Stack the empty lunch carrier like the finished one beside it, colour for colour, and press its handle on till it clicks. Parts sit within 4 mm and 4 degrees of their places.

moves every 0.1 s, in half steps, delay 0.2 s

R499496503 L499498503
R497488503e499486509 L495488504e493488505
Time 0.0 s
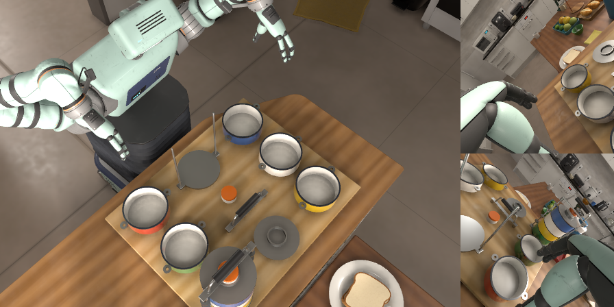C561 R430725382500600500577500436081t513490603i518589604m503590605e345713401 L529706440500600500423500564081t513510603i518411604m503410605e522705515

R494472507499500498500e493464526 L492468507499500498500e480462516
R491456510e490442531 L491452510e475444520
R492452507e494432524 L495452508e480444514
R501462502e498434511 L501464502e488452509
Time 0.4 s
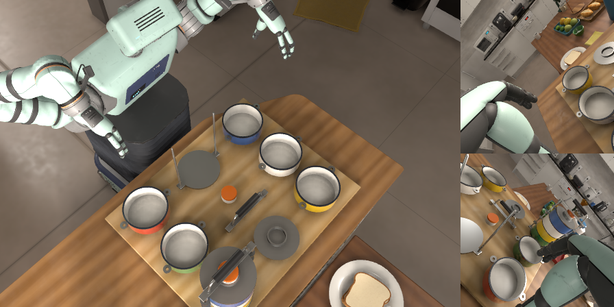C561 R430720383500600500577500436081t513490603i518589604m503590605e343706406 L528700441501600500423501564081t513510603i518411604m503410605e518697518

R507482495e503454503 L509484495e496472501
R508498493501500502500 L510500492501500502500e501492497
R507502495 L507504495
L503498501
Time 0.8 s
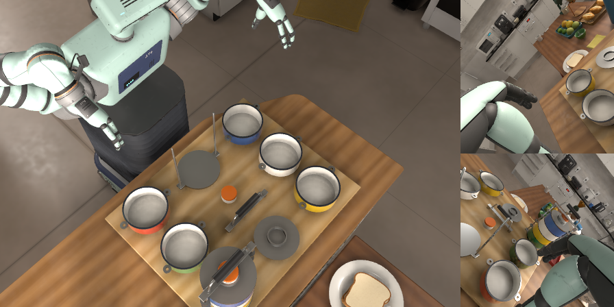C561 R430715383500600500577500436081t513490603i518589604m503590605e343696408 L528695441501600500423500564081t513510603i518411604m503410605e516690519

hold
R494494507
B499497498
B495488490
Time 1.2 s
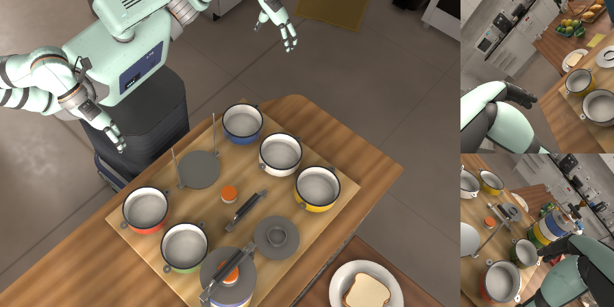C561 R431716382499600500577501436081t513490603i518589604m503590605e343696408 L529696440500600500423500564081t513510603i518411604m503410605e516690519

B490476481
B487469477
B489473480
B495486489
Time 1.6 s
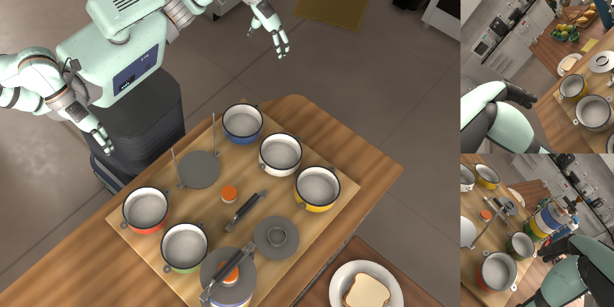C561 R421715379499600500574501433081t513490603i518589604m503590605e335696407 L522696433499600500425500567081t513510603i518411604m503410605e512690513

hold
hold
hold
hold
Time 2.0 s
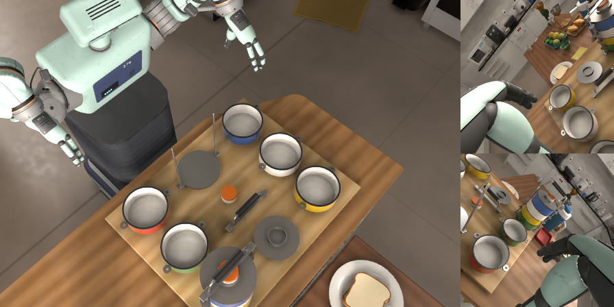C561 R410716374500600500572501431081t513490603i518589604m503590605e326695406 L512695426500600500427500569081t513510603i518411604m503410605e506690505

hold
hold
hold
hold
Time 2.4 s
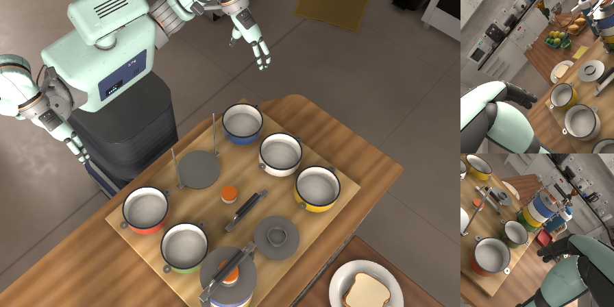C561 R411715375500600500572500431081t513490603i518589604m503590605e326696406 L512695426500600500427500569081t513510603i518411604m503410605e506690505

hold
R499506485499492498500t500502501i500498501m500498500e496522461 L495498504497508499500t500498501i500502501m500502500
R497518465500484494500t500507501i500493501m500492500e490544427 L484496502495516498500t500493501i500507501m500508500
R501530446498478490500t500511501i500489501m500488500e491556420 L477496500492524497500t500489501i500511501m500512500
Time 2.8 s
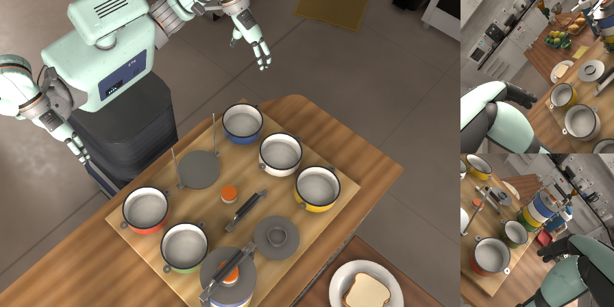C561 R412716374500600500574500433081t513490603i518589604m503589605e325698403 L513696427500600499429501570081t513510603i518411604m503411605e506691506

R511540438498472488500t500513500i500488500m500488500e495564419 L475496501490530495500t500487500i500512500m500512500
R523544442498466488500t500512500i500489500m500488500 L475498503490532495500t500488500i500511500m500512500
R533544451498466488500t500512500i500489500m500488500 L476498505490534495500t500488500i500511500m500512500
R539544462498466488500t500513500i500488500m500488500 L476498505488536496500t500487500i500512500m500512500
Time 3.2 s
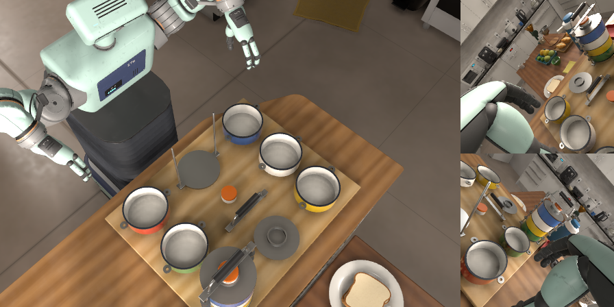C561 R413724362507600500585494447062t513502604i518576605m503577605e324708390 L508695426503600493443507582062t513498605i518424605m504423605e509693508

R546544468498466488500t500513500i500489500m500488500 L476498505489536498500t500487500i500511500m500512500
R548544469498466488500t500511500i500489500m500489500 L476498505489534498500t500489500i500511500m500511500
R547544467498466488500t501510498i500493499m500496499 L475498503488534496500t500490498i500507499m500504499
R547544467497466486500t500499500i500498500m500498500 L475498503490534495500t500501500i500502500m500502500
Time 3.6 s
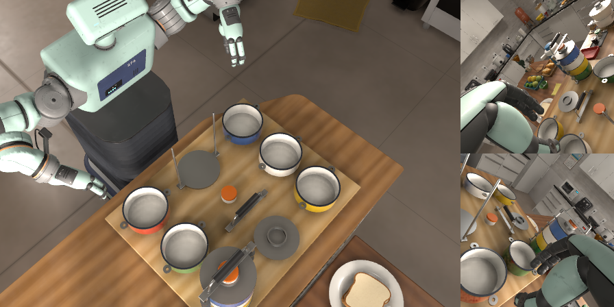C561 R423734353516599503595486471034t513516605i518563606m503563605e327718378 L503696426503599484467516593034t513484605i518437606m504437605e513698512

R548546469497466486500t500501500i500498500m500498500 L478496504490532497500t500499500i500502500m500502500
R548544469497466486500t501514496i500489497m500494498 L482496504492524497500t501486496i500511497m500506498
R549544466498466488500t500500501i500498500m500498500 L487498505495518498500t500500501i500502500m500502500
R549544466498466488500t500507499i500495499m500497500 L493498503t501493499i500505499m500503500
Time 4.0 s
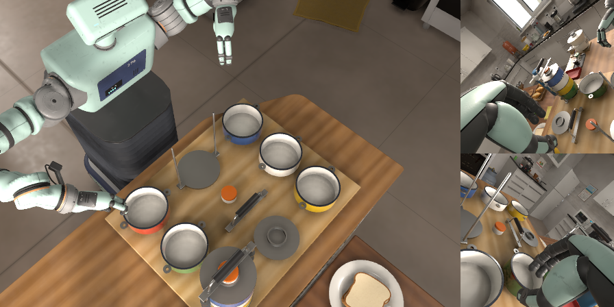C561 R435745346524597507597476497025t513521604i518557605m504558605e334727367 L498696425502597476491524597025t513479604i518443605m504442605e516703513

R550544468497466486500t499494502i500505502m500501502 L499498503498502501500t499506502i500495502m500499502
R548544469497466486500m500501501 Lm500499501
R548544469498468488500i500504501m500501500 Li500496501
R548542469498468488500
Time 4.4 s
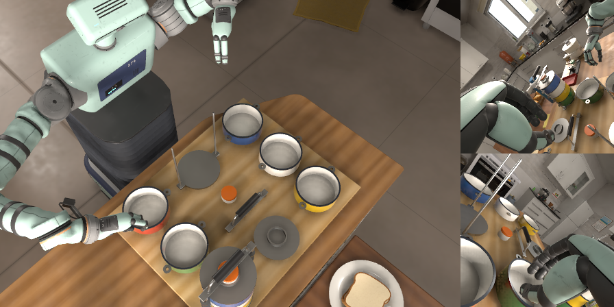C561 R446755338531594514591467523017t513525604i518554605m503556605e348741357 L497696425501596474496526596017t513474604i518446605m504444605e517704514

R545538472498470488500e601562485 Lt500501500
R537530480498476490500e590554494
R525522486498484494500e568532500
R511508494 L497496503
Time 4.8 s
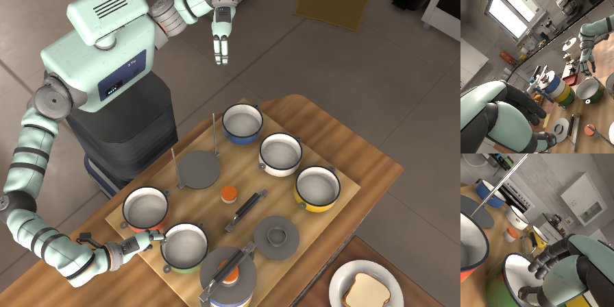C561 R456765331535591521580459544021t512522605i518557606m503556605e367755352 L497696425501596474496526596022t513478605i518443606m504443606e518704514

R501498502499498498500
hold
hold
hold
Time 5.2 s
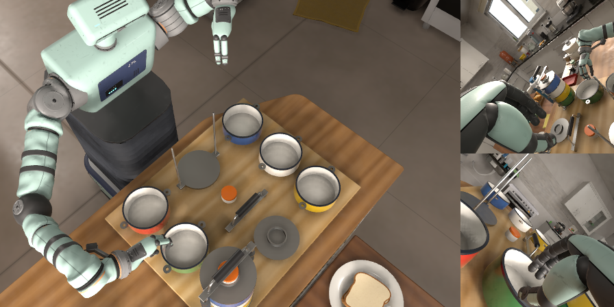C561 R459767330536590523576457548021t512522605i518557606m503556605e375759353 L497696425501596474496526596022t513478605i518443606m504443606e517704514

hold
R499494503
R497492503 L498494505
hold
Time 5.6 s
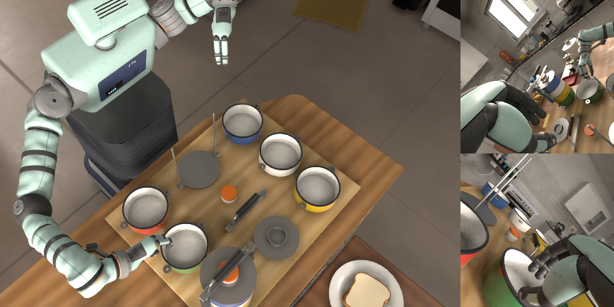C561 R459767330536590523576457548021t512522605i518557606m503556605e375759353 L497696425501596474496526596022t513478605i518443606m504443606e517704514

hold
L499498503
hold
R499504503
R497520503e510524503
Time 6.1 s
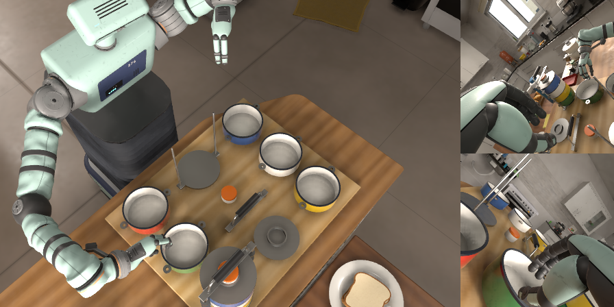C561 R459766330536590523576457548021t512522605i518557606m503556605e375759353 L497696425501596474496526596022t513478605i518443606m504443606e517704514

R496536501e510536505
R498548501
R498548501
R496542501
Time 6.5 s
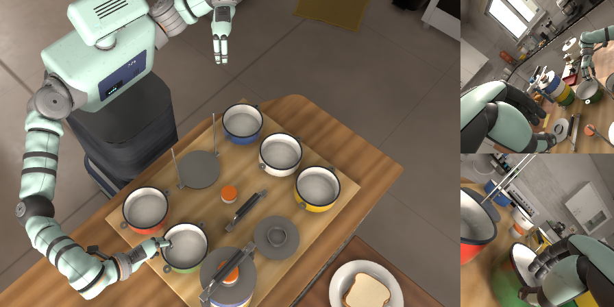C561 R458773330536590523576457548021t512522605i518557606m503556605e375763353 L497696426501596474496526596022t513478605i518443606m504443606e517704514

R496528501498498501500
R499510503
R499500503
hold
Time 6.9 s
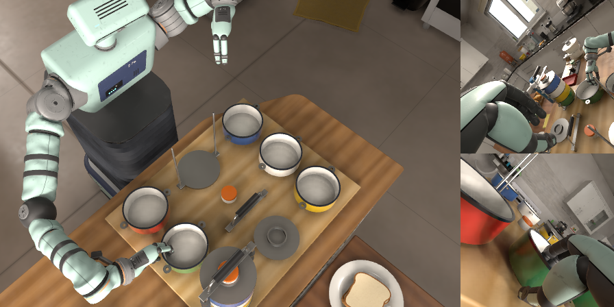C561 R458781329536591523576458549021t512522605i518557606m503556605e375768354 L497696425501596474496526596022t513478605i518443606m504443606e517704514

R499496503
Rt500506500i500494500m500495500
hold
Rt500506500i500493500m500495500
Rt500505500i500498500m500495500
Rt500505500m500495500
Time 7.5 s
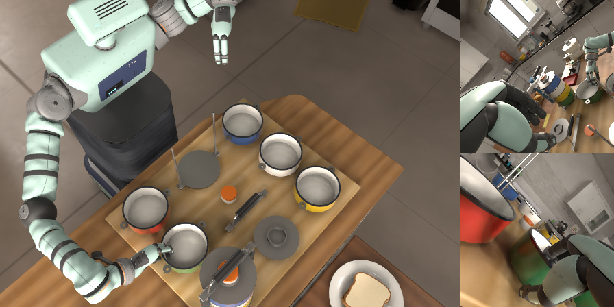C561 R458781329536591523576458549014t513526605i518553606m503553605e375768354 L497696425501596474496526596022t513478605i518443606m504443606e517704514

Rt500503500m500495500
Rt500500499m500495500
Rm500495500
Rt500505499i500496499m500500499
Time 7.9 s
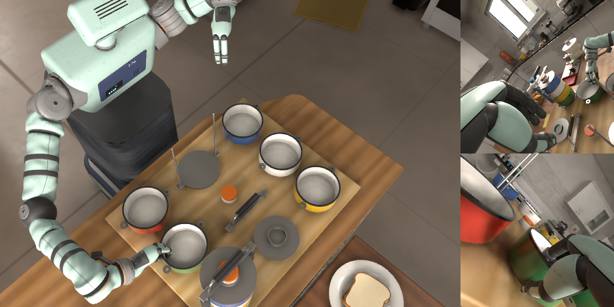C561 R458781329536591523576458549007t513530605i518551606m503547605e375768354 L497696425501596474496526596022t513478605i518443606m504443606e517704514

Rt501510498i500493498m500499499
Rt501514496i499491497m500498498
Rt501514495
R499486503m500496497
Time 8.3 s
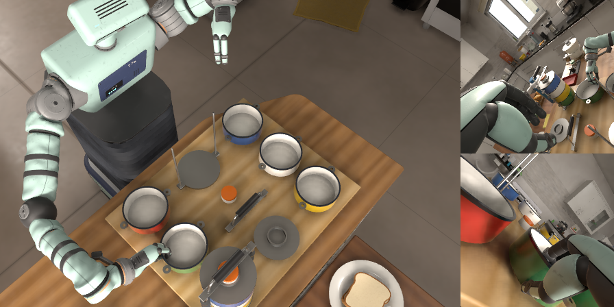C561 R458781329536591523576458549004t513531605i518550606m503546605e375768354 L497696425501596474496526596022t513478605i518443606m504443606e517704514

R499464503t501512496
R500440506m501495497
R500422511500502500500
R505412524
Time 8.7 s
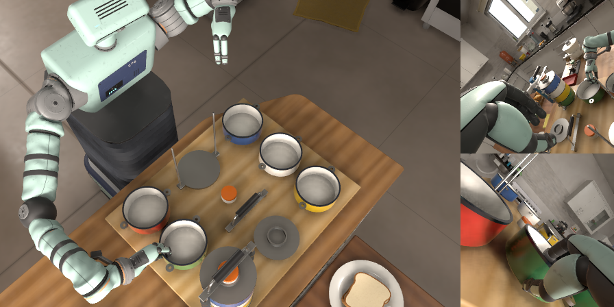C561 R458778329536591523576458549002t512533604i517548605m503547605e375766354 L497696425501596474496526596022t513478605i518443606m504443606e517704514

R512408543501504497500
R517408558501506497500
R520408565501508497500
R521410567501508497500
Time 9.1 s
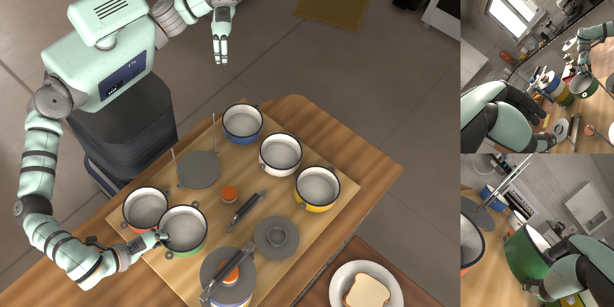C561 R460761334536591522577458548002t512533604i517548605m504547605e375759352 L497696425501596474496526596022t512478605i518443606m504443606e517704514

R518410566501506497500
R519410568501506497500
R519410568501508497500
R517414568501508497500
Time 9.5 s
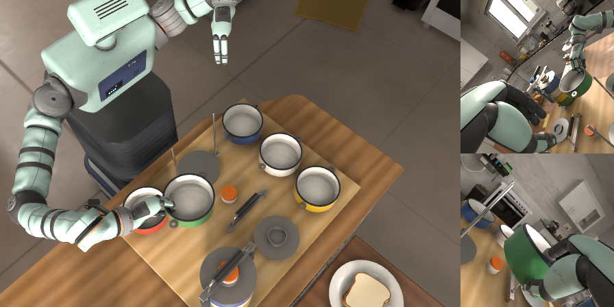C561 R464742348538591520580458543002t512533604i517548605m504547605e375751352 L497696425501596474496526596022t513478605i518443606m504443606e517704514

R514420576501508497500
R507432587501512497500
R498450597501516497500
R488474603503516497500
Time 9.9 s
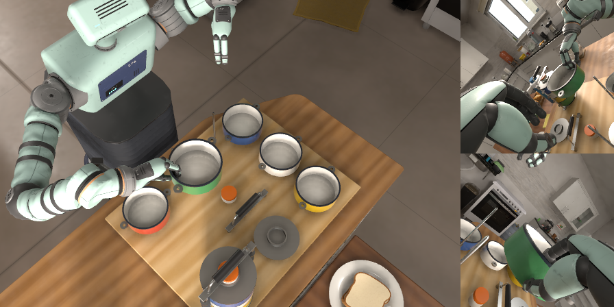C561 R468724363539590517582457538002t512533604i517548605m504547605e379741352 L497696425501596474496526596022t513478605i518443606m504443606e517704514

R478496600502516495500
R475510586501514497500
R479514563501510497500
R487510539501506497500
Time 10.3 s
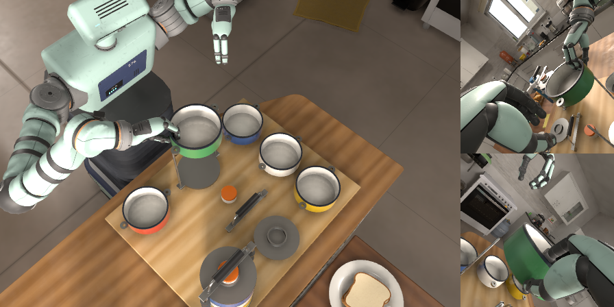C561 R467718384543589513585455527002t512533604i517548605m504547605e374734353 L497696426501596474496526596022t513478605i518443606m504443606e517704514

R494504517t503512496i500494498m500493497
hold
R496496501500500500500
hold
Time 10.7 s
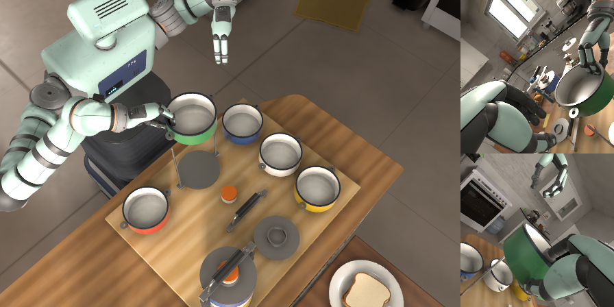C561 R464721393544589511586454522002t512533604i517548605m504547605e371733354 L497696426501596474496526596022t513478605i518443606m504443606e517704514

R499496503
R499502503
R500516500497502499500e489504500
R500530500e487512499
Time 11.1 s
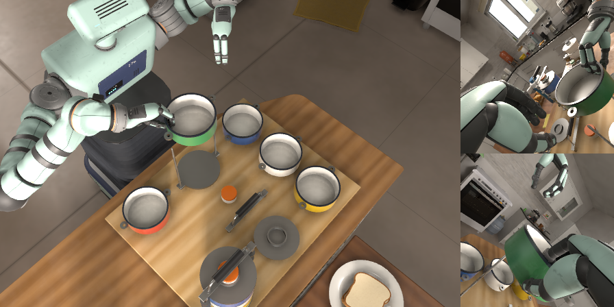C561 R464721393544589511586455522002t513532604i517548605m504546605e371733354 L497696426501596474496526596022t513478605i518443606m504443606e517704514

R498536501500502496500
R498536501502502495500
R498532501505502496500
R499522503503500497500
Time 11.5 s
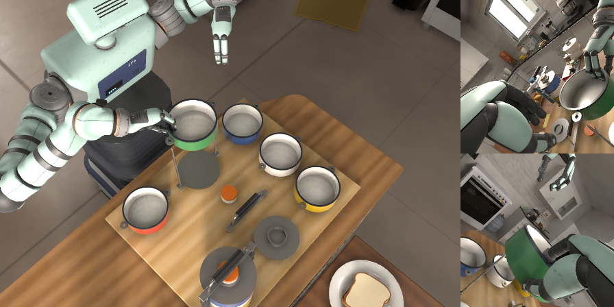C561 R464728393546588510586453521002t513532605i517548605m504546605e367736353 L497696426501596474496526596022t512478605i518443606m504443606e517704514

R499508503
hold
hold
R499496503502498499500
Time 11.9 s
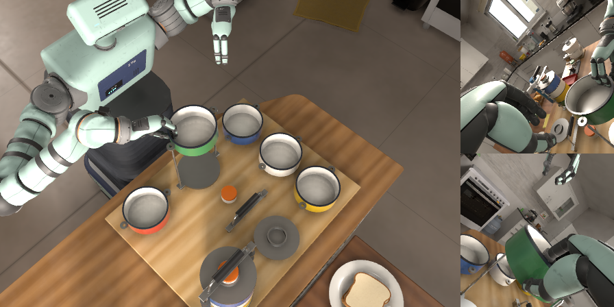C561 R464733393547587511585451520002t513532605i517548605m504546605e366739353 L497696425501596474496526596022t512478605i518443606m504443606e517704514

R499500503
R498506501500498500500
R498512501
R499510503498498501500
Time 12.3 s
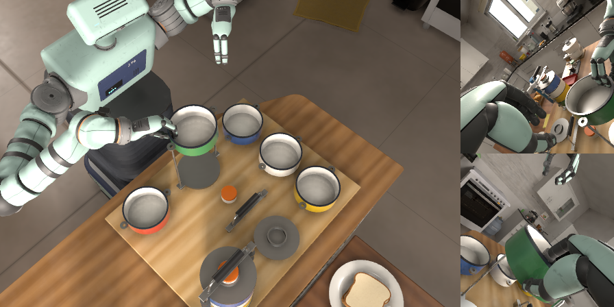C561 R464733393547587512585451520002t513532605i517548605m504546605e365739353 L497696426501596474496526596022t512478605i518443606m504443606e517704514

R499506503494500502500
R499502503495500504500
R498500501495500504500
hold
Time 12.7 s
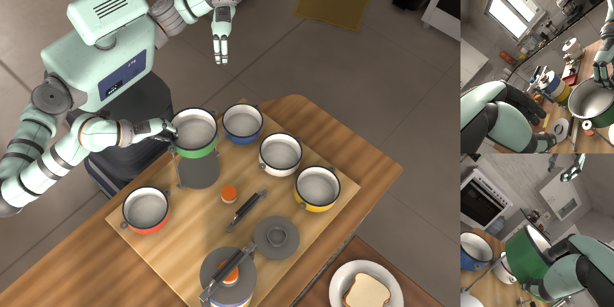C561 R464736393546588511585453522002t513532605i517548605m504546605e365740353 L497696425501596474496526596022t512478605i518443606m504443606e517704514

hold
R497514503
R497534503
R499552503
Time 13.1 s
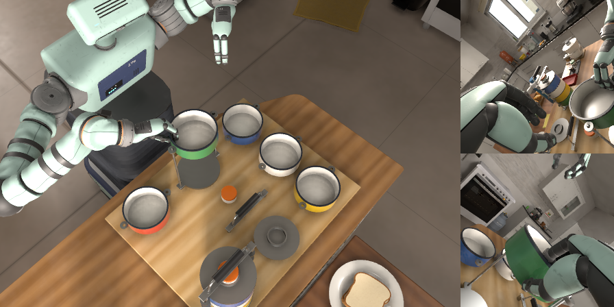C561 R464737393544589509586455523002t513532605i517548605m504546605e366739353 L497696426501596474496526596022t513478605i518443606m504443606e517704514

R498564501
R498570501
R498572501
R499570503498500501500
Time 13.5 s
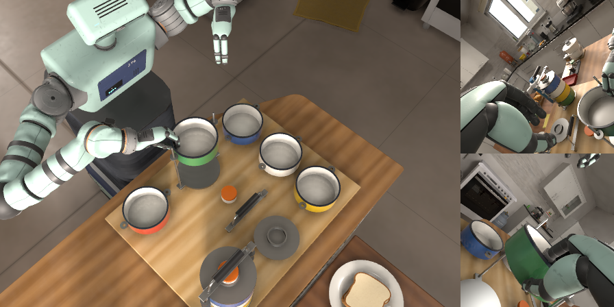C561 R464748393544589509586455523002t513532605i517548605m504546605e363745353 L497696426501596474496526596022t512478605i518443606m504443606e517704514

R499570503
R499568503
R498564501
R498550501t501512495i500495498m500493496
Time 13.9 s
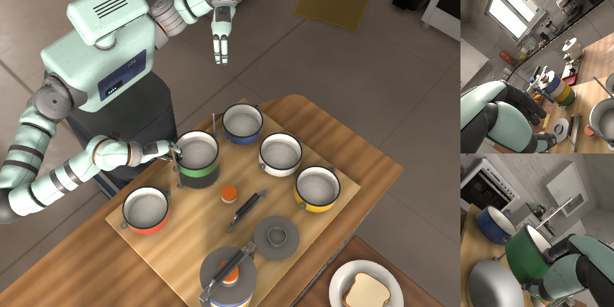C561 R464765393544590508587456523002t513532605i517548605m504546605e360754353 L497696426501596474496526596022t513478605i518443606m504443606e517704514

R497534503
R497524503
R499518503t501509497i500496499m500495497
Rt500503499i500499499m500498499
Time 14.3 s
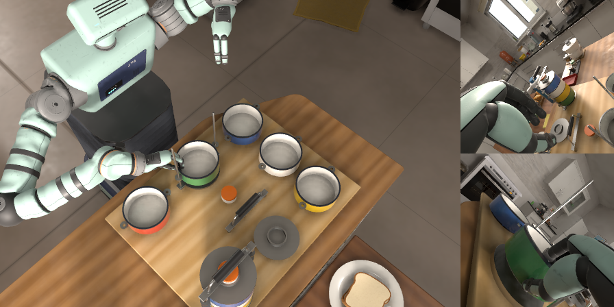C561 R464777392544590508587456523002t513532604i517548605m504546605e359761354 L497696425501596474496526596022t513478605i518443606m504443606e517704514

Rt500499500i500501500m500501500
Rt500499500i500501500m500501500
Rt500498500i500502500m500502500
R499498503t500498500i500502500m500502500
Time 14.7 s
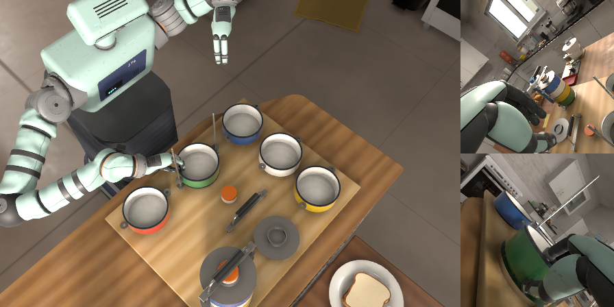C561 R464779393544590508586456523005t513531604i518549605m504547605e358763355 L497696426501596474496526596022t513478605i518443606m504443606e517704514

Rt500494500i500506500m500506500
Rt500492500i500507500m500508500
Ri500505500
hold
hold
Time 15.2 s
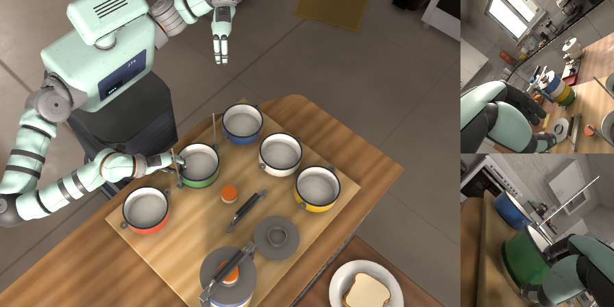C561 R464779393544589508586455523018t513524604i518556605m504554605e358763355 L497696426501596474496526596022t513478605i518443606m504443606e517704514

hold
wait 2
R498476501 L511512496500502500500
R498452501 L527530488498504501500
R494432500 L548548480496506501500
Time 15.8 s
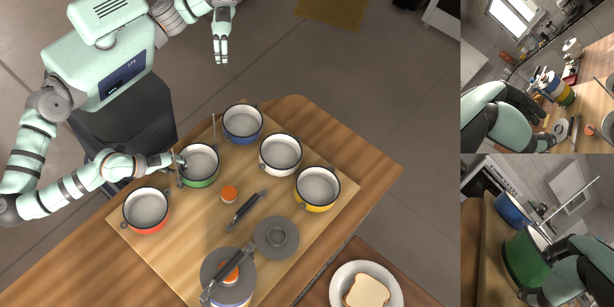C561 R464779393544589508586455523022t513522604i518557605m504556605e358763355 L497696425501596474497526596022t513478605i518443606m504443606e517704514

R487418499 L561560475496506500500
R474410495 L566568471494506500500
R465406492500500500500 L565570469494506500500
R473400491501502502500 L565570469494508500500
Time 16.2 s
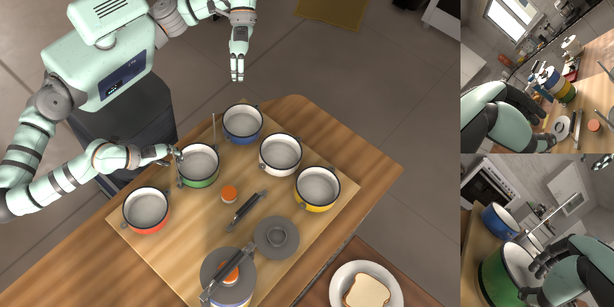C561 R461761391544590508587456523022t513522604i518557605m504556605e356750354 L511710419499596471501529596022t512478605i518443606m504443606e523715514

R487394494499502503500 L565570469496508500500
R495392493500502504500 L570572469496506500500
R496394489500504504500 L570572469494506500500
R492396486500508506500 L567572468494506500500
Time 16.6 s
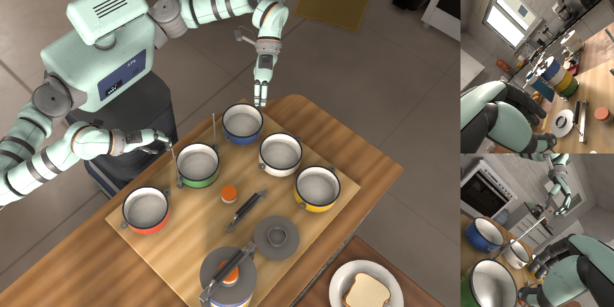C561 R457742390542590507588457522022t513522604i518557605m504556605e355740355 L524724412497595468506532594022t512478605i518443606m504443606e527724513

R487394482501510508500 L565570469494506500500e508550471
R484396474500512511500 L565570469494508500500e506548464
R484398468500514513500 L567572468495508498500
R483404466500514513500 L569570468495506498500
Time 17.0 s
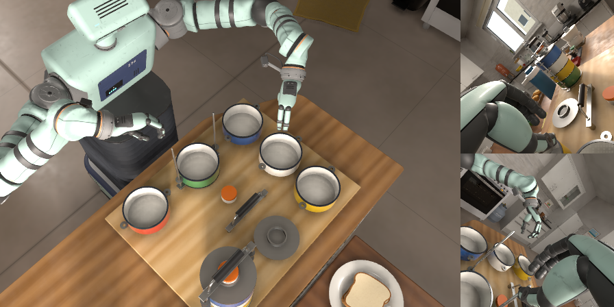C561 R455719385537593505591463517022t513522604i518557605m504556605e361729356 L539740405494593464511537592022t512478605i518443606m504443606e529736508

R483412466499514513500 L567568468494506500500
R484432474499512509500 L563566470494506500500
R488452485498510507500 L558562472496506500500
R493474492 L543548477497504499500
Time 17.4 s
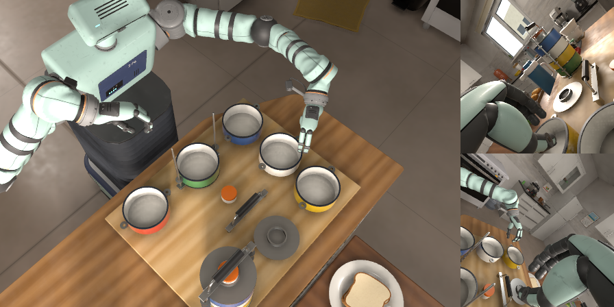C561 R452699377528596502596472507022t513522604i518557605m504556605e368718359 L554757398491591460516541590022t512478605i518443606m504443606e529746497

L529532485497502497500
L512512493
L500500500
hold
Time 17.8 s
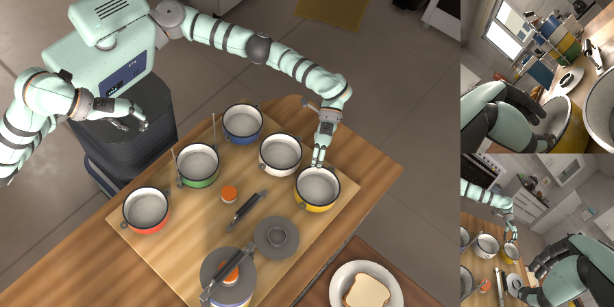C561 R451695376526597501597474504022t513522604i518557605m504556605e370713360 L564767393490590458519543588022t512478605i518443606m504443606e525750483

hold
hold
hold
L495496504
L493494505
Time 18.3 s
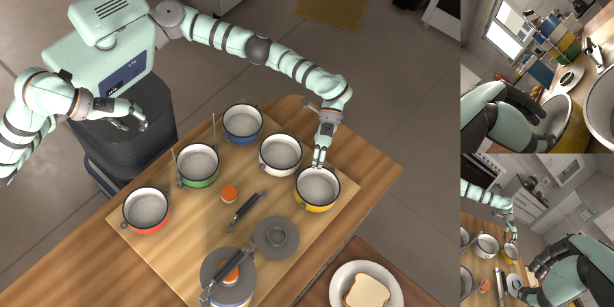C561 R451695376526597501597474504022t513522604i518557605m504556605e370713360 L564767393491590458519543588022t512478605i518443606m504443606e524750482

hold
hold
hold
L494514502
L494534502
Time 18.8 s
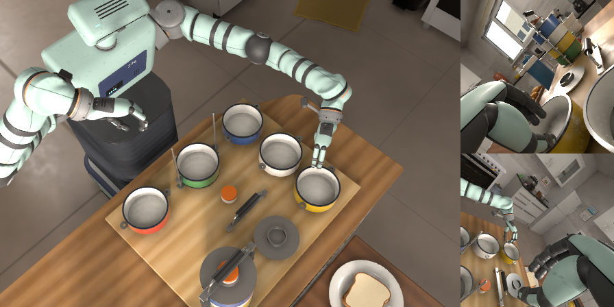C561 R451695376526597501597474504022t513522604i518557605m504556605e370713360 L563767393491590458519543588022t512478605i518443606m504443606e525750483

L494546502
L495548504
L495542504
L496534501
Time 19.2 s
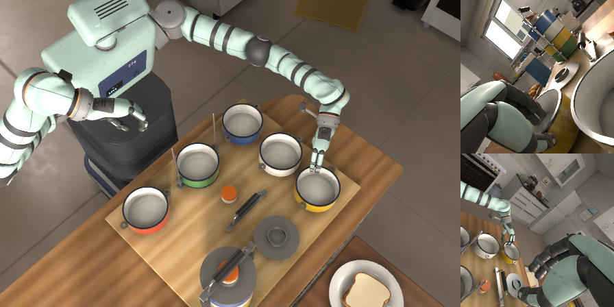C561 R451695376526597501597474504022t513522604i518557605m504556605e370713360 L563774393491591458519542588022t512478605i518443606m504443606e525754484

L496518501
hold
hold
Lt500497500i500504500m500504500
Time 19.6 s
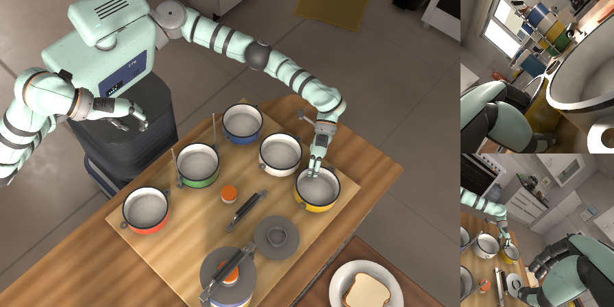C561 R451695376526597501597474504022t513522604i518557605m504556605e370713360 L563781392491590458519543588022t512478604i518443606m504443606e524758484

L497498503t500495500i500506500m500506500
Li500506500m500506500
Lt500495500i500507500m500506500
Lt500496500i500501499m500506499
Lt500496500m500506499
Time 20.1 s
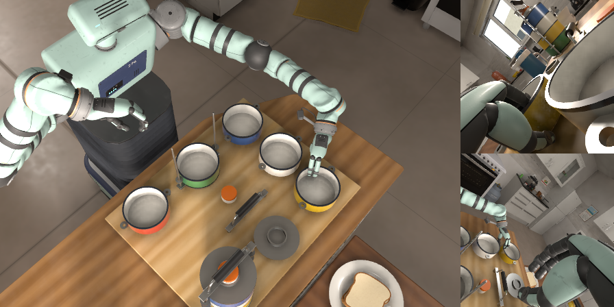C561 R451695376526597501597474504022t513522604i518557605m504556605e370713360 L563782392491590458519543588012t513473605i518449606m504449606e524759484

Lt500501500m500506500
Lt500499500m500503500
Lt500495498i500503499m500500499
Lt501490497i500506499m500501498
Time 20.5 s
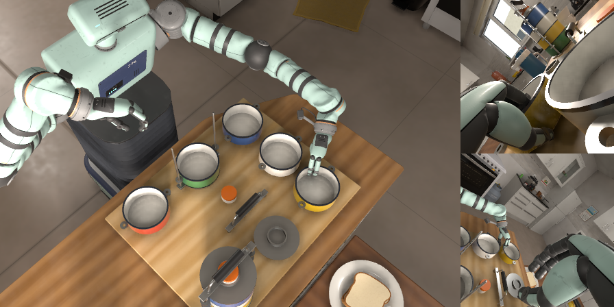C561 R451695376526597501597474504022t513522604i518557605m504556605e370713360 L563782393491590458519543588006t513471605i518449605m504455605e524759484

L497492503t501487496i499508498m500502498
L497472503t501489496
L495450504m500503498
L487428505i500506498m500504498e503462503
L476414509m501506497
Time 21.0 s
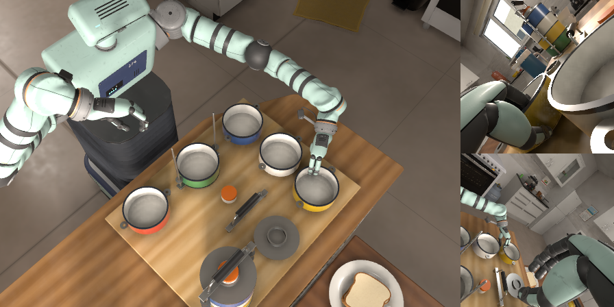C561 R451695376526597501597474504022t513522604i518557605m504556605e370713360 L563780392491591459519542589002t513468604i517452605m503455605e524757484

L452414514498498501500
L428422519
L414428522498498501500
L410430523
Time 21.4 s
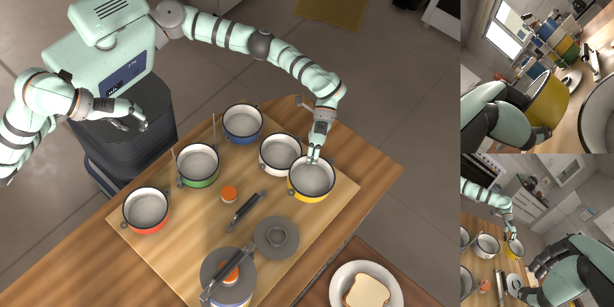C561 R451695376526597501597474504022t513522604i518557605m504556605e370713360 L558764394492591458518542589002t513468604i517453604m504455605e527750490

L410430523499498503500
L410430521
L412430521498500501500
L412430521498500501500e496454519
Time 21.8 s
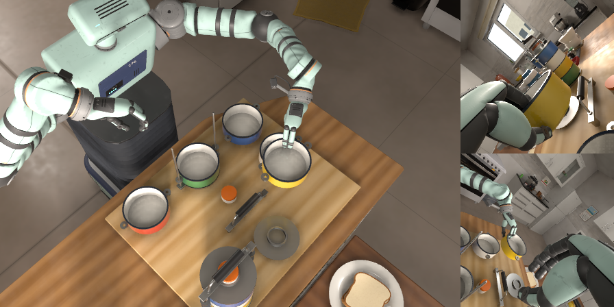C561 R451695376526597501597474504022t513522604i518557605m504556605e370713360 L539749398493590458516543589002t513468604i517453604m504455605e530744503

L412430521498498501500
L412430521
L412428521
L412430521499498503500
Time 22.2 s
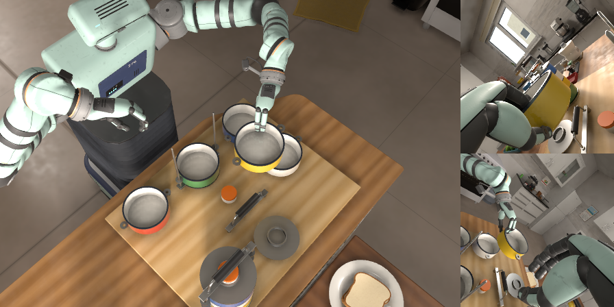C561 R451695376526597501597474504022t513522604i518557605m504556605e370713360 L520735402493590457515543589002t513468604i517453604m504455605e529734508

L408436522
L406448523498496501500
L404472523498494501500
L407498525496492501500
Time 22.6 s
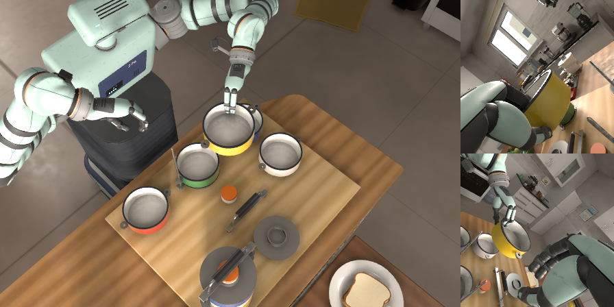C561 R451695376526597501597474504022t513522604i518557605m504556605e370713360 L498719407494590457513544589002t513468604i517453604m504455605e525720509

L428512519496494501500
L452516514498496501500
L475510507
hold
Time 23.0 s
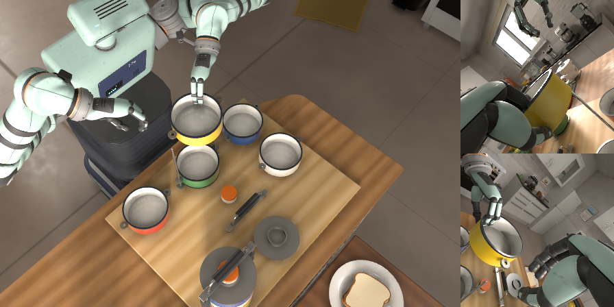C561 R450695376526597501597474504022t513522604i518557605m504556605e370713360 L482719410496589455509545589002t513468604i517453604m504455605e524716509

L499496503498500501500
hold
hold
hold
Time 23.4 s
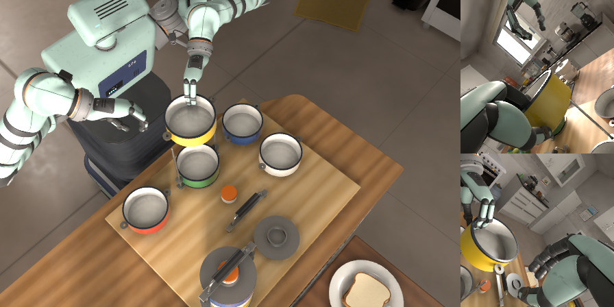C561 R451695375526597501597474504022t513522604i518557605m504556605e370713360 L479721411496589455507545589002t513468604i517453604m504455605e523715509

hold
L501498502
L503498501
L501496502
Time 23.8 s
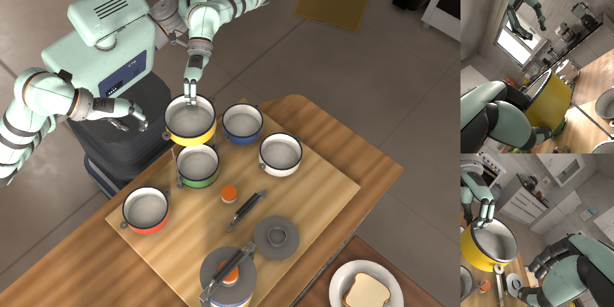C561 R451695376526597501597474504022t513522604i518557605m504556605e370713360 L479721411496589455507546589002t513468604i517453604m504455605e523716509

hold
hold
hold
L498510501496496500500
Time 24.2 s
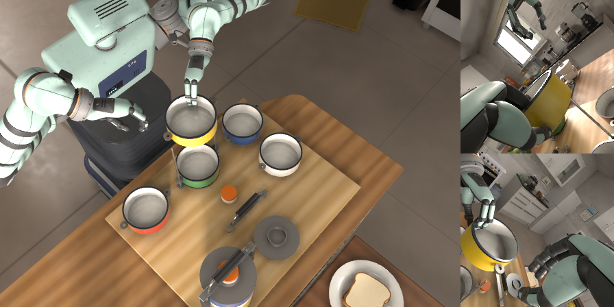C561 R451695376526597501597474504022t513522604i518557605m504556605e370713360 L479721411496589455507546589002t513468604i517453604m504455605e523716509

L496524501492494501500
L496534501491494504500
L498540501491496504500
L498536501493498503500
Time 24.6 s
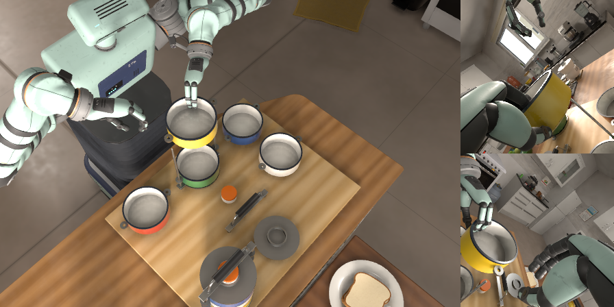C561 R451695376526597501597474504022t513522604i518557605m504556605e370713360 L479724410497588452505548588002t513468604i517453604m504455605e524717509

L497528503495500504500
L497514503t502491497e503510503
Le501500504
L499496503
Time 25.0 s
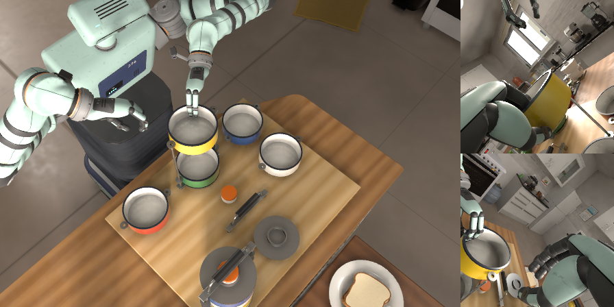C561 R451695376526597501597474504022t513522604i518557605m504556605e370713360 L479732410495585448502553585002t513468604i517453604m504455605e526722510

hold
hold
hold
L501496502498502501500
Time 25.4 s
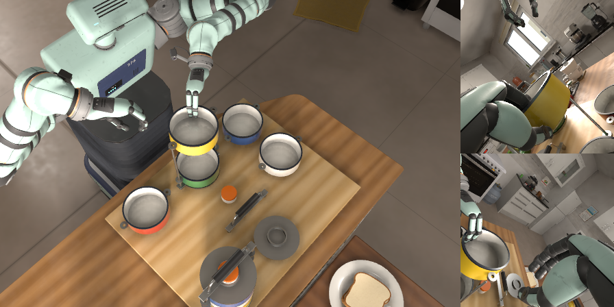C561 R450695376526597501597474504022t513522604i518557605m504556605e370713360 L479733410495585448502553585002t513469604i517453604m504455605e526722511

L499498503498504501500
L499498503500504500500
L501500502500504500500
L501506502
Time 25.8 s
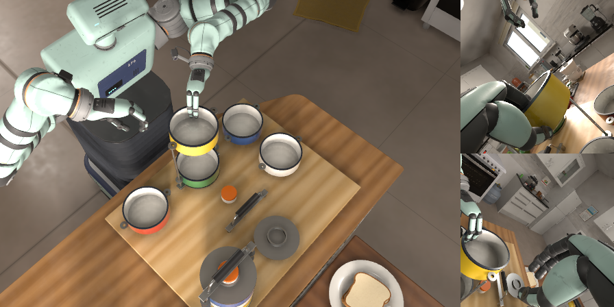C561 R451695376526597501597474504022t513522604i518557605m504556605e370713360 L479733410494585447503553585002t513469604i517453604m504455605e526722511

L499512503
L497510503501500497500
L497506503503500497500
L499502503504500494500
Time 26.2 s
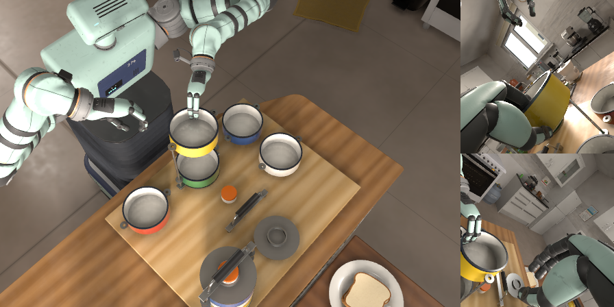C561 R451695376526597501597474504022t513522604i518557605m504556605e370713360 L479735410493585448505553585002t513469604i517453604m504455605e527724511

L499500503504500494500
hold
hold
L499518503t500491497m499504498
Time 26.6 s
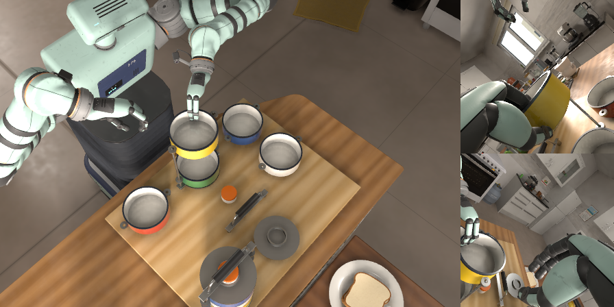C561 R451695376526597501597474504022t513522604i518557605m504556605e370713360 L479737410496587451506549587002t513469604i517453604m504455605e526723510

L499542503
L499562503
L499576503
L498582505
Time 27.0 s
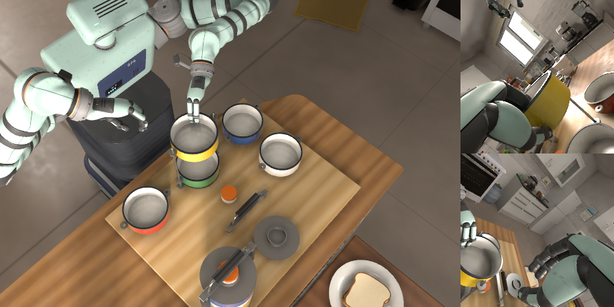C561 R451695376526597501597474504022t513522604i518557605m504556605e370713360 L479742410496587451506549587002t513469604i517453604m503455605e527726510

L498578505
L497562503
L499546503
L499532503
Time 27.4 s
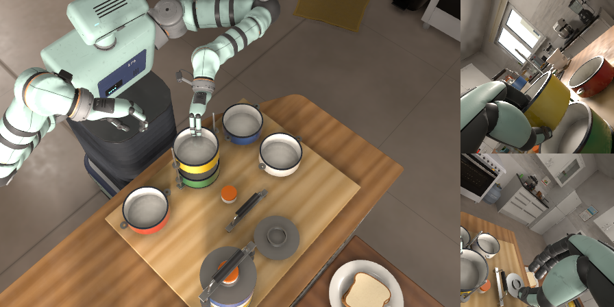C561 R451695376526597501597474504022t513522604i518557605m504556605e370713360 L479760410496587451506549587002t512469604i517453604m503455605e530738509

L497522503502500499500t501493498i500504499m501503499
L499510503t500498500i500501500m500501500
Lt500501500i500499500m500499500
Lt500502500i500499500
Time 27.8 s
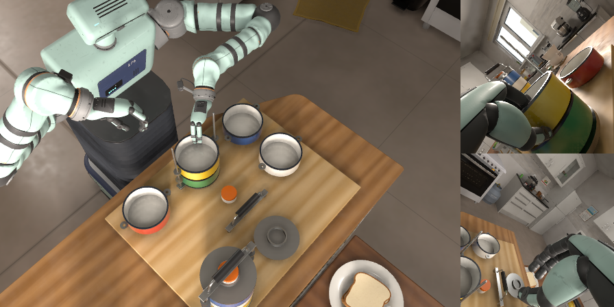C561 R451695376526597501597474504022t513522604i518557605m504556605e370713360 L479768410496587451506549587002t512469604i517453604m503455605e530744509

L498498501t500502500i500498500m500498500
Lt500503500i500498500m500498500
Lt500506500i500494500m500493500
Lt500507500i500493500m500491500
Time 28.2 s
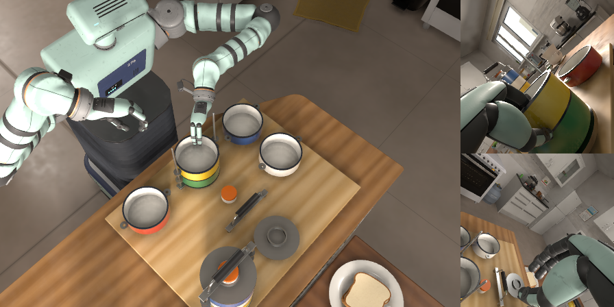C561 R451695376526597501597474504022t513522604i518557605m504556605e370713360 L479769410496587452507549587007t512471604i518451605m503453605e530744509

Lt500505500
hold
hold
hold
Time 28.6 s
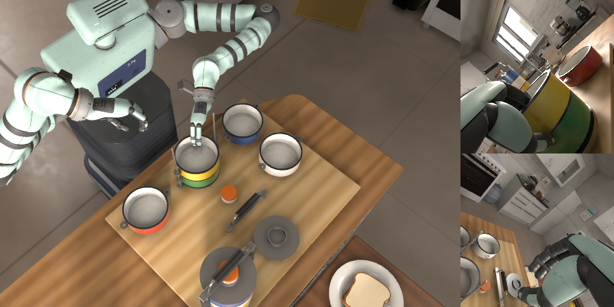C561 R451695376526597501597474504022t513522604i518557605m504556605e370713360 L479769410496587452507549587021t512477604i518444605m503444605e530744509

L499476503m501500500
L499452503
L498434507e494446507
L502426516
L520436537500502500500
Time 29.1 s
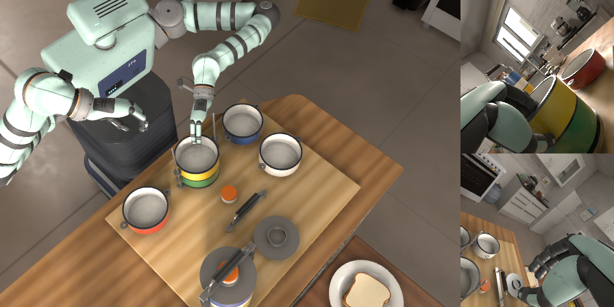C561 R451695376526597501597474504022t513522604i518557605m504556605e370713360 L479764410496587451507549587022t512478604i518443605m504444606e530741509

L541456557500506500500
L563488560502508499500
L581514551504510499500
L591524536504510499500
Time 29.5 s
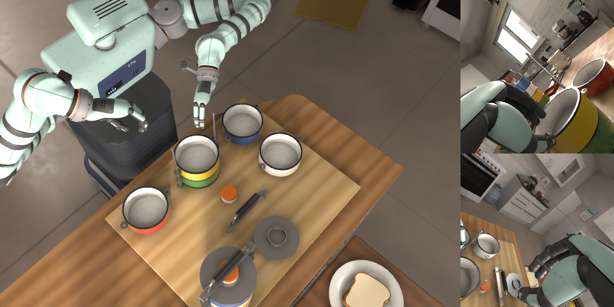C561 R450695375526597501596474504022t513522604i518557605m504556605e370713360 L483751417496587452508548587022t512478604i518443605m504444606e528730521

L596526522502510499500
L598526506504510499500
L599526495504512499500
L596526487504512499500
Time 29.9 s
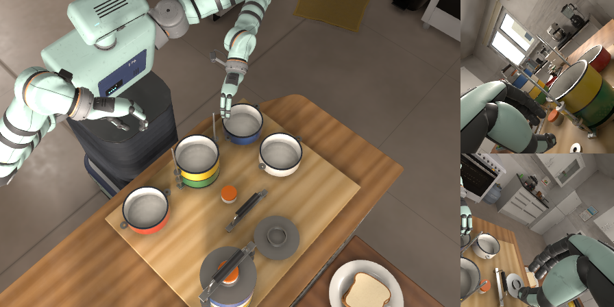C561 R451695376526597501597474504022t513522604i518557605m504556605e370713360 L503756426492588454515547587022t512478604i518443605m504444606e524731538

L594526484504510499500
L590522483504510499500
L582520484501510497500
L564516489501508497500
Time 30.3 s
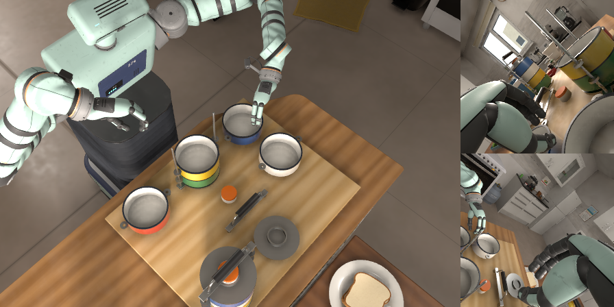C561 R451695376526597501597474504022t513522604i518557605m504556605e370713360 L525762423488590457522544587022t512478604i518443605m504444606e527740534

L542512493
L518502497
L502498499
L498496501
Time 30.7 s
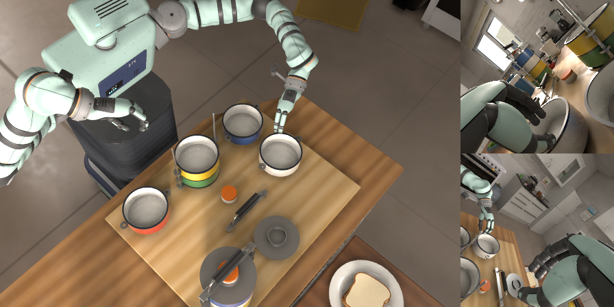C561 R451695376526597501597474504022t513522604i518557605m504556605e370713360 L540767421486590459527543586022t512478604i518443605m504444606e529746526

hold
L498500501
L498514501
L498530501500502500500e502512493
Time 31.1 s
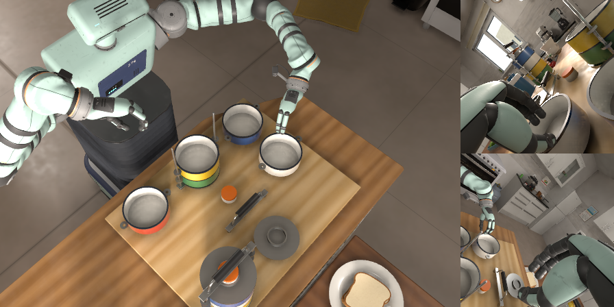C561 R451695376526597501597474504022t513522604i518557605m504556605e370713360 L540767421487590459527543586022t512478604i518443605m504444606e529747526

L498544501
L497548499
L497544499
L497534499
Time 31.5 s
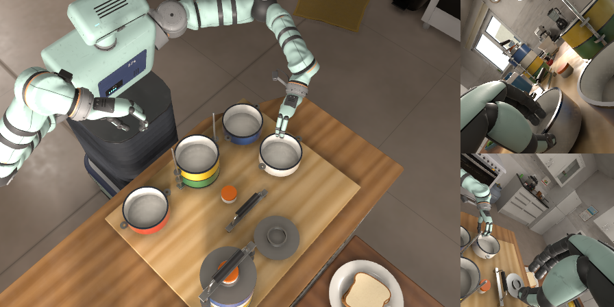C561 R451695376526597501597474504022t513522604i518557605m504556605e370713360 L541773420487590459528543586022t512478604i518443605m504444606e529749526

L496518501
hold
hold
hold
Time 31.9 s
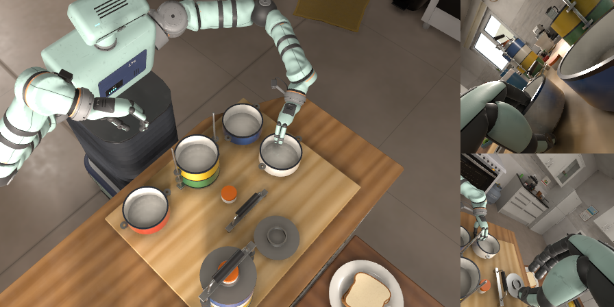C561 R451695376526597501597474504022t513522604i518557605m504556605e370713360 L540782420486590459528543586022t512477604i518443605m504444606e529753525

Lt500499501i500501501m500503500
Lt500496501i500503501m500506500
Li500504500
Lt500494500i500506500m500506500
Lt500494500i500506500m500506500
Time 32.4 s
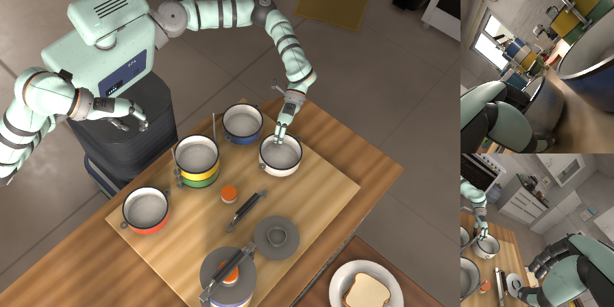C561 R451695376526597501597474504022t513522604i518557605m504556605e370713360 L540781420487590459528543586019t512476605i518444606m504446606e529753525

Lt500494500i500505500m500506500
Lt500494500i500501500m500506500
Lt500496499i500503499m500501499
Lt501492497i500506498m500501498
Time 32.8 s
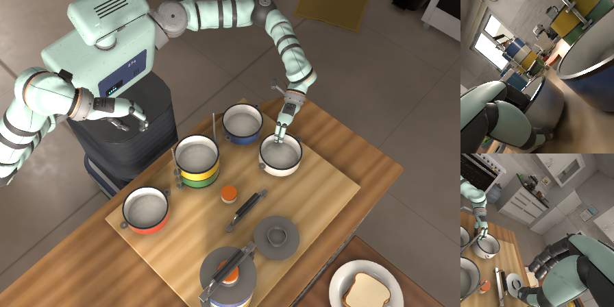C561 R451695376526597501597474504022t513522604i518557605m504556605e370713360 L540781420487590460528543586006t512471605i518450606m504454606e529753525

Lt501488495i500509497m500502497
L498492501t501487495m500504498
L498474501i499508497
L498452501m500505498
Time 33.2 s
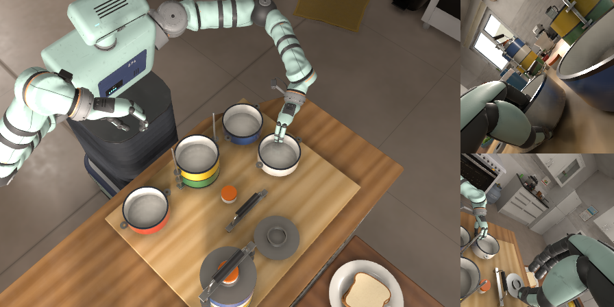C561 R451695376526597501597474504022t513522604i518557605m504556605e370713360 L540782420487591460528543586003t513469605i518452605m504454605e529753525

L494430500t502488496
L484414497500498500500t503488496i500506498e501458491
L466406489498496501500e499452492
L451406482498494501500
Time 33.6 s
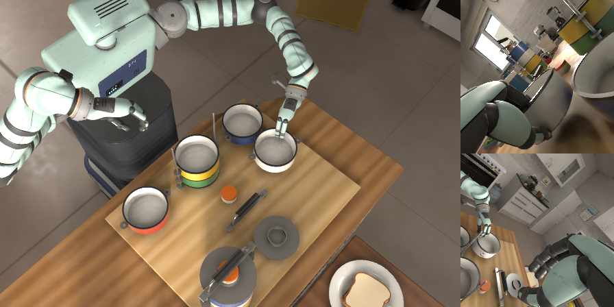C561 R451695376526597501597474504022t513522604i518557605m504556605e370713360 L540773420487591460528542586002t511468604i517453605m503454606e530749525

L441410480498494501500
L436410477497494499500
L436410477497494499500
L438410476498494501500
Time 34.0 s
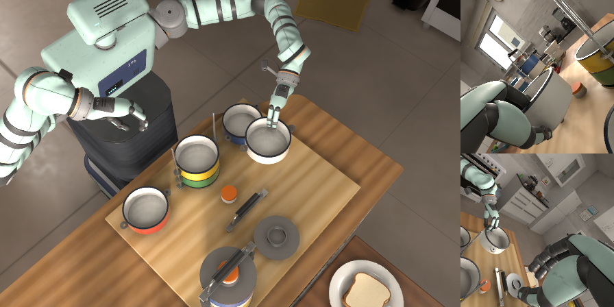C561 R451695376526597501597474504022t513522604i518557605m504556605e370713360 L531753416488590459524543587002t512469604i518453605m503454606e529738524

L436410477498494501500
L434412478498492501500e486444469
L429418482498490501500
L420426487496490501500
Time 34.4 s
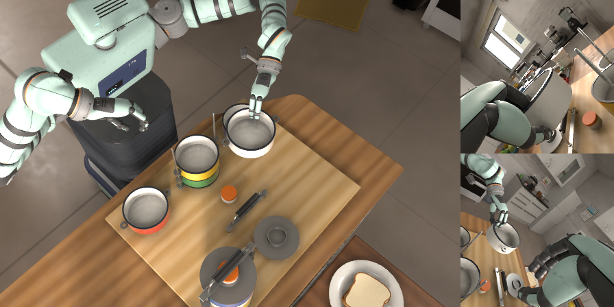C561 R451695376526597501597474504022t513522604i518557605m504556605e370713360 L517734411490590458520543588002t512469604i518453605m503454606e527728518

L409444496496488501500
L401462503498484501500
L398486513498484501500
L405504519496484501500
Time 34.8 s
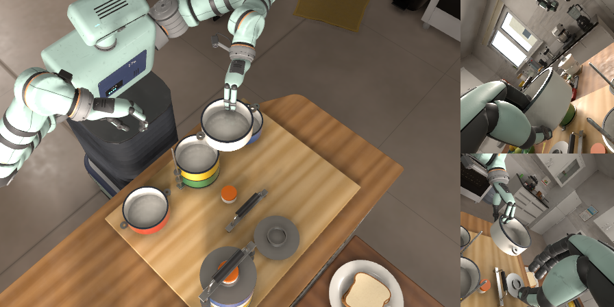C561 R451695376526597501597474504022t513522604i518557605m504556605e370713360 L500720407494590456513544589002t512469604i518453605m503454605e523715514

L426512519496488501500
L453512516499492503500
L476506509499496503500
hold
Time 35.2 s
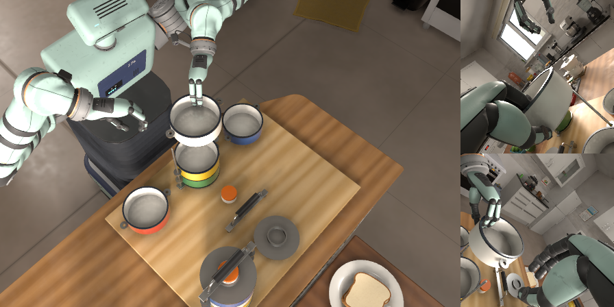C561 R450695376526597501597474504022t513522604i518557605m504556605e370713360 L481720410499589454503546589002t512469604i518454605m503454605e519707513

hold
hold
L499506503500494500500
L498518501500488500500t504487496i499505499m500506497
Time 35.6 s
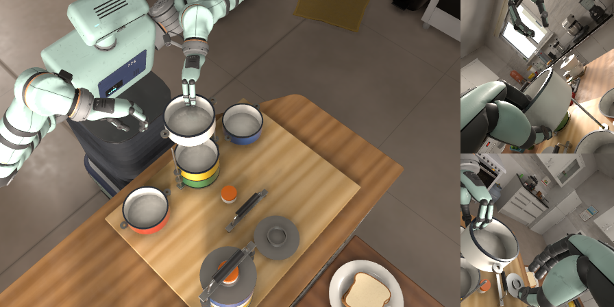C561 R451695376526597501597474504022t513522604i518557605m504556605e370713360 L478721411499589454501546589002t512469604i518454605m503454605e518706513

L496528500498488501500
L496536501494490502500
L499540503493494505500
L499534503495498504500
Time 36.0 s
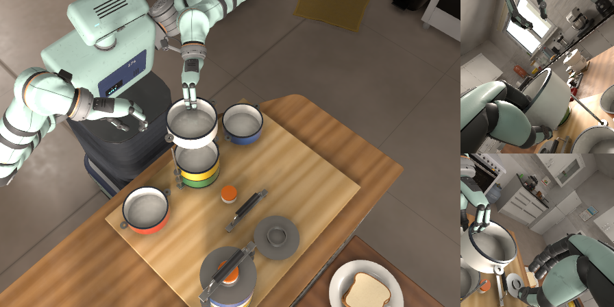C561 R451695376526597501597474504022t513522604i518557605m504556605e370713360 L478725410502589454495546589002t513468605i517453605m503454605e518706512

L499518503496500501500t501487495i500506497
L499502503498500501500
hold
hold
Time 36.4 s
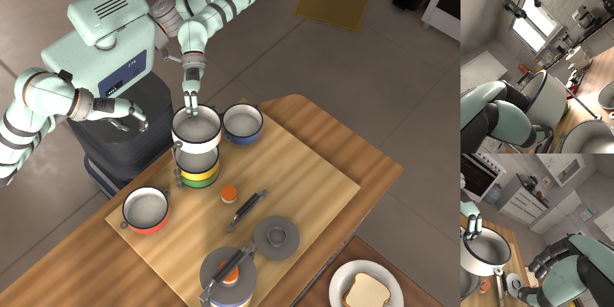C561 R451695376526597501597474504022t513522604i518557605m504556605e370713360 L478733410501587451491549587002t514468605i517453605m503455605e520709511

L499496503499502498500
L498498501501504497500
L496498501503506497500
L496496501503506497500t500488495i500506498
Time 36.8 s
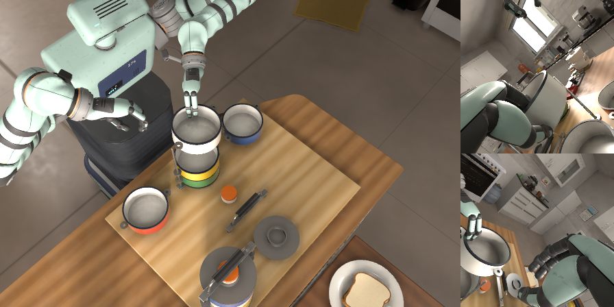C561 R451695376526597501597474504022t513522604i518557605m504556605e370713360 L478733410501587451492549587002t514468605i517453605m503455605e520709511

L496494501501506497500
L496496501501506497500
L499496503502504499500
hold
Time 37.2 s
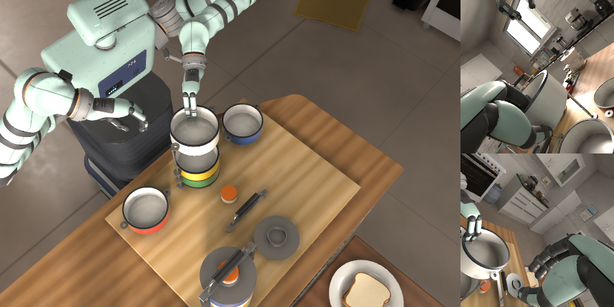C561 R451695376526597501597474504022t513522604i518557605m504556605e370713360 L477733410500588453496547588002t513468604i517453605m503455605e520709511

hold
hold
L499498503497502499500
hold
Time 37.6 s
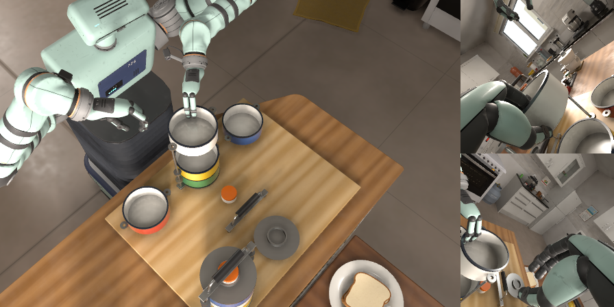C561 R451695376526597501597474504022t513522604i518557605m504556605e370713360 L477733410500589454498546589002t513468604i518453605m503455605e520709511

L501498504496502501500
L501500504496504501500t499487495
L500506504e504506505
L499512503e502504499
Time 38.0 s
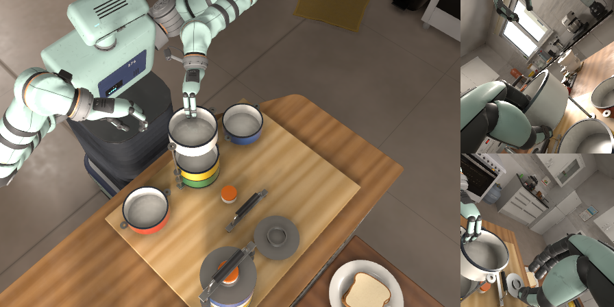C561 R451695376526597501597474504022t513522604i518557605m504556605e370713360 L477733410499588453499547588002t513468604i518453605m503455605e521710511

L497510503501500497500
L499506503503500497500
L499502503505500496500
L499500503504500494500
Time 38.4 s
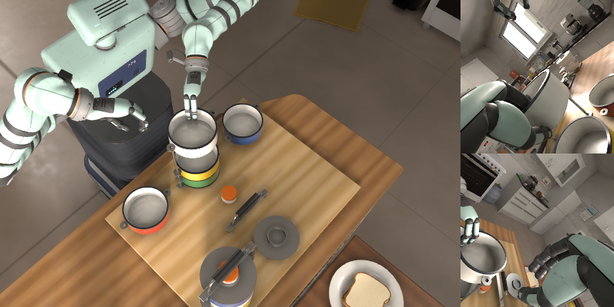C561 R451695376526597501597474504022t513522604i518557605m504556605e370713360 L477736410499588453501547588002t512468604i518453605m503455605e521711512

hold
hold
L499518503
L499540503499500503500
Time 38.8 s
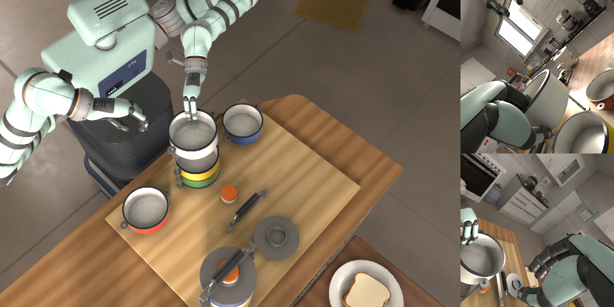C561 R451695376526597501597474504022t513522604i518557605m504556605e370713360 L478737410502590456502544590002t512468604i518453605m503455605e521710511

L499558503
L500566504501500502500
L500558504501500502500
L499542503
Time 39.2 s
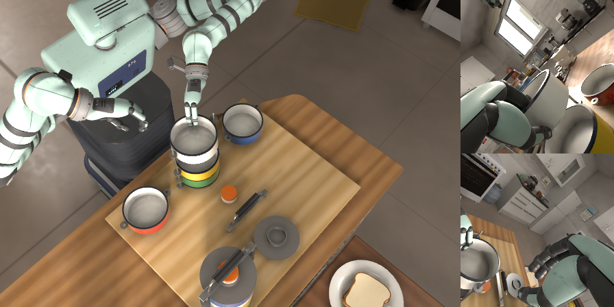C561 R451695376526597501597474504022t513522604i518557605m504556605e370713360 L478745410501590456501544590002t512468604i518453605m503455605e523714510

L497530503
L497520503t500491497i500504499m501505498
L499510503t500497499i500501499m500502499
Lt500501500i500499500m500499500
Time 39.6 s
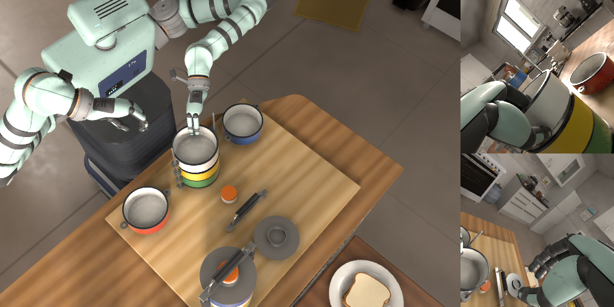C561 R451695376526597501597474504022t513522604i518557605m504556605e370713360 L478756410500590456501544590002t512468604i518453605m503455605e525721508

Lt500501500i500499500m500499500
Lt500502500i500498500m500498500
Lt500503500i500498500m500498500
Lt500506500i500494500m500493500
Lt500508500i500493500m500491500
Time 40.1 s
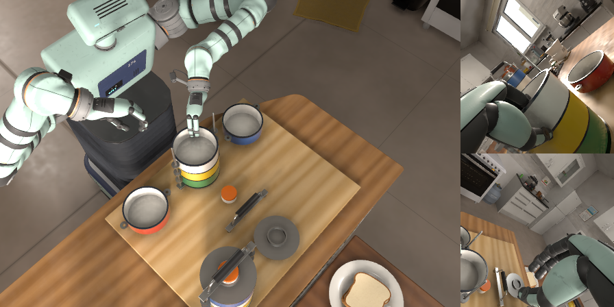C561 R451695376526597501597474504022t513522604i518557605m504556605e370713360 L478758410500590456501544590006t512470604i518451605m503452605e526722507

Lt500506500
hold
hold
hold
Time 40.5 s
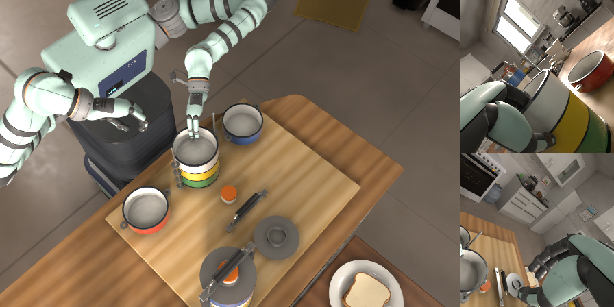C561 R451695376526597501597474504022t513522604i518557605m504556605e370713360 L478758410500590456501544590021t512478604i518444605m503444605e526722507

L499476503
L499454503
L498436505e485458516
L499426515e482458526
L510440539e490478553
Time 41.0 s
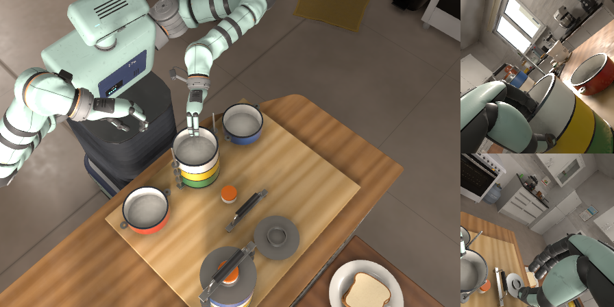C561 R451695376526597501597474504022t513522604i518557605m504556605e370713360 L478753410500590456501544590022t512478604i518444605m503443605e525719508

L524468564501504502500e494500581
L543506569501506502500
L559538565500508500500
L563552560502510499500
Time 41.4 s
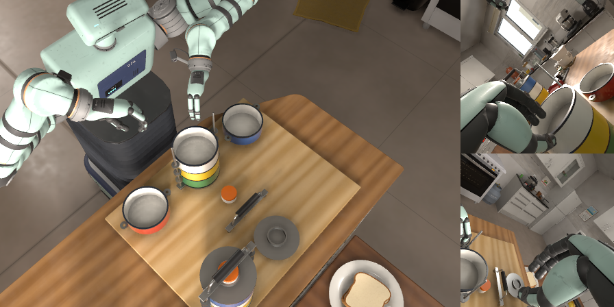C561 R450695375526597501596474504022t513522604i518557605m504556605e370713360 L480742418499590456502544590022t512478604i518444605m503443605e522713521

L562552558502510499500
L561552558502510499500
L561552558502510499500
L557550555502508499500
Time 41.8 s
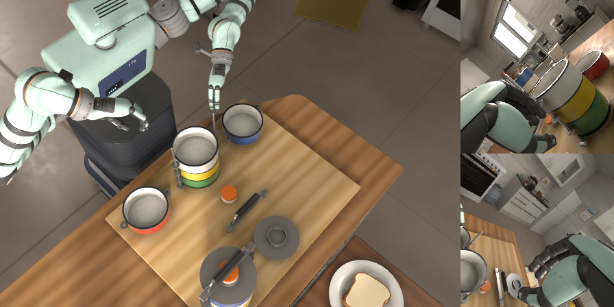C561 R451695376526597501597474504022t513522604i518557605m504556605e370713360 L494752431496590457508544590022t512478604i518444605m503443605e520722541

L553546550501508497500
L541534540501508497500
L528522528
L514510514
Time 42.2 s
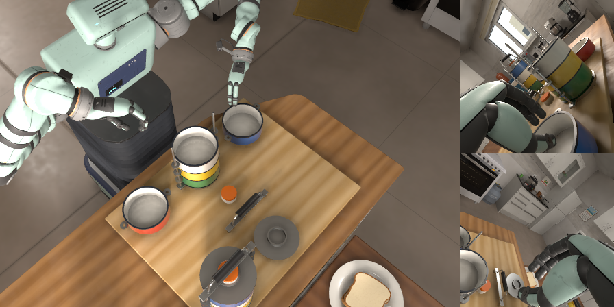C561 R451695376526597501597474504022t513522604i518557605m504556605e370713360 L506763443493590457513543589022t512478604i518444605m503443605e513726555

hold
hold
L496496501
L496500501
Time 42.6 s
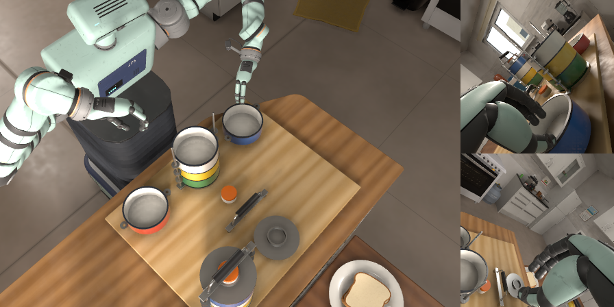C561 R451695376526597501597474504022t513522604i518557605m504556605e370713360 L511767447493590458515543589022t512478604i518444605m503443605e511726558

L498514501500502500500
L498532501
L498544501
L498548501
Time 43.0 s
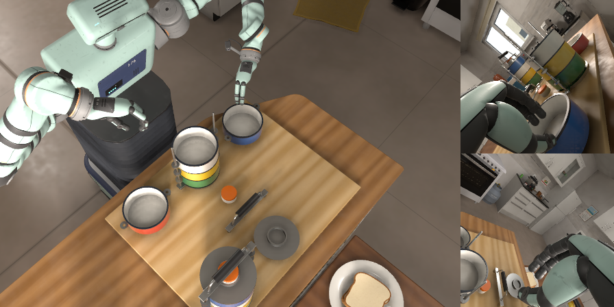C561 R451695376526597501597474504022t513522604i518557605m504556605e370713360 L510768447492590458516543589022t512478604i518444605m503443605e512726557

L498544501
L496536501
L498518501
hold
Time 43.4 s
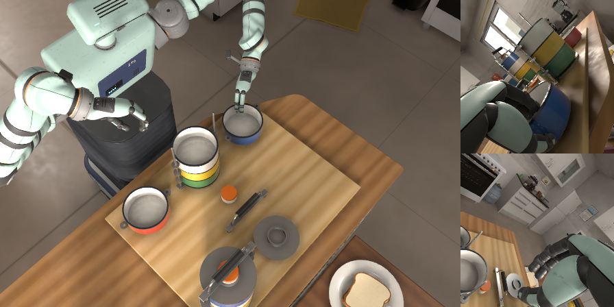C561 R451695376526597501597474504022t513522604i518557605m504556605e370713360 L510779447492590458516543589022t512478604i518444605m503443605e514728555

hold
hold
hold
Lt500501501
Lt500496501i500504501m500505500
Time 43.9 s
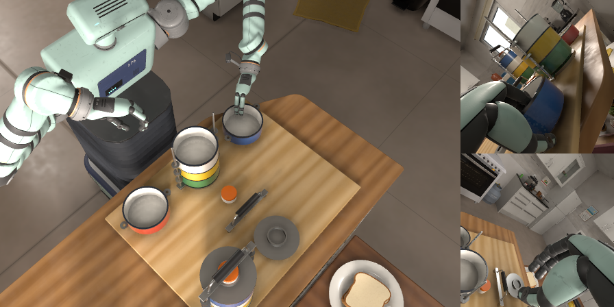C561 R451695376526597501597474504022t513522604i518557605m504556605e370713360 L510781447492590458516543589022t513478604i518444605m503443605e515729555

Lt500496500i500504500
L498498501t500494500i500505500m500506500
Lt500494500i500506500m500506500
Lt500495500m500506500
Lt500495500m500506500
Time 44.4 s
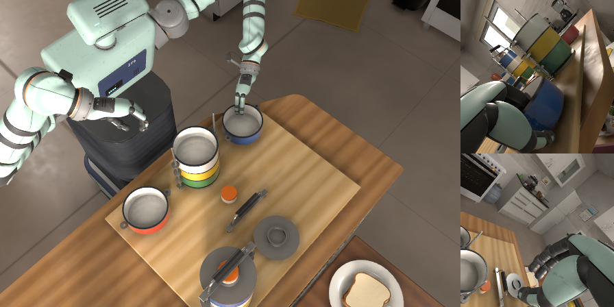C561 R451695376526597501597474504022t513522604i518557605m504556605e370713360 L510782447492590458516543589012t513473605i518448605m503449606e515729555

Lt500499500i500499500m500506500
Lt500497499i500503499m500501499
Lt501492497i500506498m501501498
Lt501488496i499510497m501502498
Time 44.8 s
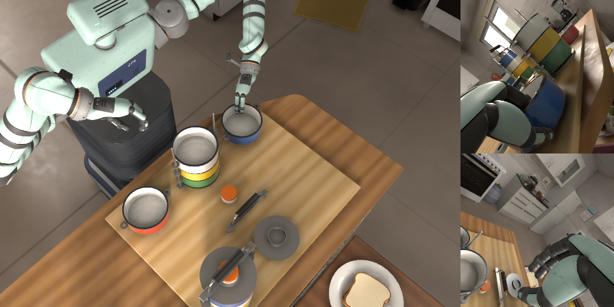C561 R451695376526597501597474504022t513522604i518557605m504556605e370713360 L510782447492590458516543589005t513470605i518450606m503455606e514729555

L496486501t501487495
L496466501t501488496m500503499
L496442501t501492498i500504499
L497422503
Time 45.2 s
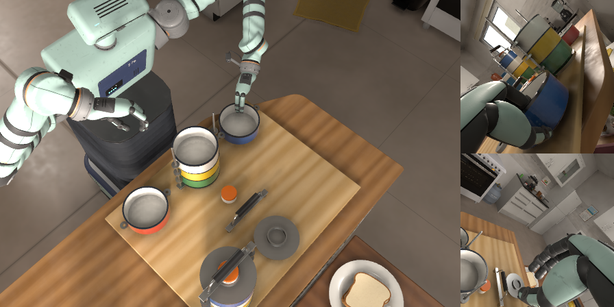C561 R451695376526597501597474504022t513522604i518557605m504556605e370713360 L510780447492591458516542589002t512469604i517454605m504455605e514729555

L491410505t503490497
L485402510t503489496i500505498m500505497
L480398514t503487495i500506497
L479398517
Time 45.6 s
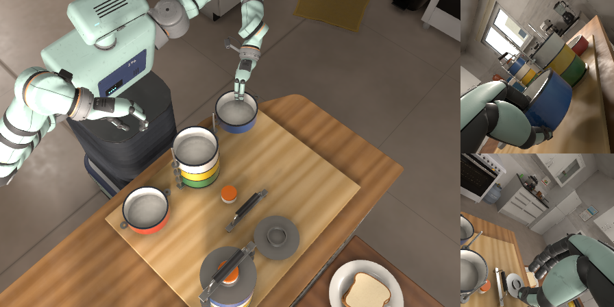C561 R451695376526597501597474504022t513522604i518557605m504556605e370713360 L509760448493591458516542589002t512469605i517454605m503454605e509725559

L479396519t502488496
L477396519
L477396517
L477398517
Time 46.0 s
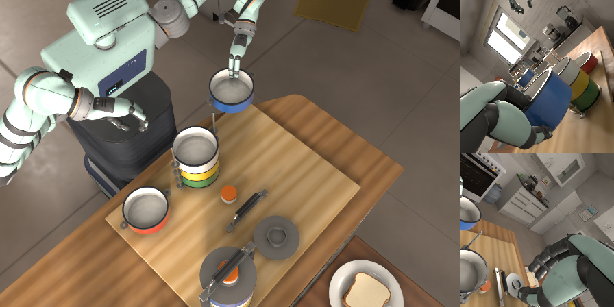C561 R451695376526597501597474504022t513522604i518557605m504556605e370713360 L505738452493591459516542589002t512468604i518454605m503454605e506723562

L471400509
L462406495
L449424472498498501500e531476446
L437452447498496501500
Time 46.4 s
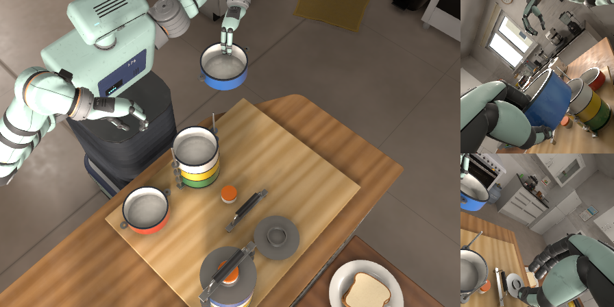C561 R451695376526597501597474504022t513522604i518557605m504556605e370713360 L500719454493591458516542589002t512468604i518454605m503454605e508722560

L431476430496494500500
L435496420496494500500
L447510415496494501500
L462520410494496502500
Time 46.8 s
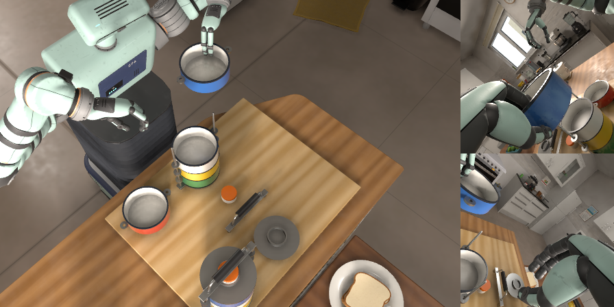C561 R451695376526597501597474504022t513522604i518557605m504556605e371713360 L487711442494590458513543589002t512468604i518454605m503454605e515715545

L474526409494496502500
L486530411496496501500
L493528426496496500500
L497522446
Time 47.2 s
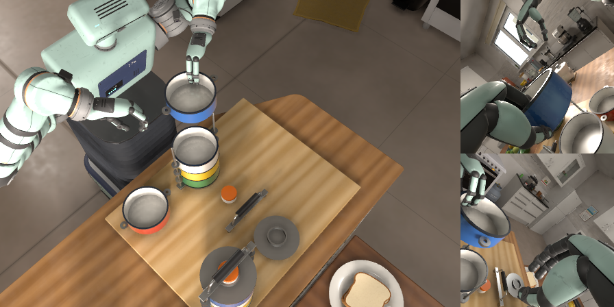C561 R451695376526597501597474504022t513522604i518557605m504556605e370713360 L480716421495590456509544589002t512468604i518454605m503454605e519709526

L498512471
L499504492
hold
hold
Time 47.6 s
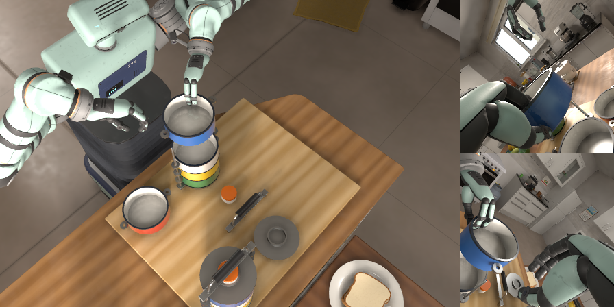C561 R451695375526597501597474504022t513522604i518557605m504556605e370713360 L479721411495589455508545589002t512468604i518454605m503454605e520708514

L501496502
L500502500498496501500
L500514500496492501500
L498526501494490502500
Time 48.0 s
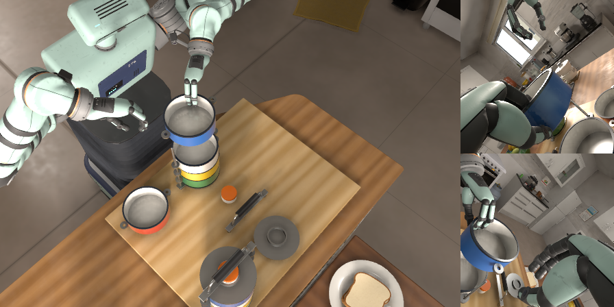C561 R451695376526597501597474504022t513522604i518557605m504556605e370713360 L479721411496589455508545589002t512468604i518454605m503454605e520708513

L498536501494490502500e504506500
L497538503493494505500t503488496i499506499
L497536503493498505500
L497526503495500504500
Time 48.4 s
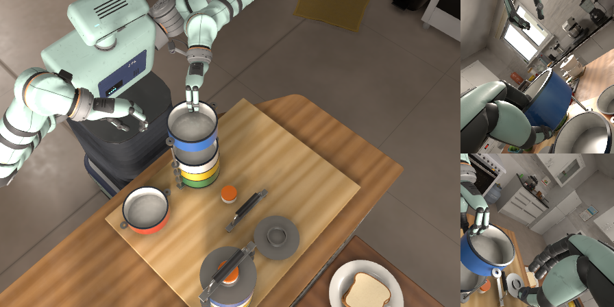C561 R451695376526597501597474504022t513522604i518557605m504556605e370713360 L479728410497587451501549587002t512468604i518453605m503454605e520709514

L499510503
hold
hold
hold
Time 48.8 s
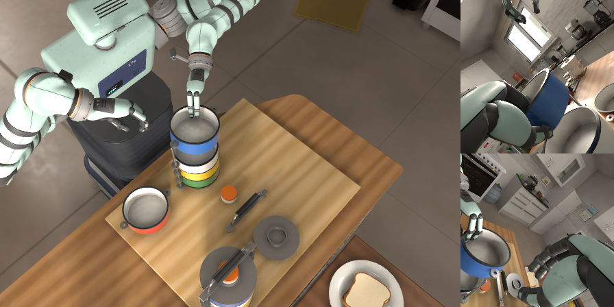C561 R451695376526597501597474504022t513522604i518557605m504556605e370713360 L479733410495586449499551586002t513468604i517454606m503455605e522712514

hold
L498496501502502499500
L498494501504506499500
L499494503506506498500
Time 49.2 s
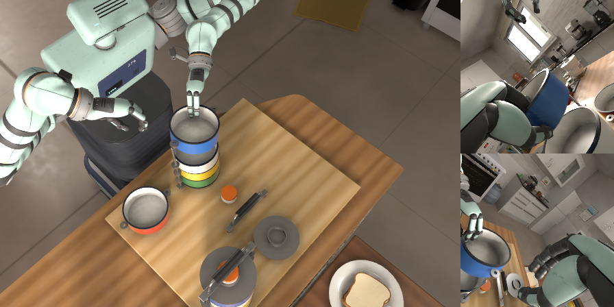C561 R451695376526597501597474504022t513522604i518557605m504556605e370713360 L479733410495586450499551586002t513468604i517454606m503455605e522712514

L499496503506506498500
L498496501504506499500
L499494503504504499500
hold
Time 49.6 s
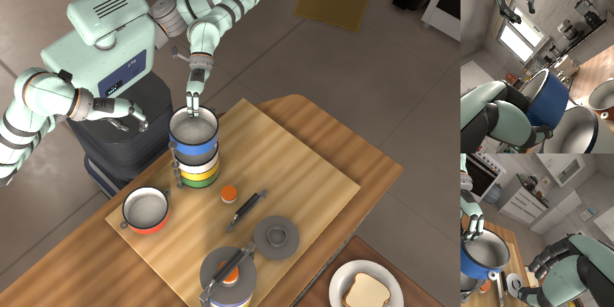C561 R451695376526597501597474504022t513522604i518557605m504556605e370713360 L479733410494588454504547588002t513468604i517454606m503455605e522712514

L497496503500502500500
hold
hold
L501502502
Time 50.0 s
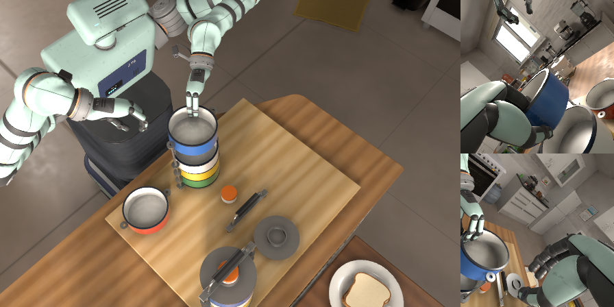C561 R451695376526597501597474504022t513522604i518557605m504556605e370713360 L479733410493589455506545589002t513468604i517454606m503455605e521711513

L501508502500498500500
L499510503
L499510503
L499506503501500497500t501488495i500506497m500503498
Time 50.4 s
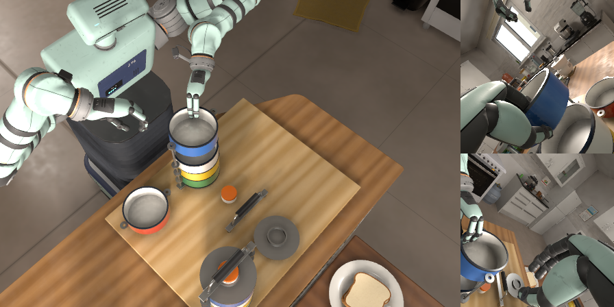C561 R451695376526597501597474504022t513522604i518557605m504556605e370713360 L479734410494589456505545589002t513468604i517454606m503455605e522712513

L499502503504500494500
L499498503504500494500
L499498503503500497500
hold
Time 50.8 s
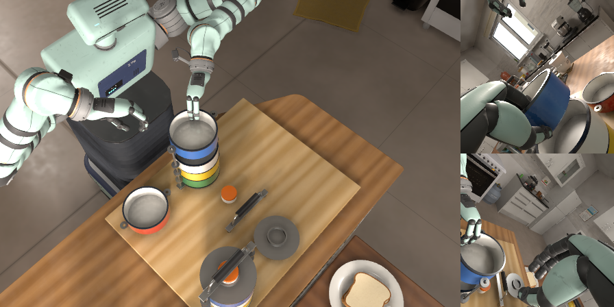C561 R451695376526597501597474504022t513522604i518557605m504556605e370713360 L479736410496591458506542590002t513468604i518454605m503455605e522712513

hold
hold
L497514503496500501500
L498530505494498502500
L498534505494498502500
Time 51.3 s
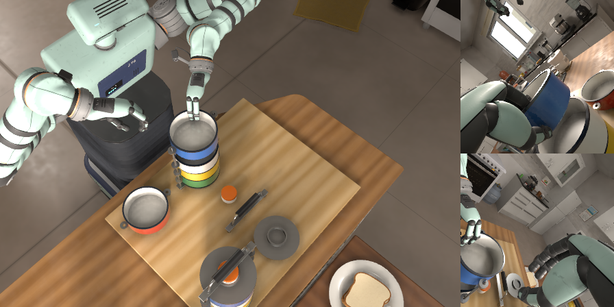C561 R451695376526597501597474504022t513522604i518557605m504556605e370713360 L479736410497591459507541591002t513468604i518453605m503454605e522711512

L498528505
L499522503497500499500
L499518503t501491497i500505498m501503499
Lt500497499i500502499m500501499
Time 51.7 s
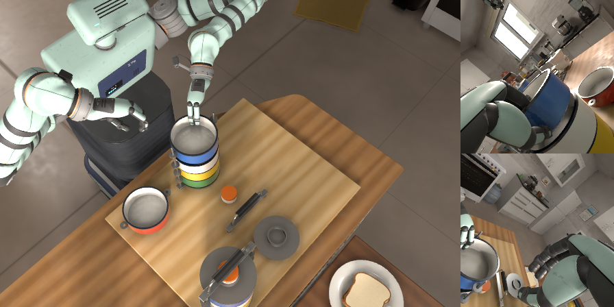C561 R451695376526597501597474504022t513522604i518557605m504556605e370713360 L479744410496590456505544590002t513468604i518453605m503454605e524716512

Lt500501500i500499500m500499500
Lt500501500i500499500
Lt500502500i500498500m500498500
L499498503t500502500i500498500m500497500
Lt500506500i500494500m500493500
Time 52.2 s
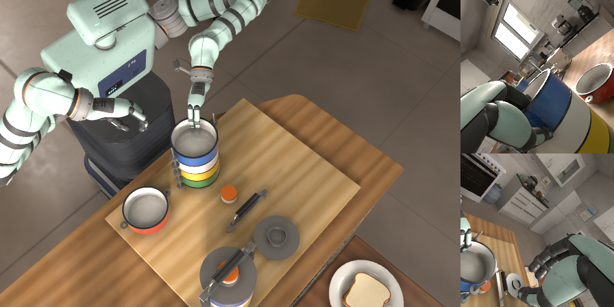C561 R451695376526597501597474504022t513522604i518557605m504556605e370713360 L479746410497589455505545589005t512470604i518452605m503453605e524717512

Lt500507500i500493500m500492500
hold
hold
hold
Li500499500
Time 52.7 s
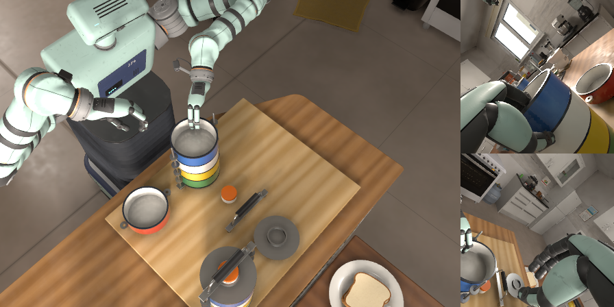C561 R451695376526597501597474504022t513522604i518557605m504556605e370713360 L479747410497589455505545589019t512476604i518445605m503445605e524717512

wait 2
L498478501
L499456503
L498438505
L498426511e485468516
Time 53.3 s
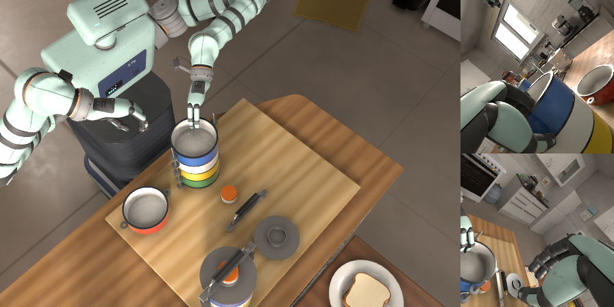C561 R451695376526597501597474504022t513522604i518557605m504556605e370713360 L479744410497590456505545589021t512478604i518443605m503444605e524716512

L501422532503500501500e481466535
L505422552504498500500
L509418559508496499500
L511418558513494500500
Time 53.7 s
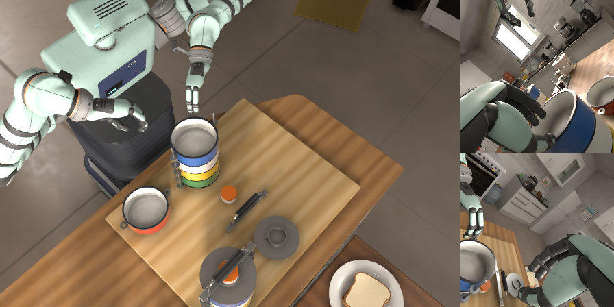C561 R451695375526597501597474504022t513522604i518557605m504556605e370713360 L479728415496590457505543590021t512478604i518443605m503444605e520710517

L510416554515494499500
L511416551515494499500
L510420550515494499500
L509428546513494500500
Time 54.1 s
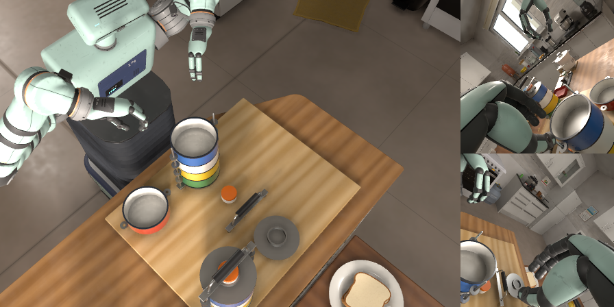C561 R451695376526597501597474504022t513522604i518557605m504556605e370713360 L482711427499594465501535594021t512478604i518443605m503444605e516704525

L507444536511494500500
L503460525508496499500
L500478513
hold
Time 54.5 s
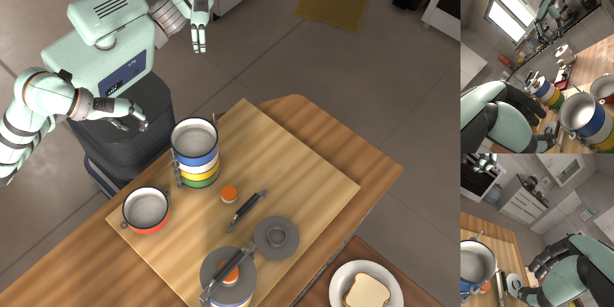C561 R451695376526597501597474504022t513522604i518557605m504556605e370713360 L484697436500596473497527596021t512478604i518443605m503444605e512699527

hold
B501500500
B509500500
B522500500
B534500500
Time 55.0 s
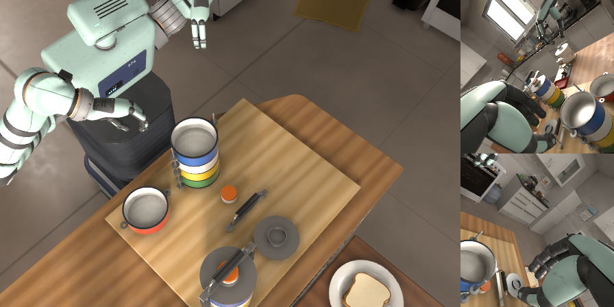C561 R451695376526597501597474504022t513522604i518557605m504556605e370713360 L484696437501597474497526597021t512478604i518443605m503444605e512698527

B537500500
B532500500
B519500500
hold
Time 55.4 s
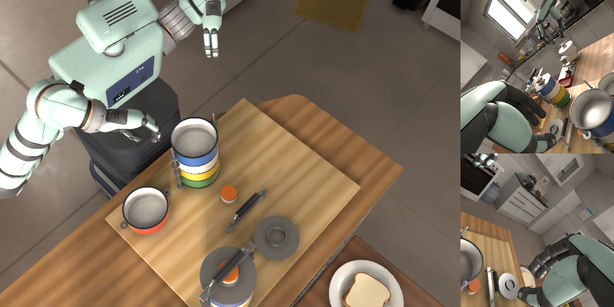C561 R460696366526597501597474504022t513522604i518557605m504556605e380714351 L494696428500597474497526597021t512478604i518443605m503444605e521699518

hold
hold
hold
hold
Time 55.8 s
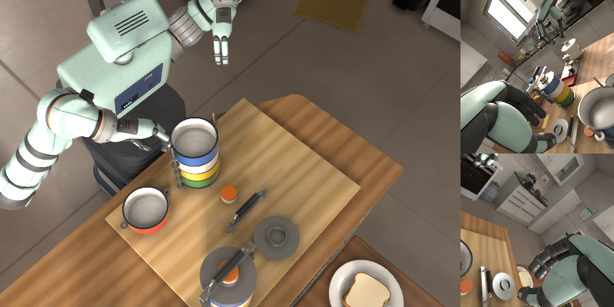C561 R462695364526597500596474504022t513522604i518557605m504556605e382713348 L496695426501596474497526596021t512478604i518443605m503444605e524698516

hold
hold
hold
hold
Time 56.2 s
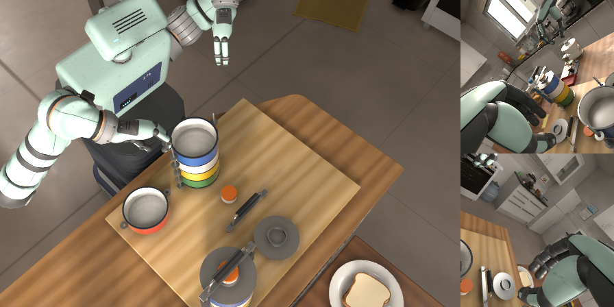C561 R464696363525597501597475504022t513522604i518557605m504556605e383713348 L498696424500597474497526597021t512478604i518443605m503444605e524699515

R501500502m500501500
R517514494501504502500t500494500i500506500m500507500
R533530490501510504500t500488500i500512500m500512500
R551548487502514506500t500483500i500516500m500516500
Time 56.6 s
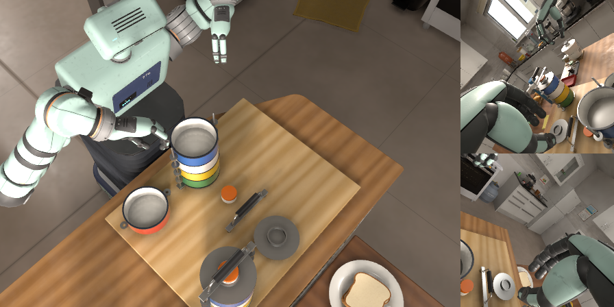C561 R463695364526597501596474504022t513522604i518557605m504557605e383713348 L496695426501596474497526596021t512478604i518443605m503444605e524698515

R563562485502518506500t500484500i500516500m500515500
R570568482502520506500t500489500
R572570481502520506500
R574572481501522508500
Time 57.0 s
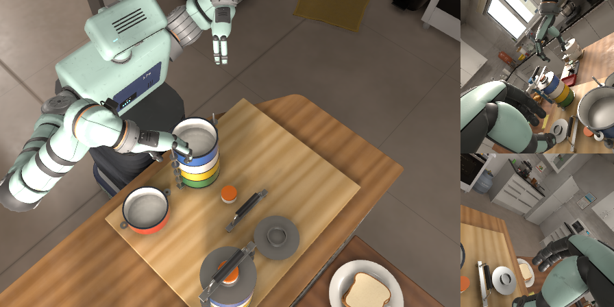C561 R474706361522598500597478494053t512507605i518572605m504572606e388716347 L497696425501597474497526597021t512478604i518443605m503444605e524698515

R573572479501522508500
R574572481502522506500
R574574481502522506500
R573572479500522506500
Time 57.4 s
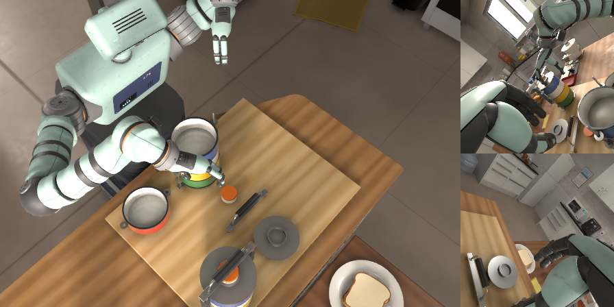C561 R490722356516599499596484478064t512501605i518578605m504577605e399721346 L497696425501597474497526597021t512478604i518443605m503444605e524698515

R575572478500522506500
R575572478502520506500
R573574479502522506500
R573574479500522506500
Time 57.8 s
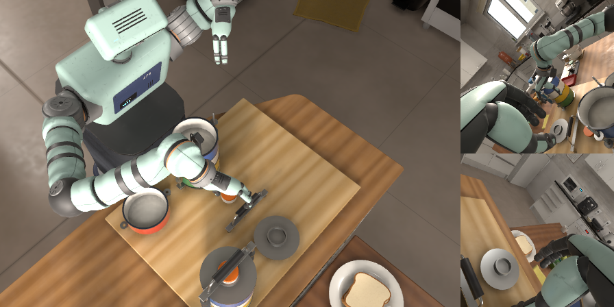C561 R509741350509600498592491461064t512501605i518578605m504577605e417727349 L497696425501597474497526597021t512478604i518443605m503444605e524698515

R573572479500522506500
R569570480502520506500
R566564482501520504500
R550550485500516504500
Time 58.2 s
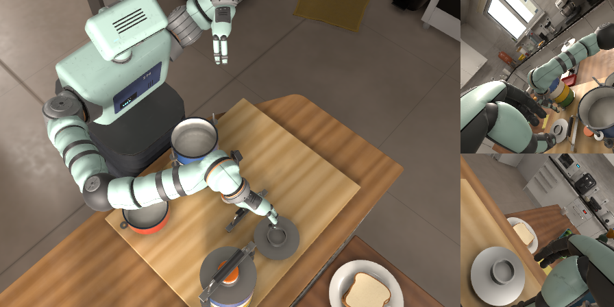C561 R523756346504600499585496448064t512501605i518578605m504577605e429732355 L497696425501597474497526597021t512478604i518443605m503444605e524698515

R533532490499510503500
R515514494
R502502499499502498500
hold
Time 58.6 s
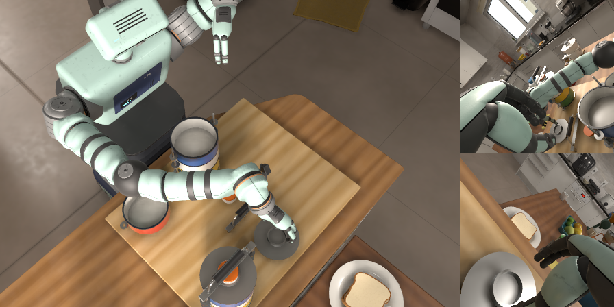C561 R535768343499600500579501439064t512501605i518578605m504577605e443737366 L497696425500597474497526596021t512478604i518443605m503444605e524698515

hold
hold
hold
R494496500
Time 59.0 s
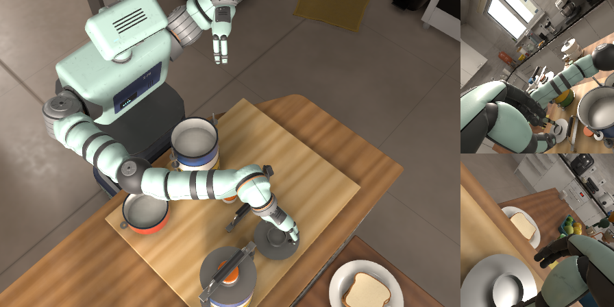C561 R536768342500600500579500438064t512501605i518578605m504577605e444737367 L497696425500597474497526596021t512478604i518443605m503444605e524698515

hold
hold
hold
R494512502
R494528502
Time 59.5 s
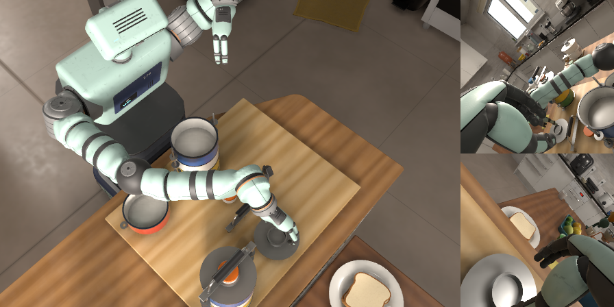C561 R536768342500600500579500438064t512501605i518578605m504577605e444737367 L497696425500597474497526596021t512478604i518443605m503444605e524698515

R494538500
R494540500
R494536500
R494528502
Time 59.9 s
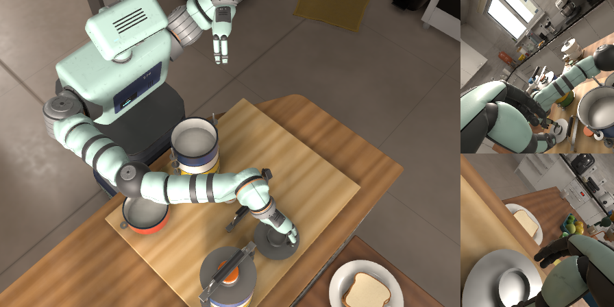C561 R535774342500600500579500438064t512501605i518578605m504577605e443740365 L497696425500597474497526596021t512478604i518443605m503444605e524698515

R494514502
hold
hold
hold
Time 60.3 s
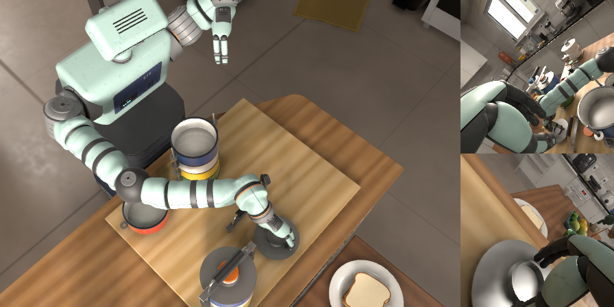C561 R535781342500600500579500438064t512501605i518578605m504577605e442744364 L497696425500597474497526596021t512478604i518443605m503444605e524698515

Rt500505500i500493500m500495500
Rt500511500i500488500m500489500
Rt500512500i500487500m500488500
Rt500510500i500495500m500495500
Rt501500500i500499500m500500499
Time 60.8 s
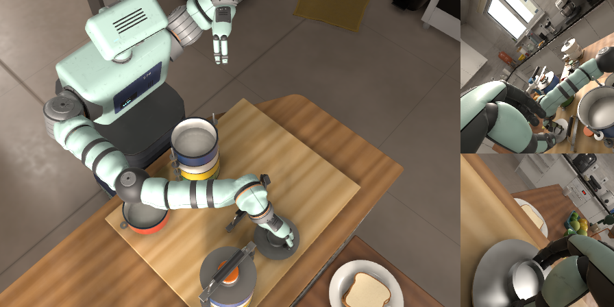C561 R535781342500600500579500438049t512508605i518569605m504569606e442744364 L497696425500597474497526596021t512478604i518443605m503444605e524698515

Rt501511499i500493499m500497499
Rt501521497i499486498m500493498
Rt502528494i499482497m500491498
R496484500t502527495i499482497m500491498
R496462501t502528494i500480496m500489498
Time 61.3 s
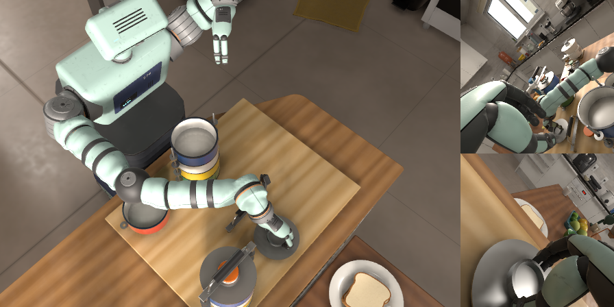C561 R535781342500600500579500438047t513509605i518569605m503568605e442744364 L497696425500597474497526596021t512478604i518443605m503444605e524698515

R490436508
R479416517
R468406527e484450491
R458402537e479446489
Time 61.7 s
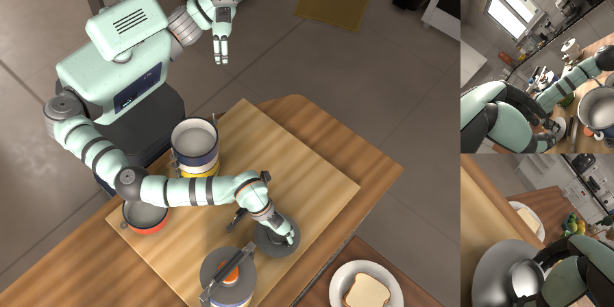C561 R534774343500600500579500438046t513509605i518568605m503567605e442740364 L497696425500597474497526596021t512478604i518443605m503444605e524698515

R454402541e475450490
R452402544e477446496
R451406546
R444410551
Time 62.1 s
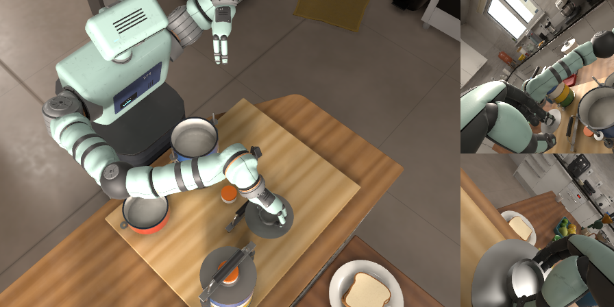C561 R527754350501600499579499438045t513509605i518568605m503567605e436729361 L497696425500597474497526596021t512478604i518443605m503444605e524698515

R438420556
R432430562
R427444568
R422458572
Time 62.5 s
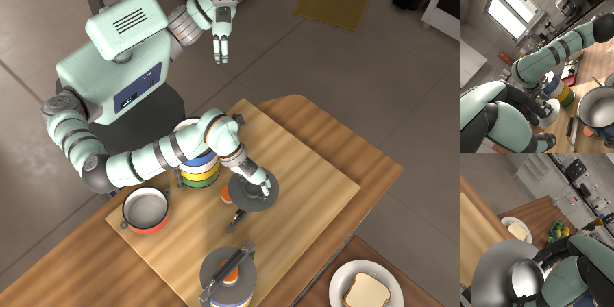C561 R516735361501600499579499438045t513509605i518568605m503567605e428717359 L497696425500597474497526596021t512478604i518443605m503444605e524698515

R419468575
R418476578
R419482575
R421482573
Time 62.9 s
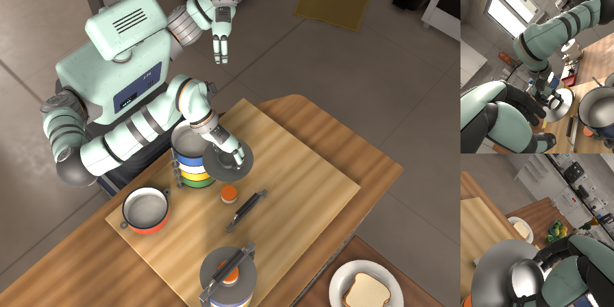C561 R499726376501600499579499438045t513509605i518568605m503567605e417707359 L497696425500597474497526596021t512478604i518443605m503444605e524698515

R432484564
R450488549
R468492529
R485496512501500502500
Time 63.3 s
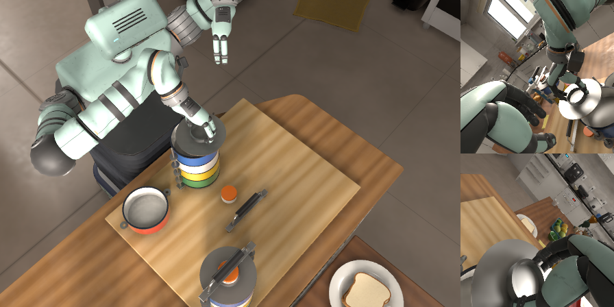C561 R483723391501600499579499438045t513509605i518568605m503567605e408698361 L497696425500597474497526596021t512478604i518443605m503444605e524698515

hold
R498496501
hold
hold
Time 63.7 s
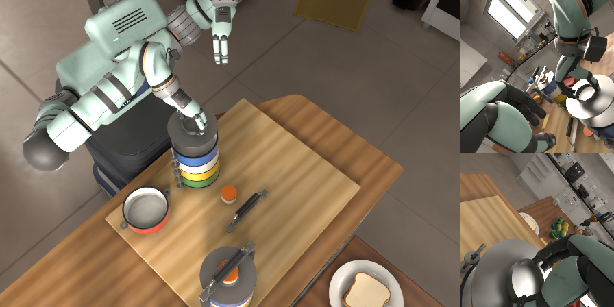C561 R479722395500600499579499438045t513509605i518568605m503567605e405696362 L497696425500597474497526596021t512478604i518443605m503444605e524698515

R496510501502500499500
R497524499
R497534497502500499500
R497536499e506524483
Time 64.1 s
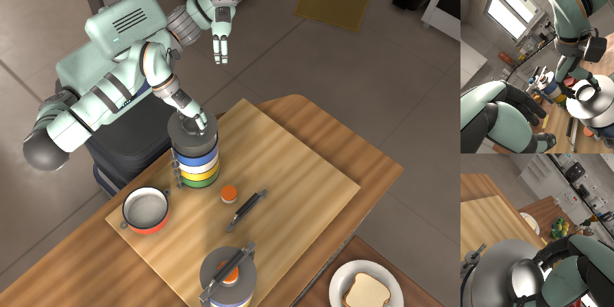C561 R479723395500600500579500438045t513509605i518568605m503567605e405697362 L497696425500597474497526596021t512478604i518443605m503444605e524698515

R496530501e510522486
R496522501
R496516501
R498514501t501522496i498485498m501493499
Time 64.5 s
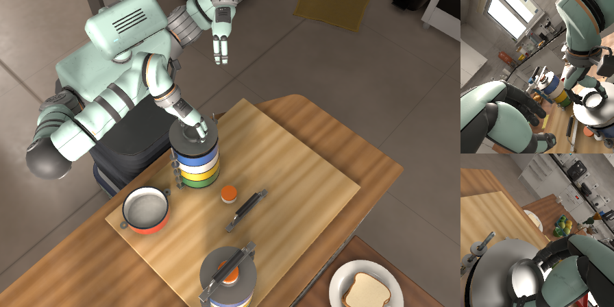C561 R479731395500600501579500438045t513509605i518568605m503567605e406701359 L497696425500597474497526596021t512478604i518443605m503444605e524698515

R498506501t500508500i499495500m500498500
Rt500499500i500501500m500501500
Rt500499500i501501500m500501500
Rt500499500i501502500m500502500
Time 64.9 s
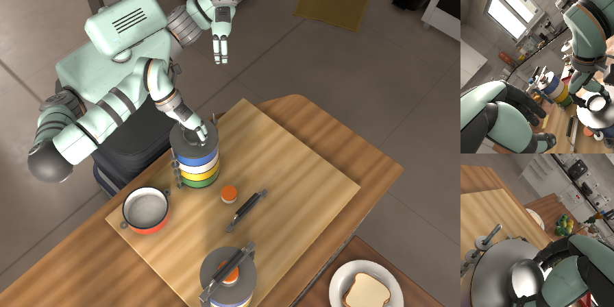C561 R479735395501600501579500438046t513509605i518568605m503567605e406702358 L497696425500597474497526596021t512478604i518443605m503444605e524698515

Rt500498500i500502500m500502500
Rt500495500i500505500m500506500
Rt500495500i500506500m500506500
Rt500497500i500504500
hold
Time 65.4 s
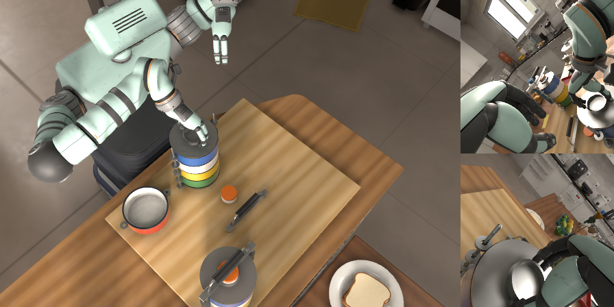C561 R479735395500600501579500438056t512504605i518573605m503572605e406702358 L497696425500597474497526596021t512478604i518443605m503444605e524698515

Ri499500500
Rt500501500
hold
hold
hold
R498498501
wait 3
R499476503 L503514490502506499500t500507500i500494500m500493500
R498454501 L510534475504512499500t500512500i500488500m500488500
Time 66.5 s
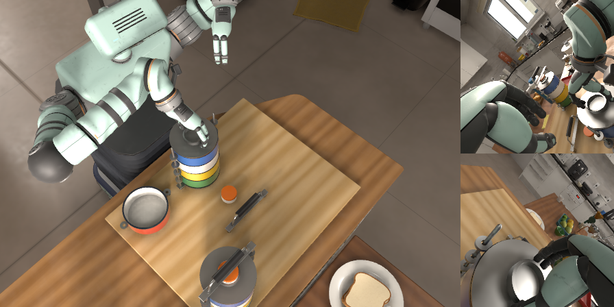C561 R479735395500600501579500438060t512503605i518576605m503575605e407702358 L497696425500597474497526596021t512478604i518443605m503444605e524698515

R492436497499496498500 L517554461506518498500t500517500i500484500m500483500
R485426493499490496500 L524568450507524495500i500487500
R468434484497482493500 L526576443507526495500
R454448475496474489500t500502500i500497500m501497500 L524580440507526497500
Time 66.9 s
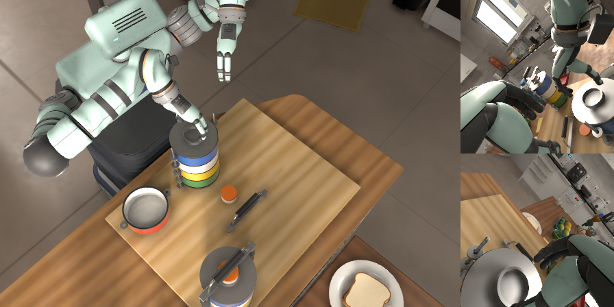C561 R479724394501600501580499440060t512503605i518576605m503575605e405699360 L500705419499597477508523597047t512490604i518430605m503430605e527701512

R447456469496468489500t500507500i500491500m501492500 L518582440509528496500
R447454469496468489500t500511500i500487500m500488500 L515582439509528495500
R448456470496468489500t500511500i500488500m500488500 L509582439507526495500e515536439
R449456472496468489500t500510500i500489500m500488500 L505582440507526497500
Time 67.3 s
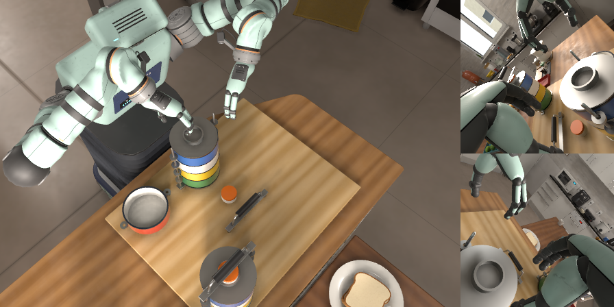C561 R470713388509600499590491458051t512506605i518570605m504570605e394702355 L506724406498599484529516594057t512495604i518425605m503426605e533709501

R449454472496468489500t500510500i500495500m500495500 L499580441507528497500
R449456472494468489500t500503500i500496500m500496500e462532484 L492582439507528497500
R451458472494470489500t500504500 L487582438507526495500
R456460474496472491500t501504499i500497499m500497499 L483580438507526495500
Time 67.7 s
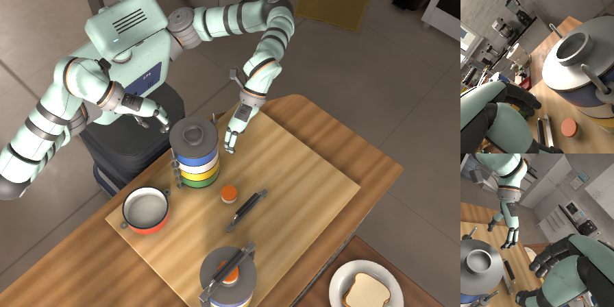C561 R459704382519598499597482481027t512519605i517559605m503559605e382708351 L507742392497600491548509587057t512496604i518425605m503426605e536718486

R465468481497478493500t501514496i500491498m500494498 L482578441507526495500
R477478490498484494500t500504499i500498500m500499500 L482572447507524495500
R489488498t500498501i500502501m500501501 L487554460506518498500
L492536473502512499500
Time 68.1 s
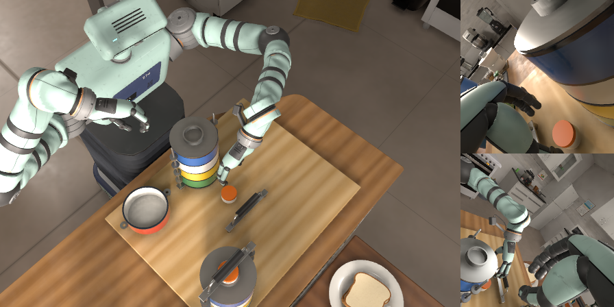C561 R451697376526597500597474501014t513527603i517553604m503554604e375713349 L503761378499600498565502576057t512496604i518425605m503426605e533728468

Rt500496501 L496516489499506498500
hold
hold
hold
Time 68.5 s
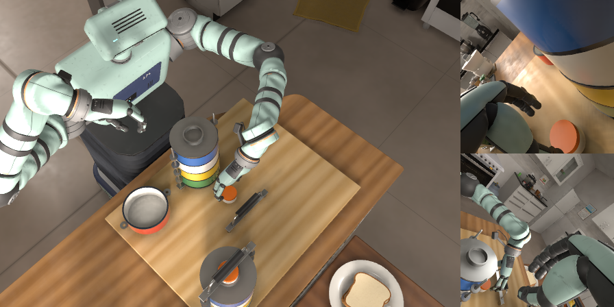C561 R450696376526597501597474502021t513522605i517556605m503556606e374714349 L502768373500600500571500570057t512496604i518425605m503426605e529734459

hold
hold
R501496504
R502496506 L502496506
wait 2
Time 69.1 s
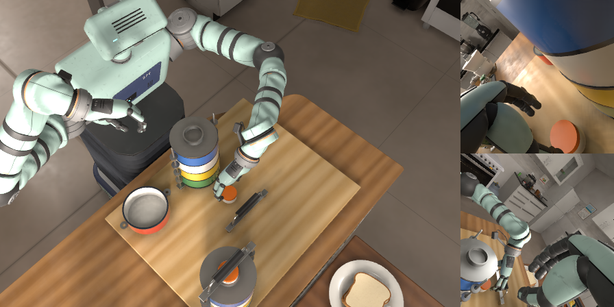C561 R450696376526597501597474502022t513522604i518556605m503556606e374714349 L502768373500600500571500570057t512496604i518425605m503426605e529734459

hold
L499510503
L497524503
L497534503
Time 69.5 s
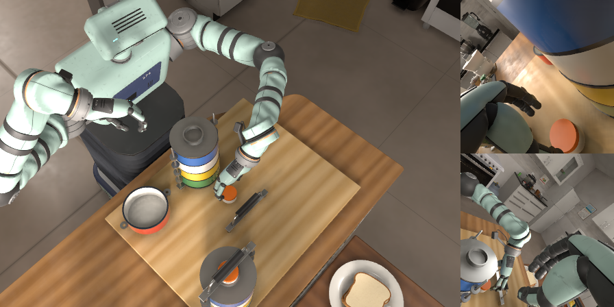C561 R450696376526597501597474502022t513522604i518556605m503556606e374714349 L502768373500600500571500570057t512496604i518425605m503426605e530734460

L499538503e502516499
L499534503e501516497
L499524503
L500512504
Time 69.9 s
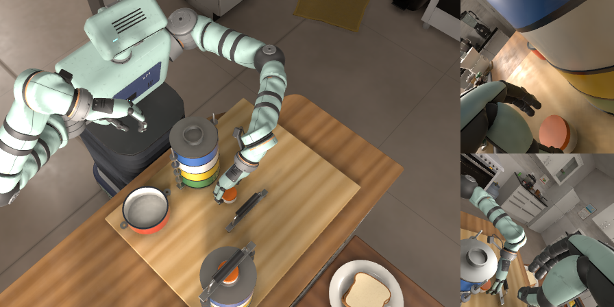C561 R450696376526597501597474502022t513522604i518556605m503556606e374714349 L502775373500600500571500570057t512496604i518425605m503426605e530737460

L500502504
hold
hold
Lt500492500i500506500m501506500
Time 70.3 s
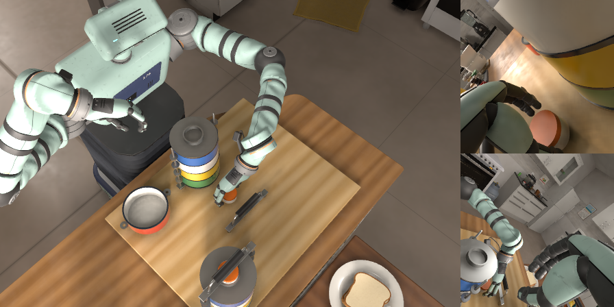C561 R450696376526597501597474502022t513522604i518556605m503556606e374714349 L502779373500600500571500570057t512496604i518425605m503426605e531740460

Lt500487500i500512500m501511500
Li500513500m500512500
Lt501497500i500502500m500501500
Lt501494500i500501500m500499500
Lt501489499i499503500m500500499
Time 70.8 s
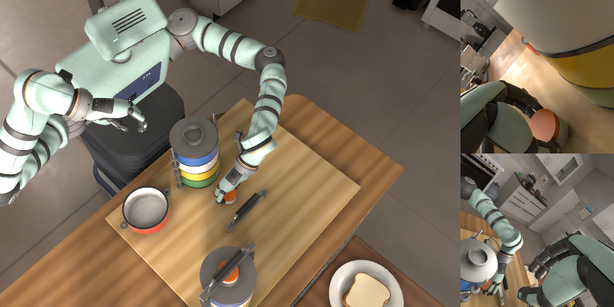C561 R450696376526597501597474502022t513522604i518556605m503556606e374714349 L502779373500600500571500570041t512487604i518434605m504434605e531740460

L499484503i499505499
L499464503t500489498i499509499m500505499
L500438504
L496414506i500509499
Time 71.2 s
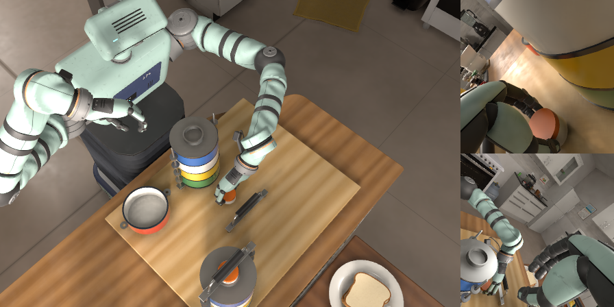C561 R450696376526597501597474502022t513522604i517556605m503556606e374714349 L502778373500600500571500570040t513485604i518433606m503433605e531739460

L493398509
L493392509
L491390510
L491390510
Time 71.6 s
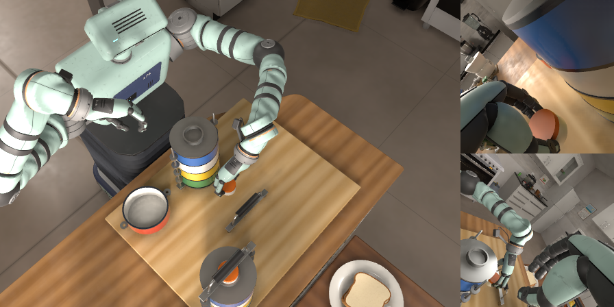C561 R450696376526597501597474502022t513522604i518556605m503556606e374714349 L501761374500600500571500570039t512486604i518434605m503434605e529730460

L490390512e472468476
L487390516e470482471
L475408529e480484482
L452430548
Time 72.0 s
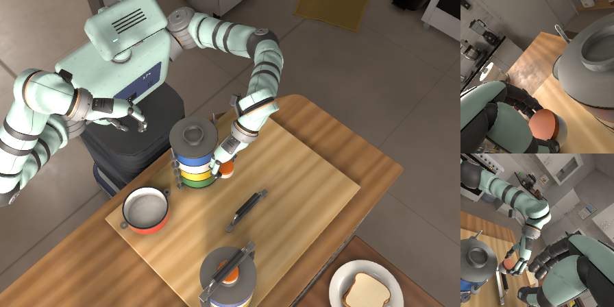C561 R450696376526597501597474502022t513522604i518556605m503556606e374714349 L499737376500600500571500570039t512486604i518434605m503434605e524720458

L437458565
L431480573
L437496566501502502500
L452500548
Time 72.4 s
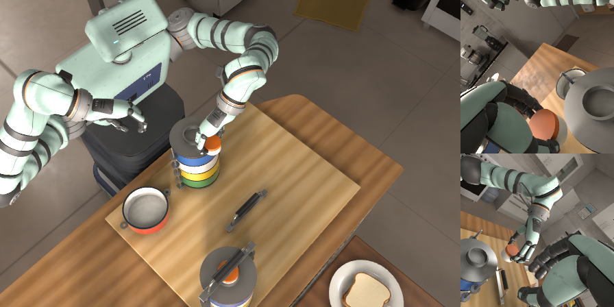C561 R450696376526597501597474502022t513522604i518556605m503556606e375714349 L490722384500600500571500571039t512486604i518434605m503434605e523716460

L472500528
L488500513
Lt501491499i500506499m500503500
Lt500493499i500505499m500502500
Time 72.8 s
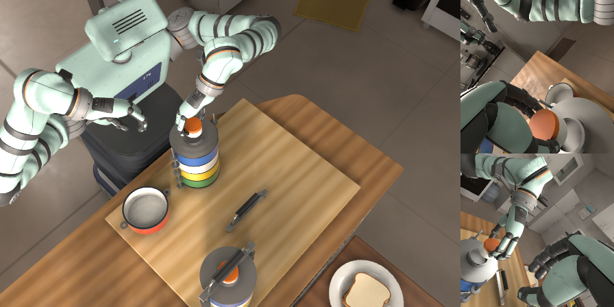C561 R450696376526597501597474502022t513522604i518556605m503556606e375714349 L479722395500600499571500570039t512486604i518434605m503434605e526715465

hold
L500504504
L500518506501500502500
L500526506
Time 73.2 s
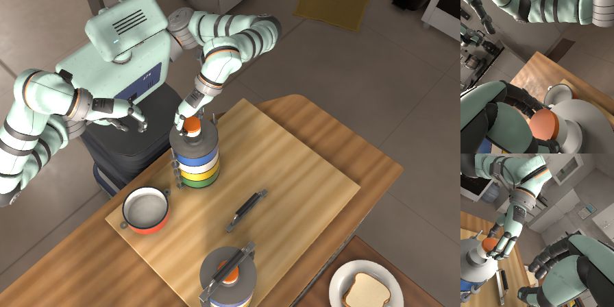C561 R450696376526597501597474502022t513522604i518556605m503556606e375714349 L479722395500600500571500570039t512486604i518434605m503434605e526715465

L501526504
L500522504
L500520504
L500514504t501496500i500502500m500501500
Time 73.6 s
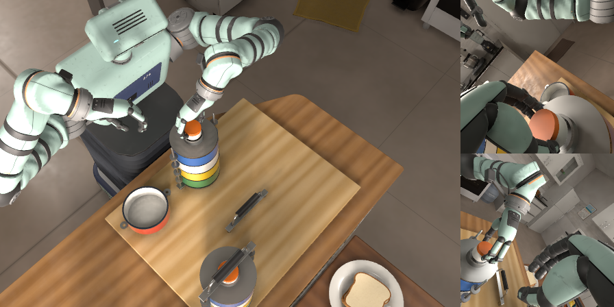C561 R450696376526597501597474502022t513522604i518556605m503556606e375714349 L479727395499600500571501570039t512486604i518434605m503434605e528718466

Lt501500500i500501500m500501500
Lt500501500i500499500m500499500
Lt500502500i500498500m500498500
L499498503t500502500i500497500m500497500
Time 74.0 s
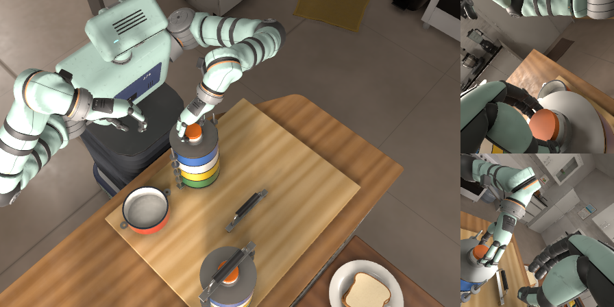C561 R450696376526597501597474502022t513522604i518556605m503556606e375714349 L479731396499600500571501570041t512487604i518434605m503434605e529720467

Lt500503500i500497500m500497500
Lt500506500i500495500m500495500
hold
Li500498500
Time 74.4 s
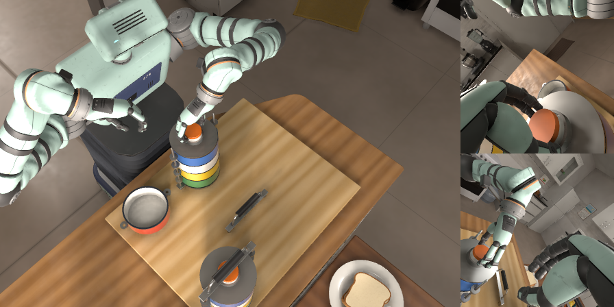C561 R450696376526597501597474502022t513522604i518556605m503556606e375714349 L479731396499600500571501570047t512490604i518431605m503431605e529720466

Lt501501500
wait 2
R515512501501504502500t500496500i500504500m500504500 L501474504
R535532495502510506500 L502452506500498500500
R554550490503518507500 L510444520496486501500
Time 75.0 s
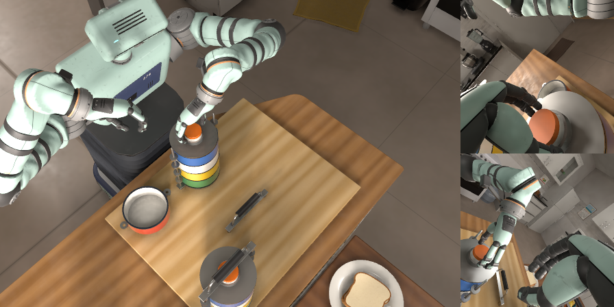C561 R450696376526597501597474502022t513522604i518556605m503556606e375714349 L479731396499600500571501570054t513494604i518428605m503427605e529720466

R569562489504522509500m500502500 L517444534493476503500
R576568491502524510500 L523450545491470504500
R577572488502526510500 L527454548489466504500t500497500i500503500m500503500
R576574486504528509500 L527456548489466504500t500491500i500509500m500508500
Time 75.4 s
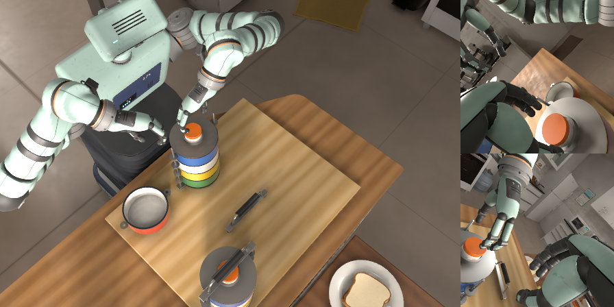C561 R461707373520598500597480490029t513518604i518560605m503560606e381716347 L481720399498600498564503577054t513494604i518428605m503427605e529714471

R576574486504528509500 L525458548491466504500t500488500i500512500m500512500
R576574486504526509500 L524460547491466504500t500488500i500512500m500512500
R577574484504526509500 L524458547489466504500t500497500i500502500m500501500
R577574484504526509500 L524458547489466504500t501482495i499512497m500506498
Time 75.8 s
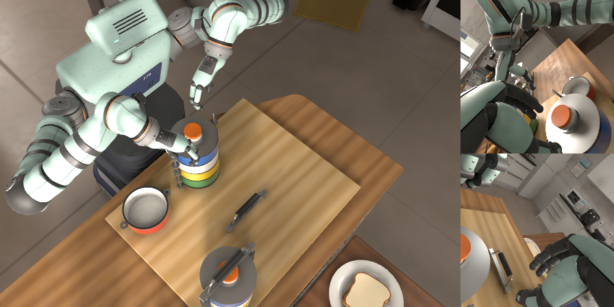C561 R478724370512599500595488470030t513518604i518560605m503561606e393718346 L487711409497599489542511590040t513487605i518435605m503434605e531709486

R578574486504526509500 L524458547491466504500t500498500i500503500m500504500
R576574486504526509500 L521460543491468504500t500499500i500501500m500503500
R575572484504526509500 L519462540491470504500t501488497i500508498m500505499
R573572483501526508500 L516470532494476502500t500502501i500499501m500501500
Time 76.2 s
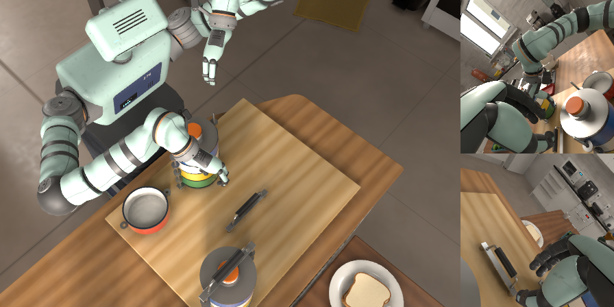C561 R495741366504600501588497452030t513518604i518560605m503561606e408722348 L493702418498598480517520596018t513474603i518446604m503442604e531706500

R567568485501524508500 L510478522496482501500t501491498i500506499m500504499
R553552488502520506500 L502488512t499508502i500495502m500499501
R535534491501514504500
R515516494
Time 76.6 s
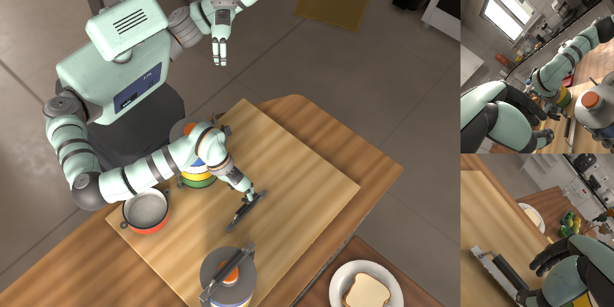C561 R511757363496600504577505437030t513518604i518560605m503561606e424727353 L497696425500597474498526597014t513472603i518447605m503444604e529703508

R502502499 L496496500i500498500
hold
hold
hold
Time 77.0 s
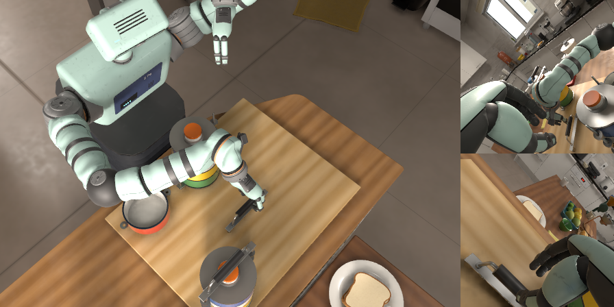C561 R516762362494600505573507432030t513518604i518560605m503561606e430729356 L497696425500597474498526597021t512478604i518444606m503444605e529703509

hold
R497496499 L496498500
R495496498 L495498498
hold
hold
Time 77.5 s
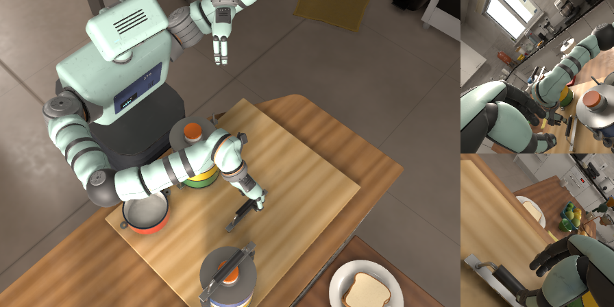C561 R516762362495600504573507432030t513518604i518560605m503561606e429729356 L497696425500597474498526597022t512478604i518443605m503444605e529703509

hold
R496516501
R496536501
R496544501
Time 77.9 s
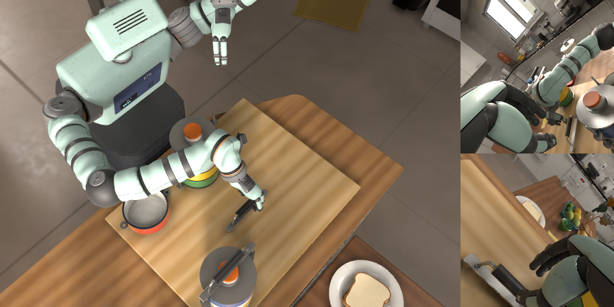C561 R516762361495600504573507432030t513518604i518560605m503561606e429729355 L497696425500597474498526597022t512478604i518443605m503444605e529703508

R496538501
R496522501
R496504501
hold
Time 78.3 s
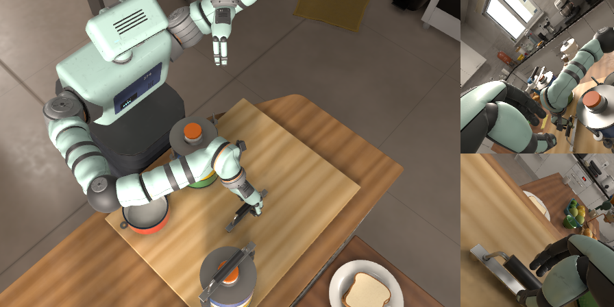C561 R515771362495600504573507432030t513518604i518560605m503561606e429734354 L497696425500597474498526597022t512478604i518443605m503444605e529703508

hold
Rt500503500i500497500m500497500
Rt500505500i500495500m500494500
Rt500505500i500495500
Rt500505500i500495500m500494500
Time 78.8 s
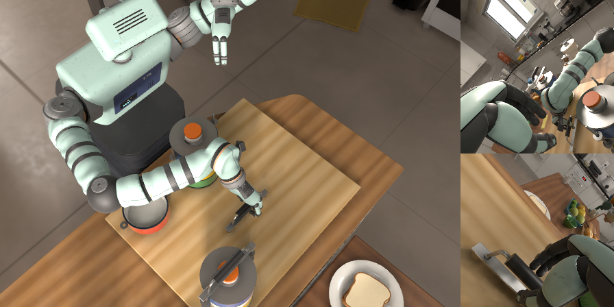C561 R515772362495600504573507432029t513518604i518560605m503560606e429735354 L497696425500597474498526597022t512478604i518443605m503444605e529703508

Rt500504500i500495500m500494500
Rt500504500i500494500m500494500
Rt500504500i500494500
Rt500502499i500498499m500498499
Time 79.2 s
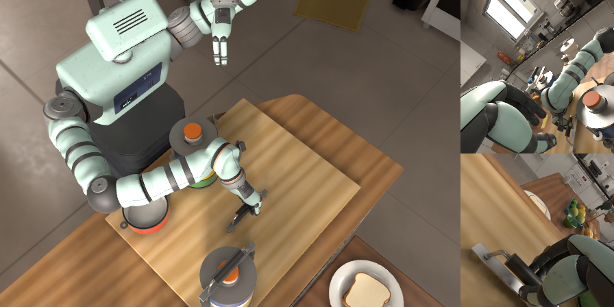C561 R515772362495600504573507432017t513524605i518554606m503553606e429735354 L497696425500597474498526597022t512478604i518443605m503444605e529703508

Rt500506498i500497498m500497498
Rt501511497i500495498m500496498
R496492501t501512497i500494498
R496472501
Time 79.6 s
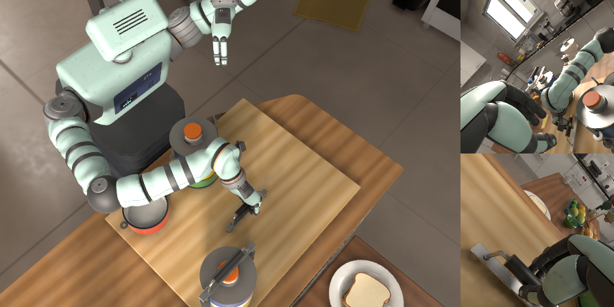C561 R515772362495600504573507432014t513525604i518551605m503551606e429735354 L497696425500597474498526597022t512478604i518443605m503444605e529703508

R494450502i499493498m500495498
R483426506
R468410512
R454404520
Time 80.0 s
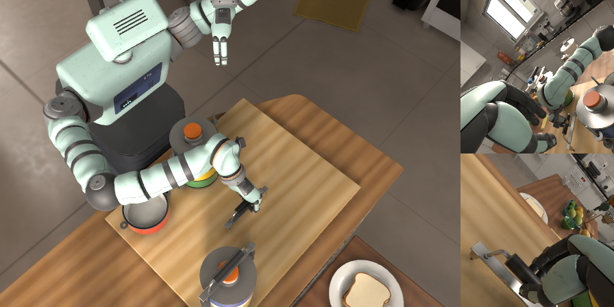C561 R515765362495600505573507432013t513526604i518551605m503551606e428732354 L497696425500597474498526597022t512478604i518443605m503444605e529703508

R445404523
R441406524
R440406527
R439408536
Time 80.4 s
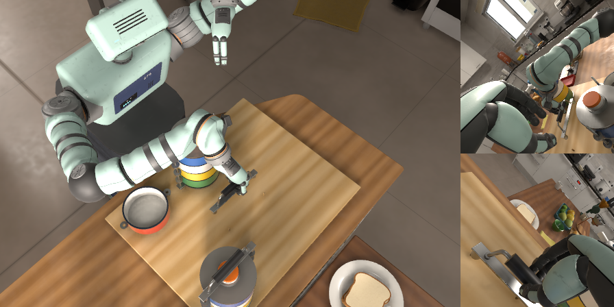C561 R505745366495600504573506432013t513526604i517551605m503551606e422720355 L497696425500597474498526597022t512478604i518443605m503444605e529703508

R440412546
R443422560
R446430572
R449440579
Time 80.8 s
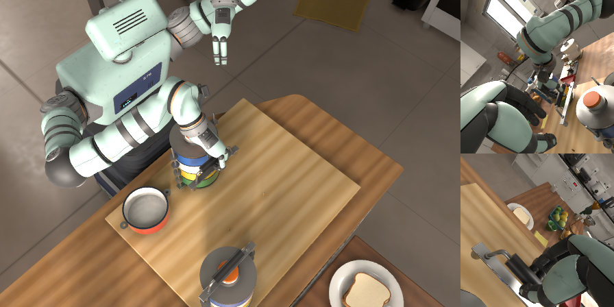C561 R492726374495600504573506432013t513526604i517551605m503551606e414707357 L497696425500597474498526597022t512478604i518443605m503444605e529703508

R455450579501502502500e489454534
R465464567
R477478547
R488488524
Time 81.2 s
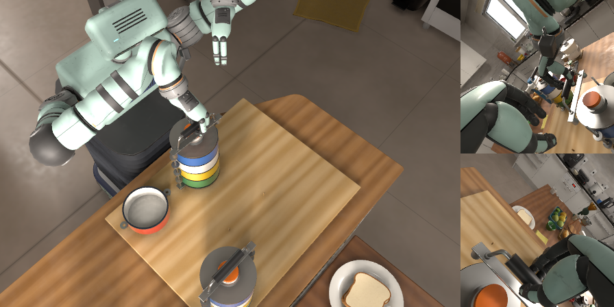C561 R482714391495600504573506432013t513526604i517551605m503551606e409695364 L497696425500597474498526597022t512478604i518443605m503444605e529703508

R495494508500500500500
hold
hold
hold
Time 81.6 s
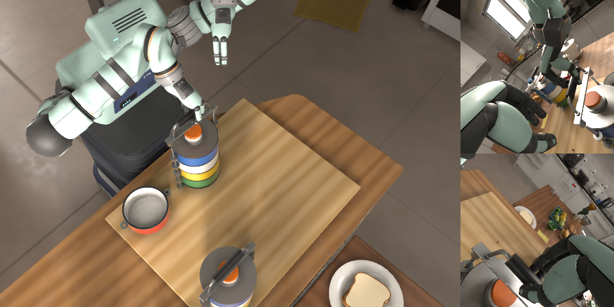C561 R480713395495600504572507431013t513526604i517551605m503551606e408691368 L497696425500597474498526597022t512478604i518443605m503444605e529703508

Rt500511497
hold
R496496501
hold
hold
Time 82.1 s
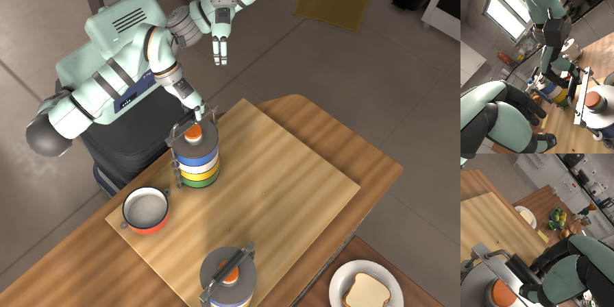C561 R480713395495600504572507431013t513526604i517551605m503551606e408691368 L497696425500597474498526597022t512478604i518443605m503444605e529703508

R497500499500496500500
R499504496500494500500
R499510498
R497514499
R496514501
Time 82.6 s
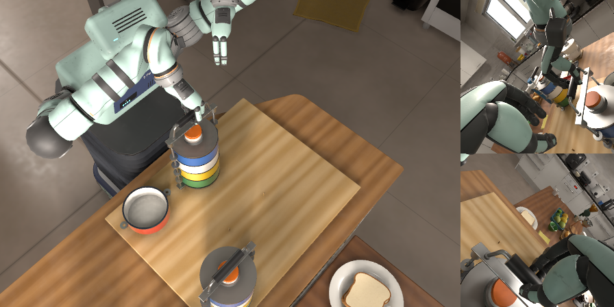C561 R480713395495600504574507433013t513526604i517551605m503551606e408692367 L497696425500597474498526597022t512478604i518443605m503444605e529703508

R496514501
R498512501
R498512501
hold
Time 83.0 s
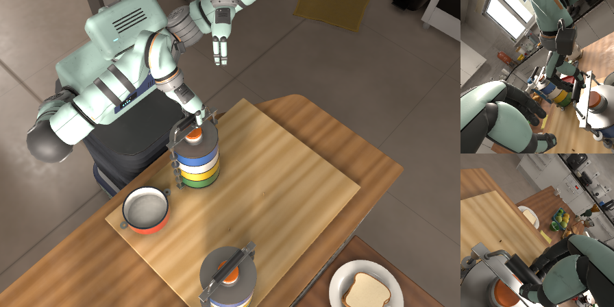C561 R480717395494600504574507433013t513526604i517551605m503551606e408693365 L497696425500597474498526597022t512478604i518443605m503444605e529703508

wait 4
Rt500506498i500497499m500498499
Rt500501500i500499500m500499500
Rt500499500i500501500m500501500
Rt500498500i500502500m500502500
Rt500498500i500502500m500503500
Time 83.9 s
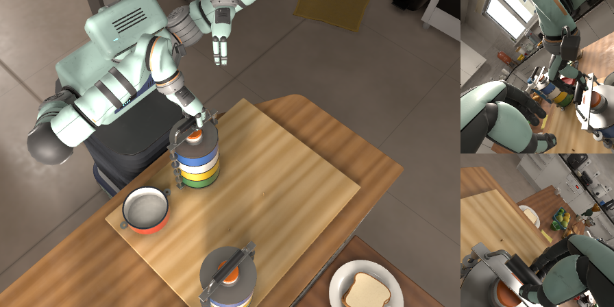C561 R480719395495600504574507433016t513524605i517552606m503552606e408694365 L497696425500597474498526597022t512478604i518443605m503444605e529703508

Rt500497500i500503500m500503500
Rt500497500i500504500m500504500
Rt500499500
hold
Rm501501500
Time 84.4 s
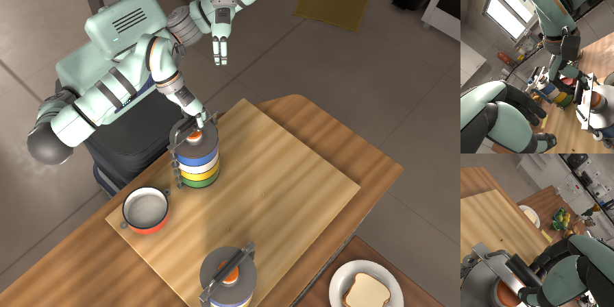C561 R480719395494600504574507433022t512521605i517556605m503556606e408694365 L497696425500597474498526597022t512478604i518443605m503444605e529703508

R496492501499500498500
R494482502496502495500
R494474502493504494500
R494472502493504492500
R496478501
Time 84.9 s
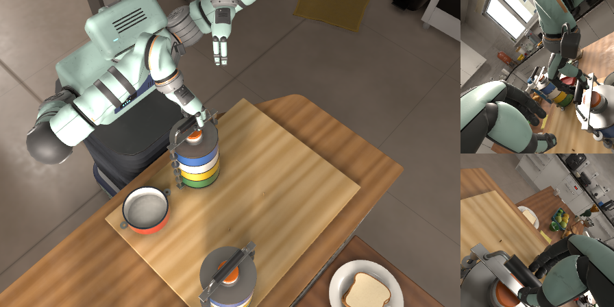C561 R480718395496600503574505433023t513521605i517557606m504557606e407693365 L497696425500597474498526597022t512478604i518443605m503444605e529703508

R496488501i501500500
hold
hold
Rt500506500i500494500m500494500
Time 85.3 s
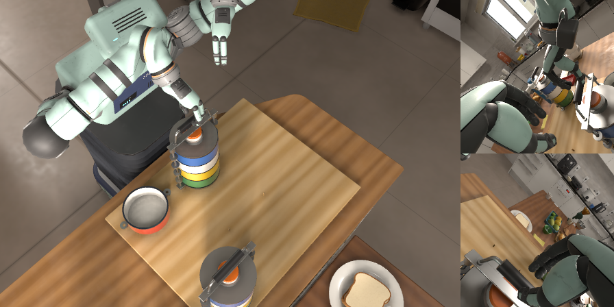C561 R480714395500600500573500431023t513521605i518557606m504557606e406691367 L497696425500597474498526597022t512478604i518443605m503444605e529703508

hold
Ri500494500m500494500
Rt500505500i500494500m500494500
Rt500505500i500494500m500494500
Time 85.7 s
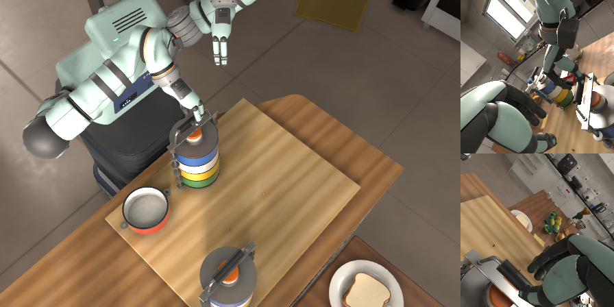C561 R480714395500600500573500431016t513525605i518553606m504553606e406691367 L497696425500597474498526597022t512478604i518443605m503444605e529703508

Rt500505500i500494500m500494500
Rt500505499i500493499m500494499
Rt500505500m500495499
R498500501t500505500
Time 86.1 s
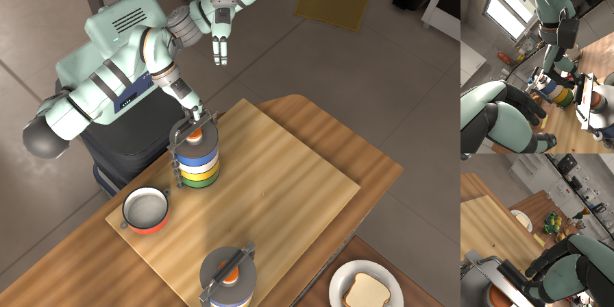C561 R480714395500600500573500431003t513531605i518547606m504546606e406691367 L497696425500597474498526597022t512478604i518443605m503444605e529703508

R498506501t500503500i500499500m499500500
R498510501t501512495i499491497m500496498
R496512500t501505498i499495499m500498500
R496514500t501511495i498491496m500497499
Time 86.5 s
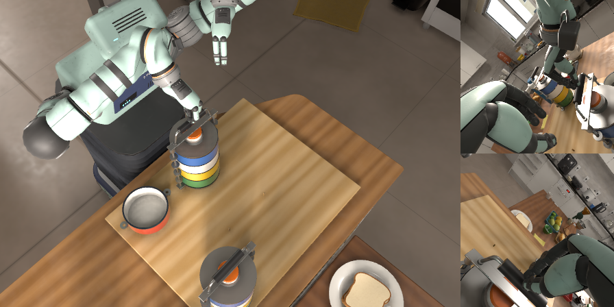C561 R480715395500600500573500431000t513534605i518543606m504542605e406692367 L497696425500597474498526597022t512478604i518443605m503444605e529703508

R496518501t502517492i498487494m500495498
R496520501500500500500t502512495i499491496m500497499
Rt502507498i500496499m501498501
R496514500t502506498
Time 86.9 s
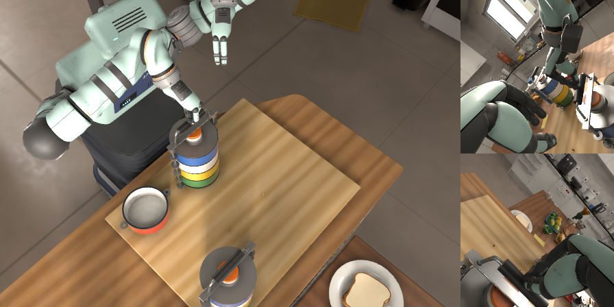C561 R480715395500600500573500431000t512535604i517540605m503540603e406692366 L497696425500597474498526597022t512478604i518443605m503444605e529703509

R496508500
R496498501
R497490503m500499501e506504500
R495488504t501505499i500497499m500501501
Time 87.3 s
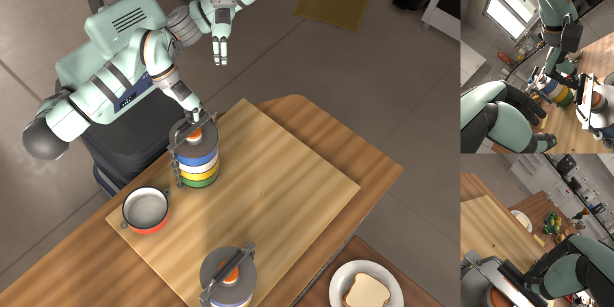C561 R480715395500600500573500431000t512535604i517541605m504540603e406692366 L497696425500597474498526597022t512478604i518443605m503444605e529703508

Rt501498500i500505501m499507501
Rt501489501i500513501m500512501
Rt501487500i501515500m500516501
Ri500513499m500512500
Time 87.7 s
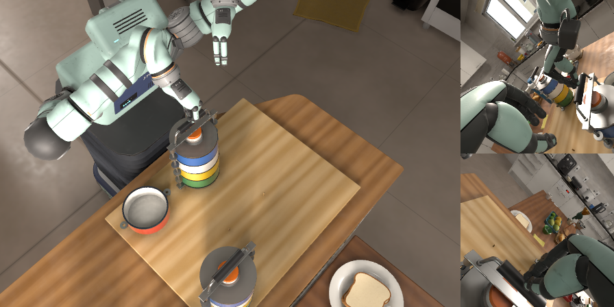C561 R480714395500600500573500431000t512534604i518542605m504542605e406692367 L497696425500597474498526597022t512478604i518443605m503444605e529703508

hold
Rt500497500
hold
hold
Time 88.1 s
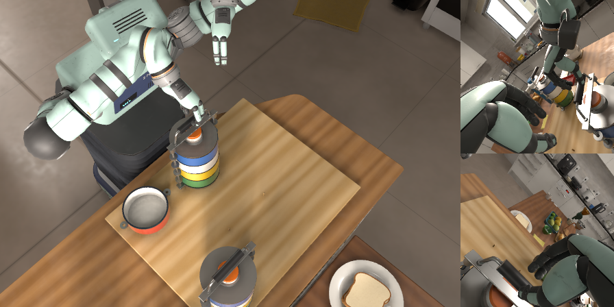C561 R480714395500600500573500431022t513522604i518557605m504557605e406692367 L497696425500597474498526597022t512478604i518443605m503444605e529703508

hold
R498502501
R498512501
R497520499
R496520500
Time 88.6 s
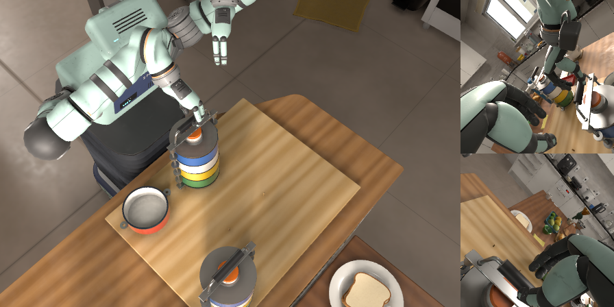C561 R480715395500600500573500431024t513521605i517558605m503557605e406692366 L497696425500597474498526597022t512478604i518443605m503444605e529703508

R496514501
hold
hold
hold
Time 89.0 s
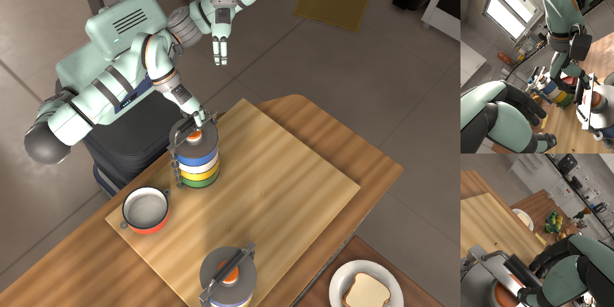C561 R480719395500600500573500431024t513521605i517558605m503557605e406694365 L497696425500597474498526597022t512478604i518443605m503444605e529703508

R498498501t500506500i500495500m500495500
hold
Rt500506500i500495500m500495500
Rt500501500i500495500m500494500
Ri500495500m500499500
Rt500505499i500498499m500499499
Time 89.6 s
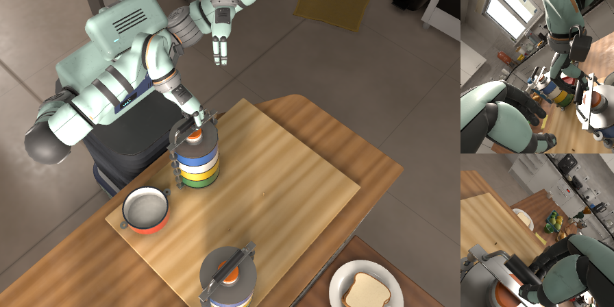C561 R480719395500600500573500431016t513525605i517553605m503553606e407694365 L497696425500597474498526597022t512478604i518443605m503444605e529703508

Rt501510497i500496498m500498498
Rt501511497
R496496501i500495499m500496499
R498492501
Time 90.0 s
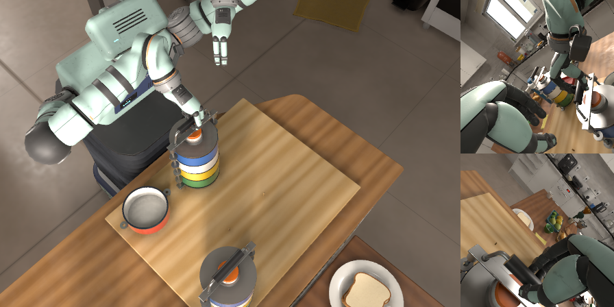C561 R480719395500600500573500431014t513525605i518552605m503552605e407694365 L497696425500597474498526597022t512478604i518443605m503444605e529703508

R498488501
R498486501
R496486501
R496492501
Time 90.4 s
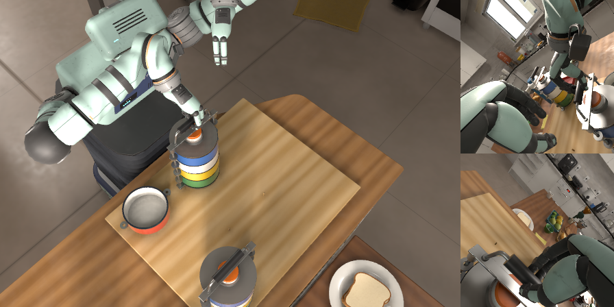C561 R480719395500600500573500431014t513526605i518552606m503553606e406694365 L497696425500597474498526597022t512478604i518443605m503444605e529703508

Ri499494498m500496498
Rt500506498i499495498
hold
Rt500503499i500498499m500498499
Rt500501500i501501500m500501500
Rt500499500i501502500
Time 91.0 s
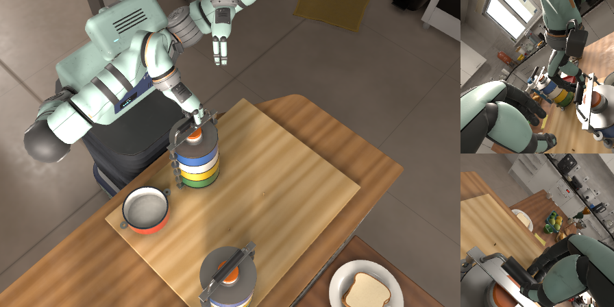C561 R480717395500600500573500431012t513527604i517551605m503551605e406693365 L497696425500597474498526597022t512478604i518443605m503444605e529703508

Rt500499500i500502500m500502500
Rt500498500i500502500m500503500
Rt500497500i500503500m500503500
Rt500494500i500506500m500506500
Rt500495500i500505500m500504500
Ri500503500
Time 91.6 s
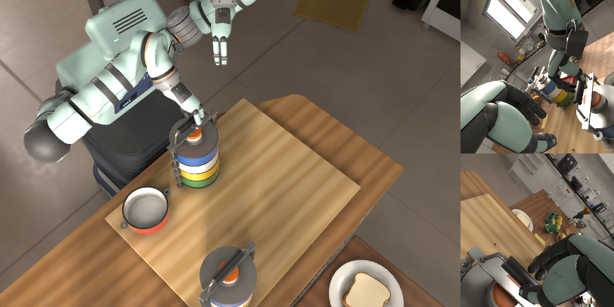C561 R480717395500600500573500431018t513524604i518555605m503555605e406693365 L497696425500597474498526597022t512478604i518443605m503444605e529703508

hold
R498488501
R498470501
R489456500499496498500t500494500i500505500m500506500
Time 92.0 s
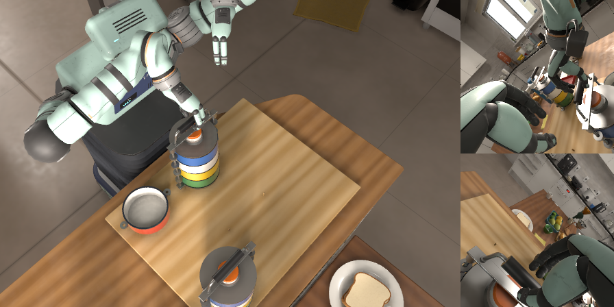C561 R480717395500600500573500431026t513520604i518559605m503559605e406693365 L497696425500597474498526597022t512478604i518443605m503444605e529703508

R476448498499492496500t500490500i500509500m500509500
R455450494498484494500
R436456490497476493500
R430464486497472493500
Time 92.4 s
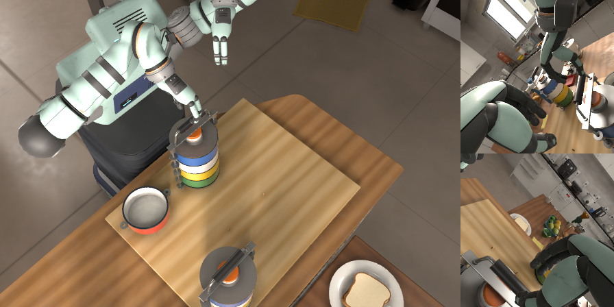C561 R477708394502600499576498435038t513514604i518565605m503565605e404691367 L497696425500597474498526597022t512478604i518443605m503444605e529703508

R433468487496472491500e449528468
R443472490497478493500e460526472
R457478495499484496500
R476486498499490498500
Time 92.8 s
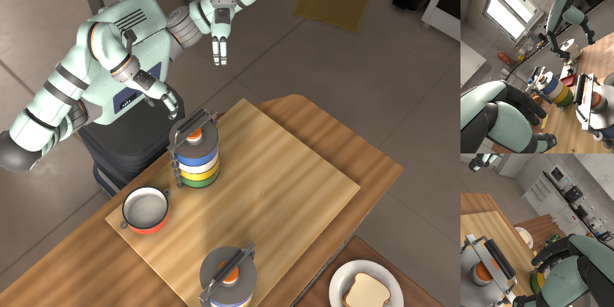C561 R463701391509600498587491452045t513511604i518568605m503568605e392695361 L497696425500597474498526597022t512478604i518443605m503444605e529703508

R490494502
hold
hold
hold
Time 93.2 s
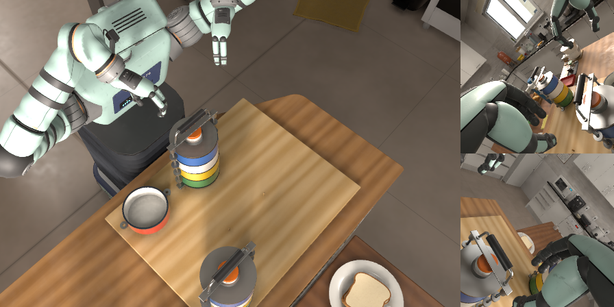C561 R458699391511599498590489457045t513510604i518568605m503568605e387697358 L497696425500597474498526597022t512478604i518443605m503444605e529703508

hold
hold
hold
hold
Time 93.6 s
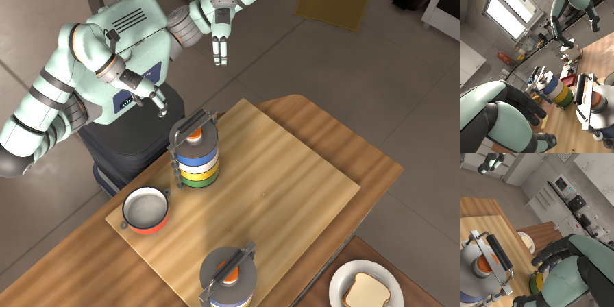C561 R458699391510599498590490457045t513510604i518568605m503568605e387697359 L497696425500597474498526597022t512478604i518443605m503444605e529703508

R498496501
hold
hold
hold
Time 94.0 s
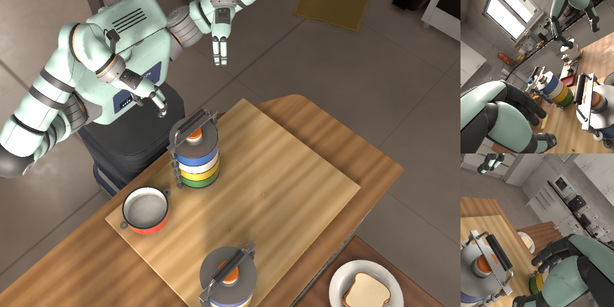C561 R458699391510599498590490457045t513510604i518568605m503568605e387697359 L497696425500597474498526597022t512478604i518443605m503444605e529703508

done
